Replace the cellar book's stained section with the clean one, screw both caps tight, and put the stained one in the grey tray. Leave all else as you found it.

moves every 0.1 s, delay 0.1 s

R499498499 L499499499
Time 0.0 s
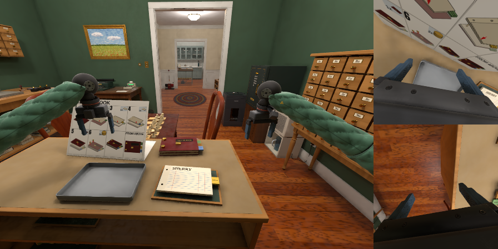C524 R586584400500600500401500485110e666580317 L399576396500600500599500515110e333573302

Re498498503
Re501489501
Re503484499
Re503484499
Re502484500
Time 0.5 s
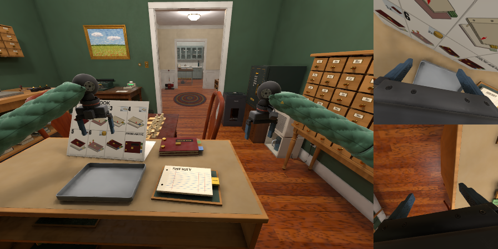C524 R586584400500600500401500485110e668576316 L399576397500600500599500515110e333573302

Re502483500
Re502484499
Re501484500
Re501485500
Re501485501
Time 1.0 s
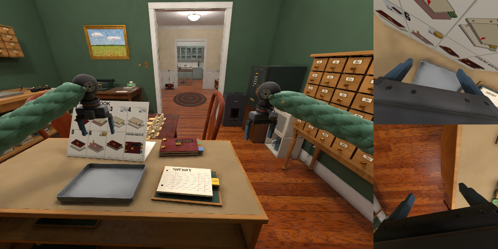C524 R586584400500600500401500485110e671567314 L399577397500600500599500515110e333573302

Re500485502
Re499486501 Le503500504
Re499485501
Re498486502
Re498485502
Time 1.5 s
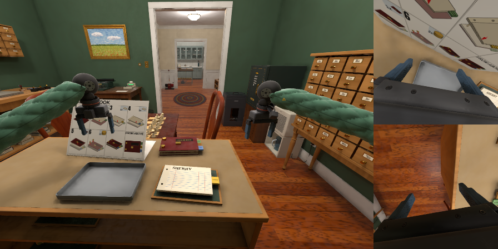C524 R586583400500600500401500485110e672557312 L399576397500600500599500515110e333572302

Re498485501
Re498485501
Re498485501
Re497484502
Re497486502
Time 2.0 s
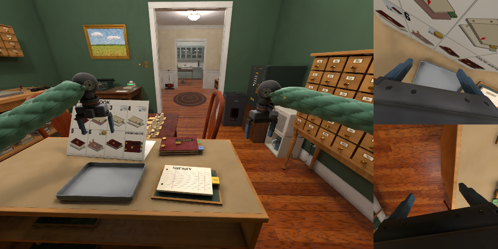C524 R586583400500600500401500485110e673548310 L399575397500600500599500515110e333572302

Re497485502
hold
hold
hold
hold
R491499499500510500497 L490494497e497493497
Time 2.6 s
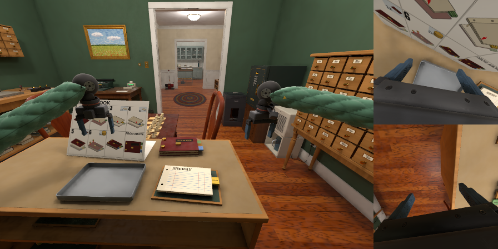C524 R586584400500600500401500485110e673543309 L399576397500600500599500515110e333572302

R481499500500521500491e489493516 L478489495e489482490
R470499501500534500500e483490522 L463483493e484469478
R462500502500544499493e479490527 L453479492e479459473
R459502502500548499500e476491530 L449476491e482457471
R457502503500550500494e474490530 L448475491e483458470
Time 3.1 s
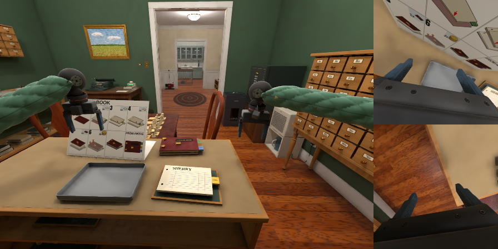C524 R575584401500600500404500530095e668540315 L386570395500600500599500515110e325559293

R459501503501550501500e474491529 L449476491e488464473
R458501503501551500495e472490529 L448475491e491476478
R458502503500552500500e470490529 L448475491e493488485
R459502503500550500494e470491528 L450477492e496495490
R458502503500551500500e469490527 L449476491e496489488
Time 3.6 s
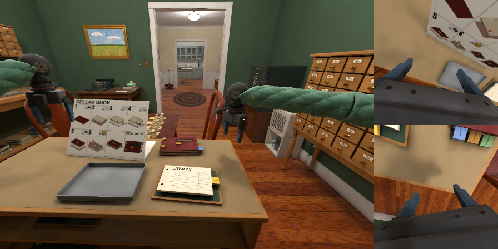C524 R553586403500600500466501594084e656534329 L359558391500600500599500515110e318543277

R459501502501550500494e468490526 L450476491e497485489
R460501502501550501500e467490525 L451475491e499487492
R459501502501551501494e465490525 L453476491e500492496
R459502503500551500500e463490525 L464482493e501495501
R458502503500551500494e462490524 L474486496e502493502
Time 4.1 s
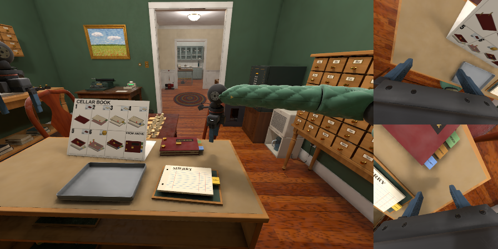C524 R532587405500600500554500584066e641527340 L332546386500600500599500515110e316537269

R459502503500551501500e461490523 L488492497e503494503
R460502503501551501494e460490521 L497495498
R460501503501551500500e459489520
R460501503500550500494e458490519
R458502502500551500500e456490518
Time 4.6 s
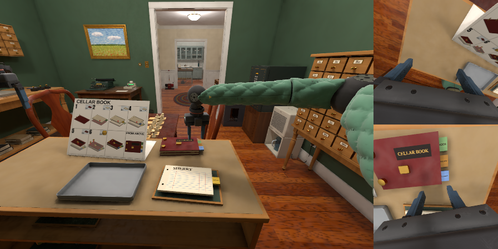C524 R510589407500600500600500507054e623520350 L325543385500600500599500515110e316535268

R459502503500551500494e455491517
R459501503501551501500e455491515
R460501503501551500494e454491514
R461501502501549500500e454492512
R462501502500547501500e455492510
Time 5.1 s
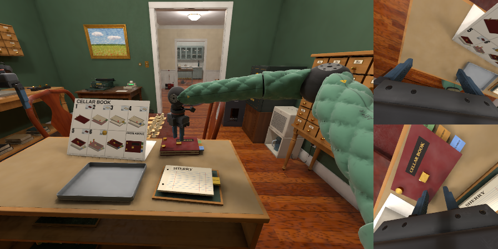C524 R488591409500600500566500425036e602513357 L325543385500600500599500515110e317535268

R470501502500538501500
R480500501500527500500
R491500500501514500500
R498499499501504501503
R501498499500500501500
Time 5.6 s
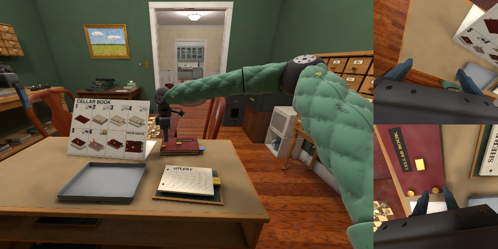C524 R474592410500600500512500401036e588508359 L326543385500600500599500515110e317535268

hold
R500498499500500500495
hold
hold
hold
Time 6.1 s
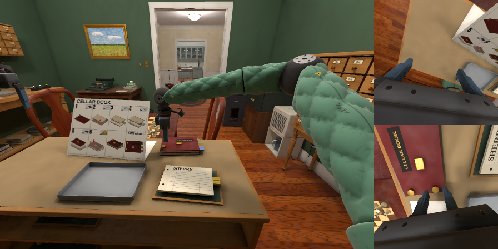C524 R474592410500600500512500401034e588508359 L325543385500600500599500515110e317535268

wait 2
R502498499 L502497498
L503496498
R502497498
hold
R502498499
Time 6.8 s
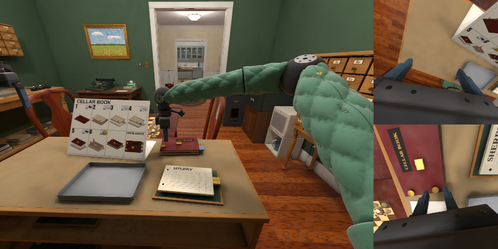C524 R474591410500600500512500401034e588508359 L326543385500600500599500515110e317535268

hold
R500500500
R494506501
R490513501
R491520501
R495523501
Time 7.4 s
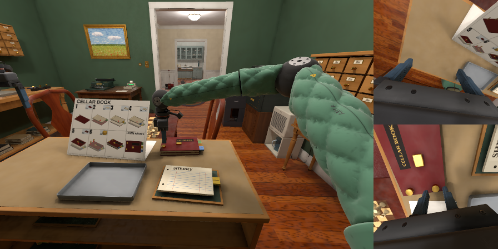C524 R471595411500600500512500401034e585510360 L326543385500600500599500515110e317535268

R498521500
R500515499
R501507498
R501501499
hold
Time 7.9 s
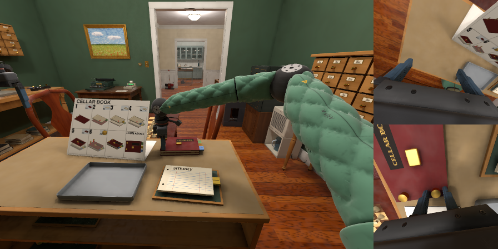C524 R470604411500600500512500401034e583514362 L326543385500600500599500515110e317535268

R501499499500500500466
hold
hold
hold
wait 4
R501498500500477500500
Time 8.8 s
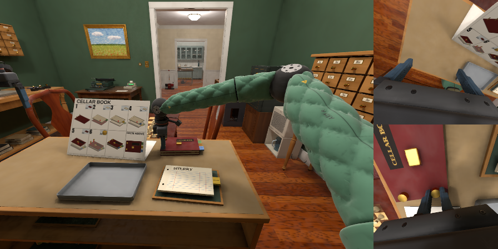C524 R470604411500600500512500401021e583514362 L326543385500600500599500515110e317535268

R501498500500453500500
R501498500500443500500e499520507
R501498499500443500500
R501498499500443500500
R501498499500443500500
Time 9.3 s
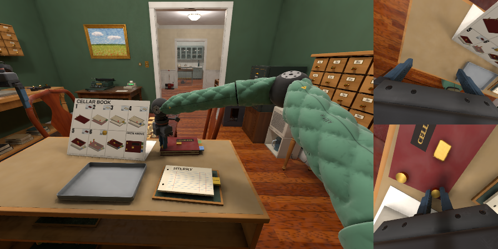C524 R470604411500600500568500427021e585520364 L326543385500600500599500515110e317535268

R501498499500442500500e498517505
R501498499500443500500
R501498499500443500500
R501498499499446500514
R501498499499464500508
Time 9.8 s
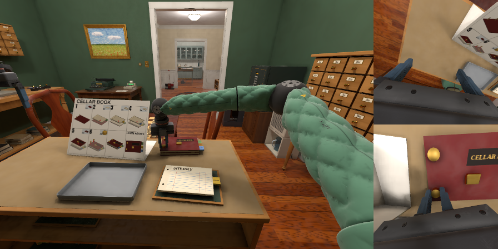C524 R470604411500600500595500532021e587527365 L326543385500600500599500515110e317535268

R501498499500485501500
R501499499500497501500
R501499499500505500500
R501499499500525500500e491496501
R501498499500545500500
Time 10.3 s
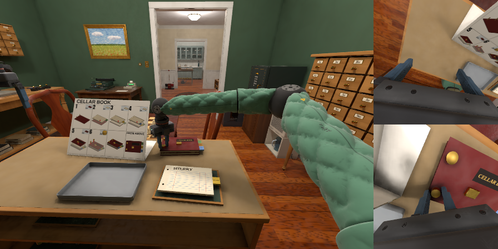C524 R470604411500600500581500559029e588530366 L326543385500600500599500515110e317535268

R501497499500555500500
R501499499500557500500
R501499499500556500500
R501498499500557500500e488489499
R501498499500556500500
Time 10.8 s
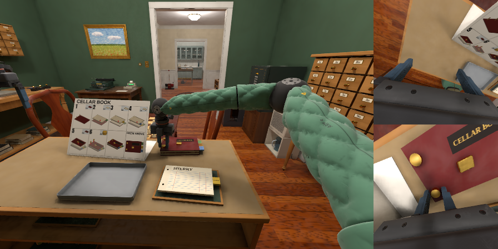C524 R470604411500600500595500470029e587524365 L326543385500600500599500515110e317535268

R501498499500556500500
R501498499500558500500
R502499500500554500471
R501498500500536500500
R501499499500514500500
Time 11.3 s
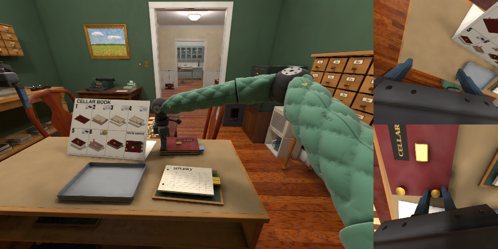C524 R470604411500600500524500403029e584516363 L326543385500600500599500515110e317535268

R501498499500502500500
R501498499500494500500
R501498499500475500500e495509504
R501498499500456500500
R501498499500446500500
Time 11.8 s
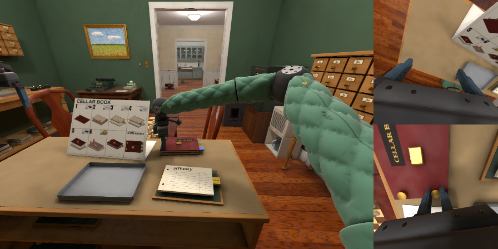C524 R470604411500600500527500404021e584516363 L326543385500600500599500515110e317535268

R501498499500443500500
R501498498500443500500
R501498498500444500500e497518506
R501498499500443500500
R500498499499443500500
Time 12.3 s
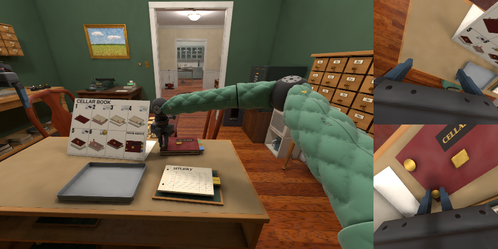C524 R470604411500600500596500471021e586523364 L326543385500600500599500515110e317535267

R501498499499443500500
R501498499500447501515e497513504
R501498499500465501508
R501498499500485500500
R501499499500498500500
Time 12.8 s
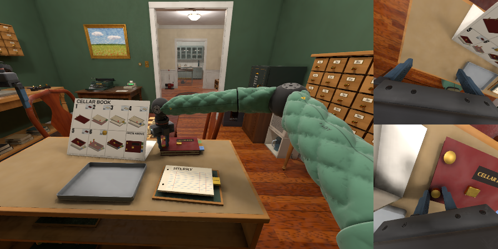C524 R470604411500600500581500559030e588529366 L326543385500600500599500515110e317535268

R501499499500505500500
R501498499500525500500
R501498499500545500500
R501498499500555500500
R501499499500557500500
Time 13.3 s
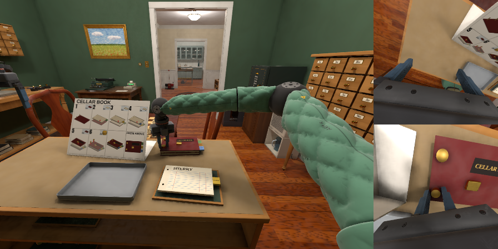C524 R470604411500600500595500531029e587527365 L326543385500600500599500515110e317535268

R501499500501557500500e490490499
R501498500501558500500
R501498499500557500500
R501498499500556500500
R501498499500558500500e488490499
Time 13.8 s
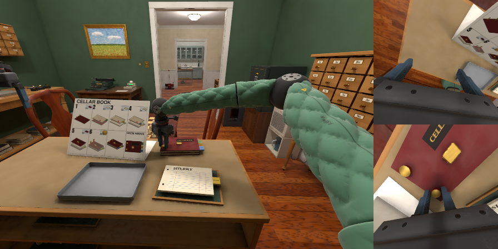C524 R470604411500600500576500435029e586521364 L326543385500600500599500515110e317535268

R501499499500553500471
R501498499500535500500
R501499499500515500500
hold
R501498500500494501500
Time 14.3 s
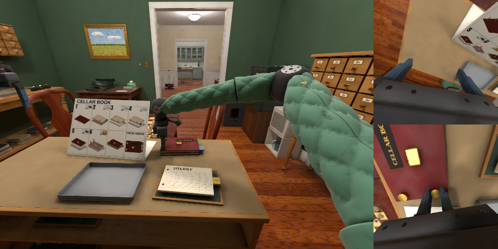C524 R470604411500600500512500401021e583515363 L326543385500600500599500515110e317535268

R501498500500475501500
R501498499500455500500e497516506
R501498499500446500500
R501498499500444500500
R501498499500444500500
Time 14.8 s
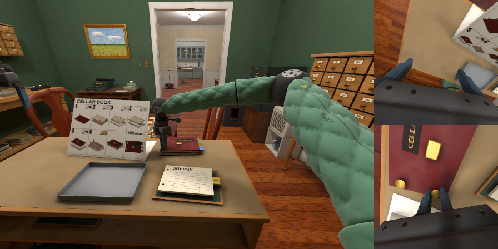C524 R470604411500600500562500421021e585519363 L326543385500600500599500515110e317535268

R501498499500443500500e497519506
R501498499500443501500
R501498499500444501500
R501498499500443500500e496516505
R501498499500446500514
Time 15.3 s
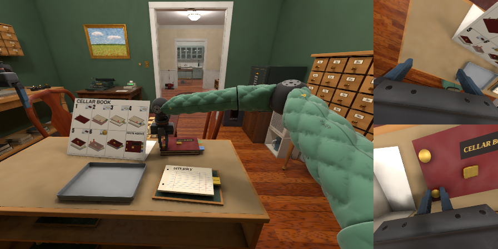C524 R470604411500600500599500512021e587527365 L326543385500600500599500515110e317535268

R501498499500466500508
R501498499500484500500
hold
hold
hold
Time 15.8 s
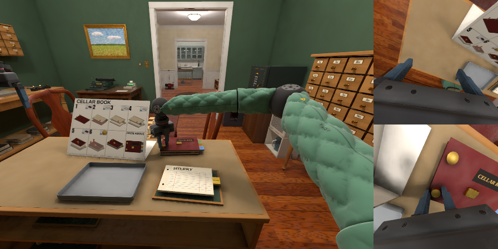C524 R470603411500600500579500562029e588530366 L326543385500600500599500515110e317535268

hold
hold
R501499499500523500500
R501498499500547500500e492494500
R501498499500556500500
R500497499500558500500
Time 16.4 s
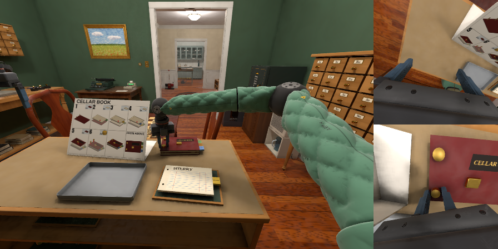C524 R470603411500600500597500523029e587528366 L326543385500600500599500515110e317535268

R500499499500558500500e490493500
R501498499501557500500
R501499499500556500500
R501499499500558500500e488490499
R502498500500558500500
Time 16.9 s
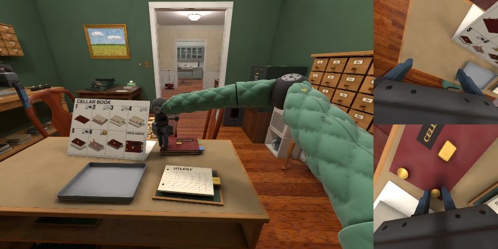C524 R470604411500600500576500435029e586521364 L326543385500600500599500515110e317535268

R501497499500554500471
R501498499500535500500
R501499499500514500500
hold
R501499499500495500500
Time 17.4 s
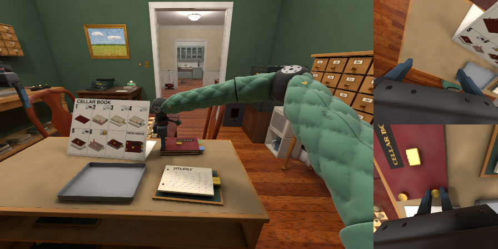C524 R470603411500600500512500401021e584515363 L326543385500600500599500515110e317535268

R501499499500475500500
R501499499500455500500e498517506
R501499499500445501500
R501499499500443501500
R501499499500443500500e498519506
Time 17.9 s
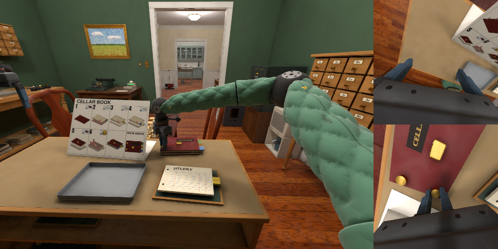C524 R470603411500600500569500428021e585519364 L326543385500600500599500515110e317535268

R501499499500442500500
R501499499500442500500
R501499499500442500500
R501499499500444501500e496516505
R501499499500448501514
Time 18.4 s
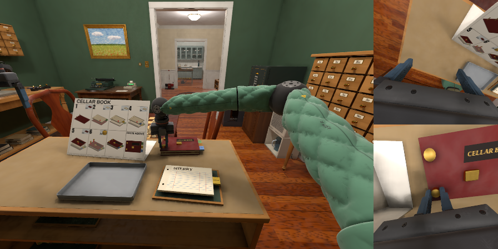C524 R470603411500600500597500524021e587527365 L326543385500600500599500515110e317535268

R500499499500465500508
R500499499500485500500
hold
R502498500500506501500
R502498499500525500500
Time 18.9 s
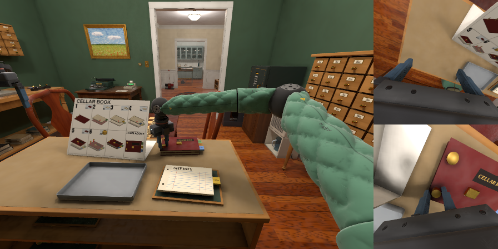C524 R470603411500600500579500561029e588530366 L326543385500600500599500515110e317535268

R501499499500545500500
R500499499500555500500e490492500
R501498499500557500500
R501498499500556500500
R501498499500556500500
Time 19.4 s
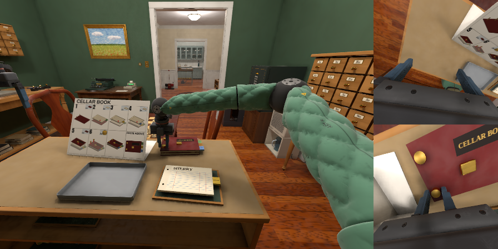C524 R470603411500600500598500481029e587525365 L326543385500600500599500515110e317535268

R501499499500558500500e489490499
R501498500500556500500
R501498500500557500500
R501499499500553500471
R501498499500535500500
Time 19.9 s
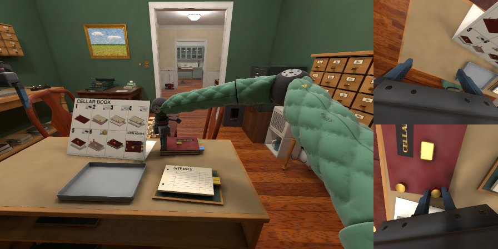C524 R470603411500600500543500410029e585518363 L326543385500600500599500515110e317535268

R501498499500514500500
R501499499500502500500
R501498499500494500500
R501498499500475500500e495509504
R501498499500455500500
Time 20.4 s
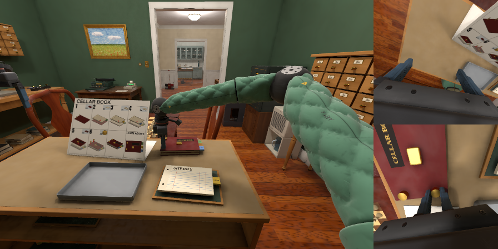C524 R470603411500600500519500402021e584516363 L326543385500600500599500515110e317535268

R501498499500445500500
R501498499500443501500
R501498499500444501500
R501498499500444500500e497518506
R501498499500444500500
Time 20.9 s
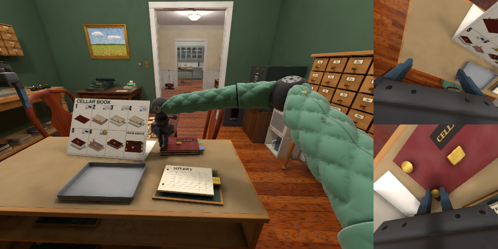C524 R470603411500600500593500463021e586523364 L326543385500600500599500515110e317535268

R501498499500443500500
R501498499500443500500e496516505
R501498499500446501514
R501498499500465501508
R501498499500485500500
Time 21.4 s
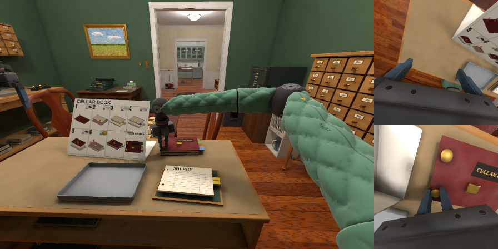C524 R470604411500600500583500556025e588529366 L326543385500600500599500515110e317535268

R501499499500498500500
R500499499500505500500
R501499499500525500500
R501499499500545500500e491494500
R501499500500555500500
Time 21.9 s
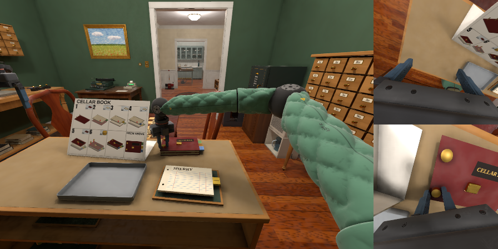C524 R470604411500600500591500540029e588530366 L326543385500600500599500515110e317535268

R501497499500557500500
R501498499500556500500
R501498499500556500500e490490499
R501499499500556500500
R501498499501557500500
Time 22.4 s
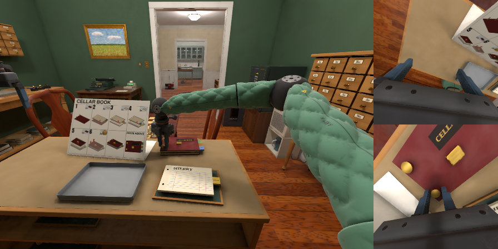C524 R470603411500600500582500443029e586523364 L326543385500600500599500515110e317535268

R501498499500557500500
R501498499500554500471
R501498500500535500500
R501499499500515500500
hold
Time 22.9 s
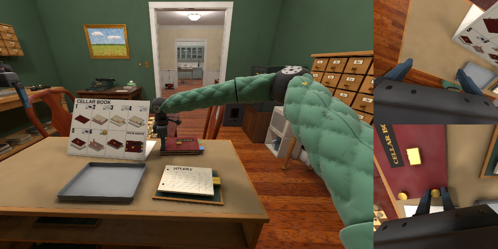C524 R470603411500600500513500401021e584516363 L326543385500600500599500515110e317535268

hold
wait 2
R501499499500476500500e495509504
R501499499500453500500
R501499499500442500500
R501499499500443500500
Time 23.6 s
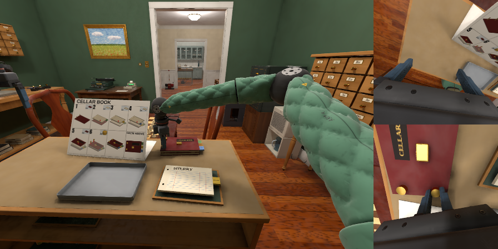C524 R470603411500600500543500410021e585518363 L326543385500600500599500515110e317535268

R501499499500442501500
R501499499500443501500e498519506
R501499499500444500500
R501499499500442500500
R501499499500443500500
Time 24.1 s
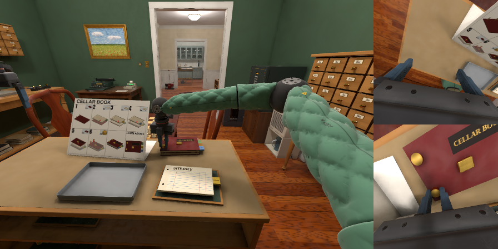C524 R470603411500600500600500492021e587525365 L326543385500600500599500515110e317535268

R501499499500445500515e495516505
R501499499500466500508
R500499499500485500500
R501499500500498500500
R501499500500505501500
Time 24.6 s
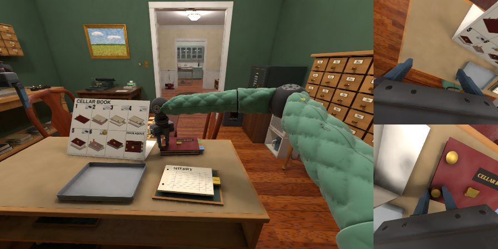C524 R470603411500600500579500561029e588530366 L326543385500600500599500515110e317535268

R501498499500525501500
R501498499500545500500e491496501
R501498499500555500500
R501498499500557500500e490491500
R501499499500557500500
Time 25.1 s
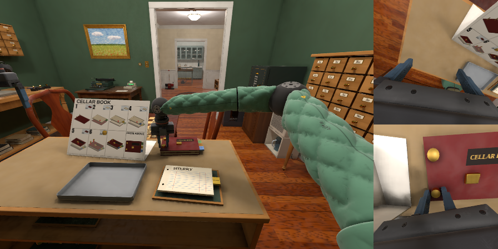C524 R470603411500600500599500511029e587527365 L326543385500600500599500515110e317535268

R501498499500556500500
R501499499500556500500
R501498499500558500500e488490499
R501498500500556500500
R501498499500552500471
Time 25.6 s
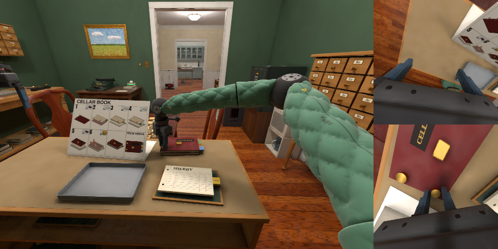C524 R470604411500600500559500420029e585520364 L326543385500600500599500515110e317535268

R502499499500535500500
R501498499500515500500
hold
R501498499500495500500
R501498499500475500500
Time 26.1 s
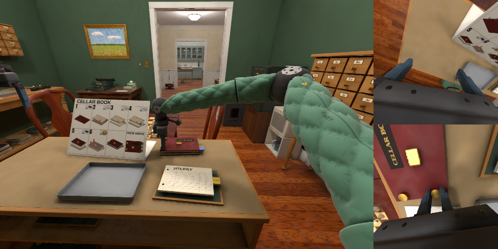C524 R470603411500600500512500401021e584516363 L326543385500600500599500515110e317535268

R501498499500455500500e497514505
R501498499500445500500
R501498499500443500500
R501498499500444501500
R501498499500444501500
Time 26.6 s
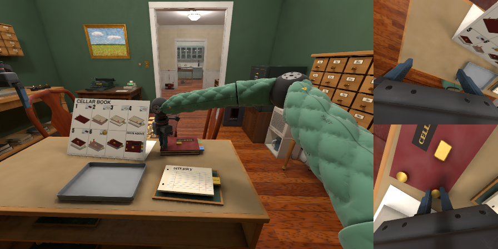C524 R470603411500600500577500436021e586521364 L326543385500600500599500515110e317535268

R501498499500443500500e495517506
R501498499500443500500
R500498499500444500500
R501498499500447500514
R501498499500464500508
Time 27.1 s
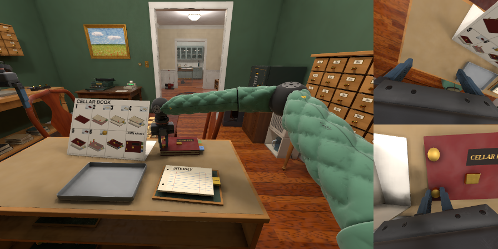C524 R470603411500600500595500532021e588528366 L326543385500600500599500515110e317535268

R501498499500485500500
R501498499500497500500
R501499499500505500500
R501499499500525500500e492498501
R501499500500545501500
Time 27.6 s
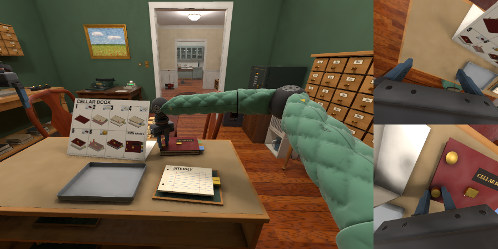C524 R470603411500600500581500559029e588531366 L326543385500600500599500515110e317535268

R501498500500555501500
R501498499500557500500e489491500
R500498499500557500500
R501498499500557500500
R501499499500558500500
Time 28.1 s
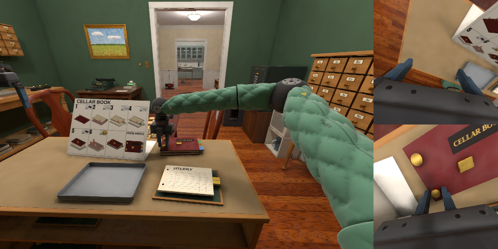C524 R470603411500600500596500471029e587524365 L326543385500600500599500515110e317535268

R501499499500557500500e488490499
R501498499500556500500
R501497499500554500471
R502498499500534500500
R501498499500515500500
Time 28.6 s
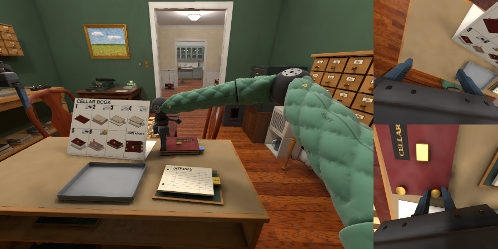C524 R470603411500600500525500403022e584517363 L326543385500600500599500515110e317535268

R501498499500502500500
R501498499500495500500
R501498499500475500500
R501498499500455500500e497516506
R501498499500446500500
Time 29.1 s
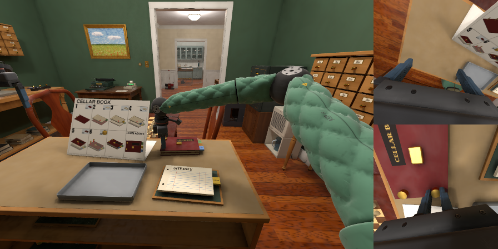C524 R470603411500600500527500404021e585517363 L326543385500600500599500515110e317535268

R501498499500444500500
R501498499500444500500
R501498500500444500500e497518506
R501498500499444500500
R501498499500443500500
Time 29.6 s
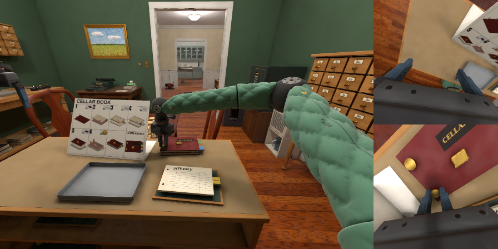C524 R470603411500600500596500472021e587525365 L326543385500600500599500515110e317535268

R501498499500443500500
R501498499500447500514e496514504
R501498499500464500508
R501498499500485501500
hold
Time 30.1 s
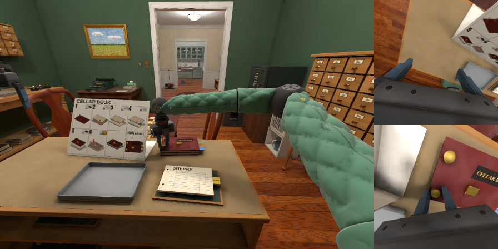C524 R470603411500600500581500559035e588530366 L326543385500600500599500515110e317535268

hold
R501499499500500500500
hold
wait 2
R501498499500523500500
R501498499500547500500
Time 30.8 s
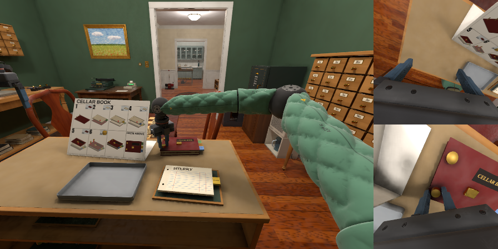C524 R470603411500600500579500561029e588530366 L326543385500600500599500515110e317535268

R501498499500556500500e490492500
R501499499500556500500
R500498499500558500500
R501499500500558500500e489492500
R501498500500558500500
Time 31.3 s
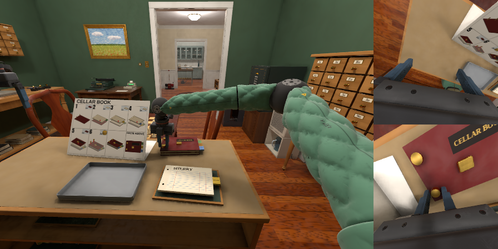C524 R470603411500600500598500482029e587525365 L326543385500600500599500515110e317535268

R501498499500558500500
R501498499500557500500
R501498499500554500471e488490499
R501499499500535500500
R501498499500515500500
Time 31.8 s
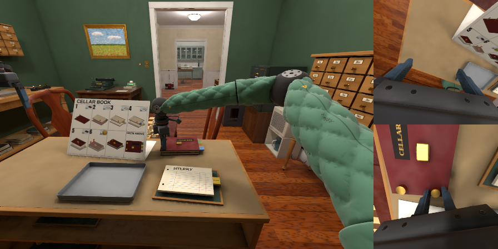C524 R470603411500600500534500406029e584518363 L326543385500600500599500515110e317535268

hold
R501498499500495500500
R501498499500475500500
R501498499500455500500
R501498499500446500500
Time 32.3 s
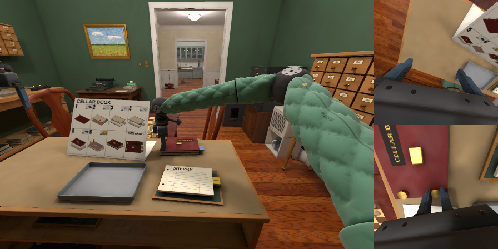C524 R470603411500600500527500404021e584517363 L326543385500600500599500515110e317535268

R501498499500444501500e498518506
R501498499500442501500
R501498499500442500500
R501498499500443500500
R501498499500442500500
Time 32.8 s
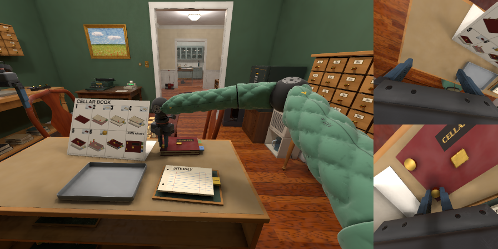C524 R470603411500600500596500471021e587525365 L326543385500600500599500515110e317535268

R501498499500444500500e495515505
R501498499500447500514
R501498499500465500508
R501498499500486500500
hold
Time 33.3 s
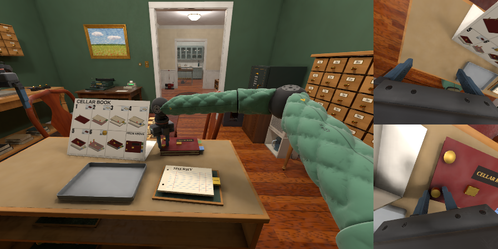C524 R470603411500600500581500559035e588530366 L326543385500600500599500515110e317535267

R501499499500505501500
R501499499500525501500
R501499499500545500500e492495500
R501498499500556500500
R501498499500557500500
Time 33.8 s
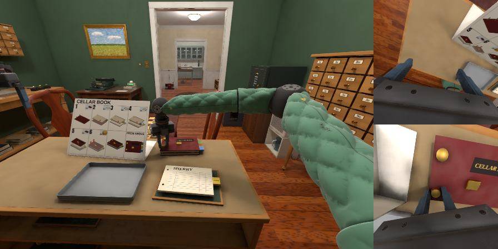C524 R470603411500600500595500531029e588529366 L326543385500600500599500515110e317535268

R501498499500557500500e489492500
R501499500500557500500
R501498500500556500500
R501499499500558500500e488491500
R501498499500558500500
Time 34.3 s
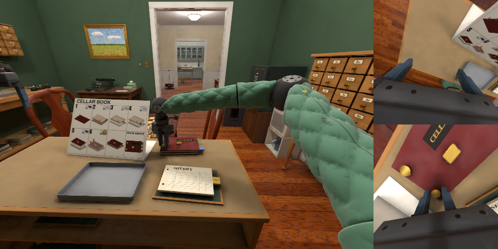C524 R470603411500600500576500435029e586522364 L326543385500600500599500515110e317535268

R501498499500553500471
R501499499500536500500
R501498499500515500500
R501498499500502500500
R501498499500494500500
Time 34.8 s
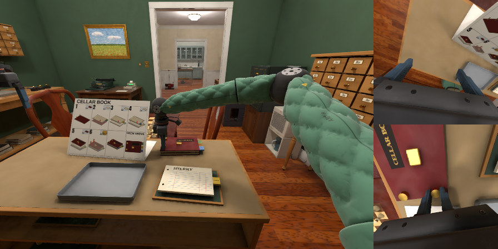C524 R470603411500600500512500401021e584517363 L326543385500600500599500515110e317535268

R501498499500475500500
R501498499500455500500e498515505
R501498499500444500500
R501498499500443500500
R501498499500444501500
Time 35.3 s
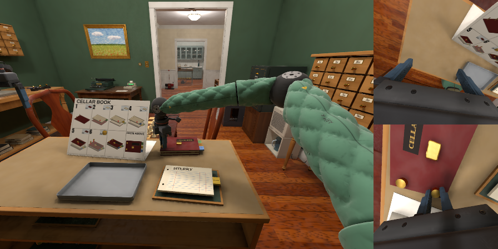C524 R470603411500600500563500422021e585520364 L326543385500600500599500515110e317535268

R501498499500444500500e497519506
R501498499500442500500
R501498499500441500500e496516505
R501498499500442500500
R501498499500447500500
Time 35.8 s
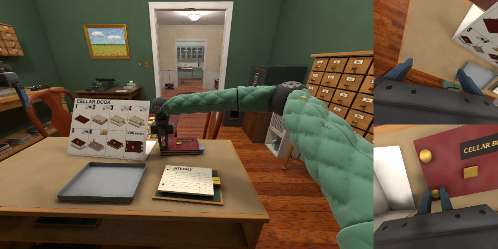C524 R470603411500600500599500515021e588528365 L326543385500600500599500515110e317535268

R501499499500466500500
hold
R501499499500498500500
hold
R501498499
R501496499
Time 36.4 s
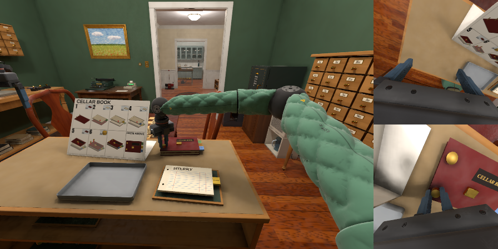C524 R470603411500600500579500561021e588531366 L326543385500600500599500515110e317535268

R501495499
R501494499
R501494499
hold
hold
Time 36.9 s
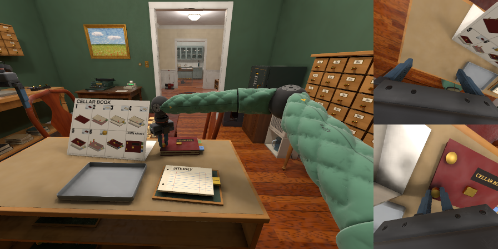C524 R470602411500600500579500561021e588530366 L326543385500600500599500515110e317535268

hold
R502490497500503500500
R503483494500509500500
R505484486500524501500e501489497
R508492477500539501500e504488496
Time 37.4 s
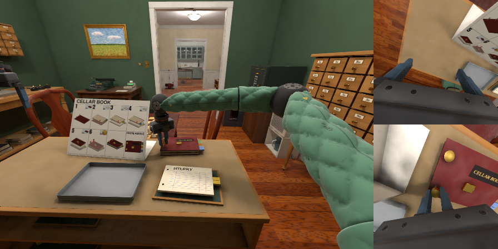C524 R470598410500600500583500556021e589528365 L326543385500600500599500515110e317535267

R510498473500546500500e506488495
R510502473500546500500
R509508475499544500500
R508513478499538500500
R506517484500526500500
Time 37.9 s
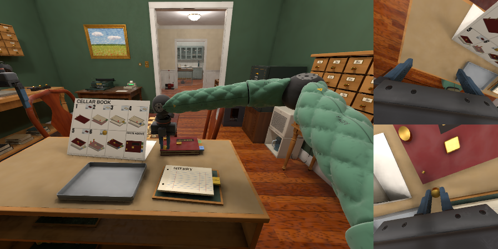C524 R474598397500600500599501483021e595521362 L326543385500600500599500515110e317535268

R503518491500514500500
R502517496
R501516499
R501514500
R501513499
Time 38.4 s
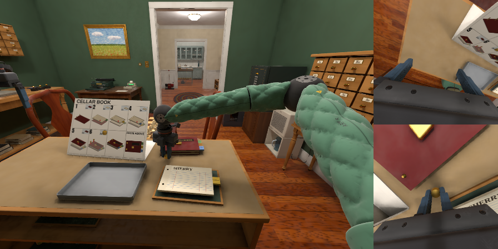C524 R476608393500600500591500458021e596523362 L326543385500600500599500515110e317535268

R501507499
hold
hold
R501499499
R501499499500500500515
R501499499500500500513
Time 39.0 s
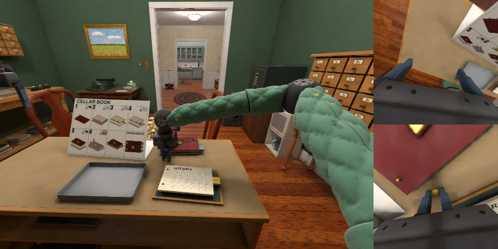C524 R476612393500600500591500458021e595525363 L326543385500600500599500515110e317535268

hold
hold
R501497499500501500500
R501489499500507500500e494494500
R501480500500513500500e493490499
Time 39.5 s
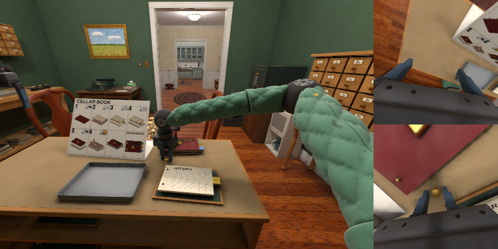C524 R476612393500600500591500458034e595525363 L326543385500600500599500515110e317535268

R500471503501520500500e494487498
R499469509500525500500e492487498
R497474523500529500500
R494482537500532500500
R493489546500532500500
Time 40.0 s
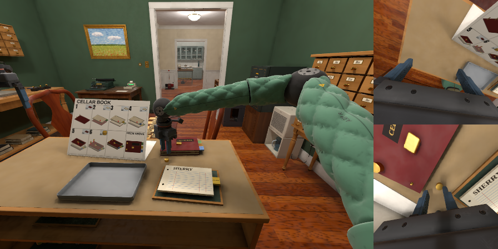C524 R475600396500600500572500431034e593517361 L326543385500600500599500515110e317535268

R492493550500531500500
R492495551501531500500
R492495548501529500500
R494496537501522501500
R496497526501516501500
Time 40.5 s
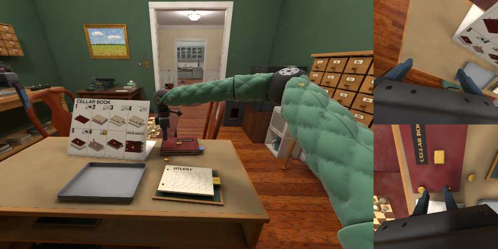C524 R470596423500600499518499402034e581517363 L326543385500600500599500515110e317535268

R499498512501508500500
R501498504
hold
R501498499
R501500499
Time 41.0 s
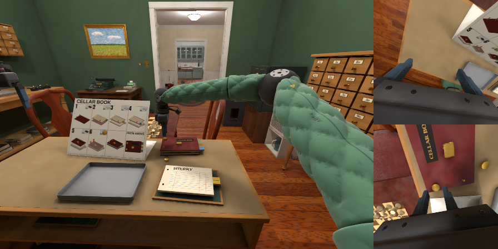C524 R469596431500600500503500400034e576518364 L326543385500600500599500515110e317535268

R501508499
R502516499e491512505
R502518499e491513505
R501515499e491513505
R501509499
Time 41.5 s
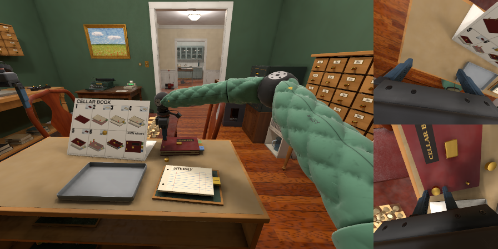C524 R469602431500600500503500400034e576520365 L326543385500600500599500515110e317535268

hold
hold
R501498499500500500466
hold
hold
hold
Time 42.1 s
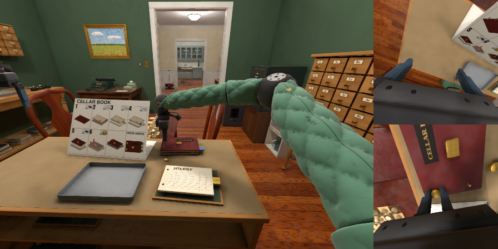C524 R469604431500600500503500400021e576521366 L326543385500600500599500515110e317535268

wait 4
R501498499500477500500
R501498499500454501500
R501498499500444501500
R501498499500442500500
R501498499500442500500e495517505
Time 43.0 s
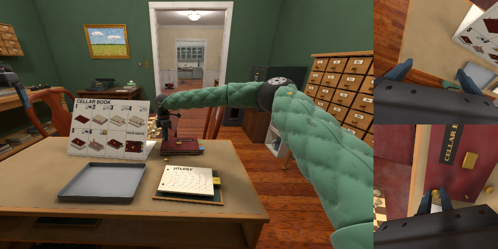C524 R469604431500600500544500410021e578525366 L326543385500600500599500515110e317535267

R501498499500442500500
R501498499500444500500
R501498499500443500500
R501498499500443501500
R501498499500443501500e494515504
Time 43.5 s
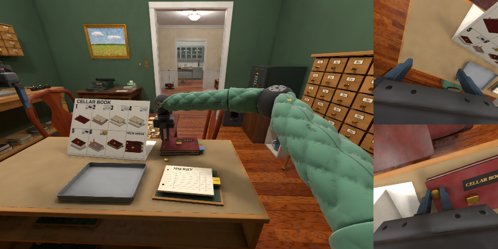C524 R469604431500600500600500494021e579531368 L326543385500600500599500515110e317535267

R501498499500442500500
R501498499500442500500
R501498499500443500500
R501498499500447500515e493512503
R502498499500465500508
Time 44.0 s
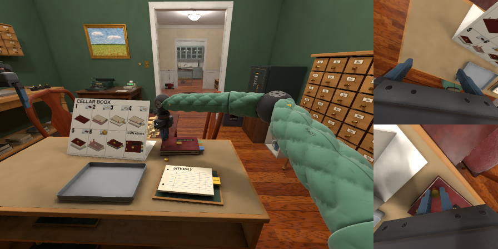C524 R469604431500600500546500589021e580536369 L326543385500600500599500515110e317535267

R502498499500486500500
hold
R501499499500505500500
R500499499500525500500
R500499499500545500500
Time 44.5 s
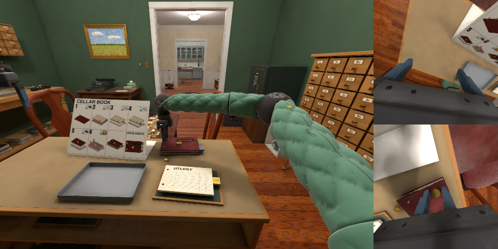C524 R470603431500600500517500599029e580537369 L326543385500600500599500515110e317535267

R501499499500555500500e491496500
R502498499500557501500
R501497499500558500500
R501498499500556500500
R500499499500556500500e489494500
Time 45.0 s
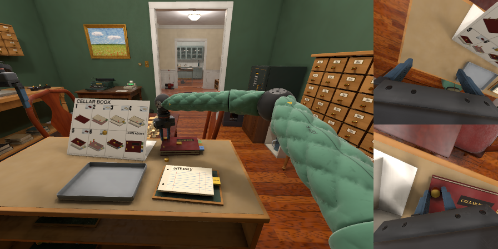C524 R469604431500600499590500543029e580533368 L326543385500600500599500515110e317535268

R501499499500556500500
R501498499500558500500
R501498499500558500500
R501498500501556500500
R501498499500556500500
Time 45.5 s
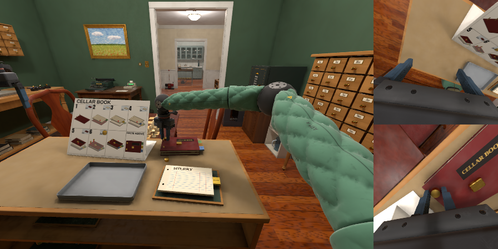C524 R469604431500600500588500453029e578528367 L326543385500600500599500515110e317535268

R501498498500557500500e486492500
R501498499500553500471
R501498499500535500500
R502499500500515500500
hold
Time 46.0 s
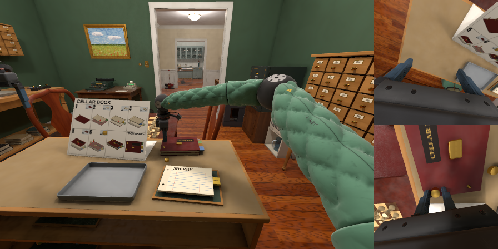C524 R469604431500600500510500400029e576522366 L326543385500600500599500515110e317535267

R501498500500495500500
R501498499500475500500
R501498499500455500500
R501498499500444500500
R501498499500443500500
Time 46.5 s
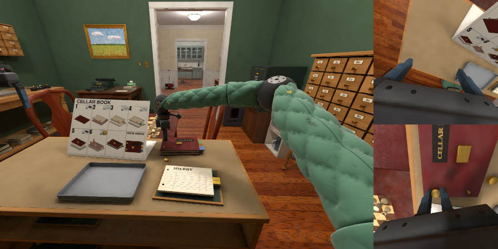C524 R469604431500600500537500407021e577524366 L326543385500600500599500515110e317535267

R501498499500443500500e495517505
R501498499500443500500
R501498499500443500500
R501498499499444500500
R501498499499443500500e493515504
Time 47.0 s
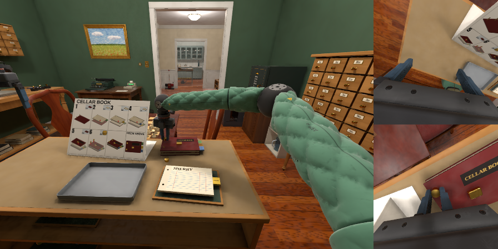C524 R470604431500600500599500484021e579530367 L326543385500600500599500515110e317535267

R500498499500443501500
R500498499500442501500
R501498499500444501500
R501498499500444500500e493512503
R501498499500447500515
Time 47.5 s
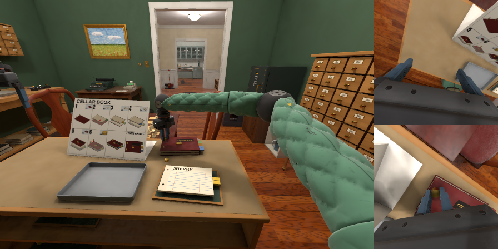C524 R469604431500600500563500577021e580536368 L326543385500600500599500515110e317535267

R501498499500465500508
R501498499500485501500
hold
R501500499500505500500
R501500499500525500500
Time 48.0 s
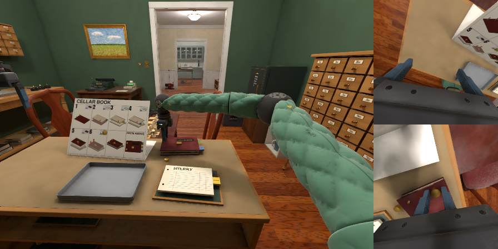C524 R469603431500600500516500599029e581537369 L326543385500600500599500515110e317535267

R501499499500545500500
R501498499500555500500e489496501
R501497499500557500500
R501497499500556500500
R501499499500556500500
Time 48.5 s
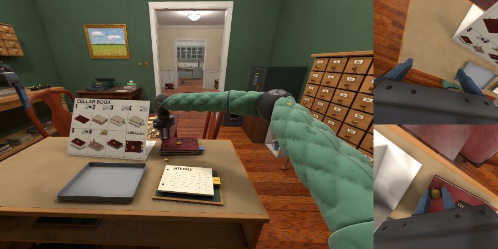C524 R469603431500600500579500561029e580534368 L326543385500600500599500515110e317535267

R501499499500557500500e490495500
R501498499500557500500
R501497499500558500500
R501499499500557500500
R501498499500556500500e488493500
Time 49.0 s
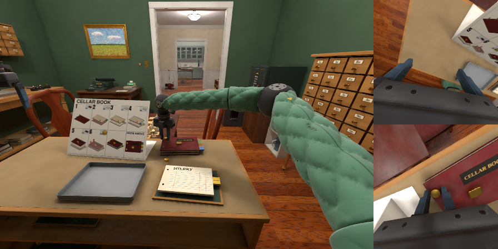C524 R469603431500600500596500472029e579529367 L326543385500600500599500515110e317535267

R501498499501558500500
R501498499500558500500
R501499500500553500471
R501498500500534500500
R501498499500514500500
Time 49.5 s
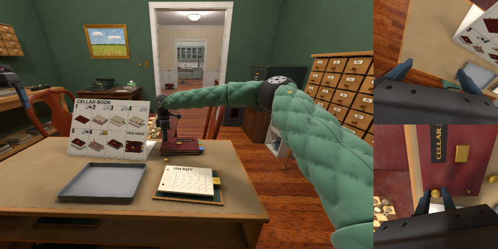C524 R469604431500600500516500401029e577523366 L326543385500600500599500515110e317535268

hold
hold
R501498499500500500500
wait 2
R501498499500477500500
R501498499500453500500
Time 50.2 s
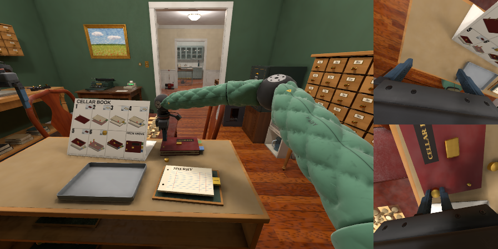C524 R469604431500600500506500400021e576522366 L326543385500600500599500515110e317535267

R501498499500443500500e496518505
R501498499500444500500
R501498499500443500500
R501498499500443500500
R501498499500443500500
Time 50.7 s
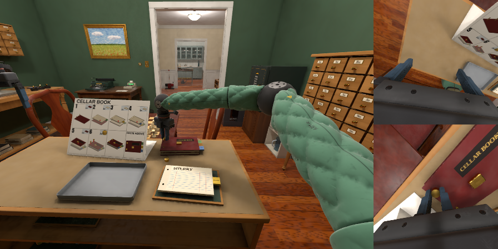C524 R469603431500600500589500454021e578528367 L326543385500600500599500515110e317535267

R501498499499443500500e494516504
R501498499499443500500
R501498499500442500500
R501498499500442501500e494515504
R501498499500442501500
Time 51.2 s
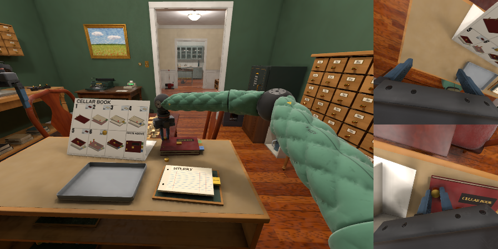C524 R469603431500600500585500553021e580534368 L326543385500600500599500515110e317535267

R501498499500442500500
R501498499500446500514
R501498499500464500508
R501498499500484501500
R501499499500497501500
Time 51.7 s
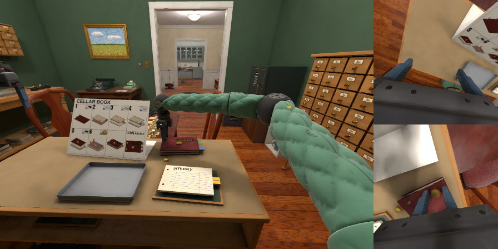C524 R469603431501600500517500599029e580538369 L326543385500600500599500515110e317535267

R501499499500506500500e490502502
R501499499500525500500
R501498499500545500500
R502499499500554500500
R501498499500556500500e490495500
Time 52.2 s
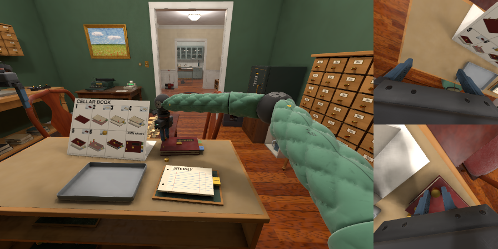C524 R469604431500600500548500588029e580536369 L326543385500600500599500515110e317535267

R501498499500557500500
R501498499500557500500
R501498499500558500500
R501498499500556500500e489493500
R501498499500556500500
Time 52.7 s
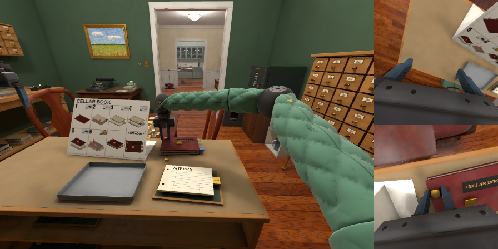C524 R470603431500600500600500493029e579531368 L326543385500600500599500515110e317535268

R501498499500557500500
R501499499500558500500
R500499499501557500500
R500498499500557500500
R501498499500554500471
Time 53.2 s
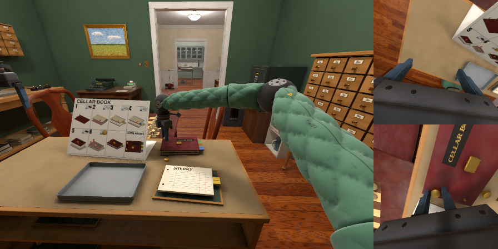C524 R469604431500600500544500410029e578526366 L326543385500600500599500515110e317535267

R502498500500535500500
R502499499500515500500
hold
R501498499500495500500e492505502
R501498499500475500500e493509503
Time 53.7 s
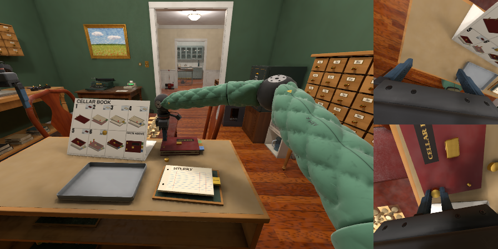C524 R469603431500600500504500400021e577523366 L326543385500600500599500515110e317535268

R501498499500455500500
R501498499500445500500
R501498499500444500500
R501498499500444500500
R501498499500443500500
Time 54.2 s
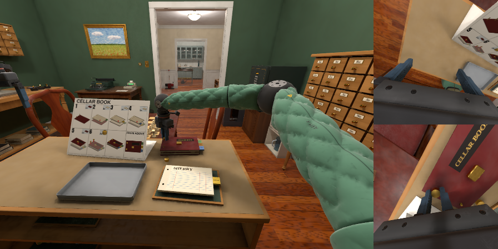C524 R469603431500600500578500437021e578527367 L326543385500600500599500515110e317535267

R501498499500443500500e495515504
R501498499500444500500
R501498499500443500500
R501498499499443500500
R501498499499442500500e494514503
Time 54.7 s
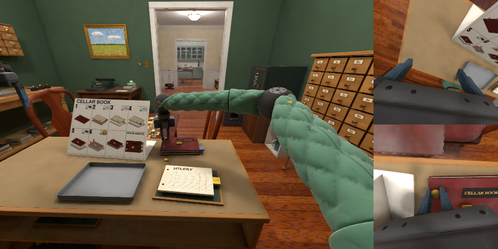C524 R469603431500600500594500535021e580533368 L326543385500600500599500515110e317535267

R501498499500443500500
R501498499500443501500
R501498499500446501515
R501498499500465500508
R501498499500484500500
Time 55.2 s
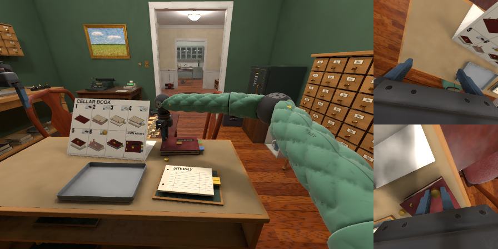C524 R469603431500600500522500597035e580537369 L326543385500600500599500515110e317535267

R500499499500498500500
R501499499500506501500
R501499499500525501500e492499501
R502498499500545500500
R501498499500555500500
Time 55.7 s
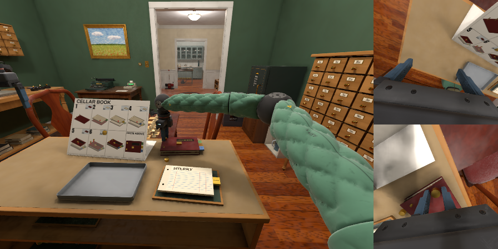C524 R469604431500600500538500592029e581537369 L326543385500600500599500515110e317535267

R501498499500557500500
R501498499500558500500
R501498499500558500500e488495501
R501499499500557500500
R501498499500557500500
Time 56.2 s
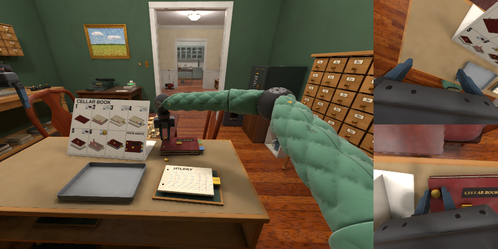C524 R469603431500600500599500514029e580533368 L326543385500600500599500515110e317535267

R501498499500557500500
R501498499500557500500e488494500
R501499499500556500500
R500498499501558500500
R501498499500558500500
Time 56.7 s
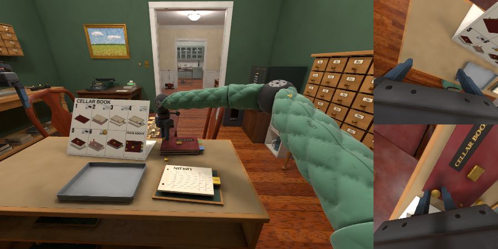C524 R469603431500600500571500429029e578527367 L326543385500600500599500515110e317535268

R501498499500553500471
R501498500500536500500
R501499499500516500500
hold
hold
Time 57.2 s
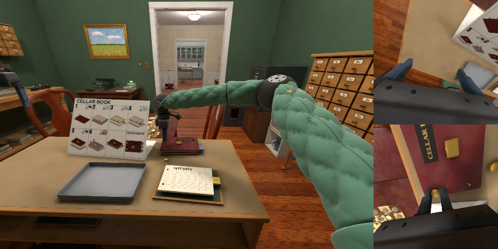C524 R469603431500600500503500400021e577522366 L326543385500600500599500515110e317535268

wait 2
R501499499500477500500e492509504
R501499499500454500500
R501499499500443500500
R501499499500443500500
R501499499500443500500
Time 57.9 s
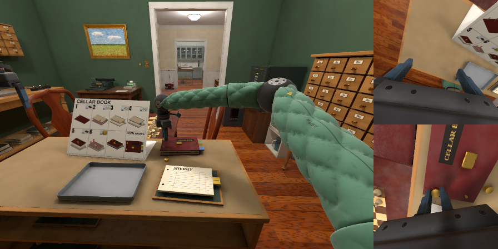C524 R469603431500600500554500416021e578525367 L326543385500600500599500515110e317535268

R501499499500442500500
R501499499500443500500e493516505
R501499499499442500500
R501499499499442500500
R501499499500444500500
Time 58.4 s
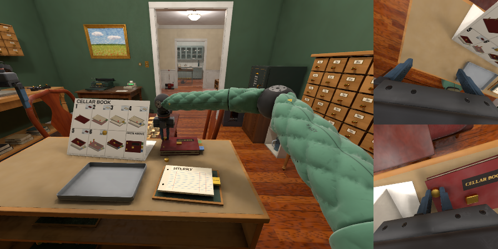C524 R469603431500600500600500505021e579532368 L326543385500600500599500515110e317535268

R501499499500442501500e495513503
R501499499500442501500
R501499499500443500500
R501499499500447500514
R501499499500464500508
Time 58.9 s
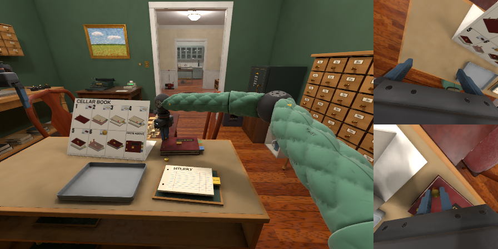C524 R469603431500600500547500588021e580536369 L326543385500600500599500515110e317535268

R501499499500485500500
hold
R500498499500505501500
R501498499500525501500
R501498499500545500500e492497500
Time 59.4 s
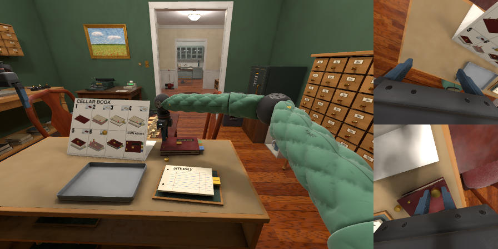C524 R469603431501600500517500599029e580538369 L326543385500600500599500515110e317535267

R501498499500554500500
R501498499500557500500
R501498499500558500500
R501498499500556500500e490494500
R501499499500558500500
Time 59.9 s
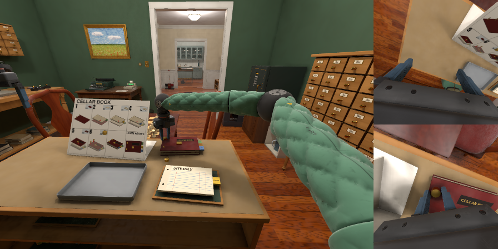C524 R469603431500600500590500544029e580534368 L326543385500600500599500515110e317535267

R501498499500558500500
R501498499500556500500
R501498500500557500500
R501499499500556500500e488494500
R501498499500556500500
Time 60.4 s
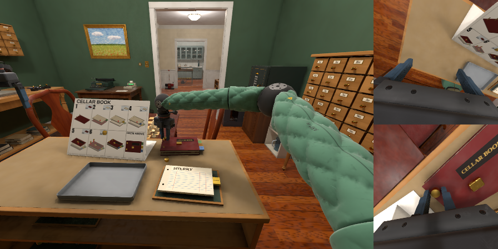C524 R469603431500600500583500444029e579529367 L326543385500600500599500515110e317535268

R501498499500558500500
R501498499500554500471
R501498499500536500500
R501499499500515500500
R501499499500502500500
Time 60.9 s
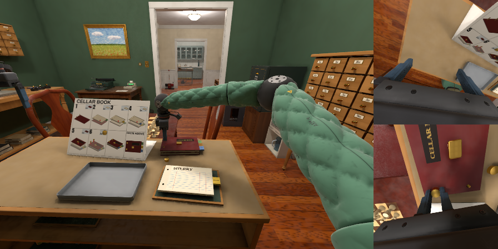C524 R469603431500600500506500400021e577523366 L326543385500600500599500515110e317535268

R501499499500495500500
R501499499500475500500
R501499499500455500500
R501499499500445500500e495516505
R501498499500444500500
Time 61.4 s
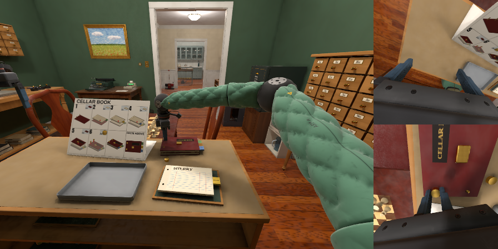C524 R469603431500600500528500404021e578525366 L326543385500600500599500515110e317535268

R501498499500443500500
R501498499500444500500
R501498499500442500500
R501499499500442500500
R501499499500443500500e493514504
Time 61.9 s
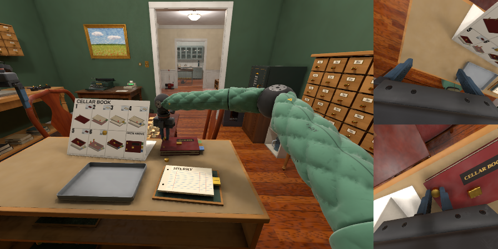C524 R469603431500600500596500474021e579531368 L326543385500600500599500515110e317535267

R501499499500444500500
R501499499500443500500
R501498499500443500500
R501499499500444500500
R501499499500447500515e492511503
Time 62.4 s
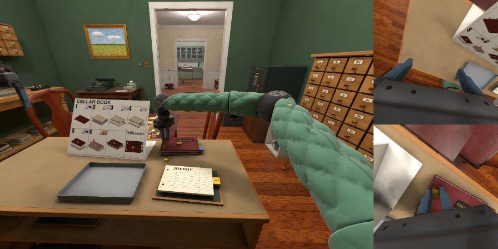C524 R469603431500600500563500577021e580536369 L326543385500600500599500515110e317535267

R501499499499464500508
R501499499499485500500
R500499499500498500500
R501498499500505500500
R501498499500525500500
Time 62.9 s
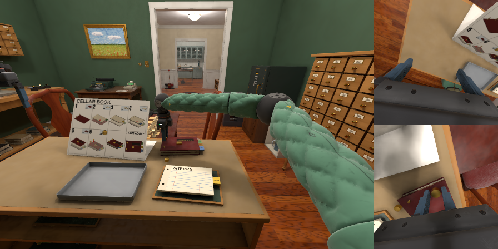C524 R469603431500600499516500599029e580537369 L326543385500600500599500515110e317535268

R501498500500545500500
R501498500501555500500
R501498499501556500500e492495500
R501498499500556500500
R501498499500557500500
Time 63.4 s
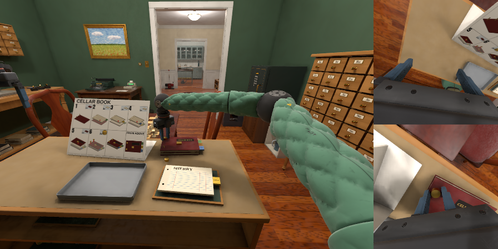C524 R469603431500600500579500561029e580535368 L326543385500600500599500515110e317535267

R501499499500556500500
R501498499500556500500e490495500
R501498499500556500500
R501498499501557500500
R501499499501558500500
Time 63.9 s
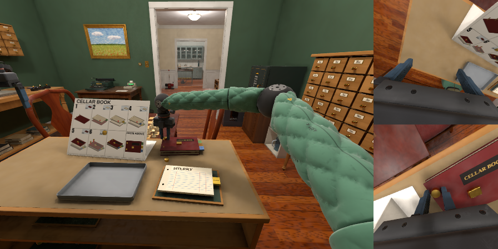C524 R469603431500600499596500473029e579530367 L326543385500600500599500515110e317535267

R501498499500556500500e487493500
R501498499500557500500
R501498499500554500471
R501498499500536500500
R501499499500515500500
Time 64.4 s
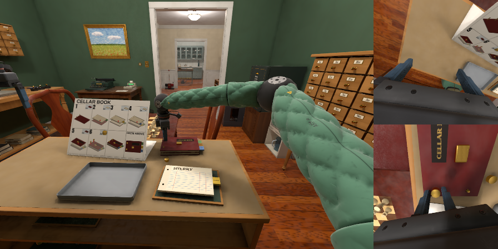C524 R469603431500600500517500401029e577523366 L326543385500600500599500515110e317535268

hold
hold
hold
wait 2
R501499499500480501500
R501499499500459501500
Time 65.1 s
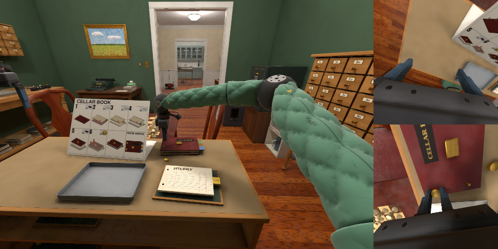C524 R469603431500600500504500400021e576522366 L326543385500600500599500515110e317535268

R502499499500450500500
R501499499500450500500
R501499499500450500500e495515504
R501499499500450500500
R501499499500450500500
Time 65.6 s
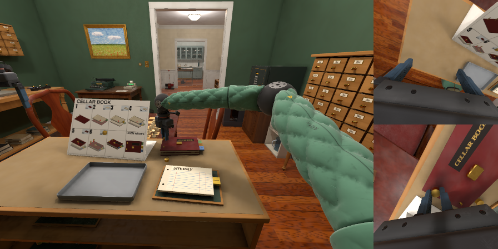C524 R469603431500600500577500436021e579528367 L326543385500600500599500515110e317535268

R501499499500449500500
R501499499500450500500
R501499499500450500500e493513504
R501499499500450500500
R501499499500449500500
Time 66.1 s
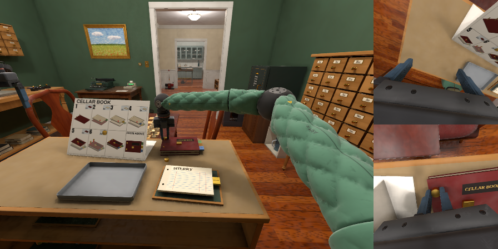C524 R469603431500600500598500522021e580533368 L326543385500600500599500515110e317535268

R501499499500450500500
R501499499500450500500
R501499499500449500500e492511503
R501499499500453500500
R501499499500470500500
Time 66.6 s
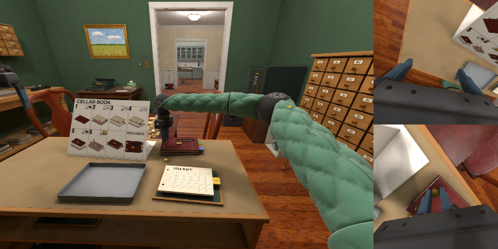C524 R469603431500600500542500591021e580537369 L326543385500600500599500515110e317535267

R501499499500488500500
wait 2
R501498499
R501497499
R501495499
R501493499
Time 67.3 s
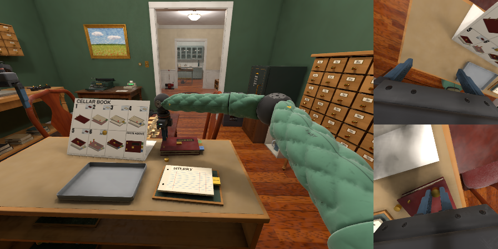C524 R469603431501600500516500599021e580538369 L326543385500600500599500515110e317535268

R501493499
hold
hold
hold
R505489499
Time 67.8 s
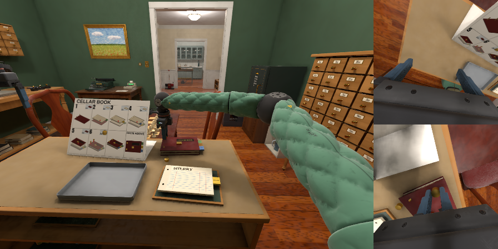C524 R469601431501600500516500599021e580537369 L326543385500600500599500515110e317535268

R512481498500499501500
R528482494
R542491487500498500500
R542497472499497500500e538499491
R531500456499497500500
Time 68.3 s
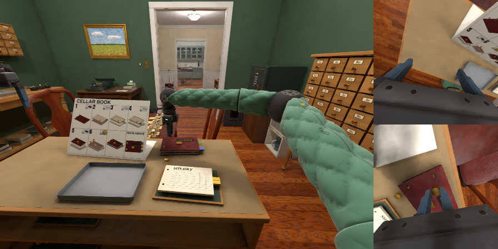C524 R480596428500600500514500599022e591535366 L326543385500600500599500515110e317535268

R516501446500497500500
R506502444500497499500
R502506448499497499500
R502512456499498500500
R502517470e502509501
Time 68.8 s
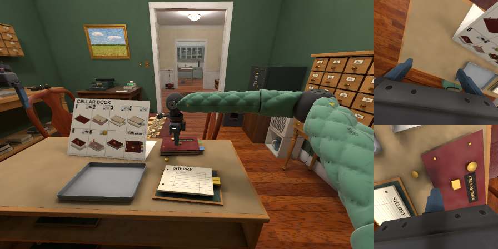C524 R488597403500600501509499600000e607533361 L326543385500600500599500515110e317535268

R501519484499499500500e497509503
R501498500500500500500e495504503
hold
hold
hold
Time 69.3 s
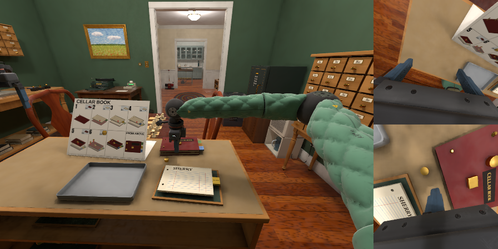C524 R488601397500600501508499600000e610534360 L326543385500600500599500515110e317535268

hold
R501490501
R501483506
R502483521
R503490536500500500514
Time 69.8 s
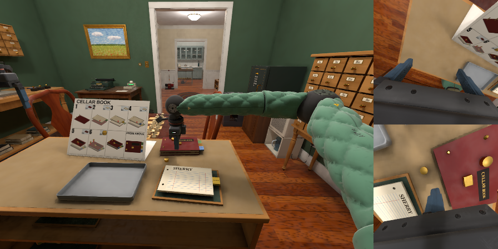C524 R488597399500600501508499600000e609533360 L326543385500600500599500515110e317535268

R500496545500500500509
R495498548500500500526e472506511
R488499545e465505512
R483498543501500500526e460506513 L501498498
R484499533e465507511
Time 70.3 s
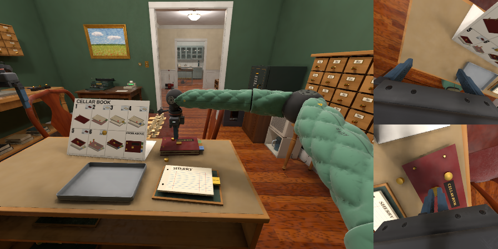C524 R485595422500600499508501600021e600534364 L326543385500600500599500515110e317535268

R489498521
R496499510
hold
hold
hold
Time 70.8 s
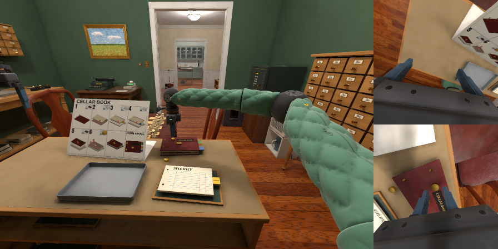C524 R481596431500600500508500600034e591535366 L326543385500600500599500515110e317535267

hold
hold
R500499499
hold
hold
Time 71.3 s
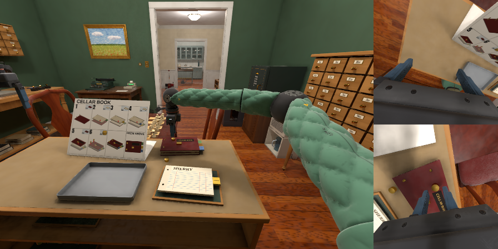C524 R481596431500600500508500600034e591535366 L326543385500600500599500515110e317535267

hold
R500508499
R500516498
R500519498
R501515499
R501508499
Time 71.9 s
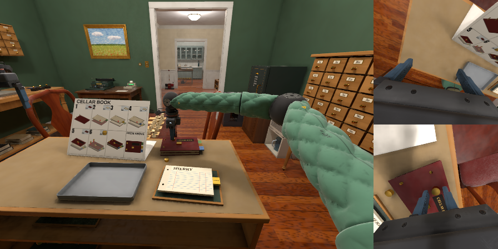C524 R481602430500600500508500600034e591538367 L326543385500600500599500515110e317535267

R501502499500500501500
hold
R501498499500500500466
hold
hold
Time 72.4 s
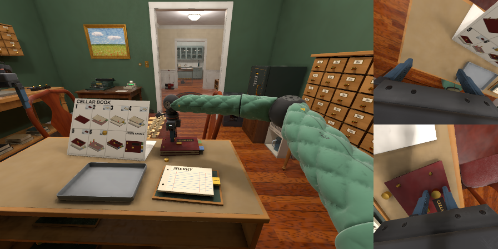C524 R481604430500600500508500600034e591539367 L326543385500600500599500515110e317535267

hold
hold
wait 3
R502490499
R503482495
R510481482
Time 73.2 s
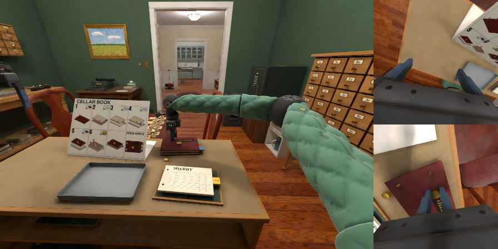C524 R481604430500600500508500600021e591539367 L326543385500600500599500515110e317535267

R517487468
R520492458e525496492
R517496452e523497492
R511499449499499500500e517499494
R504501451e512501496
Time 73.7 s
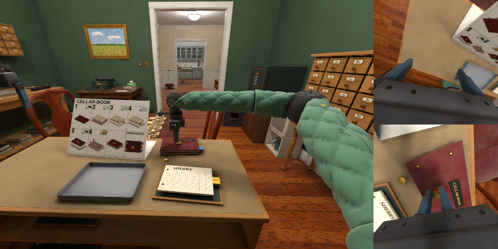C524 R487597414500600501508499600021e604534362 L326543385500600500599500515110e316535268

R501507458e505504499
R499514468
R500518481
R501517492
R501516497
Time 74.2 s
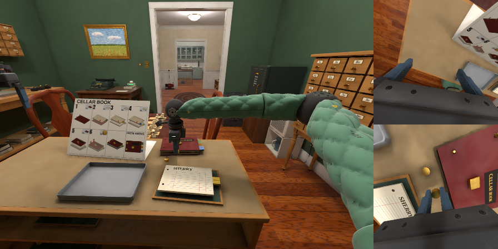C524 R488603396500600500507500600021e609535361 L326543385500600500599500515110e317535268

R501516498
R501515499
R501512499
R501507499
hold
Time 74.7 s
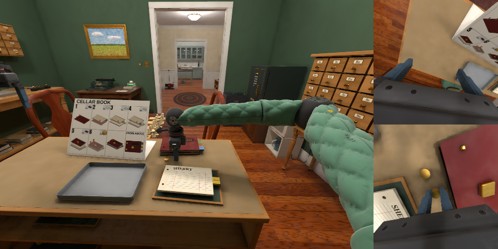C524 R488611395500600500507500600021e609539361 L326543385500600500599500515110e317535268

hold
R501499499500500500515
R501499499500500500513
hold
hold
R501497499
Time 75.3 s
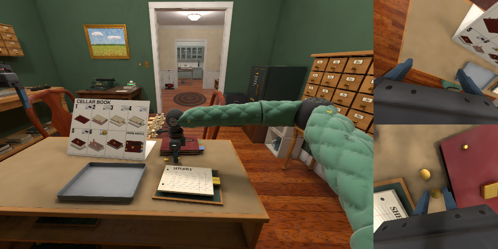C524 R488612395500600500507500600034e609540362 L326543385500600500599500515110e317535268

R501489499
R501480500
R502471501e497488499
R504467504500499500504e496487499
R509471517500497500500e498492499
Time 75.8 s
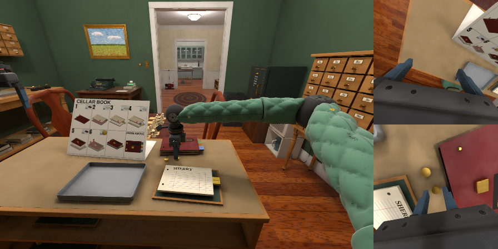C524 R488605395500600500507500600034e610536361 L326543385500600500599500515110e317535268

R513480533500496500500e497500501
R508490543500495500500e488505506
R499496545500494500500e478507510
R494499537500494500500e475508511
R495499526500496500500e480506508
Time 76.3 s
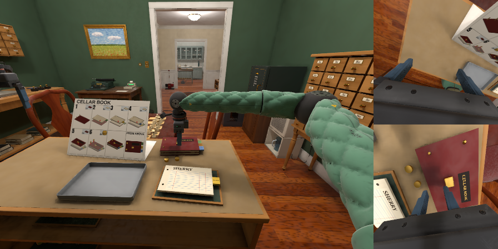C524 R491596412500600500500500600038e607534361 L326543385500600500599500515110e316535268

R498498513
hold
hold
hold
R500508499
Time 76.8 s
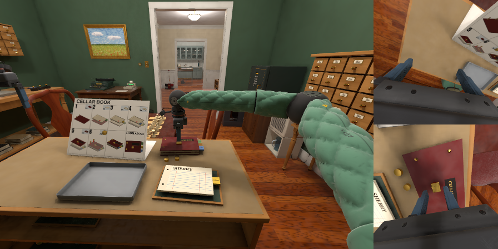C524 R490596419500600499496501600038e603535363 L326543385500600500599500515110e317535268

R500516500
R501519500
R501514499
R501507499
R501501499
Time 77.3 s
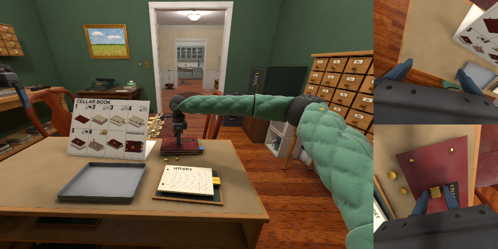C524 R490603419500600499496501600038e603538363 L326543385500600500599500515110e317535267

hold
R501499499501501500462
hold
hold
hold
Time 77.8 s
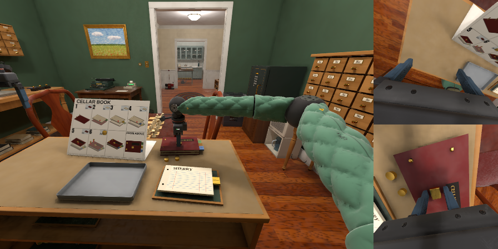C524 R490604419500600500497500600037e603538363 L326543385500600500599500515110e317535268

hold
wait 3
R501492499
R501486499
R500483499
R501484499
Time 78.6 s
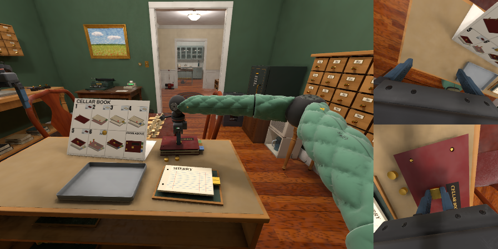C524 R490602419500600500497500600023e604537363 L326543385500600500599500515110e317535267

R501489499
hold
hold
hold
hold
R512498497500492500500
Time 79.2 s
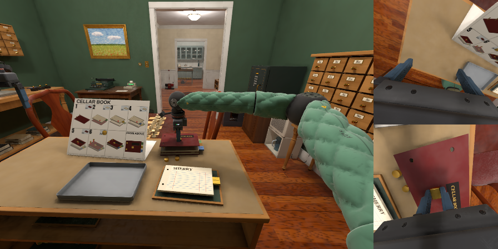C524 R489598419500600500497500600023e603536363 L326543385500600500599500515110e317535268

R525498495500483500500
R540497493500474501500
R550497490500467501500e537508486
R555497490500462500500e541507482
R555497489500461500500e539508481
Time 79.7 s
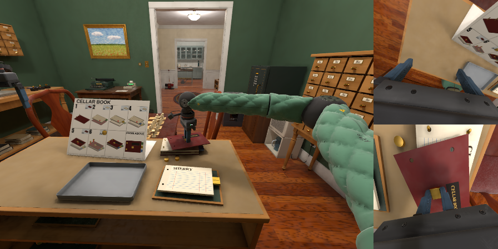C524 R501598417500600501469499595023e618538357 L326543385500600500599500515110e317535267

R557497489499461499500e540511479
R557497489500461499500e539510477
R556497490500461500500e537509476
R555498490500462500500e537510474
R550503491500466500500e531512477
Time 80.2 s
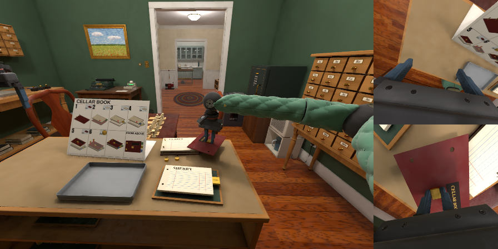C524 R530597412500600501414499551023e641541344 L325543385500600500599500515110e316535268

R540510492500472499500e523512482
R527515495499481499500e513511490
R514517497499491500500e505510497
R505518498500497500500
R502517499
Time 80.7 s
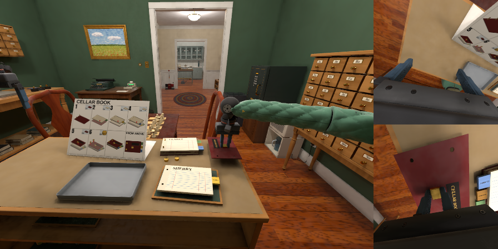C524 R550603409500600500400500503023e653546334 L325543385500600500599500515110e316535268

R501516499
R501513499
R501508499
hold
hold
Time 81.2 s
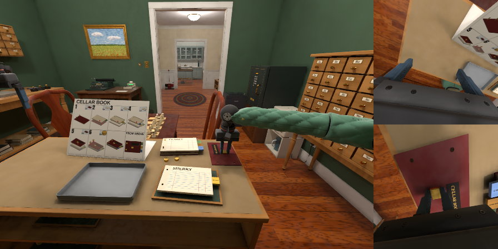C524 R551611408500600500400500503023e654550334 L325543385500600500599500515110e316535268

R501499499500500500515
hold
hold
hold
R501497500
R501490500
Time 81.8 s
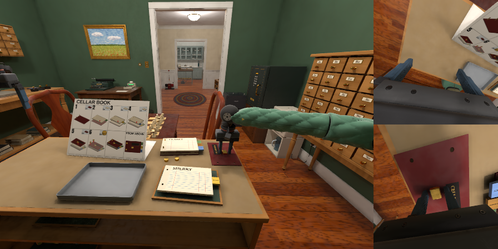C524 R551611408500600500400500503038e654550334 L325543385500600500599500515110e316535268

R500481499
R497474499500505500500
R493472500500512500505e491488507
R483477501500524500500e484487513
R474484502500536500503e477490519
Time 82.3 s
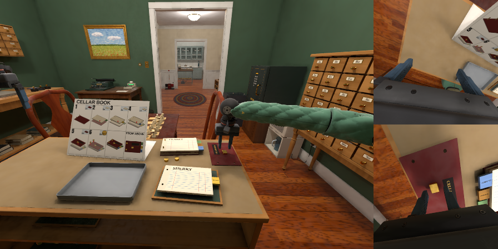C524 R549602409500600500401500511038e653546335 L325543385500600500599500515110e316535268

R468492503500543500500e473492522
R468497503500545500500
R468498503500546500500
R469498502500545501503
R470499502500543501500e472495519
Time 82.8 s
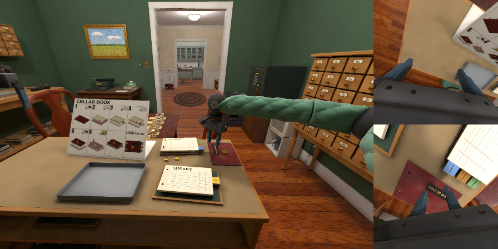C524 R534598410500600500435500576041e641541343 L325543385500600500599500515110e316535268

R471499502500542500500
R478498502500533500500
R485499501501522500500
R493499500501511501500
hold
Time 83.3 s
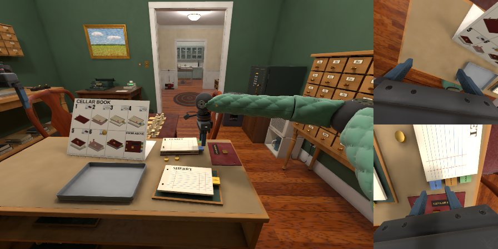C524 R520598412500600500494500600044e631538350 L325543385500600500599500515110e316535268

hold
R501499499500500500500
hold
R501505499
R501511500
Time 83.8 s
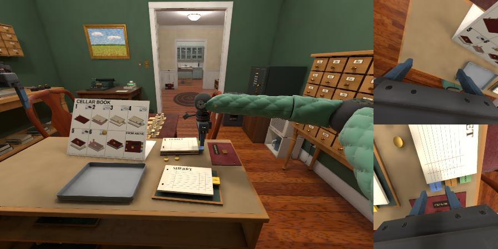C524 R520598412500600500497500600044e631538350 L325543385500600500599500515110e316535268

R502515500
R501516499
R501514499
R501509499
R501504499
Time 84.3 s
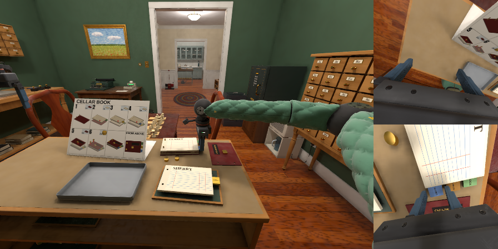C524 R520606412500600500497500600044e631542351 L325543385500600500599500515110e316535268

hold
hold
R501499499500500500460
R501499499500500500460
R501499499500500500460
R501499499500500500464
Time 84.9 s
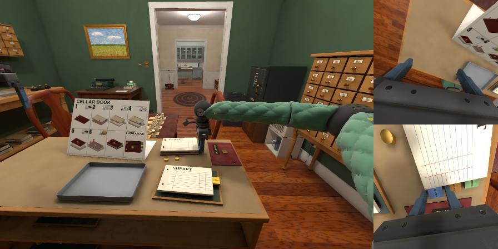C524 R520607412500600500496500600044e631542351 L325543385500600500599500515110e316535268

hold
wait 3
R501491499e494496503
R501483499
R500478500
R501480500
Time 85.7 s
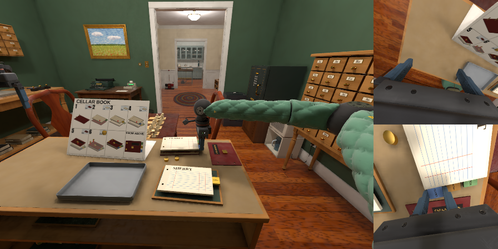C524 R520604412500600500496500600034e631540351 L325543385500600500599500515110e316535268

R501486499
hold
hold
hold
R498498489
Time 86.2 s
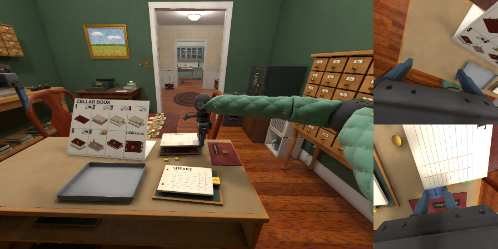C524 R520599412501600500496500600034e631538350 L325543385500600500599500515110e316535268

R495497476
R491497461
R488497451e503498498
R486497445500501501500e500496499
R486497444e499497500
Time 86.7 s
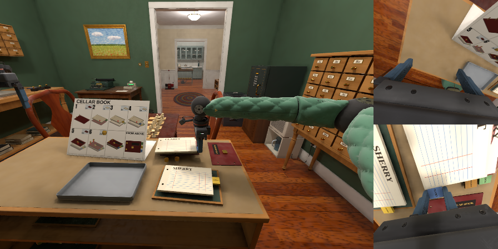C524 R515599394501600500497500600034e633537349 L325543385500600500599500515110e316535268

R485498445e497499502
R482497445e491497505
R476497448e482496510
R470497452e475494514
R463498458500501501500
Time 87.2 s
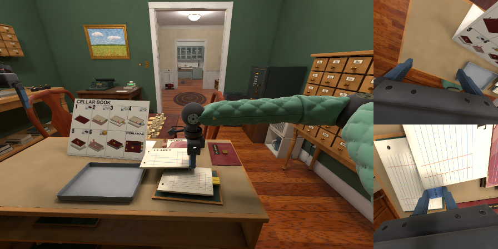C524 R505598367500600500498500600034e631534350 L325543385500600500599500515110e316535268

R457498463
R453498472
R448498478e443495523
R447498485500501501500e441496521
R446497490e441497518
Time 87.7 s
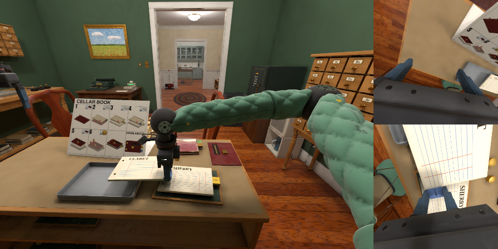C524 R480598352501600500499500600034e608529360 L326543385500600500599500515110e317535268

R445498494e440500516
R444498497500500502500e440502513
R444498498e440502510
R443498498
R444497498501501501500
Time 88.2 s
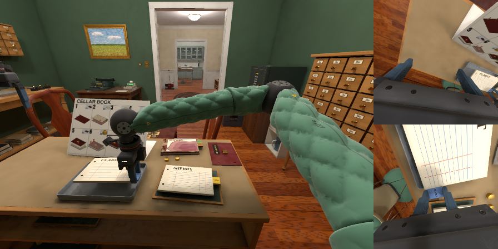C524 R451598349500600499500501600034e578527367 L326543385500600500599500515110e317535268

R444498498
R444498499
R444498499
R445498499
R444498499501501502500e442507493
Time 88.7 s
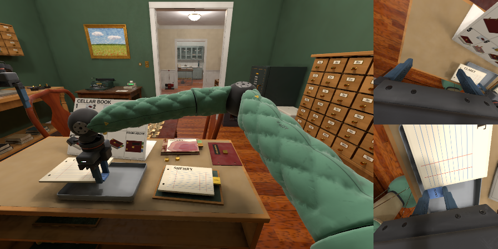C524 R424598349501600500501500600034e548528368 L326543385500600500599500515110e317535268

R445498499e443505490
R445497499
R444498499
R447499499
R452503499501501501500
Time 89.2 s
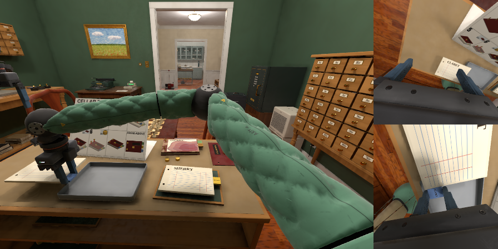C524 R395598349500600500502500600034e520530362 L327543385500600500599500515110e318535268

R461508500
R474514500
R488518501
R497518501
R500516501
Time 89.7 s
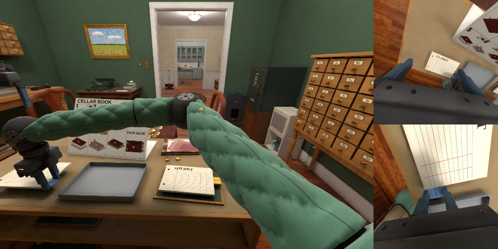C524 R377604348500600500503500600034e503535357 L327543385500600500599500515110e318535268

R501514500500500501500
R502514499
R502508499
R501501500
hold
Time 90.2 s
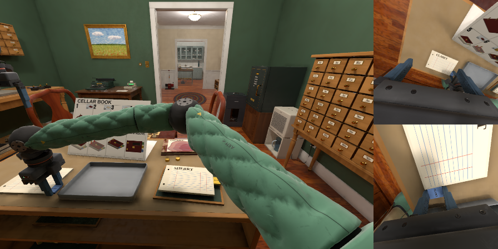C524 R376612348500600500503500600034e502539357 L327543385500600500599500515110e318535268

hold
R501498499
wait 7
R501498499500500500514
R501498499500500500512
hold
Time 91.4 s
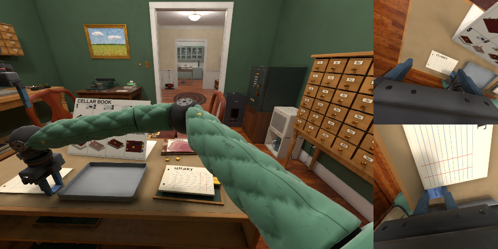C524 R376612348500600500503500600035e502539357 L327543385500600500599500515110e318535268

hold
R501496499
R501488500
R502478501
R506470502
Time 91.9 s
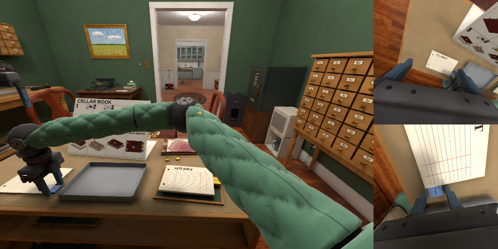C524 R376609348500600500503500600046e502539357 L327543385500600500599500515110e318535268

R514468504
R529476509
R543486515
R552493519500499500500
R554497519
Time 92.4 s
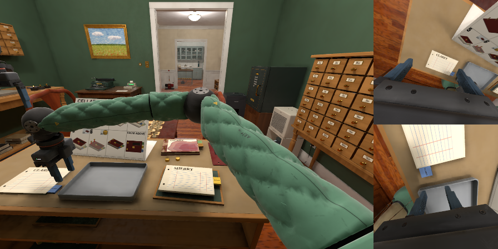C524 R390598354500600500502500600046e514532361 L327543385500600500599500515110e318535269

R554499518
R554499519
R554499519500499500500
R555499520
R554499520e547504506
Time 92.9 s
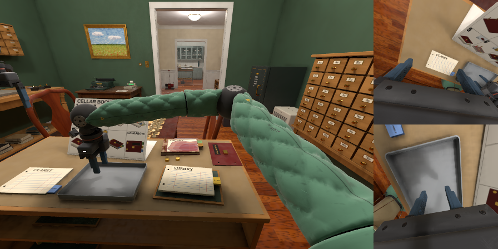C524 R418598364499600501501499600046e542531368 L327543385500600500599500515110e318535268

R554498521e546502503
R554498522
R552498522500499499500
R552498525
R552499525500499500500
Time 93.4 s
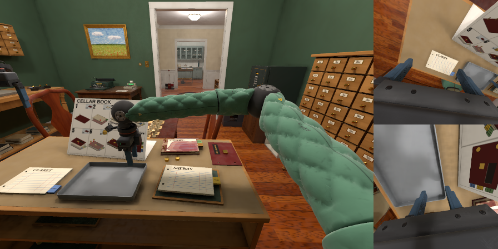C524 R445598376500600501500499600046e569531369 L326543385500600500599500515110e317535268

R552499527e542508496
R550498527e540505494
R549498528
R550499529500499499500
R549499530
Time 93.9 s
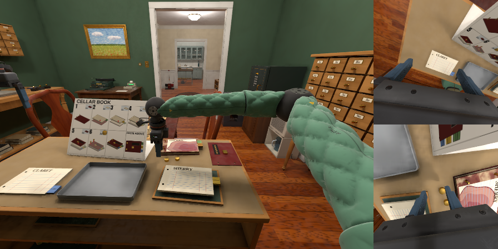C524 R471598390499600500499500600046e594533365 L326543385500600500599500515110e317535268

R549498532500499500500
R547499530e529507491
R548499531e526506491
R549498532e525507491
R548498532500499500500e522509492
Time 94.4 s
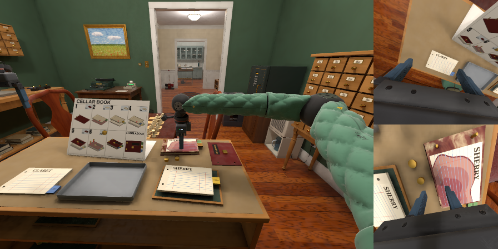C524 R496598407499600500498500600046e613536359 L326543385500600500599500515110e317535268

R547499531e518508493
R545499530e516506493
R535499522e510506496
R524498515
R513499507
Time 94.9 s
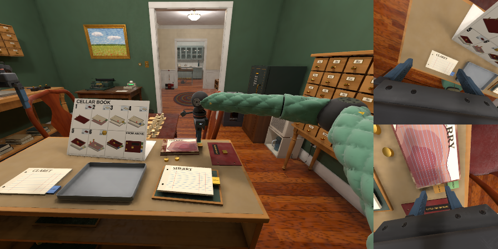C524 R516598421499600500497500600046e625538354 L326543385500600500599500515110e316535268

hold
R501499499
hold
R501500499
R500507499
R500514499
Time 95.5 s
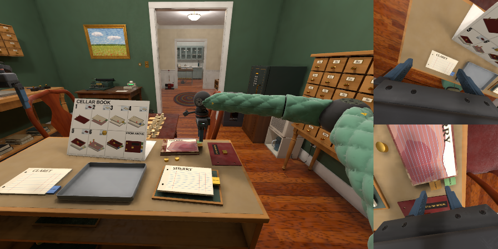C524 R519598423499600500497500600046e626539353 L325543385500600500599500515110e316535268

R500519499
R501519500
R501516499
R501511499
R501505499
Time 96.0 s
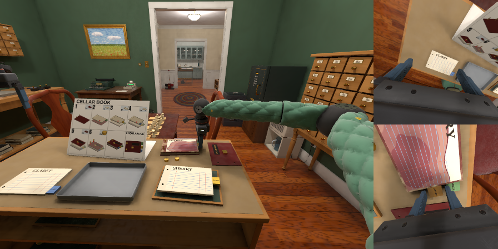C524 R519608423500600500497500600046e626543354 L325543385500600500599500515110e316535268

hold
hold
R501498499500499500460
R501499499500499500460
R501499499500500500460
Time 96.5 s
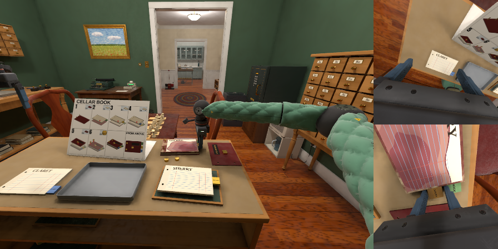C524 R519609423500600500496500600042e626544354 L325543385500600500599500515110e316535268

R501499499500500500490
R501499500500500500490
R501499500500500500490
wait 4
R501493499
R501486499
R500481499
R500480499
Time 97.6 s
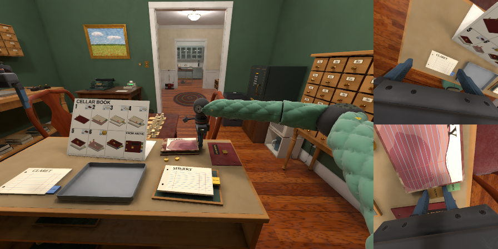C524 R519607423500600500496500600034e626543354 L325543385500600500599500515110e316535267

R501482499e494493502
R501484499
R501489499
hold
hold
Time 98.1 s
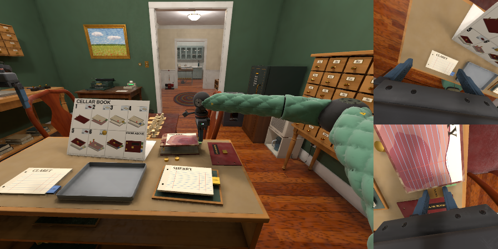C524 R519599423500600500496500600034e626538353 L325543385500600500599500515110e316535268

hold
hold
R499498488
R497497475500501501500
R494496459
R493496448
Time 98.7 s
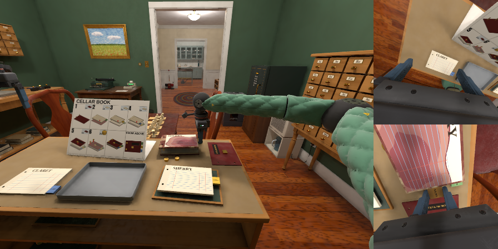C524 R518599416500600500497500600034e627538352 L326543385500600500599500515110e316535267

R492497442e507497495
R491497443499501501500
R489497443
R487498443499501501500
R481498446500501501500e490497505
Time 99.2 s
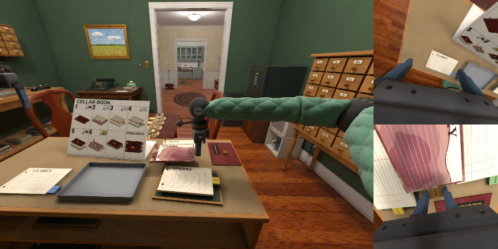C524 R513598387500600500498500600034e633537349 L325543385500600500599500515110e316535268

R473497448500501501500e481494510
R464497455499501501500e468494517
R457497463499501501500e460494521
R451497473
R448498480500501501500
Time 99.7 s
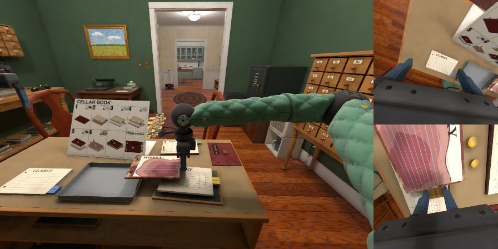C524 R495598364500600500500500600034e623533354 L325543385500600500599500515110e316535268

R445498487
R444498493500501501500e439496520
R444498496
R443498497500501501500
R446501497
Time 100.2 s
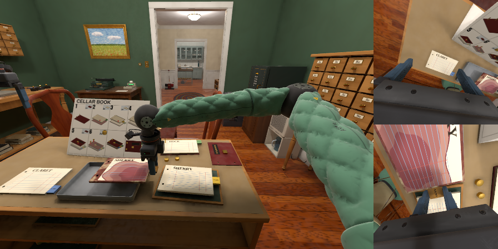C524 R465597359500600500502500600034e594529364 L326543385500600500599500515110e317535268

R453505497
R466512498
R481517499
R493518500
R499517499e493511503
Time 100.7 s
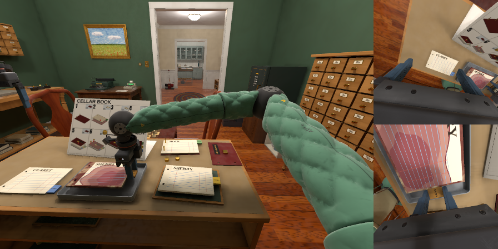C524 R447603359500600499502501600034e573532369 L326543385500600500599500515110e317535268

R501516499
R501514499
R501508499500501501500
hold
hold
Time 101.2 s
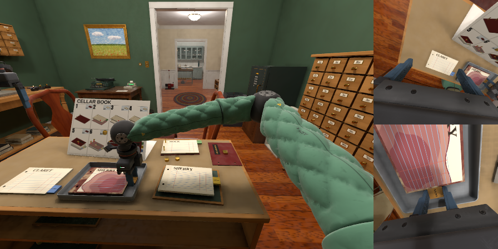C524 R447611359500600500503500600034e571536370 L326543385500600500599500515110e317535268

hold
hold
R501499499500500500515
R501499499500500500512
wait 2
R501494500
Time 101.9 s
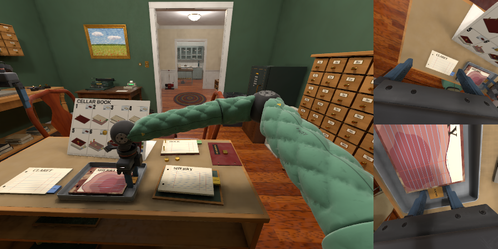C524 R447611359500600500503500600045e571536370 L326543385500600500599500515110e317535268

R501485500
R503476499
R508470498
R519472498
R534480498
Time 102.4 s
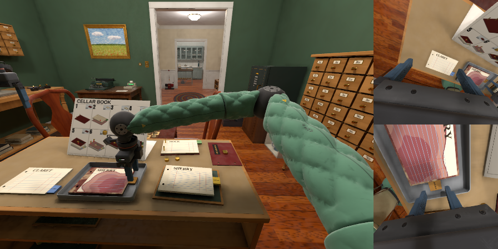C524 R449601359500600500503500600046e573532369 L326543385500600500599500515110e317535268

R546489497500501500500
R552495497500502500500e547500491
R554498496e549502489
R553499496500501500500e548506488
R553499497500501500500e549506485
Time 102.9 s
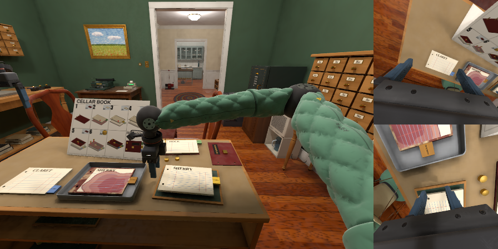C524 R473598357499600500505500600046e596529364 L326543385500600500599500515110e317535268

R554499497500502500500
R554499496
R553499496500501499500
R555499497500501499500e548507475
R554499497e547508473
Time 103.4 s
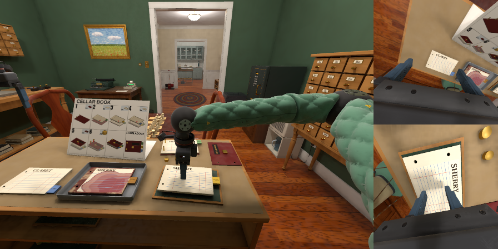C524 R500598356499600501507500600046e624532353 L326543385500600500599500515110e317535268

R553498496499502500500e547509470
R552499496e544512469
R544499497500501499500e536510473
R533499498e525507480
R520499499
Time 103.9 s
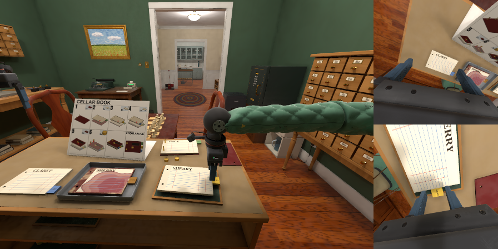C524 R525598354499600500510500600046e649536336 L325543385500600500599500515110e316535268

R509499499500501500500
hold
R500499499500500500500
hold
R501502499
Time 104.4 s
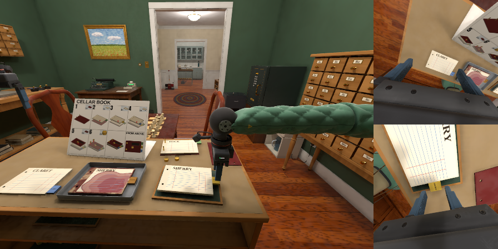C524 R529598354500600500510500599046e653537332 L325543385500600500599500515110e316535268

R500507499
R500512499
R500515499
R501514499
R501512499
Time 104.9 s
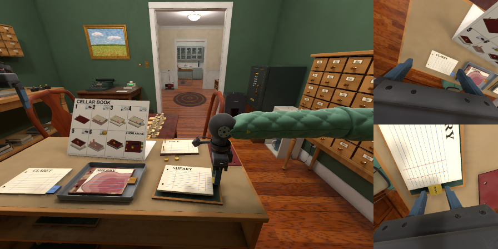C524 R529604354500600500510500599046e653539333 L325543385500600500599500515110e316535268

R501507499
R500503499
hold
hold
R501499499500500500460
R501499499500500500460
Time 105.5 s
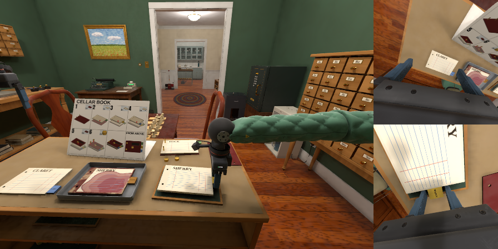C524 R528606354500600500510500599046e653541334 L325543385500600500599500515110e316535268

R501499499500500500460
R501499500500500500460
R501499500500500500490
R501499499500500500490
R501499499500500500490
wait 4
R501489499
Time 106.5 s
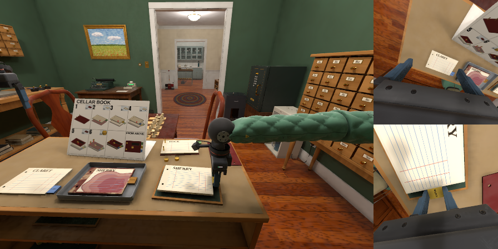C524 R528607354500600500510500600034e653541334 L325543385500600500599500515110e316535268

R501480501e497491501
R499476512e494489503
R497478525500499501500e491491506
R495485539500498501500
R495492548501497501500
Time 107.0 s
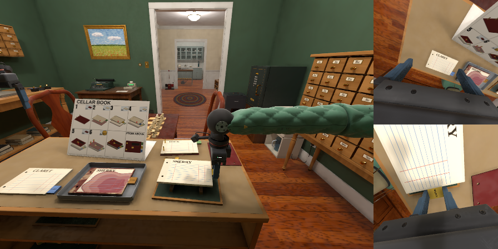C524 R528599359500600499509500600034e651537335 L325543385500600500599500515110e316535268

R494496552501497501500
R494497552501497501500e478501518
R494497551501497500500e476500519
R494496551501497500500e478502518
R494497552501497501500e475503519
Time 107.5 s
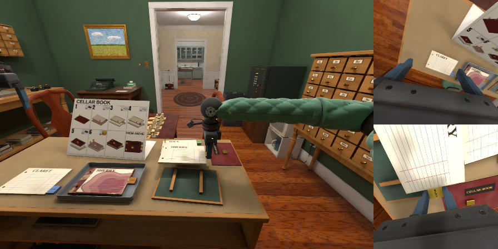C524 R524597386500600499504501600034e643537341 L325543385500600500599500515110e316535268

R494497553501497501500e474503519
R494497551501497501500e473503519
R494498549501497501500e472504519
R495501544501497501500
R496505536501497501500
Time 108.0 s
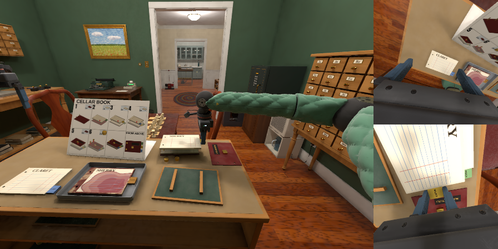C524 R521596413500600499499501600034e631537350 L325543385500600500599500515110e316535268

R498509520
R500512508
R501509500
hold
hold
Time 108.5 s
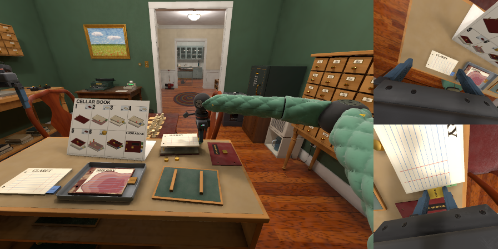C524 R520601423500600500496500600034e626540353 L326543385500600500599500515110e316535267

hold
R500499499
R500501498
R500502498
R500503499
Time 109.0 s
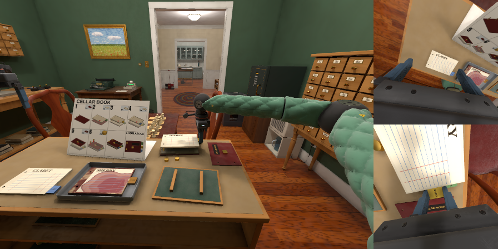C524 R519601423500600500496500600034e626540353 L325543385500600500599500515110e316535268

R500503499
R500503499
R501503499
R501504499
R501504499
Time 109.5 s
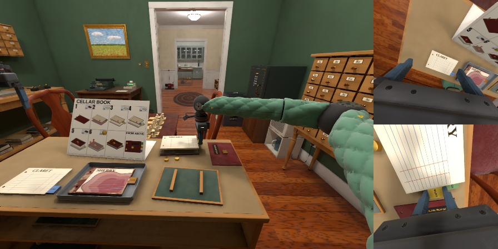C524 R519604423500600500496500600034e626541354 L325543385500600500599500515110e316535268

R501503499
R501503499
R501503499
R501503499
R501503499
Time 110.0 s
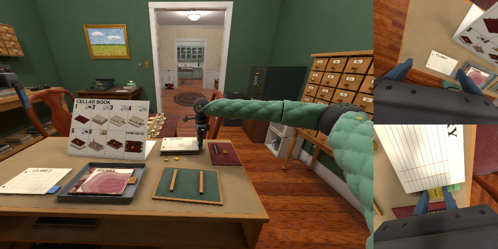C524 R519607423500600500496500600034e626543354 L325543385500600500599500515110e316535268

R500503499
R500503499
R501502499
hold
R501498499
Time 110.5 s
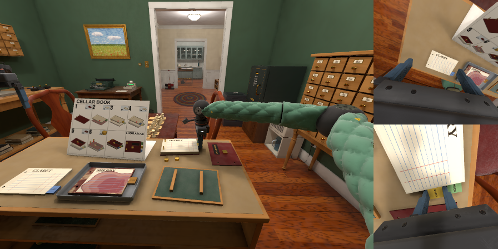C524 R519609423500600500496500600034e626544354 L325543385500600500599500515110e316535267

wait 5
R501499500500500500514
R501499500500500500512
hold
hold
R501497499
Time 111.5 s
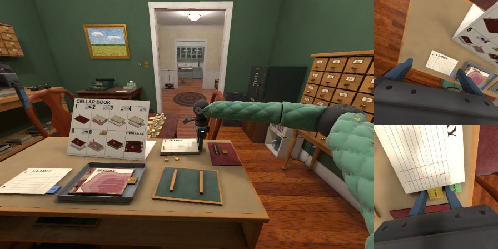C524 R519609423500600500496500600046e626544354 L325543385500600500599500515110e316535268

R501488499
R499479498
R492473493
R482475486
R470483478
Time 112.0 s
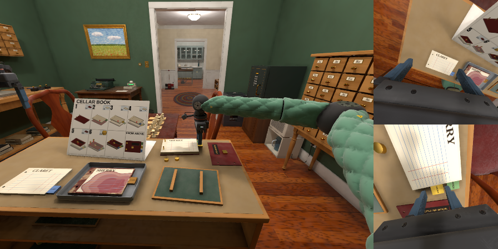C524 R517601421500600500496500600046e625541354 L325543385500600500599500515110e316535268

R461492472500501500500e475496512
R457497469e472496513
R455498467e468496514
R455498467
R455499468500501500500
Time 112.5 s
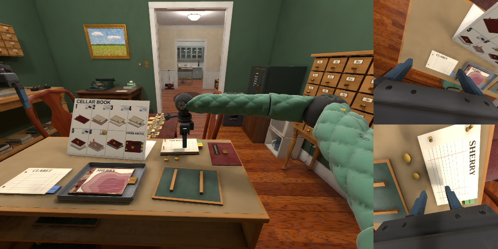C524 R495598406500600500497500600046e615537359 L326543385500600500599500515110e316535268

R455499468
R454499467500501501500
R454499468e460498512
R454499469e455498512
R453498470500501500500e453498511
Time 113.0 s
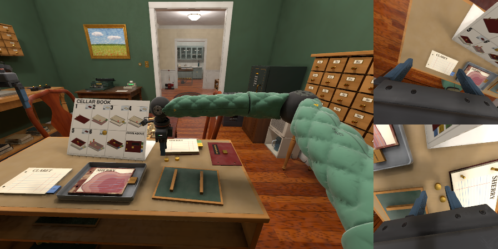C524 R471598390500600500498500600046e597535365 L326543385500600500599500515110e317535268

R453498471e451501510
R452498472e450500508
R451499473
R450498474500501501500
R450498475
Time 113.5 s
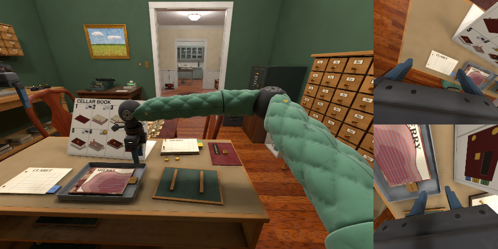C524 R445598376500600500499500600046e574532369 L326543385500600500599500515110e317535268

R450498476
R450499476500500500500
R450499478500501500500e444501496
R449499479e443503494
R449498480e444505492
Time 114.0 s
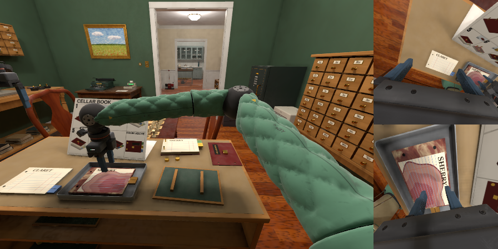C524 R418598364500600500501500600046e547531369 L326543385500600500599500515110e317535268

R449498479
R449498479500501501500
R449498479
R449498480
R453498481
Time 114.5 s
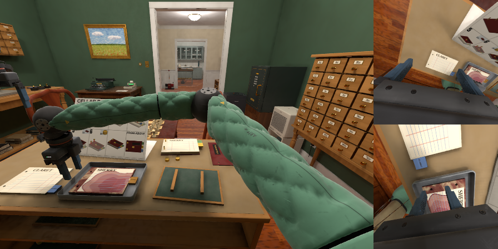C524 R391598354500600499502501600046e520532363 L327543385500600500599500515110e318535268

R463499484501501500500
R475499489
R488498495
R497498498500500501500
R501498500
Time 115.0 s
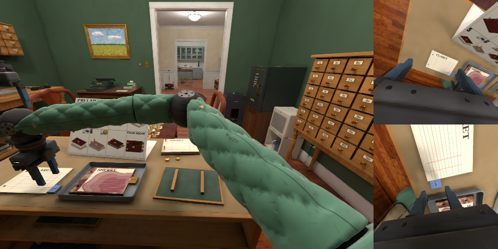C524 R376598348501600500503500600046e503533356 L327543385500600500599500515110e318535268

hold
R501500499
R501508499
R501517499
R501523499
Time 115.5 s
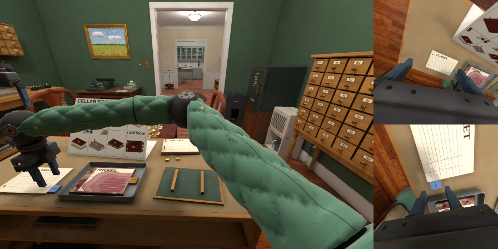C524 R376601348500600500503500600046e503534356 L327543385500600500599500515110e318535268

R502525499
R502521499
R501515499
R501507500
hold
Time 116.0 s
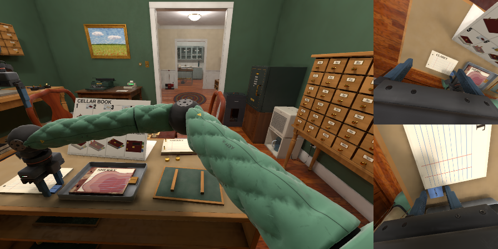C524 R376611348500600500503500600046e502540357 L327543385500600500599500515110e318535268

hold
R501498499500500500460
R501498499500500500460
R501498499500500500460
R501498499500500500463
hold
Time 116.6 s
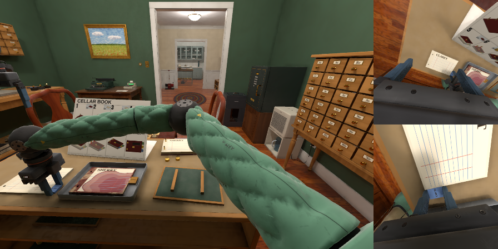C524 R376612348500600500503500600034e502541357 L327543385500600500599500515110e318535268

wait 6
R502498499
hold
hold
hold
R501487500
R502476500
R506468499
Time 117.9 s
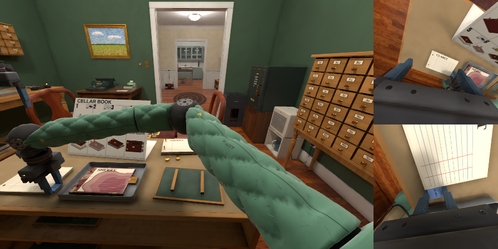C524 R377609348501600500503500600034e502540357 L327543385500600500599500515110e318535268

R514466499
R530473500
R545483500
R555492501500499501500
R558496500
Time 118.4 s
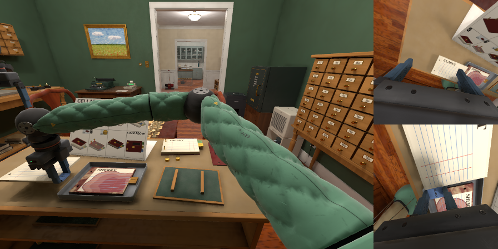C524 R391597349500600500502500600034e514532361 L327543385500600500599500515110e318535268

R560497500e550498514
R560497500e550497511
R560497500
R559498500500499500500
R559498500
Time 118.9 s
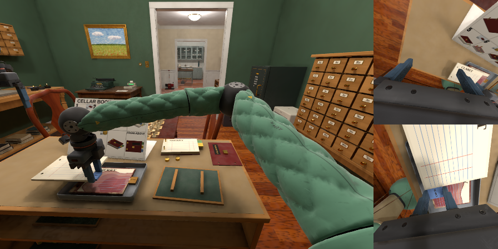C524 R421596349500600500501500600034e543528367 L327543385500600500599500515110e318535268

R559498500
R560498500500499500500
R559497500e554502498
R559497500e556504496
R559498501e555505493
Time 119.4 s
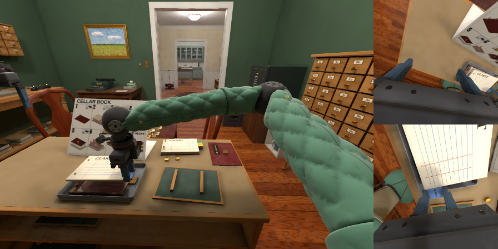C524 R449596349500600500500500600034e573528368 L326543385500600500599500515110e317535268

R560499502499499500500e558506490
R560498503
R559497506
R557497511
R555498518500499500500e554510481
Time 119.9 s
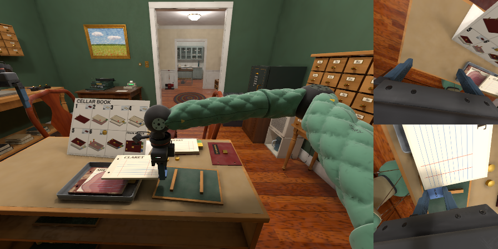C524 R482595352500600500499500600034e604529361 L326543385500600500599500515110e317535268

R552499524e549510480
R548498533e544510480
R542498540
R535498546501499500500
R527498550
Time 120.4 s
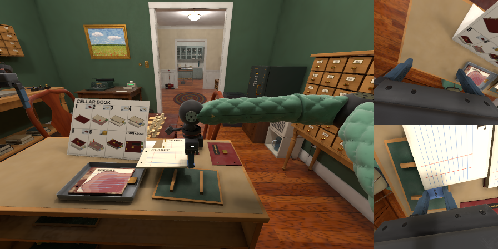C524 R506595368500600499498501600034e629534350 L326543385500600500599500515110e316535268

R522498554e506507498
R517498554e499505502
R515498556501499501500e495507505
R515499555e491506507
R514502550
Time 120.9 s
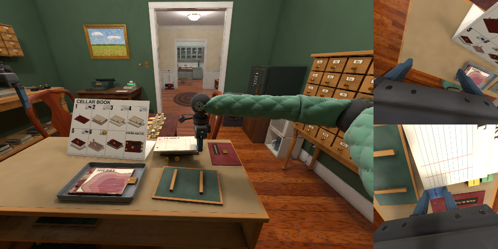C524 R516595397500600499496501600034e634537348 L325543385500600500599500515110e316535268

R511505542
R507510526
R503513511
R501509502
hold
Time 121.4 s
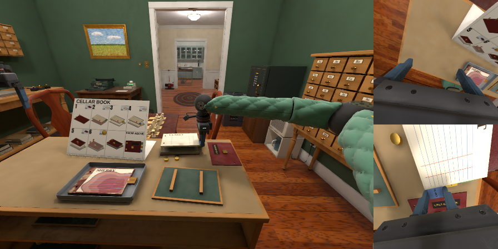C524 R520600412501600499496501600034e631540350 L325543385500600500599500515110e316535268

R500498499
hold
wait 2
R500499499
R499501499
R499502499
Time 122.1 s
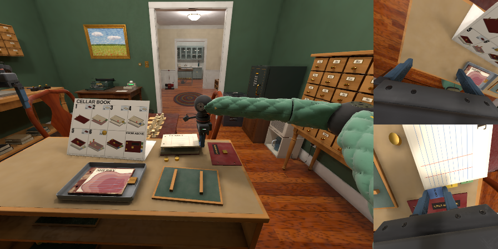C524 R520601412500600500496500600034e631541351 L325543385500600500599500515110e316535268

R500503499
R501503499
R501504499
R501504499
R500504499
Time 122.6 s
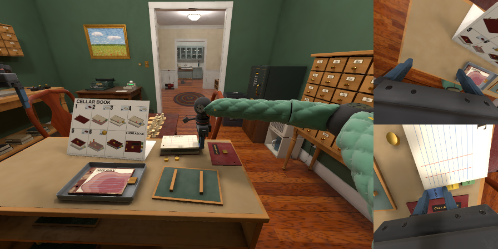C524 R520603412501600500496500600034e631542351 L325543385500600500599500515110e316535268

R500503499
R501503499
R501503499
R501504499
hold
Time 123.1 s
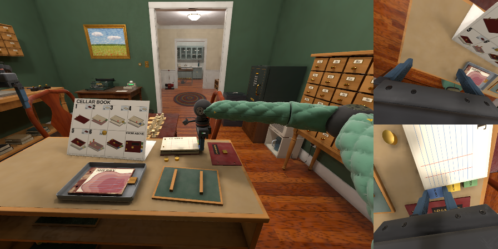C524 R520606412500600500496500600034e631543351 L325543385500600500599500515110e316535268

R501500499
hold
hold
R501499500500500500514
R501499500500500500512
hold
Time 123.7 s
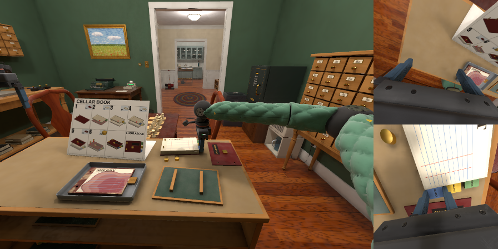C524 R520607412500600500496500600034e631544351 L325543385500600500599500515110e316535268

hold
R501493499
R501484499
R507478498500491500500e500493499
R518478497500476500500e508494494
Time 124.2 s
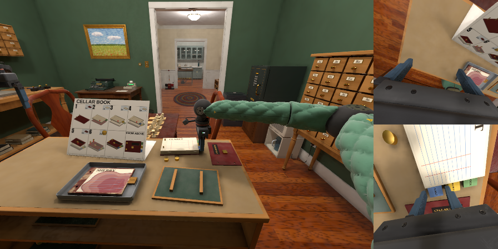C524 R520604412500600500496500600046e631543351 L325543385500600500599500515110e316535268

R529482496500463501497e517500489
R534491495500456501507e520505487
R536497495500453500505
R537499496500451500500
R536499495500450500507
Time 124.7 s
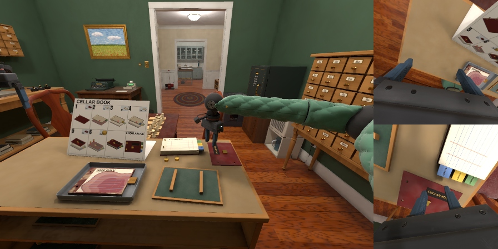C524 R533598410500600500437500577042e642542344 L325543385500600500599500515110e316535268

R536498495500452500500e519507485
R531498496500458500500
R523499497500469500500
R514500497500481499500
hold
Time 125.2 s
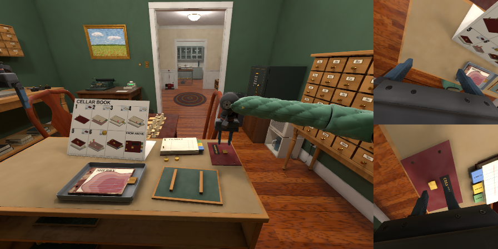C524 R550598409499600500401499510039e653545334 L325543385500600500599500515110e316535268

R502499499500498500500
hold
hold
R501507500
R501517500
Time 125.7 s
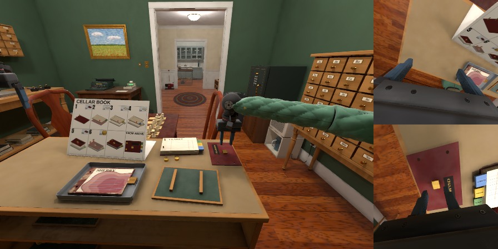C524 R551598408500600500400500502039e654546333 L325543385500600500599500515110e316535268

R501524500
R501524500500500500500
R501520499e496508505
R501514499e495503505
R501506499e496502504
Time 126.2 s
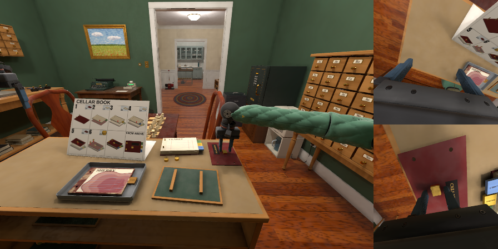C524 R551609409500600500400500502039e654550334 L325543385500600500599500515110e316535268

hold
hold
R501499500500500500461
hold
hold
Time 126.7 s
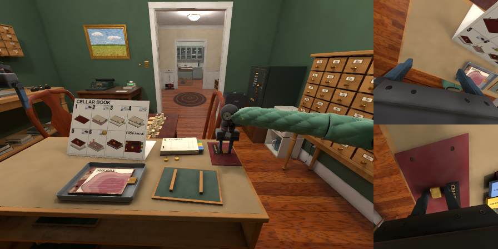C524 R551611409500600500400500503028e654550334 L325543385500600500599500515110e316535268

hold
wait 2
R501488499
R500477499
R496469500500503500500
R491468501500507500500
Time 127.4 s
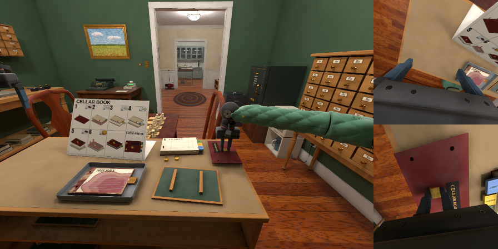C524 R551608409500600500400500502023e654549334 L325543385500600500599500515110e316535268

R483473502500512500500
R476483503500517500500e477491519
R473492504500519500500e477493519
R472495505500520501500e475495520
R474497504500519501500
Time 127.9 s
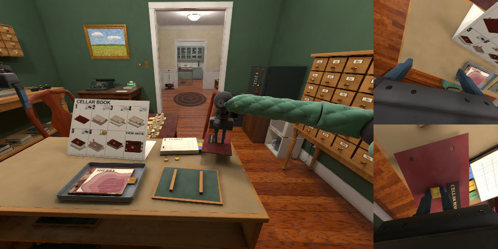C524 R541596410500600499404501526023e646543340 L325543385500600500599500515110e316535268

R473497504501520500500
R473497504501520500500
R472497504500520500500
R473497504500519501500
R472498504501519501500
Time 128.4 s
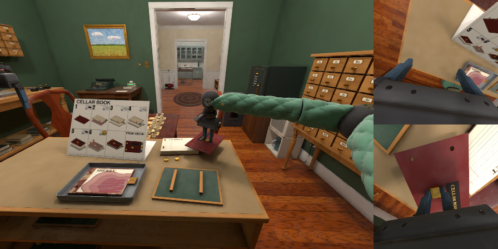C524 R528596413500600500417500556023e635542348 L325543385500600500599500515110e316535268

R473497504501520500500e472496516
R473497504500520500500e470494516
R473496504500520500500
R473497504500520501500
R474498504500519501500
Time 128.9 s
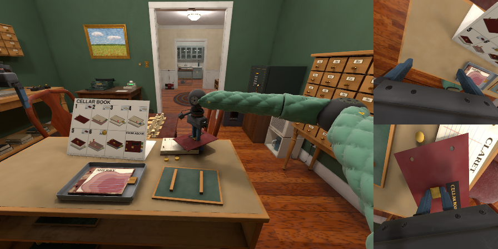C524 R512594416500600500446500584023e623538355 L325543385500600500599500515110e316535268

R473498504500519500500
R472498504501519500500
R473498504501520500500
R475501504500519500500
R478504503500516501500
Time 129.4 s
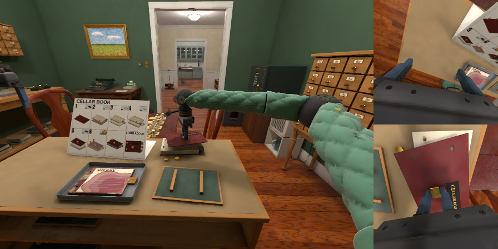C524 R497594418500600500479500598023e610537360 L326543385500600500599500515110e317535268

R486509502500510501500
R494512501501505500500e486505506
R500508500
hold
R501498498
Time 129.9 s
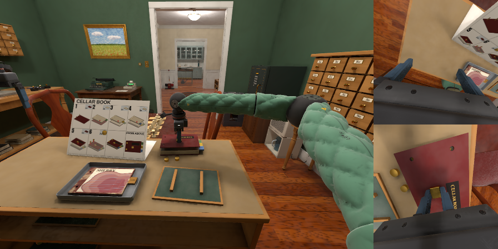C524 R490600420500600500496500600023e604538363 L326543385500600500599500515110e317535267

hold
hold
hold
R501499500
R501501499
R501503499
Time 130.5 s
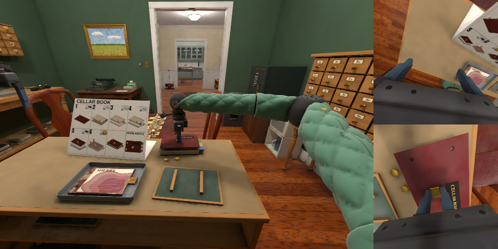C524 R490600419500600500496500600023e604538363 L326543385500600500599500515110e317535267

R501504499
R501504499
R501504499
R501504499
R501503499
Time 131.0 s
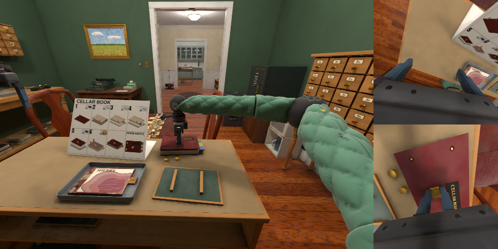C524 R490603419500600500496500600023e604539363 L326543385500600500599500515110e317535267

R501502499
hold
hold
R501498499
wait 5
R501499500500500500515
hold
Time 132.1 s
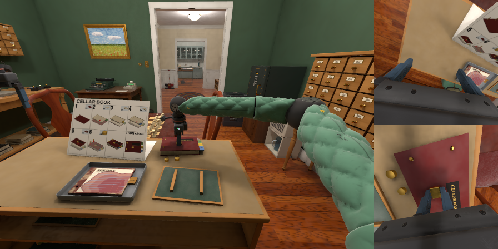C524 R490604419500600500496500600023e604540363 L326543385500600500599500515110e317535267

hold
hold
R501494498500501500500
R501487498
R497483491500508500500
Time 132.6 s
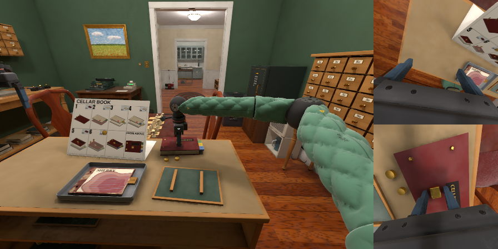C524 R490604419500600500496500600038e604540363 L326543385500600500599500515110e317535267

R490485479500521500500
R484490468500532500497
R480494462500538500507
R480498461500539500500e488491502
R480499461500539500500
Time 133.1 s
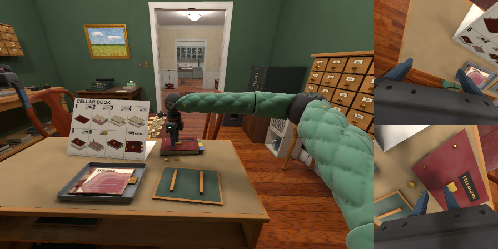C524 R484598408500600500536500593036e603535363 L326543385500600500599500515110e317535268

R484498467500533500500
R489498476500524501500
R494499486500515501500
R498499493499506500503
hold
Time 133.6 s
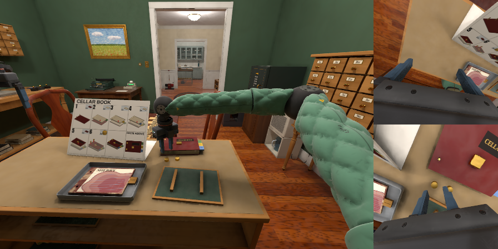C524 R476598394500600501578500563035e599530363 L326543385500600500599500515110e317535268

R501498499500500500496
hold
hold
R501499500500500500506
hold
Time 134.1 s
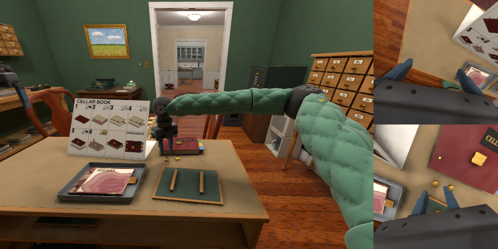C524 R476598393500600500579500562038e599530363 L326543385500600500599500515110e317535268

hold
R501498499
hold
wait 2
R500508499
R500517499
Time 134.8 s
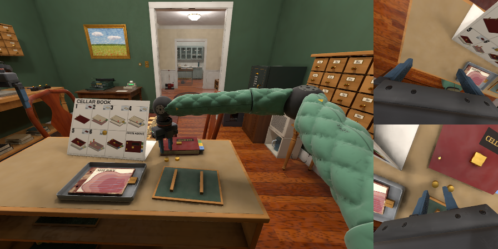C524 R476598393500600500579500562034e599530363 L326543385500600500599500515110e317535268

R500525499
R500526500e494515505
R501521500e495512504
R501514499
R501507499
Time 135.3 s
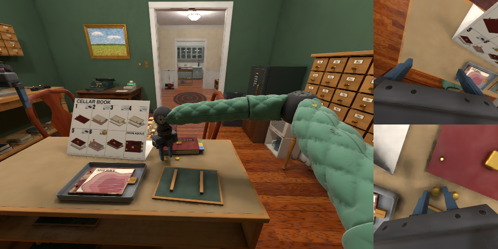C524 R476609393500600500579500562034e598535365 L326543385500600500599500515110e317535268

hold
hold
R501498499500500501466
hold
hold
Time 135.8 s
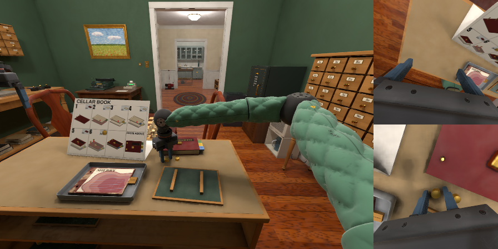C524 R476612393500600500579500562034e598536365 L326543385500600500599500515110e317535268

hold
hold
hold
R501490499
R501481499
R501473500
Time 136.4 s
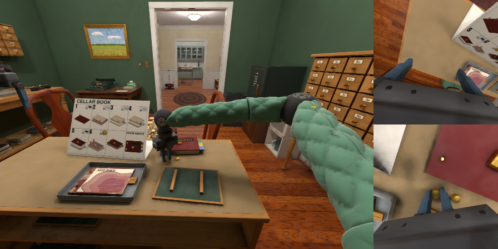C524 R476611393500600500579500562021e598536365 L326543385500600500599500515110e317535268

R501471502
R503470513
R504473523
R497481532e483497504
R489490535e471500508
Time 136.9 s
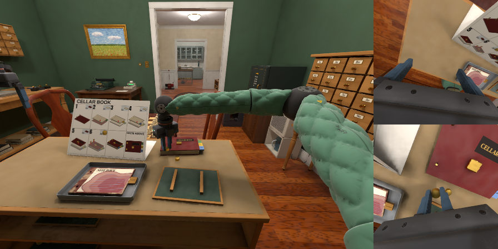C524 R476597399499600500579501562021e598531364 L326543385500600500599500515110e317535268

R485496528
R487498517
R493498507
hold
hold
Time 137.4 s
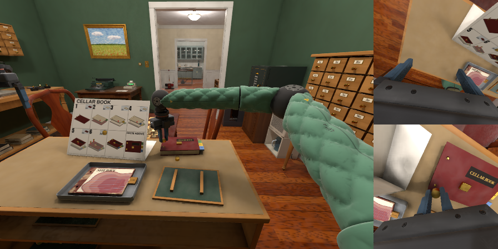C524 R470595411500600500579500562021e589530366 L326543385500600500599500515110e317535267

hold
R501499500
hold
R501499500
R500499500
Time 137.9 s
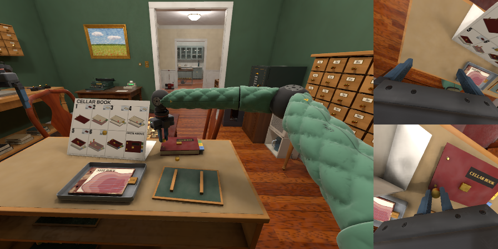C524 R470595411500600500579500562021e589530366 L326543385500600500599500515110e317535268

hold
R501499499
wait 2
R501499499
R501501499
R501503499
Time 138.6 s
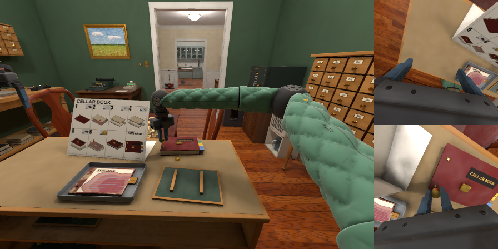C524 R470595411499600500579500562021e589530366 L326543385500600500599500515110e317535268

R501504499
R501504499
R501504499
R500503499
R500503499
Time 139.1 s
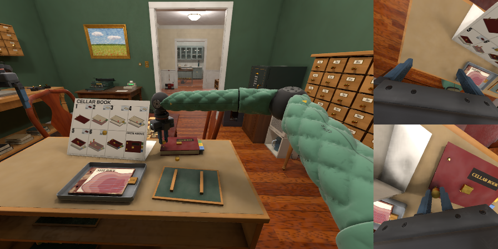C524 R470598411499600500579501562021e589532366 L326543385500600500599500515110e317535268

R501503499
R501504499
R501504499
R501504499
R501503499
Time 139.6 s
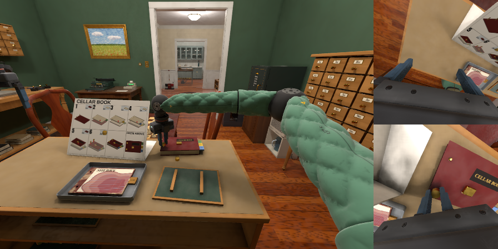C524 R470600411500600500579501562021e589533367 L326543385500600500599500515110e317535268

R501503499
R501504499
R501504499
R501503499
R501498499
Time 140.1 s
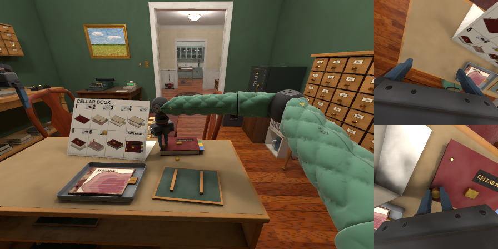C524 R470603411500600500579500562021e589535367 L326543385500600500599500515110e317535268

hold
hold
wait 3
R501498499500523500500
R501498499500546500500
R501498499500556500500
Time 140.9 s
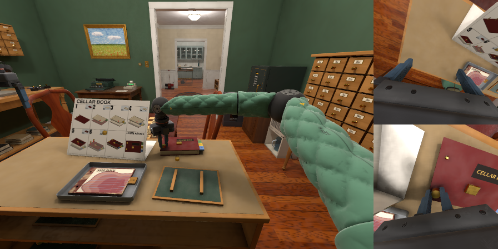C524 R470603411499600500590501544021e589534367 L326543385500600500599500515110e317535267

R501498499500558500500e489493501
R501498499500557500500
R500499499500558500500
R500498499500557500500
R501499499500557500500e489491500
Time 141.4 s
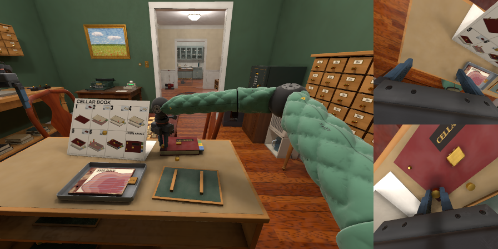C524 R470603411500600500583500444021e588529366 L326543385500600500599500515110e317535268

R501499499500557500500
R501499499500554500514
R500499500500536500508
R500498500500514500500
R501498499
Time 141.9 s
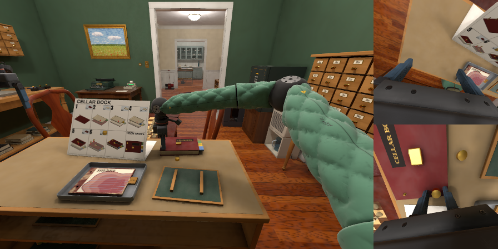C524 R470603412500600500514500401030e586523365 L326543385500600500599500515110e317535268

R502498499500495500500
R502498499500475500500
R501498499500455500500
R501499499500445500500
R501499499500443500500e496516505
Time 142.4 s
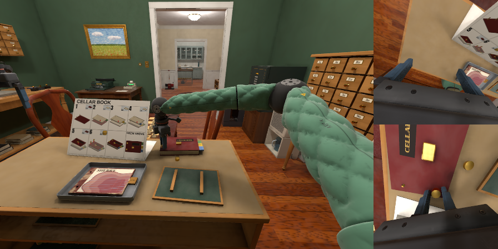C524 R470603411500600500555500416029e587525365 L326543385500600500599500515110e317535268

R501499499500444500500
R501499499500443500500
R501499499500442500500
R501499499500443500500e495514504
R501499499500444500500
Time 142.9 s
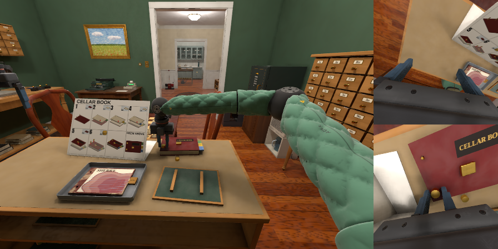C524 R470603411500600500600500504029e588532366 L326543385500600500599500515110e317535268

R501498500500448500471
R501498500500465501500
R501499499500485501500
hold
R501499499500505500500
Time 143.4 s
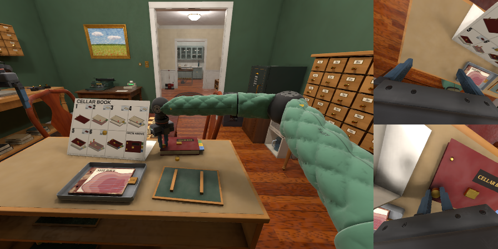C524 R470603411500600500579500562021e589536367 L326543385500600500599500515110e317535268

R501499499500525500500e492497501
R501499499500545500500
R501499499500556500500
R501499499500557500500
R501499499500556500500
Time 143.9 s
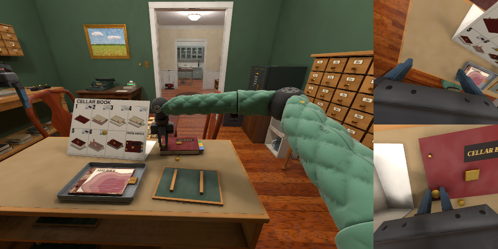C524 R470603412500600500600500502021e588532367 L326543385500600500599500515110e317535268

R501499499500558500500e490492500
R501499499500558500500
R501499499500557500500
R501499499500556500500
R500499499500554500515
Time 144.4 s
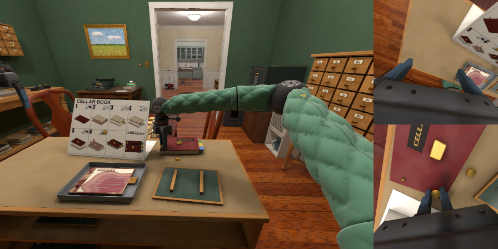C524 R470603412500600500562500421021e587527365 L326543385500600500599500515110e317535268

R500499499500534500508e489495501
R501499499500514500500
hold
R502498499500495500500
R501498500500475500500
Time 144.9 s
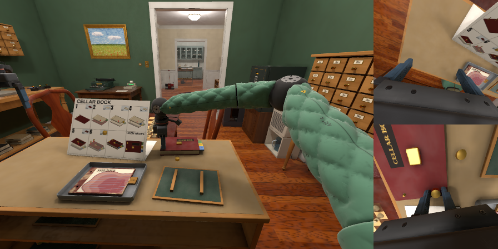C524 R470603411500600500514500401029e586523365 L326543385500600500599500515110e317535268

R501498500500455500500
R501499499500445500500
R501499499500443500500
R500498499500443500500
R501498499500443500500e496514504
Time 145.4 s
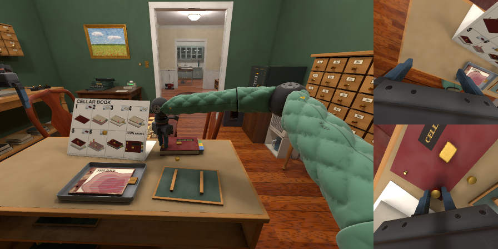C524 R470603411500600500584500445029e587528366 L326543385500600500599500515110e317535268

R501498499500444500500
R501499499500442501500
R501499499500444501500
R502499499500448500471e496511503
R501499499500465500500
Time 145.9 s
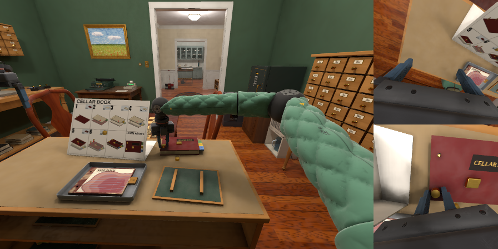C524 R470603411500600500590500543029e589534367 L326543385500600500599500515110e317535268

R500499499500486500500
hold
R501499499500505500500
R501499499500525500500
R501499499500545500500
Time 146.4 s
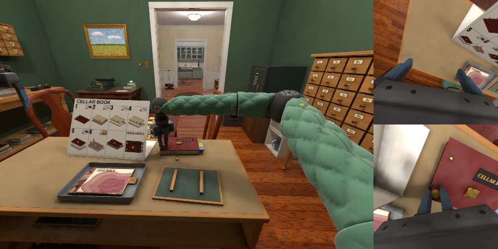C524 R470603411500600500583500556021e588535367 L326543385500600500599500515110e317535268

R501499499500554500500
R501499499500557500500e492493500
R501499499501556500500
R501499499501558500500
R501499499500556500500
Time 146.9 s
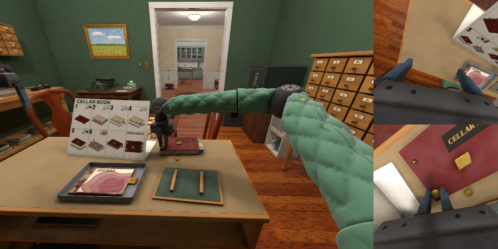C524 R470603411500600501592500461021e588530366 L326543385500600500599500515110e317535268

R501499499500557500500
R501499499500556500500e489492500
R501499499500553500515
R501499499500535500508
R501499499500515500500
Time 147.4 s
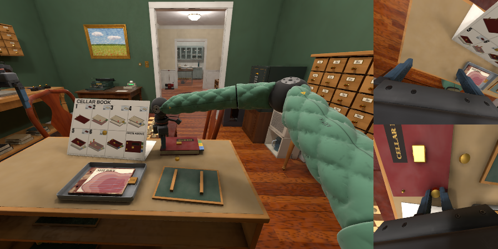C524 R470603411500600500519500402025e586524365 L326543385500600500599500515110e317535268

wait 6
R501498499
hold
hold
hold
R501498499500477500500
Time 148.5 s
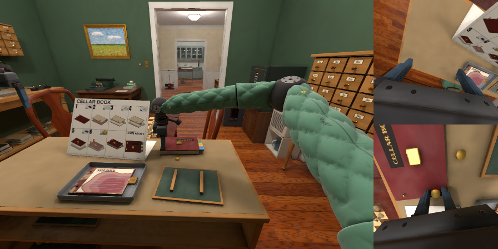C524 R470603411501600500513500401029e586523365 L326543385500600500599500515110e317535268

R501498499500454500500
R502499499500443500500e497516505
R501499499500443500500
R501498499500442500500
R501499499500442500500
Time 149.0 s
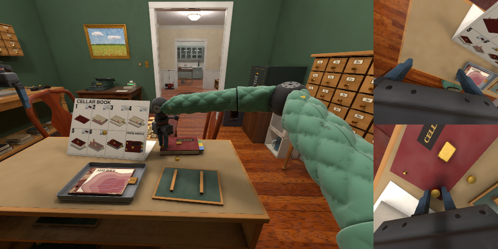C524 R470603411500600500583500444029e587528366 L326543385500600500599500515110e317535268

R501498499500442500500
R501499499500442501500e496514504
R501499499500443501500
R501498499500446500471
R501498499500464500500
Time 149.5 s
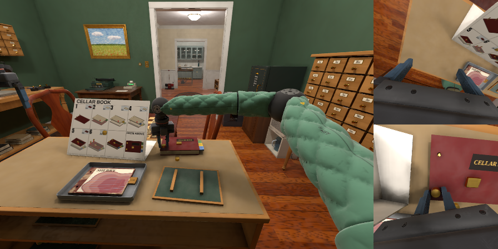C524 R470603411500600500590500543029e589534367 L326543385500600500599500515110e317535268

R501499500500485500500
hold
R501499499500505500500
R501499499500525500500
R501499499500545500500e491495501
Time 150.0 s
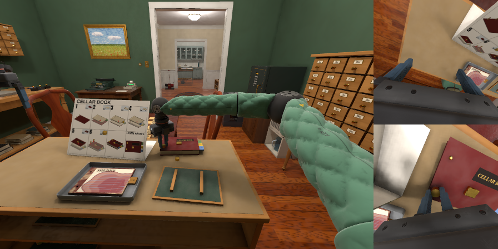C524 R470603411500600500582500557021e589535367 L326543385500600500599500515110e317535268

R501499499500555500500
R501499499501557500500
R502499500501557500500
R502499500500556500500e491493500
R502499499500556500500
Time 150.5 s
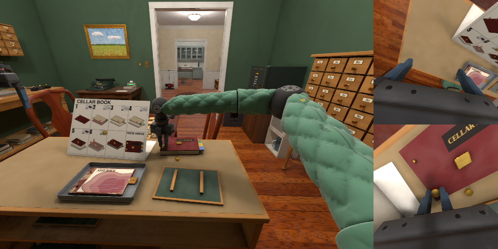C524 R470603411500600500593500462021e588531366 L326543385500600500599500515110e317535268

R502499499500558500500
R501499499500557500500
R501499499500554500515
R501499499500536500508
R501499499500514500500
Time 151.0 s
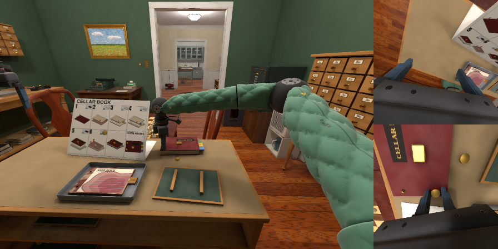C524 R470603411500600500519500402035e587525365 L326543385500600500599500515110e317535268

hold
R501498499500495500500
R501498499500475500500e494507503
R501498499500455500500
R501499499500445500500
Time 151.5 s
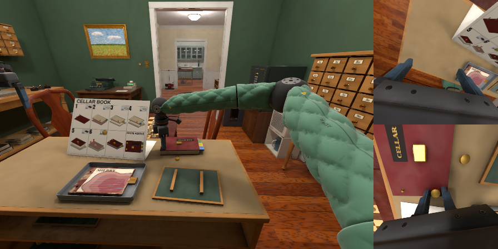C524 R470603411500600500537500407029e586524365 L326543385500600500599500515110e317535268

R501499500500444500500
R501499500500444500500
R501498499500442500500e496513504
R501498499500444500500
R501498499500444501500
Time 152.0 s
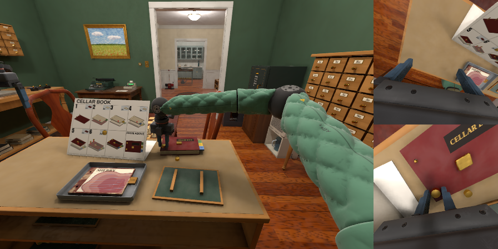C524 R470603411500600500597500474029e588531366 L326543385500600500599500515110e317535268

R501499499500443501500
R502499499500446500471
R501499499500465500500
R501499499500485500500
hold
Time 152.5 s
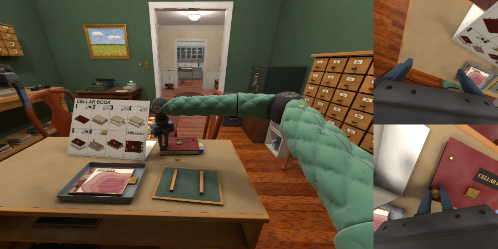C524 R470603411500600500579500561021e589536367 L326543385500600500599500515110e317535268

R501498499501505500500
R501498499501525500500e493497501
R501498499500545500500
R501498499500555500500
R501498499500556500500e492494500
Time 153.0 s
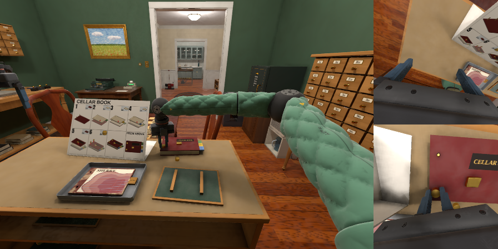C524 R470604411500600500597500523021e589534367 L326543385500600500599500515110e317535267

R501498499500557500500
R501498499500557500500
R501498499500558500500
R501498499500557500500e490491500
R501498499500557500500
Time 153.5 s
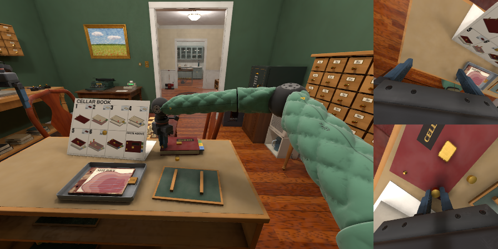C524 R470603411500600500569500427021e588529366 L326543385500600500599500515110e317535268

R501498499500552500514
R501498499500535500508
R501498499500515500500
hold
R502499499500495500500
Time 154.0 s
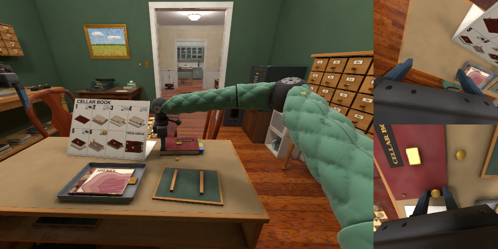C524 R470604411500600500513500401029e586524365 L326543385500600500599500515110e317535268

R501499499500475500500
R501499499500455500500
R501498500501446500500
R501498500501443500500e496514504
R501499499500443500500
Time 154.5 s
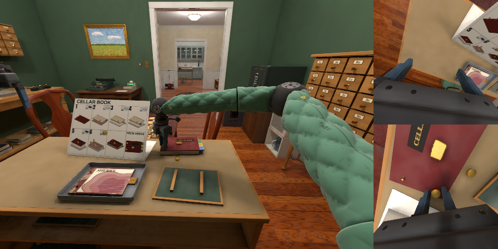C524 R470604411500600500570500429029e587528366 L326543385500600500599500515110e317535268

R501498499500443500500
R501498499500442500500
R501499499500443500500e495513504
R501499499500443500500
R501498499500447500471
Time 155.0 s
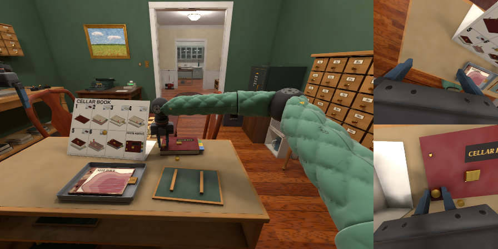C524 R470603411500600500599500514029e588533367 L326543385500600500599500515110e317535268

R501499499500464500500
R501499499500485501500
hold
hold
R501498499500500500500
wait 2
R501498499500523500500
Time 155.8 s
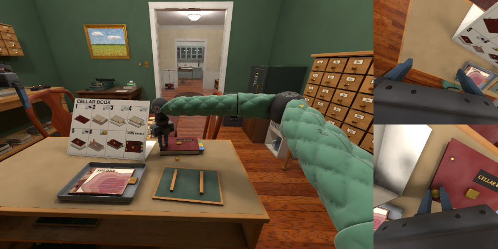C524 R470603411500600500578500562021e589536367 L326543385500600500599500515110e317535268

R501498499500547500500e491495501
R501498499500557500500
R501498499500556500500
R501498499500557500500
R501498499500557500500e490492500
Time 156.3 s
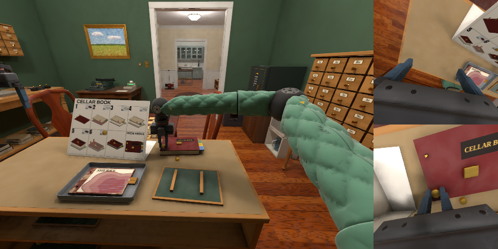C524 R470604411500600500600500493021e588532366 L326543385500600500599500515110e317535267

R501498499500558500500
R501498499500558500500
R502498499500557500500
R501498499500553500514
R501498499500534500508
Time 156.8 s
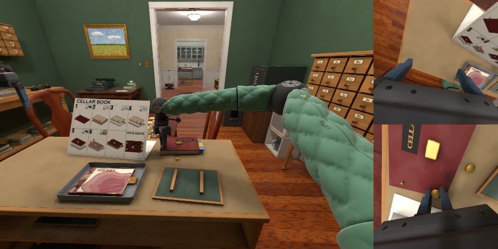C524 R470603411500600500543500410021e587526365 L326543385500600500599500515110e317535268

R501498499500515500500
hold
R501499500500495500500
R501499500500475500500e492508504
R501499499500455500500
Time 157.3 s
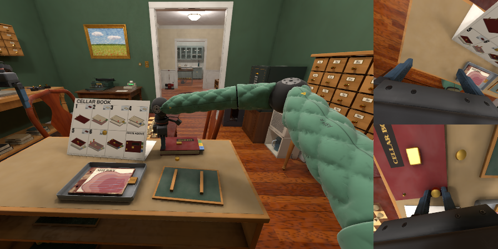C524 R470603411500600500516500401029e587525365 L326543385500600500599500515110e317535268

R501498499500446500500
R502498499500444500500
R501499499500443500500
R501499499501443500500e496514504
R501499499500443500500
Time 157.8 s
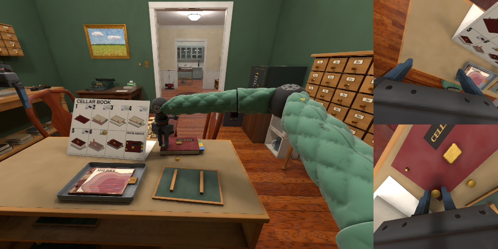C524 R470603411500600500588500453029e588530366 L326543385500600500599500515110e317535268

R501498499500443500500
R501499499500443500500
R501498499500447501471e496511503
R501499499500464501500
R501498499500486500500
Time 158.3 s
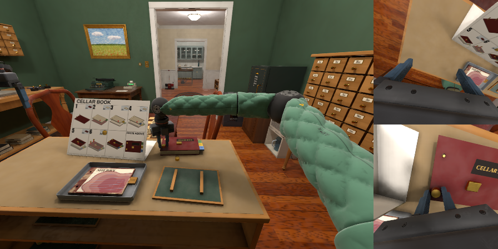C524 R470603411500600500586500552029e589535367 L326543385500600500599500515110e317535268

R501498499500498500500
R501498499500505500500
R501499499500525500500
R501499499500545500500
R501499499500555500500
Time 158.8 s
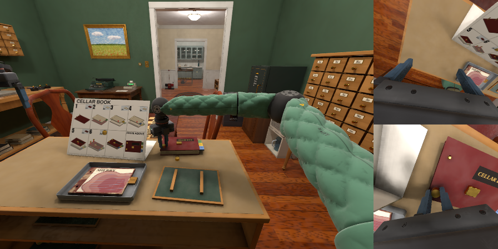C524 R470603411500600500587500550021e589535367 L326543385500600500599500515110e317535268

R501499499500556500500e491495501
R501499499500557500500
R501499499500558500500
R501499499500558500500e490492500
R501499499500557500500
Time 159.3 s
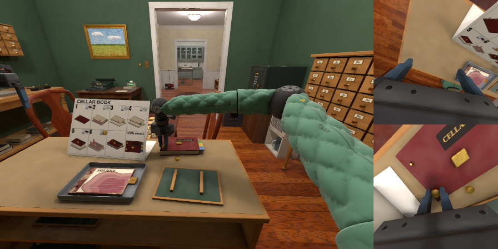C524 R470604411500600500588500452021e588530366 L326543385500600500599500515110e317535268

R501499499500556500500
R501499499500552500514
R501499499500535500508
R501499499500514500500
hold
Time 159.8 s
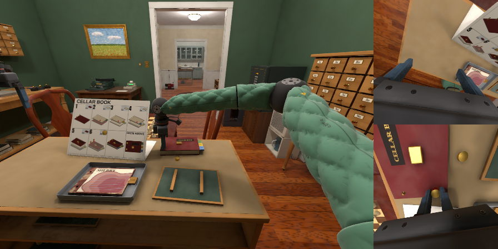C524 R470603411500600500516500401022e587525365 L326543385500600500599500515110e317535268

R501498500500495500500
R501498499500475500500
R501498499500455500500
R502498499500445500500e495515505
R501498500500443500500
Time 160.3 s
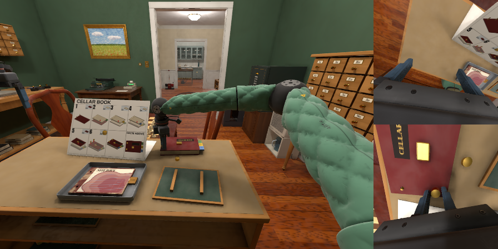C524 R470603411500600500545500411029e587527365 L326543385500600500599500515110e317535268

R501499499501444500500
R501499499501443500500
R501498499500444500500e495513504
R501498499500444500500
R501499499500444500500
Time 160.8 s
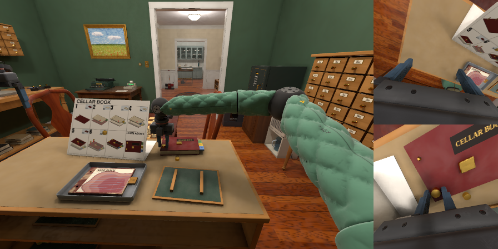C524 R470603411500600500600500494029e588532366 L326543385500600500599500515110e317535268

R501499499500448500471
R501499500500465500500
R501499500500485501500
R501498499
R501498499500505500500
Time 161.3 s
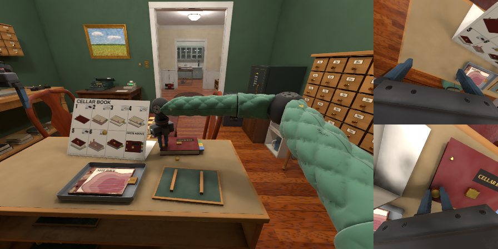C524 R470604411500600500579500562021e589536367 L326543385500600500599500515110e317535268

R501498499500525500500e492497501
R501498499500545500500
R501498499500555500500
R501498499500557500500
R501498499500556500500e490494501
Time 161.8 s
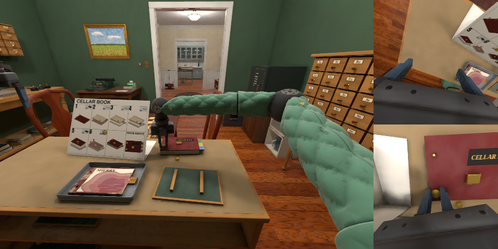C524 R470603411500600500599500512021e589533367 L326543385500600500599500515110e317535268

R501498499500556500500
R501498499500557500500
R501498499500557500500e490492500
R501498499500558500500
R501498499500553500514
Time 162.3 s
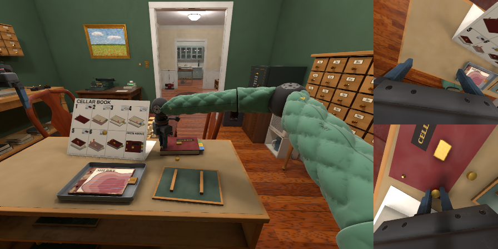C524 R470604411500600500561500421021e587528366 L326543385500600500599500515110e317535268

R501498499500536500508
R501498499500514500500
R501498499500503500500
hold
hold
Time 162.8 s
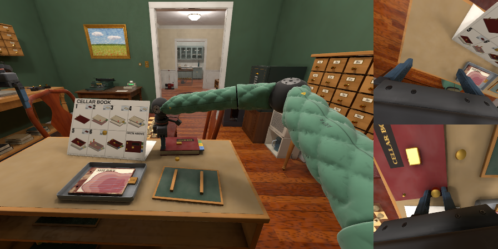C524 R470603411500600500513500401029e586525365 L326543385500600500599500515110e317535268

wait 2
R501499500500477500500
R501499500500454500500
R502499499500443500500
R501499499500443500500e496514504
R501499499500442500500
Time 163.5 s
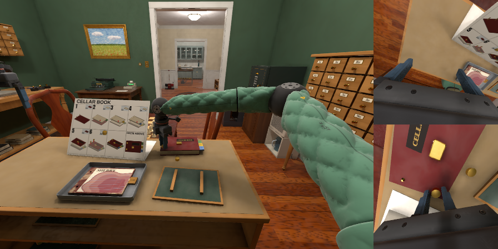C524 R470604411500600500569500428029e587528366 L326543385500600500599500515110e317535268

R501498499501443500500
R501498499500442500500
R501498499500442500500e496514504
R501499500500442500500
R501498499500446501471
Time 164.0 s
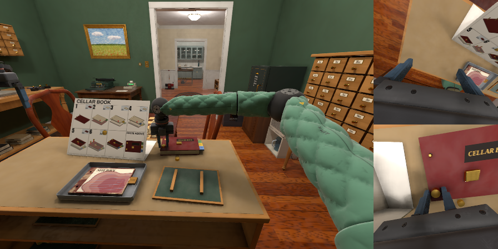C524 R470604411500600500597500524029e588534367 L326543385500600500599500515110e317535268

R501499499500465501500
R501499499500485500500
R501498499500497500500
R501498499500505500500
R501498499500525500500e493498501
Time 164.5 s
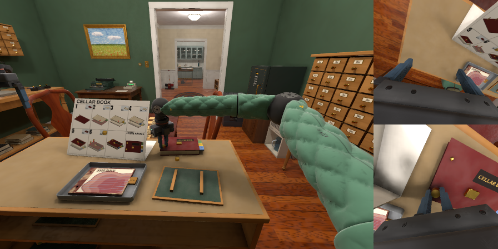C524 R470604411500600500579500561021e589537367 L326543385500600500599500515110e317535267

R501498499500545500500
R501498499500555500500
R501498499500556500500
R501498499500557500500e491492500
R501498499500557500500
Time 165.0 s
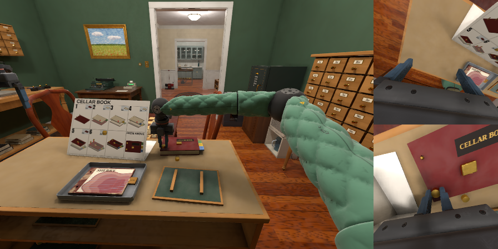C524 R470604411500600500598500481021e588533367 L326543385500600500599500515110e317535267

R501498499500556500500
R501498499500557500500
R501498499500557500500
R501498499500554500515e489492500
R501498499500535500508
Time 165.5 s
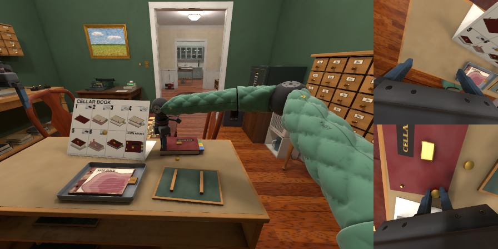C524 R470604411500600500535500406021e587527365 L326543385500600500599500515110e317535268

R501498499500515499500
hold
R501499499500495500500
R501499499500475501500
R501499499500455500500
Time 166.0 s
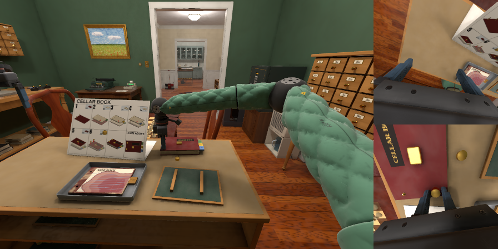C524 R470603411500600500520500402029e586524365 L326543385500600500599500515110e317535268

R501499500500446500500
R501499499500443500500
R501499499500443500500e496514504
R501498499500442500500
R501498499500443501500
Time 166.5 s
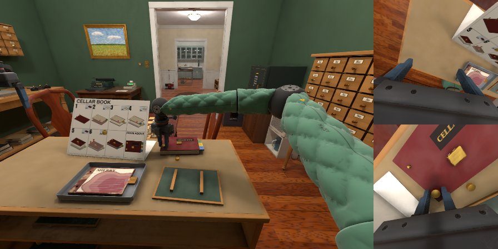C524 R470604411500600500593500464029e588530366 L326543385500600500599500515110e317535268

R501499499500444501500
R501499500501444500500e494512504
R501498499501447500471
R501498499500465500500
R501499499500485500500
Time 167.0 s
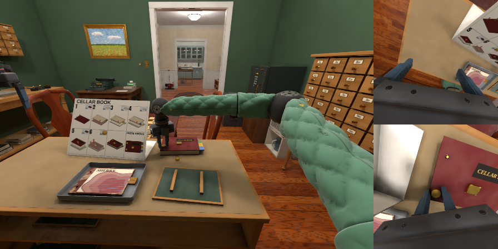C524 R470604411500600500582500557023e589535367 L326543385500600500599500515110e317535268

hold
hold
R501498499500500500500
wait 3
R501499499500522500500
R501499499500544500500
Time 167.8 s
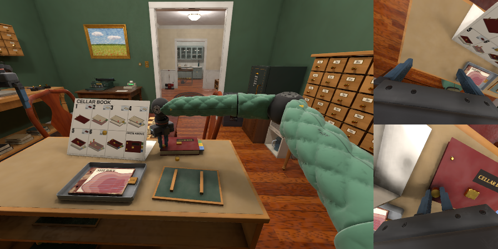C524 R470604411500600500580500560021e589536367 L326543385500600500599500515110e317535268

R501499500500555500500e491496501
R501499500500555500500
R501499499500555500500
R501499499500552500500e492493500
R501499499500540500500
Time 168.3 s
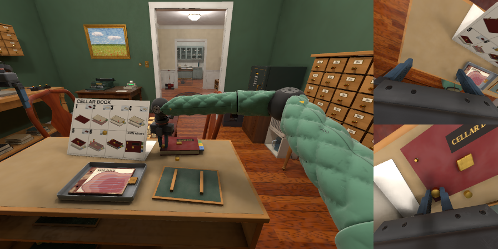C524 R470604411500600500597500477021e588532367 L326543385500600500599500515110e317535268

R501499499500527500500
R501498499500487500500
hold
hold
hold
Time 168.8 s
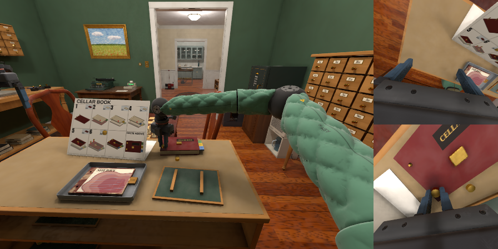C524 R470604411500600500590500457021e588531366 L326543385500600500599500515110e317535268

hold
R501498499500512500500
R501498499500524500500
R501498499500529500500
R501498499500528500500
R501498499500529500500
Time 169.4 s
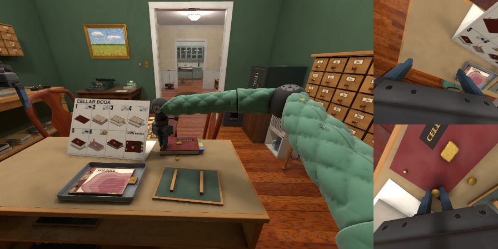C524 R470604411500600500576500435021e588530366 L326543385500600500599500515110e317535268

R502498499500527500500
R502498499500518500500
hold
hold
hold
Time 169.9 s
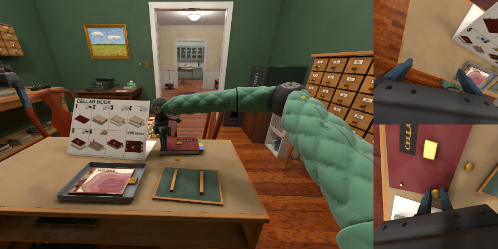C524 R470604411500600500548500412021e587528366 L326543385500600500599500515110e317535268

R501498499500501500515
R501498499500501500513
R501498499500500500500
hold
hold
hold
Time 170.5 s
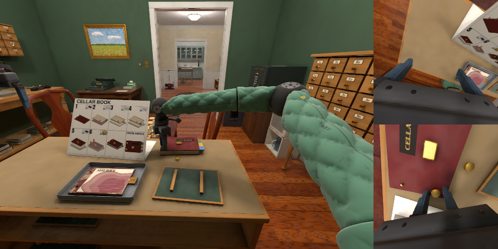C524 R470604411500600500548500412034e587528366 L326543385500600500599500515110e317535268

R501495499500499500500
R502487498500498500500e494496500
R505482492500489500500
R509485483500474500500
R513492477500463500500
R516496476500457501500
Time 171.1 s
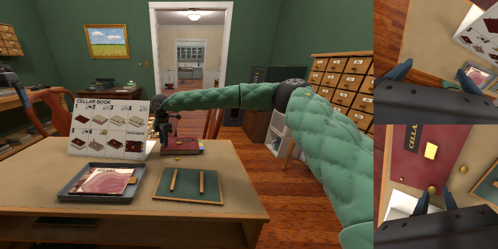C524 R472598408500600500563500422034e590525364 L326543385500600500599500515110e317535268

R518498479500457501500
R522499482500456500500e520510497
R524499484500457500500e518510497
R525499487500457500500e520511496
R523499491500464500500
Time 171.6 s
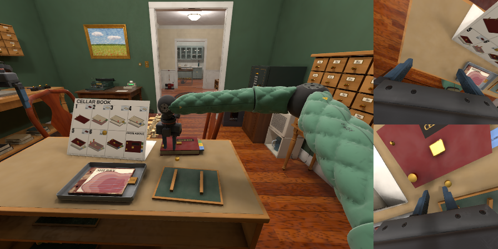C524 R481598398500600500599500489034e602529362 L326543385500600500599500515110e317535268

R518499494500474500500
R511499496500484500500
hold
R501498499
hold
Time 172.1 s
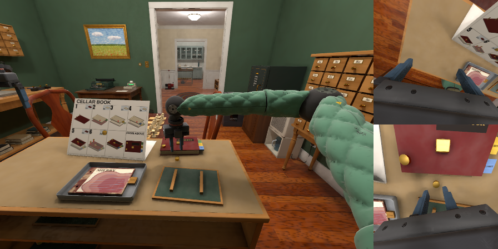C524 R488598395500600500595500531034e610531360 L326543385500600500599500515110e316535268

R501498499500500500500
R502503499
R502512500
R501521500
R501526500
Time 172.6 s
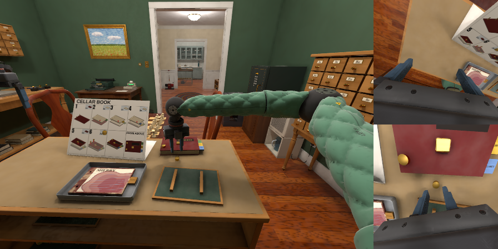C524 R488600395500600500595500531034e610532360 L326543385500600500599500515110e317535268

R501524499
R501518499
R501510499e493506504
R501504499
hold
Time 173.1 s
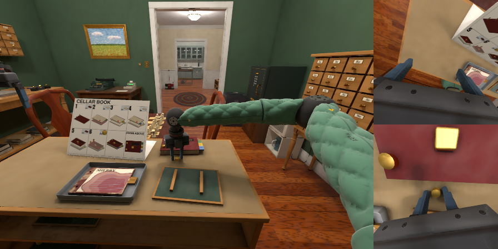C524 R488612395500600500595500531034e609538361 L326543385500600500599500515110e317535268

hold
R501498499500500500466
hold
hold
hold
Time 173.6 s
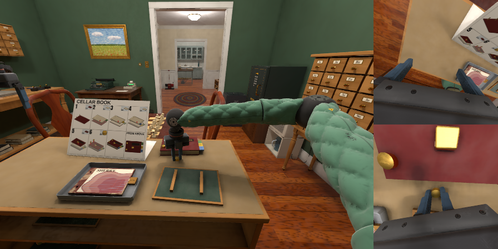C524 R488612395500600500595500531022e609538361 L326543385500600500599500515110e317535268

hold
R501499500
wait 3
R501488499
R501477500500499500500
R499468503500496500500
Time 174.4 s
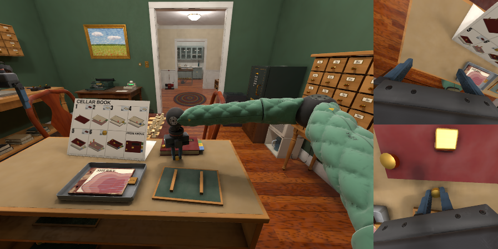C524 R488609395500600500595500531021e609537361 L326543385500600500599500515110e317535268

R497467509500491500500
R492471525500479500500
R487481539500466500500
R483489547500458500500e463508514
R482493549500456500500e460509514
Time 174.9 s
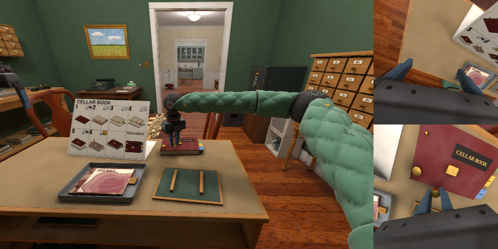C524 R484596408500600499577500563021e604534363 L326543385500600500599500515110e317535268

R477494549501455501500e456511514
R473495544501457501500
R474497533501464500500
R478498521501474500500
R487499509501486500500
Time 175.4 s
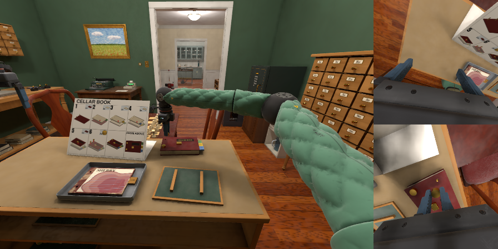C524 R472594430501600499515501599021e584537368 L326543385500600500599500515110e317535267

hold
R501498499
hold
hold
R501501500
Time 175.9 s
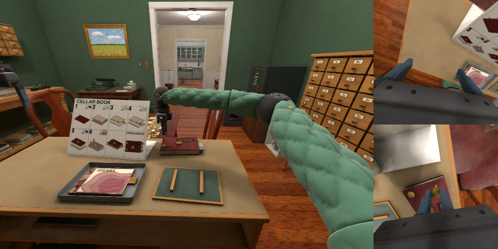C524 R469594431501600499507501600021e580538369 L326543385500600500599500515110e317535267

R501503500
R502504499
R502503499
R502503499501500501500
R501503499
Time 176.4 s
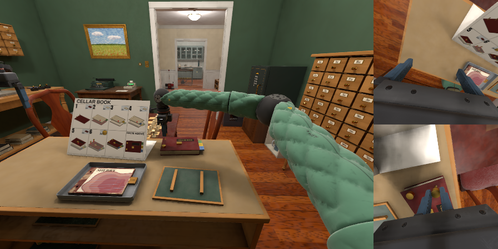C524 R469597431501600499508501600021e580539369 L326543385500600500599500515110e317535267

R501503499
R501503499
R501504499
R502504499
R502504499
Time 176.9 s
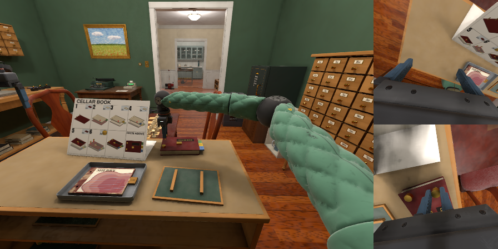C524 R469599431500600500508500600021e581540369 L326543385500600500599500515110e317535267

R501504499
R501504499
R501504499
R501503499
R501503499
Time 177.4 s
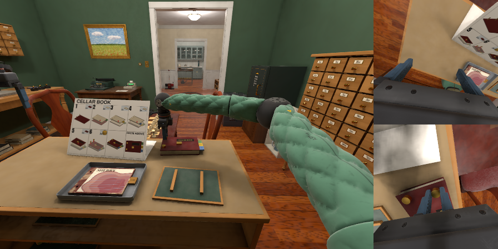C524 R470602431500600500508500600021e581541369 L326543385500600500599500515110e317535267

R501498499
hold
hold
hold
hold
hold
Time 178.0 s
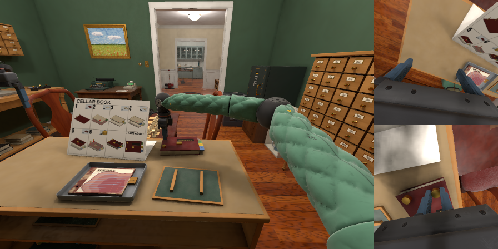C524 R470602431500600500508500600021e581542369 L326543385500600500599500515110e317535267

R501499500
R500500500
hold
R500499498
hold
R502499498
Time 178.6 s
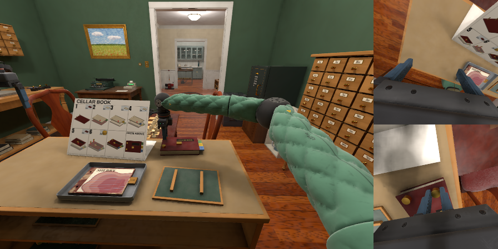C524 R469602431500600500508500600021e581542369 L326543385500600500599500515110e317535268

R503499499
R503498500
R502498500
R501498501
R500499500
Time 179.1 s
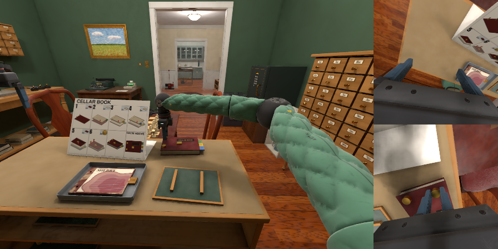C524 R470602431500600500508500600021e581542369 L326543385500600500599500515110e317535267

R501499499
R501498498
hold
hold
hold
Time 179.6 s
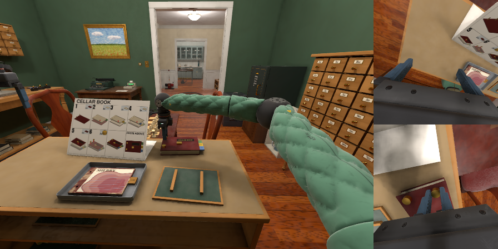C524 R470602431500600500508500600021e581542369 L326543385500600500599500515110e317535267

R501499499
R501500499
R501501499
R501501499
R501501499
hold
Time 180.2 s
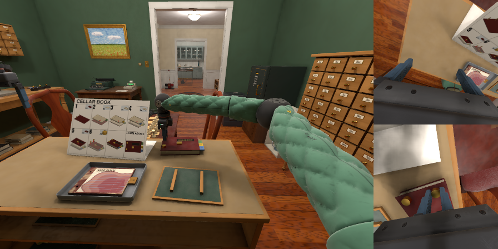C524 R470603431500600500508500600021e581542370 L326543385500600500599500515110e317535267

hold
R501500499500523500500
R501500499500547500500
R501500499500558500500
R501500499500557500500e491498501
R501500499500557500500
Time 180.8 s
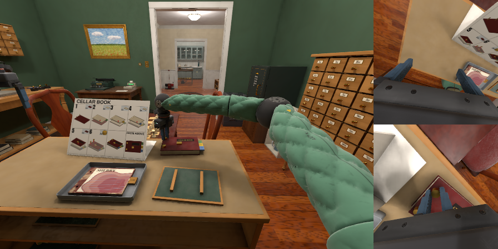C524 R470603431500600500565500576021e581541369 L326543385500600500599500515110e317535268

R501500499500559500500
R501500499500558500500
R501500499500558500500e490498501
R501500499500559501500
R500500499500558500500
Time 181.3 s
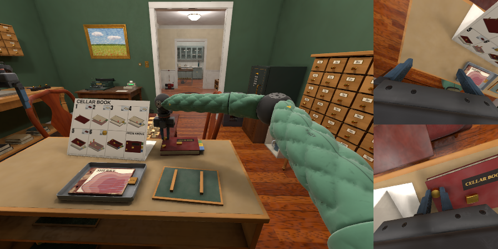C524 R470603432500600500600500492021e580537369 L326543385500600500599500515110e317535268

R500500499500558500500e489497501
R500500499500557500500
R501500499500557500500
R501501499500554500514
R501500499500536500508
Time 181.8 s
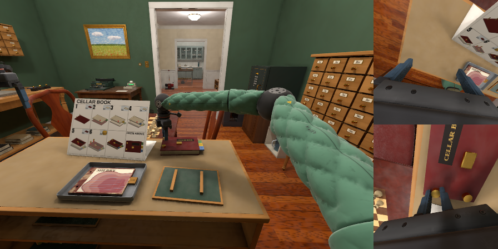C524 R470603432500600500534500406021e579533368 L326543385500600500599500515110e317535268

R500500499500515500500e491501501
hold
R501498499501495500500
R502498499501475500500
R502498499500455500500
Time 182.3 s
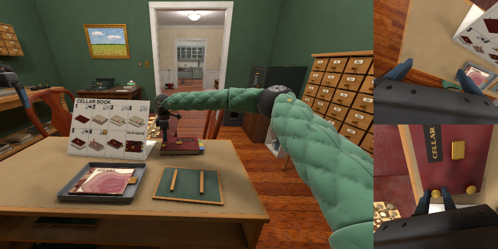C524 R470603431500600500518500402029e579531368 L326543385500600500599500515110e317535267

R501499499499444500500
R501499499500443500500
R501499499500444501500
R501499499500444500500e493512503
R501498499500443500500
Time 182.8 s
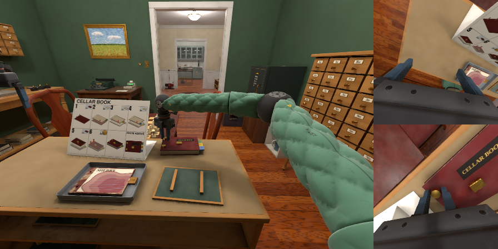C524 R470604431500600500588500453029e580536369 L326543385500600500599500515110e317535267

R501498499500443500500
R502499500500443500500
R501499499500444501500
R501498499500442501500e493510503
R501498499500443500500
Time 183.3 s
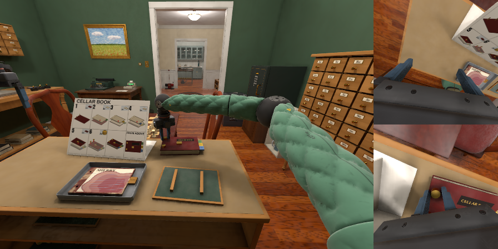C524 R470604431500600500586500552029e581540369 L326543385500600500599500515110e317535267

R501498499500443500500
R501500499500446500471
R501499500500464500500
R501498499500484500500
R501498499500498500500
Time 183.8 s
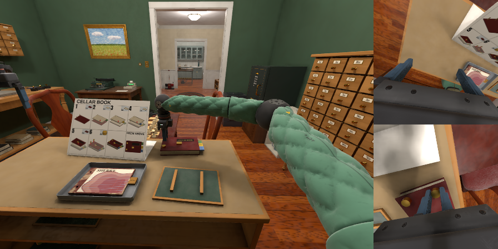C524 R470604431500600500509500600021e581543370 L326543385500600500599500515110e317535267

R501498499500505500500
R501498499500525501500
R501498499500545501500e492498501
R501498499500554500500
R501498499500557500500
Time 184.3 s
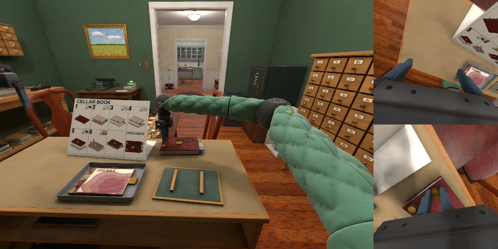C524 R470604431500600500550501587021e581542369 L326543385500600500599500515110e317535267

R501498499500557500500
R501498499500557500500
R501498499500558500500
R501498499500557500500e489495501
R501498499500558500500
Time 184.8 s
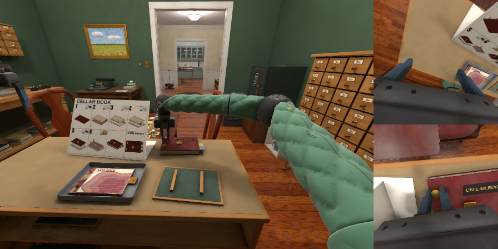C524 R470604431499600500600501501021e581539369 L326543385500600500599500515110e317535267

R501498499500557500500
R501498499500557500500
R502498499500556500500
R502498499500558500500
R502498499500553500514e488495501
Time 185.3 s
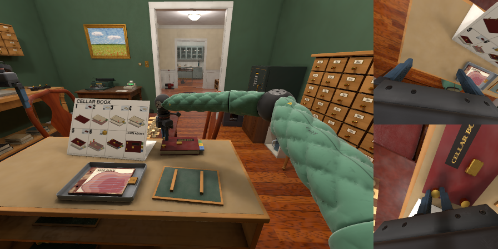C524 R470604431500600500552501415021e580534368 L326543385500600500599500515110e317535267

R501498499500535500508
R501498499500515500500
R501498499500503500500
R501499499500495500500
R501499499500475500500
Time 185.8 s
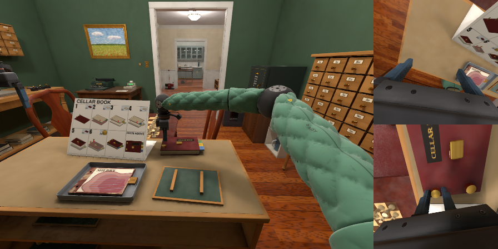C524 R470604431500600500513500401029e579531368 L326543385500600500599500515110e317535267

R501499499500455500500
R501498499500445500500
R502498499500444500500
R501498499500442500500
R501499499500443500500e493512503
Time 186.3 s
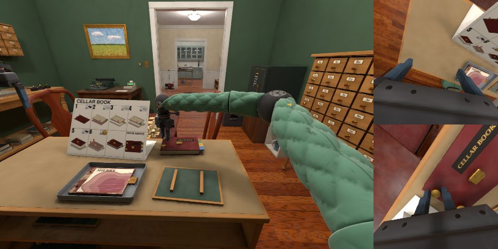C524 R470604431500600500582500443029e580535368 L326543385500600500599500515110e317535267

R501498500500442500500
R501499500500443500500
R501499499500443500500
R501499499500443500500
R501498499500443500500
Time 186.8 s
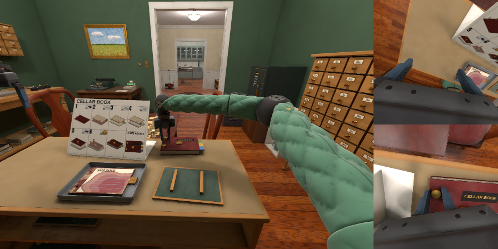C524 R470604431500600500591500542029e581540369 L326543385500600500599500515110e317535267

R501499499500442501500e494509502
R501498499500442501500
R501498499500447500471
R501499499500465500500
R501499499500486500500
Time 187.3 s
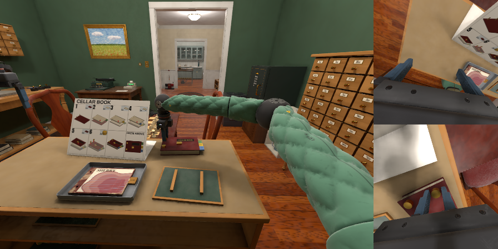C524 R469604431500600500514500599022e581542370 L326543385500600500599500515110e317535267

R501499499500496500500
hold
hold
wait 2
R501499499500524500500
R501499499500547500500
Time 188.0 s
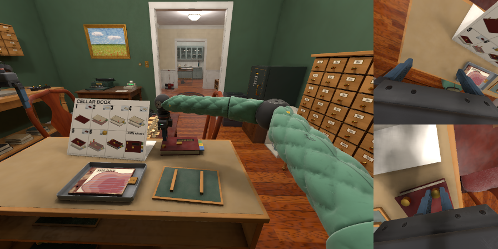C524 R469604431500600500507500600021e581543370 L326543385500600500599500515110e317535268

R501499499500557500500
R501499499500557500500e491498501
R501499499500558500500
R501499499500557500500
R501499499500557500500
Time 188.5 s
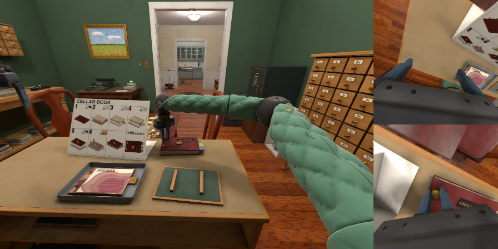C524 R469604431500600500586500551021e581540369 L326543385500600500599500515110e317535267

R501499499500558500500e490496501
R501499499500558500500
R501499499500558500500
R501499499500557500500
R501499499500557500500
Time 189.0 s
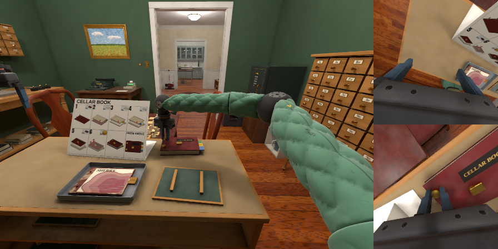C524 R470604431500600500592500461021e580536369 L326543385500600500599500515110e317535268

R501499499500558500500e488495501
R501499499500554500515
R501499499500535500508
R501499499500516500500
R501498499500503500500
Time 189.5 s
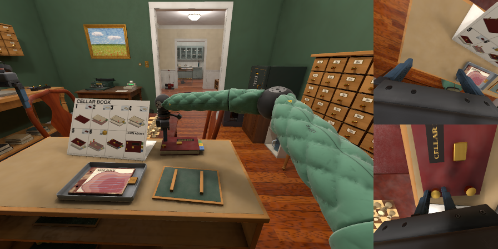C524 R470604431500600500515500401032e580532368 L326543385500600500599500515110e317535268

R501497499500495500500
R501498499500475500500
R501498499500455500500
R501499499500445500500
R501499500500443500500
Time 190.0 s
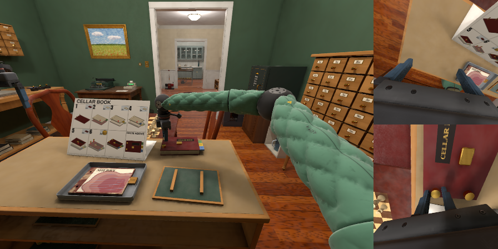C524 R470604431500600500544500410029e580533368 L326543385500600500599500515110e317535268

R501499500500443500500e493512503
R501498499500442500500
R501497499500442500500
R501499499500444500500
R502500499500444501500
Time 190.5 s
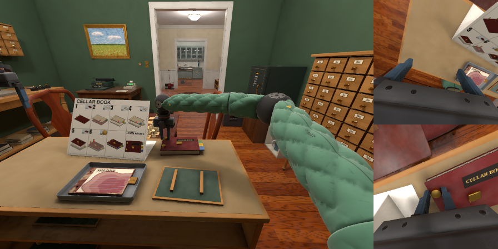C524 R469604431500600500600500493029e580538369 L326543385500600500599500515110e317535267

R501499499500443501500
R501498499500442500500e493510502
R501498499500443500500
R501498499500444500500
R501499499500447501471
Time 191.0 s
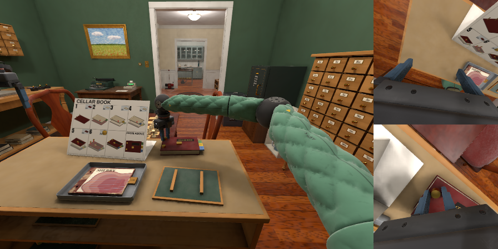C524 R470604431500600500565500576029e581542369 L326543385500600500599500515110e317535267

R501499499500465501500
R501498500500486500500
R501498499
R501498499501505500500
R501498499501525500500e492499501
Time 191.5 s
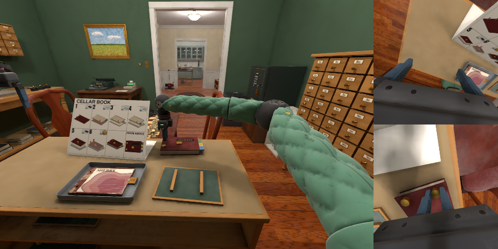C524 R470604431500600499508501600021e581544370 L326543385500600500599500515110e317535267

R501498499500546500500
R501498499500556500500
R501498499500556500500
R501498499500556500500e490496501
R501498499500557500500
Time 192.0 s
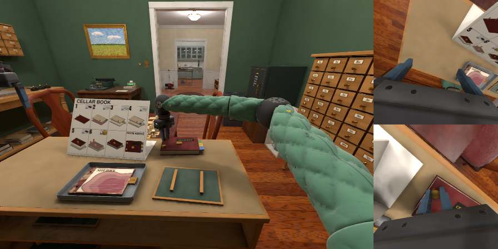C524 R470604431500600500574500567021e581541369 L326543385500600500599500515110e317535267

R501498499500557500500
R501498499500557500500
R501498499500558500500
R501498499500557500500
R501498499500558500500e489495501
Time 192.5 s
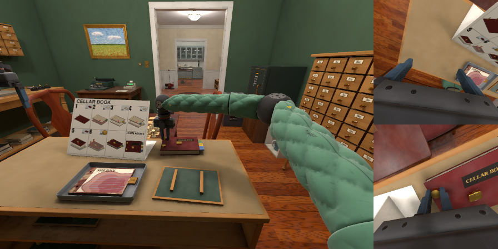C524 R470604431500600500596500471021e580537369 L326543385500600500599500515110e317535267

R501498499500557500500
R501498499500558500500
R501498499500553500514
R501498499500535500508
R501498499500515500500
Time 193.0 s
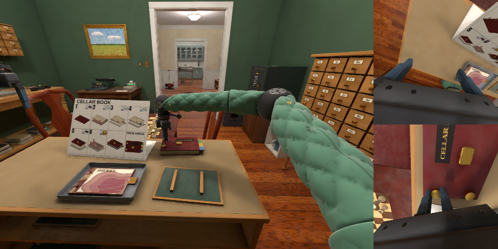C524 R470604431500600500524500403021e580533368 L326543385500600500599500515110e317535267

R501498499500503500500
R501498499500495500500
R501498499500475500500
R501498499500455500500
R502499499500444500500
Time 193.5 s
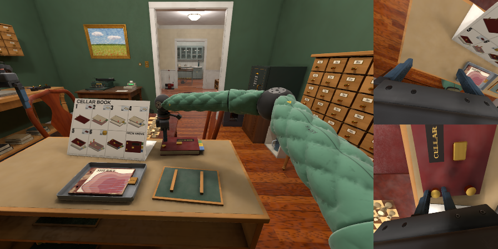C524 R469604431500600500526500403029e580533368 L326543385500600500599500515110e317535267

R502499499500443500500e493511503
R501499499500443500500
R500498499500444500500
R501499499500442500500
R502498500500442501500
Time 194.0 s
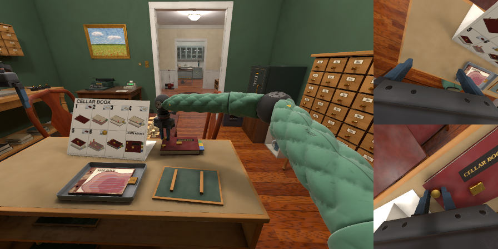C524 R469604431500600500596500471029e580537369 L326543385500600500599500515110e317535267

R502499500500442501500
R501499499500444500500
R500498499501443500500e491510503
R500498499500443500500
R501498499500444500500
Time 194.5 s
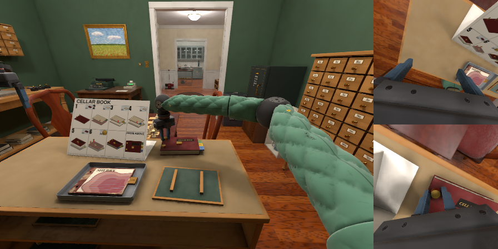C524 R469604431500600500572500569029e581541369 L326543385500600500599500515110e317535267

R501499499500447500471
R502499499500465500500
R501498499500485500500
hold
hold
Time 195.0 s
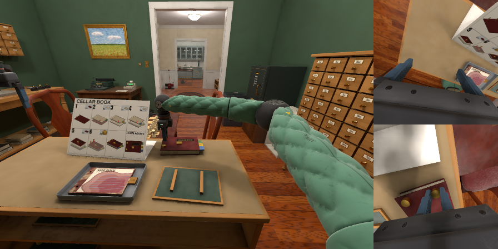C524 R470604431500600500508500600021e581544370 L326543385500600500599500515110e317535267

hold
hold
R501498499500523500500e492501501
R501498499500546500500
R501498499500556500500
R501498499500558500500e492496500
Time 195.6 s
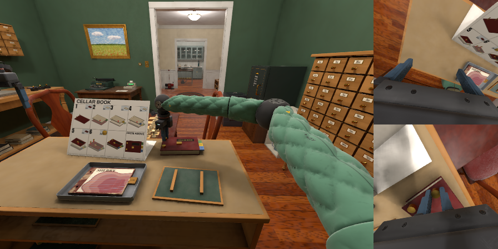C524 R470604431500600500548500588021e581543370 L326543385500600500599500515110e317535267

R501498499500558500500
R501499499500557500500
R501499499500557500500
R501499499500557500500
R501498499500558500500
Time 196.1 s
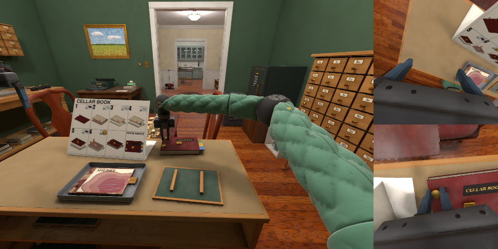C524 R470604431500600500600500502021e580539369 L326543385500600500599500515110e317535267

R501498499500557500500e491494500
R501498499500557500500
R501499499500557500500
R501499499500558500500
R501499499500553500515
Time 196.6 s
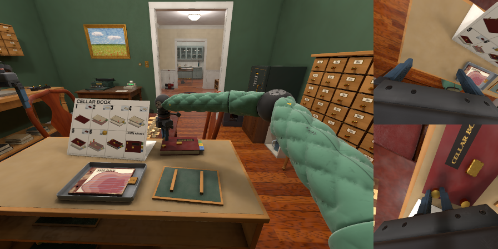C524 R470604431500600500552500415021e580534368 L326543385500600500599500515110e317535267

R501498499500535500508
R501498499500516500500
R501498499500503500500
R501498499500495500500
R501498499500475500500
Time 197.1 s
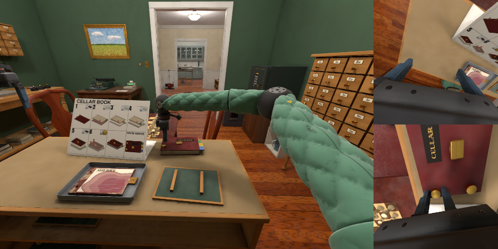C524 R470604431500600500512500401029e580532368 L326543385500600500599500515110e317535267

R501498499500455500500
R501499499500445500500
R501499500501443500500
R501499499501442500500e493511503
R502498499500443500500
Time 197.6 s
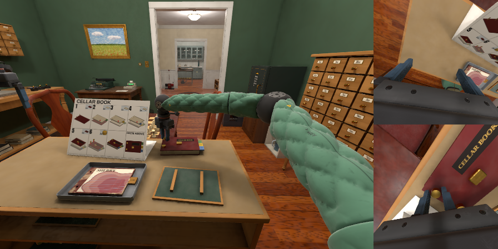C524 R469604431500600500583500444029e580536369 L326543385500600500599500515110e317535267

R501498499500443500500
R501499499500444500500
R501499499500444500500
R501498499500443500500
R501498499500442500500e493509502
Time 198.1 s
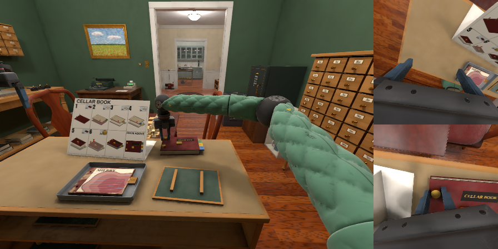C524 R470604431500600500591500542029e581540369 L326543385500600500599500515110e317535267

R501499499500442500500
R501499499500443500500
R501499499500448500471
R501499499500465500500
R501498499500485501500
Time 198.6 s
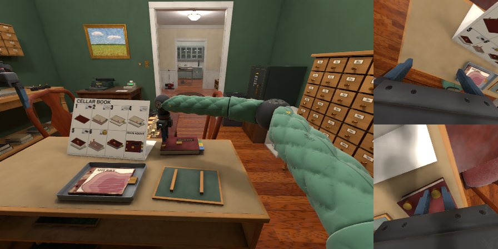C524 R470604431500600500514500599023e581543370 L326543385500600500599500515110e317535267

hold
R501498499500505500500
R501498499500525500500
R501498499500545500500e491498501
R501498499500556500500
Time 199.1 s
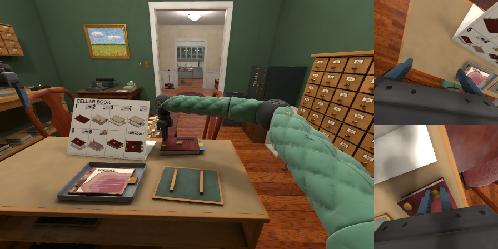C524 R470604431500600500531500595021e581543370 L326543385500600500599500515110e317535267

R501498499500558500500
R501498499500556500500
R501498499500556500500
R501498499500557500500e490496501
R501498499500557500500
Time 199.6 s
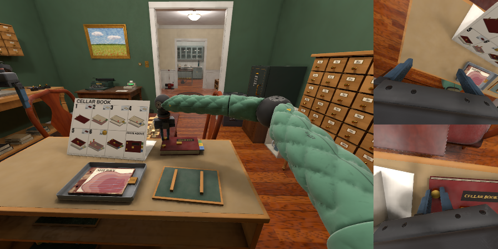C524 R470604431500600500598500522021e581540369 L326543385500600500599500515110e317535267

R501498499500558500500
R501498499500558500500
R501498499500556500500
R501498499500557500500e491496500
R501498500500557500500
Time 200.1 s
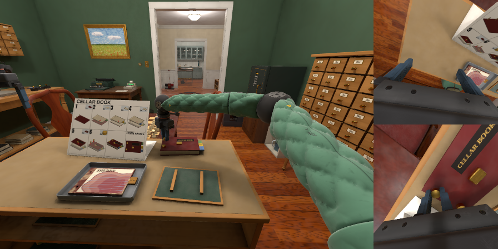C524 R469604431500600500568500427021e580536369 L326543385500600500599500515110e317535267

R501498500500554500515
R501498499500536500508
R502498499500515500500
R502499499500502500500
R501499499500494500500
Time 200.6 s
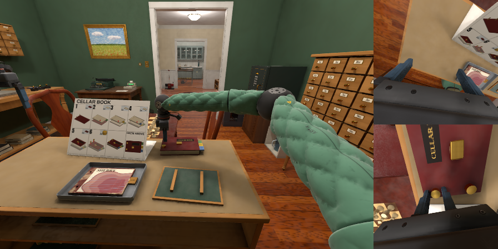C524 R470604431500600500511500401029e579533368 L326543385500600500599500515110e317535267

R501498499500475500500
R501498499500456500500
R501499499500445500500e494513503
R501499499500443501500
R501498499500443501500
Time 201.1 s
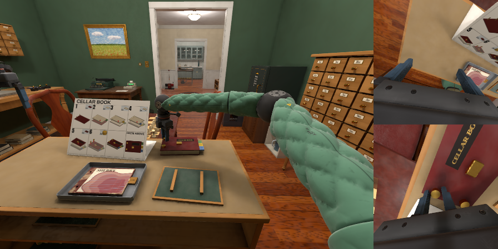C524 R470604431500600500569500428029e580535368 L326543385500600500599500515110e317535267

R501499499500443500500
R501499499501444500500
R501499499500443500500e491509503
R501498499500443500500
R501498500500443500500
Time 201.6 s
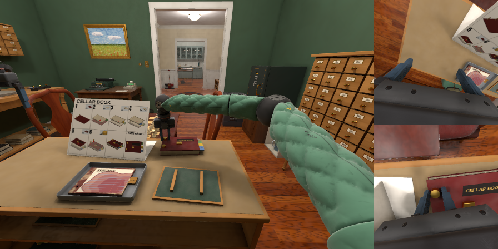C524 R470604431500600500599500513029e581539369 L326543385500600500599500515110e317535267

R501499500500444500500
R501499499500442500500
R501498498500444501500
R501499499500446501471
R501498500500465500500
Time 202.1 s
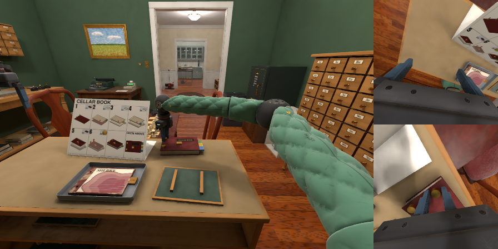C524 R470604431500600500530500596029e581543370 L326543385500600500599500515110e317535267

R501498499500486500500
R501498499500496500500
hold
hold
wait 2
R501498499500524500500e491499501
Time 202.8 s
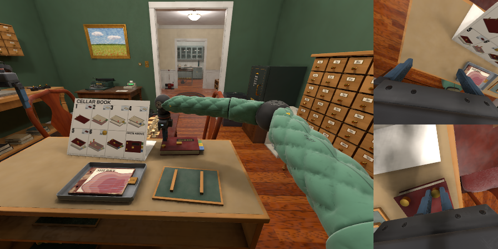C524 R470604431500600500507500600021e581544370 L326543385500600500599500515110e317535267

R501499499500547500500
R501499499500558500500
R501498499500557500500
R501498499500557500500
R501499499500558500500e491497501
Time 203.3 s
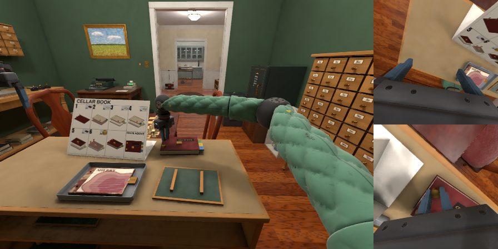C524 R470604431500600500572500569021e581542369 L326543385500600500599500515110e317535268

R501499499500559500500
R501499499500557500500
R501499500500557500500
R502499499500558500500
R502499499500557500500e491495500
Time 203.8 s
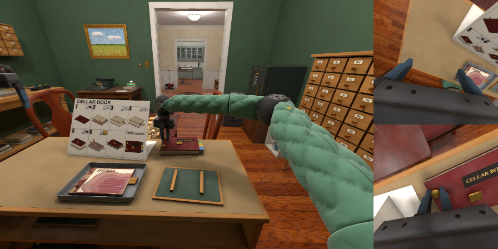C524 R469604431500600500596500471021e581538369 L326543385500600500599500515110e317535268

R502499499500555500500
R502499499500535500500
R501498499500500500500
hold
hold
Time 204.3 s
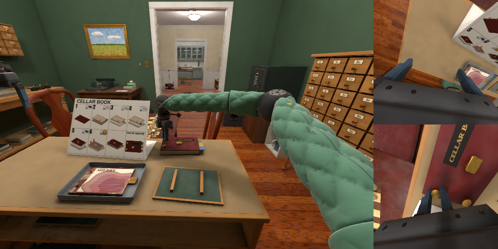C524 R470604431500600500558500418021e580535368 L326543385500600500599500515110e317535268

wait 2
R501498499500501500500
R501498499500511500500
R501498499500522500500
R501498499500528500500
R501499499500530500500
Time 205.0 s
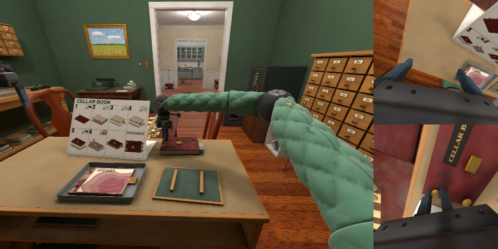C524 R469604431500600500553500415021e580534368 L326543385500600500599500515110e317535267

R502499499500529500500
R502499499500527500500
R501498499500518500500
hold
hold
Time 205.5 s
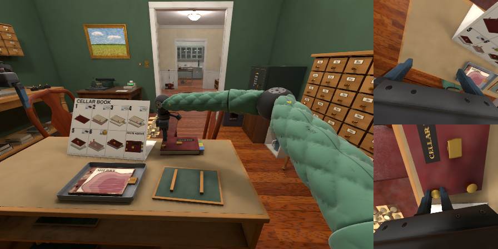C524 R470604431500600500505500400021e579533368 L326543385500600500599500515110e317535267

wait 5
R501498498500500500514
R501498498500500500513
hold
R501498499
R501493499
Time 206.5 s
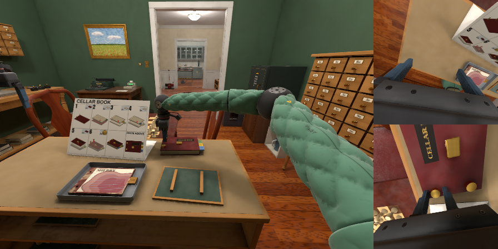C524 R469604431500600500504500400034e579532368 L326543385500600500599500515110e317535267

R501484499
R503475497
R506470493501500500505
R512471483501500500509e509487495
R521474472e520486493
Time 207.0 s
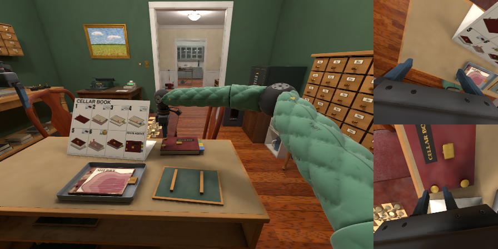C524 R470596430500600500504500400034e581528367 L326543385500600500599500515110e317535267

R528480463499500500515e532489490
R531483458 L502498499
R531486457499500500507
R530487457
R526489463499500500503
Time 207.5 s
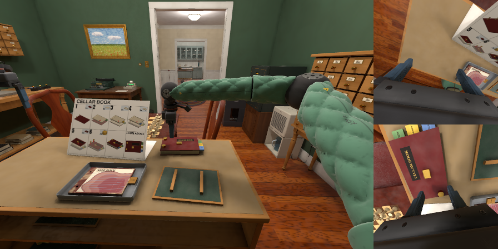C524 R483585412500600501504501400057e599520360 L326543385500600500599500515110e317535268

R520490472
R513494483
R506498492
hold
hold
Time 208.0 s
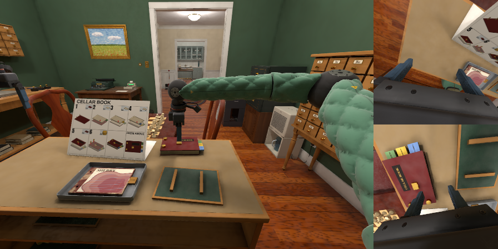C524 R492582400500600500504500400060e610518356 L326543385500600500599500515110e316535268

hold
hold
hold
R501498499
hold
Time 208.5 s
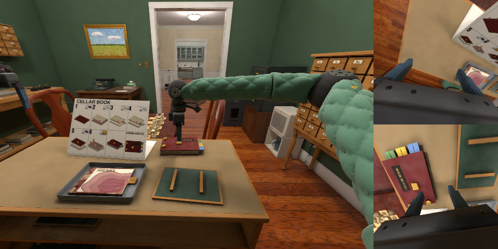C524 R492582400500600500504500400060e610518355 L326543385500600500599500515110e316535268

hold
hold
hold
hold
hold
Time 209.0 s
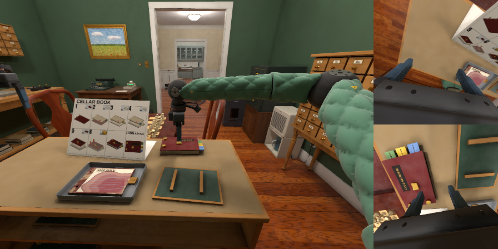C524 R492582400500600500504500400060e610518355 L326543385500600500599500515110e317535268

done
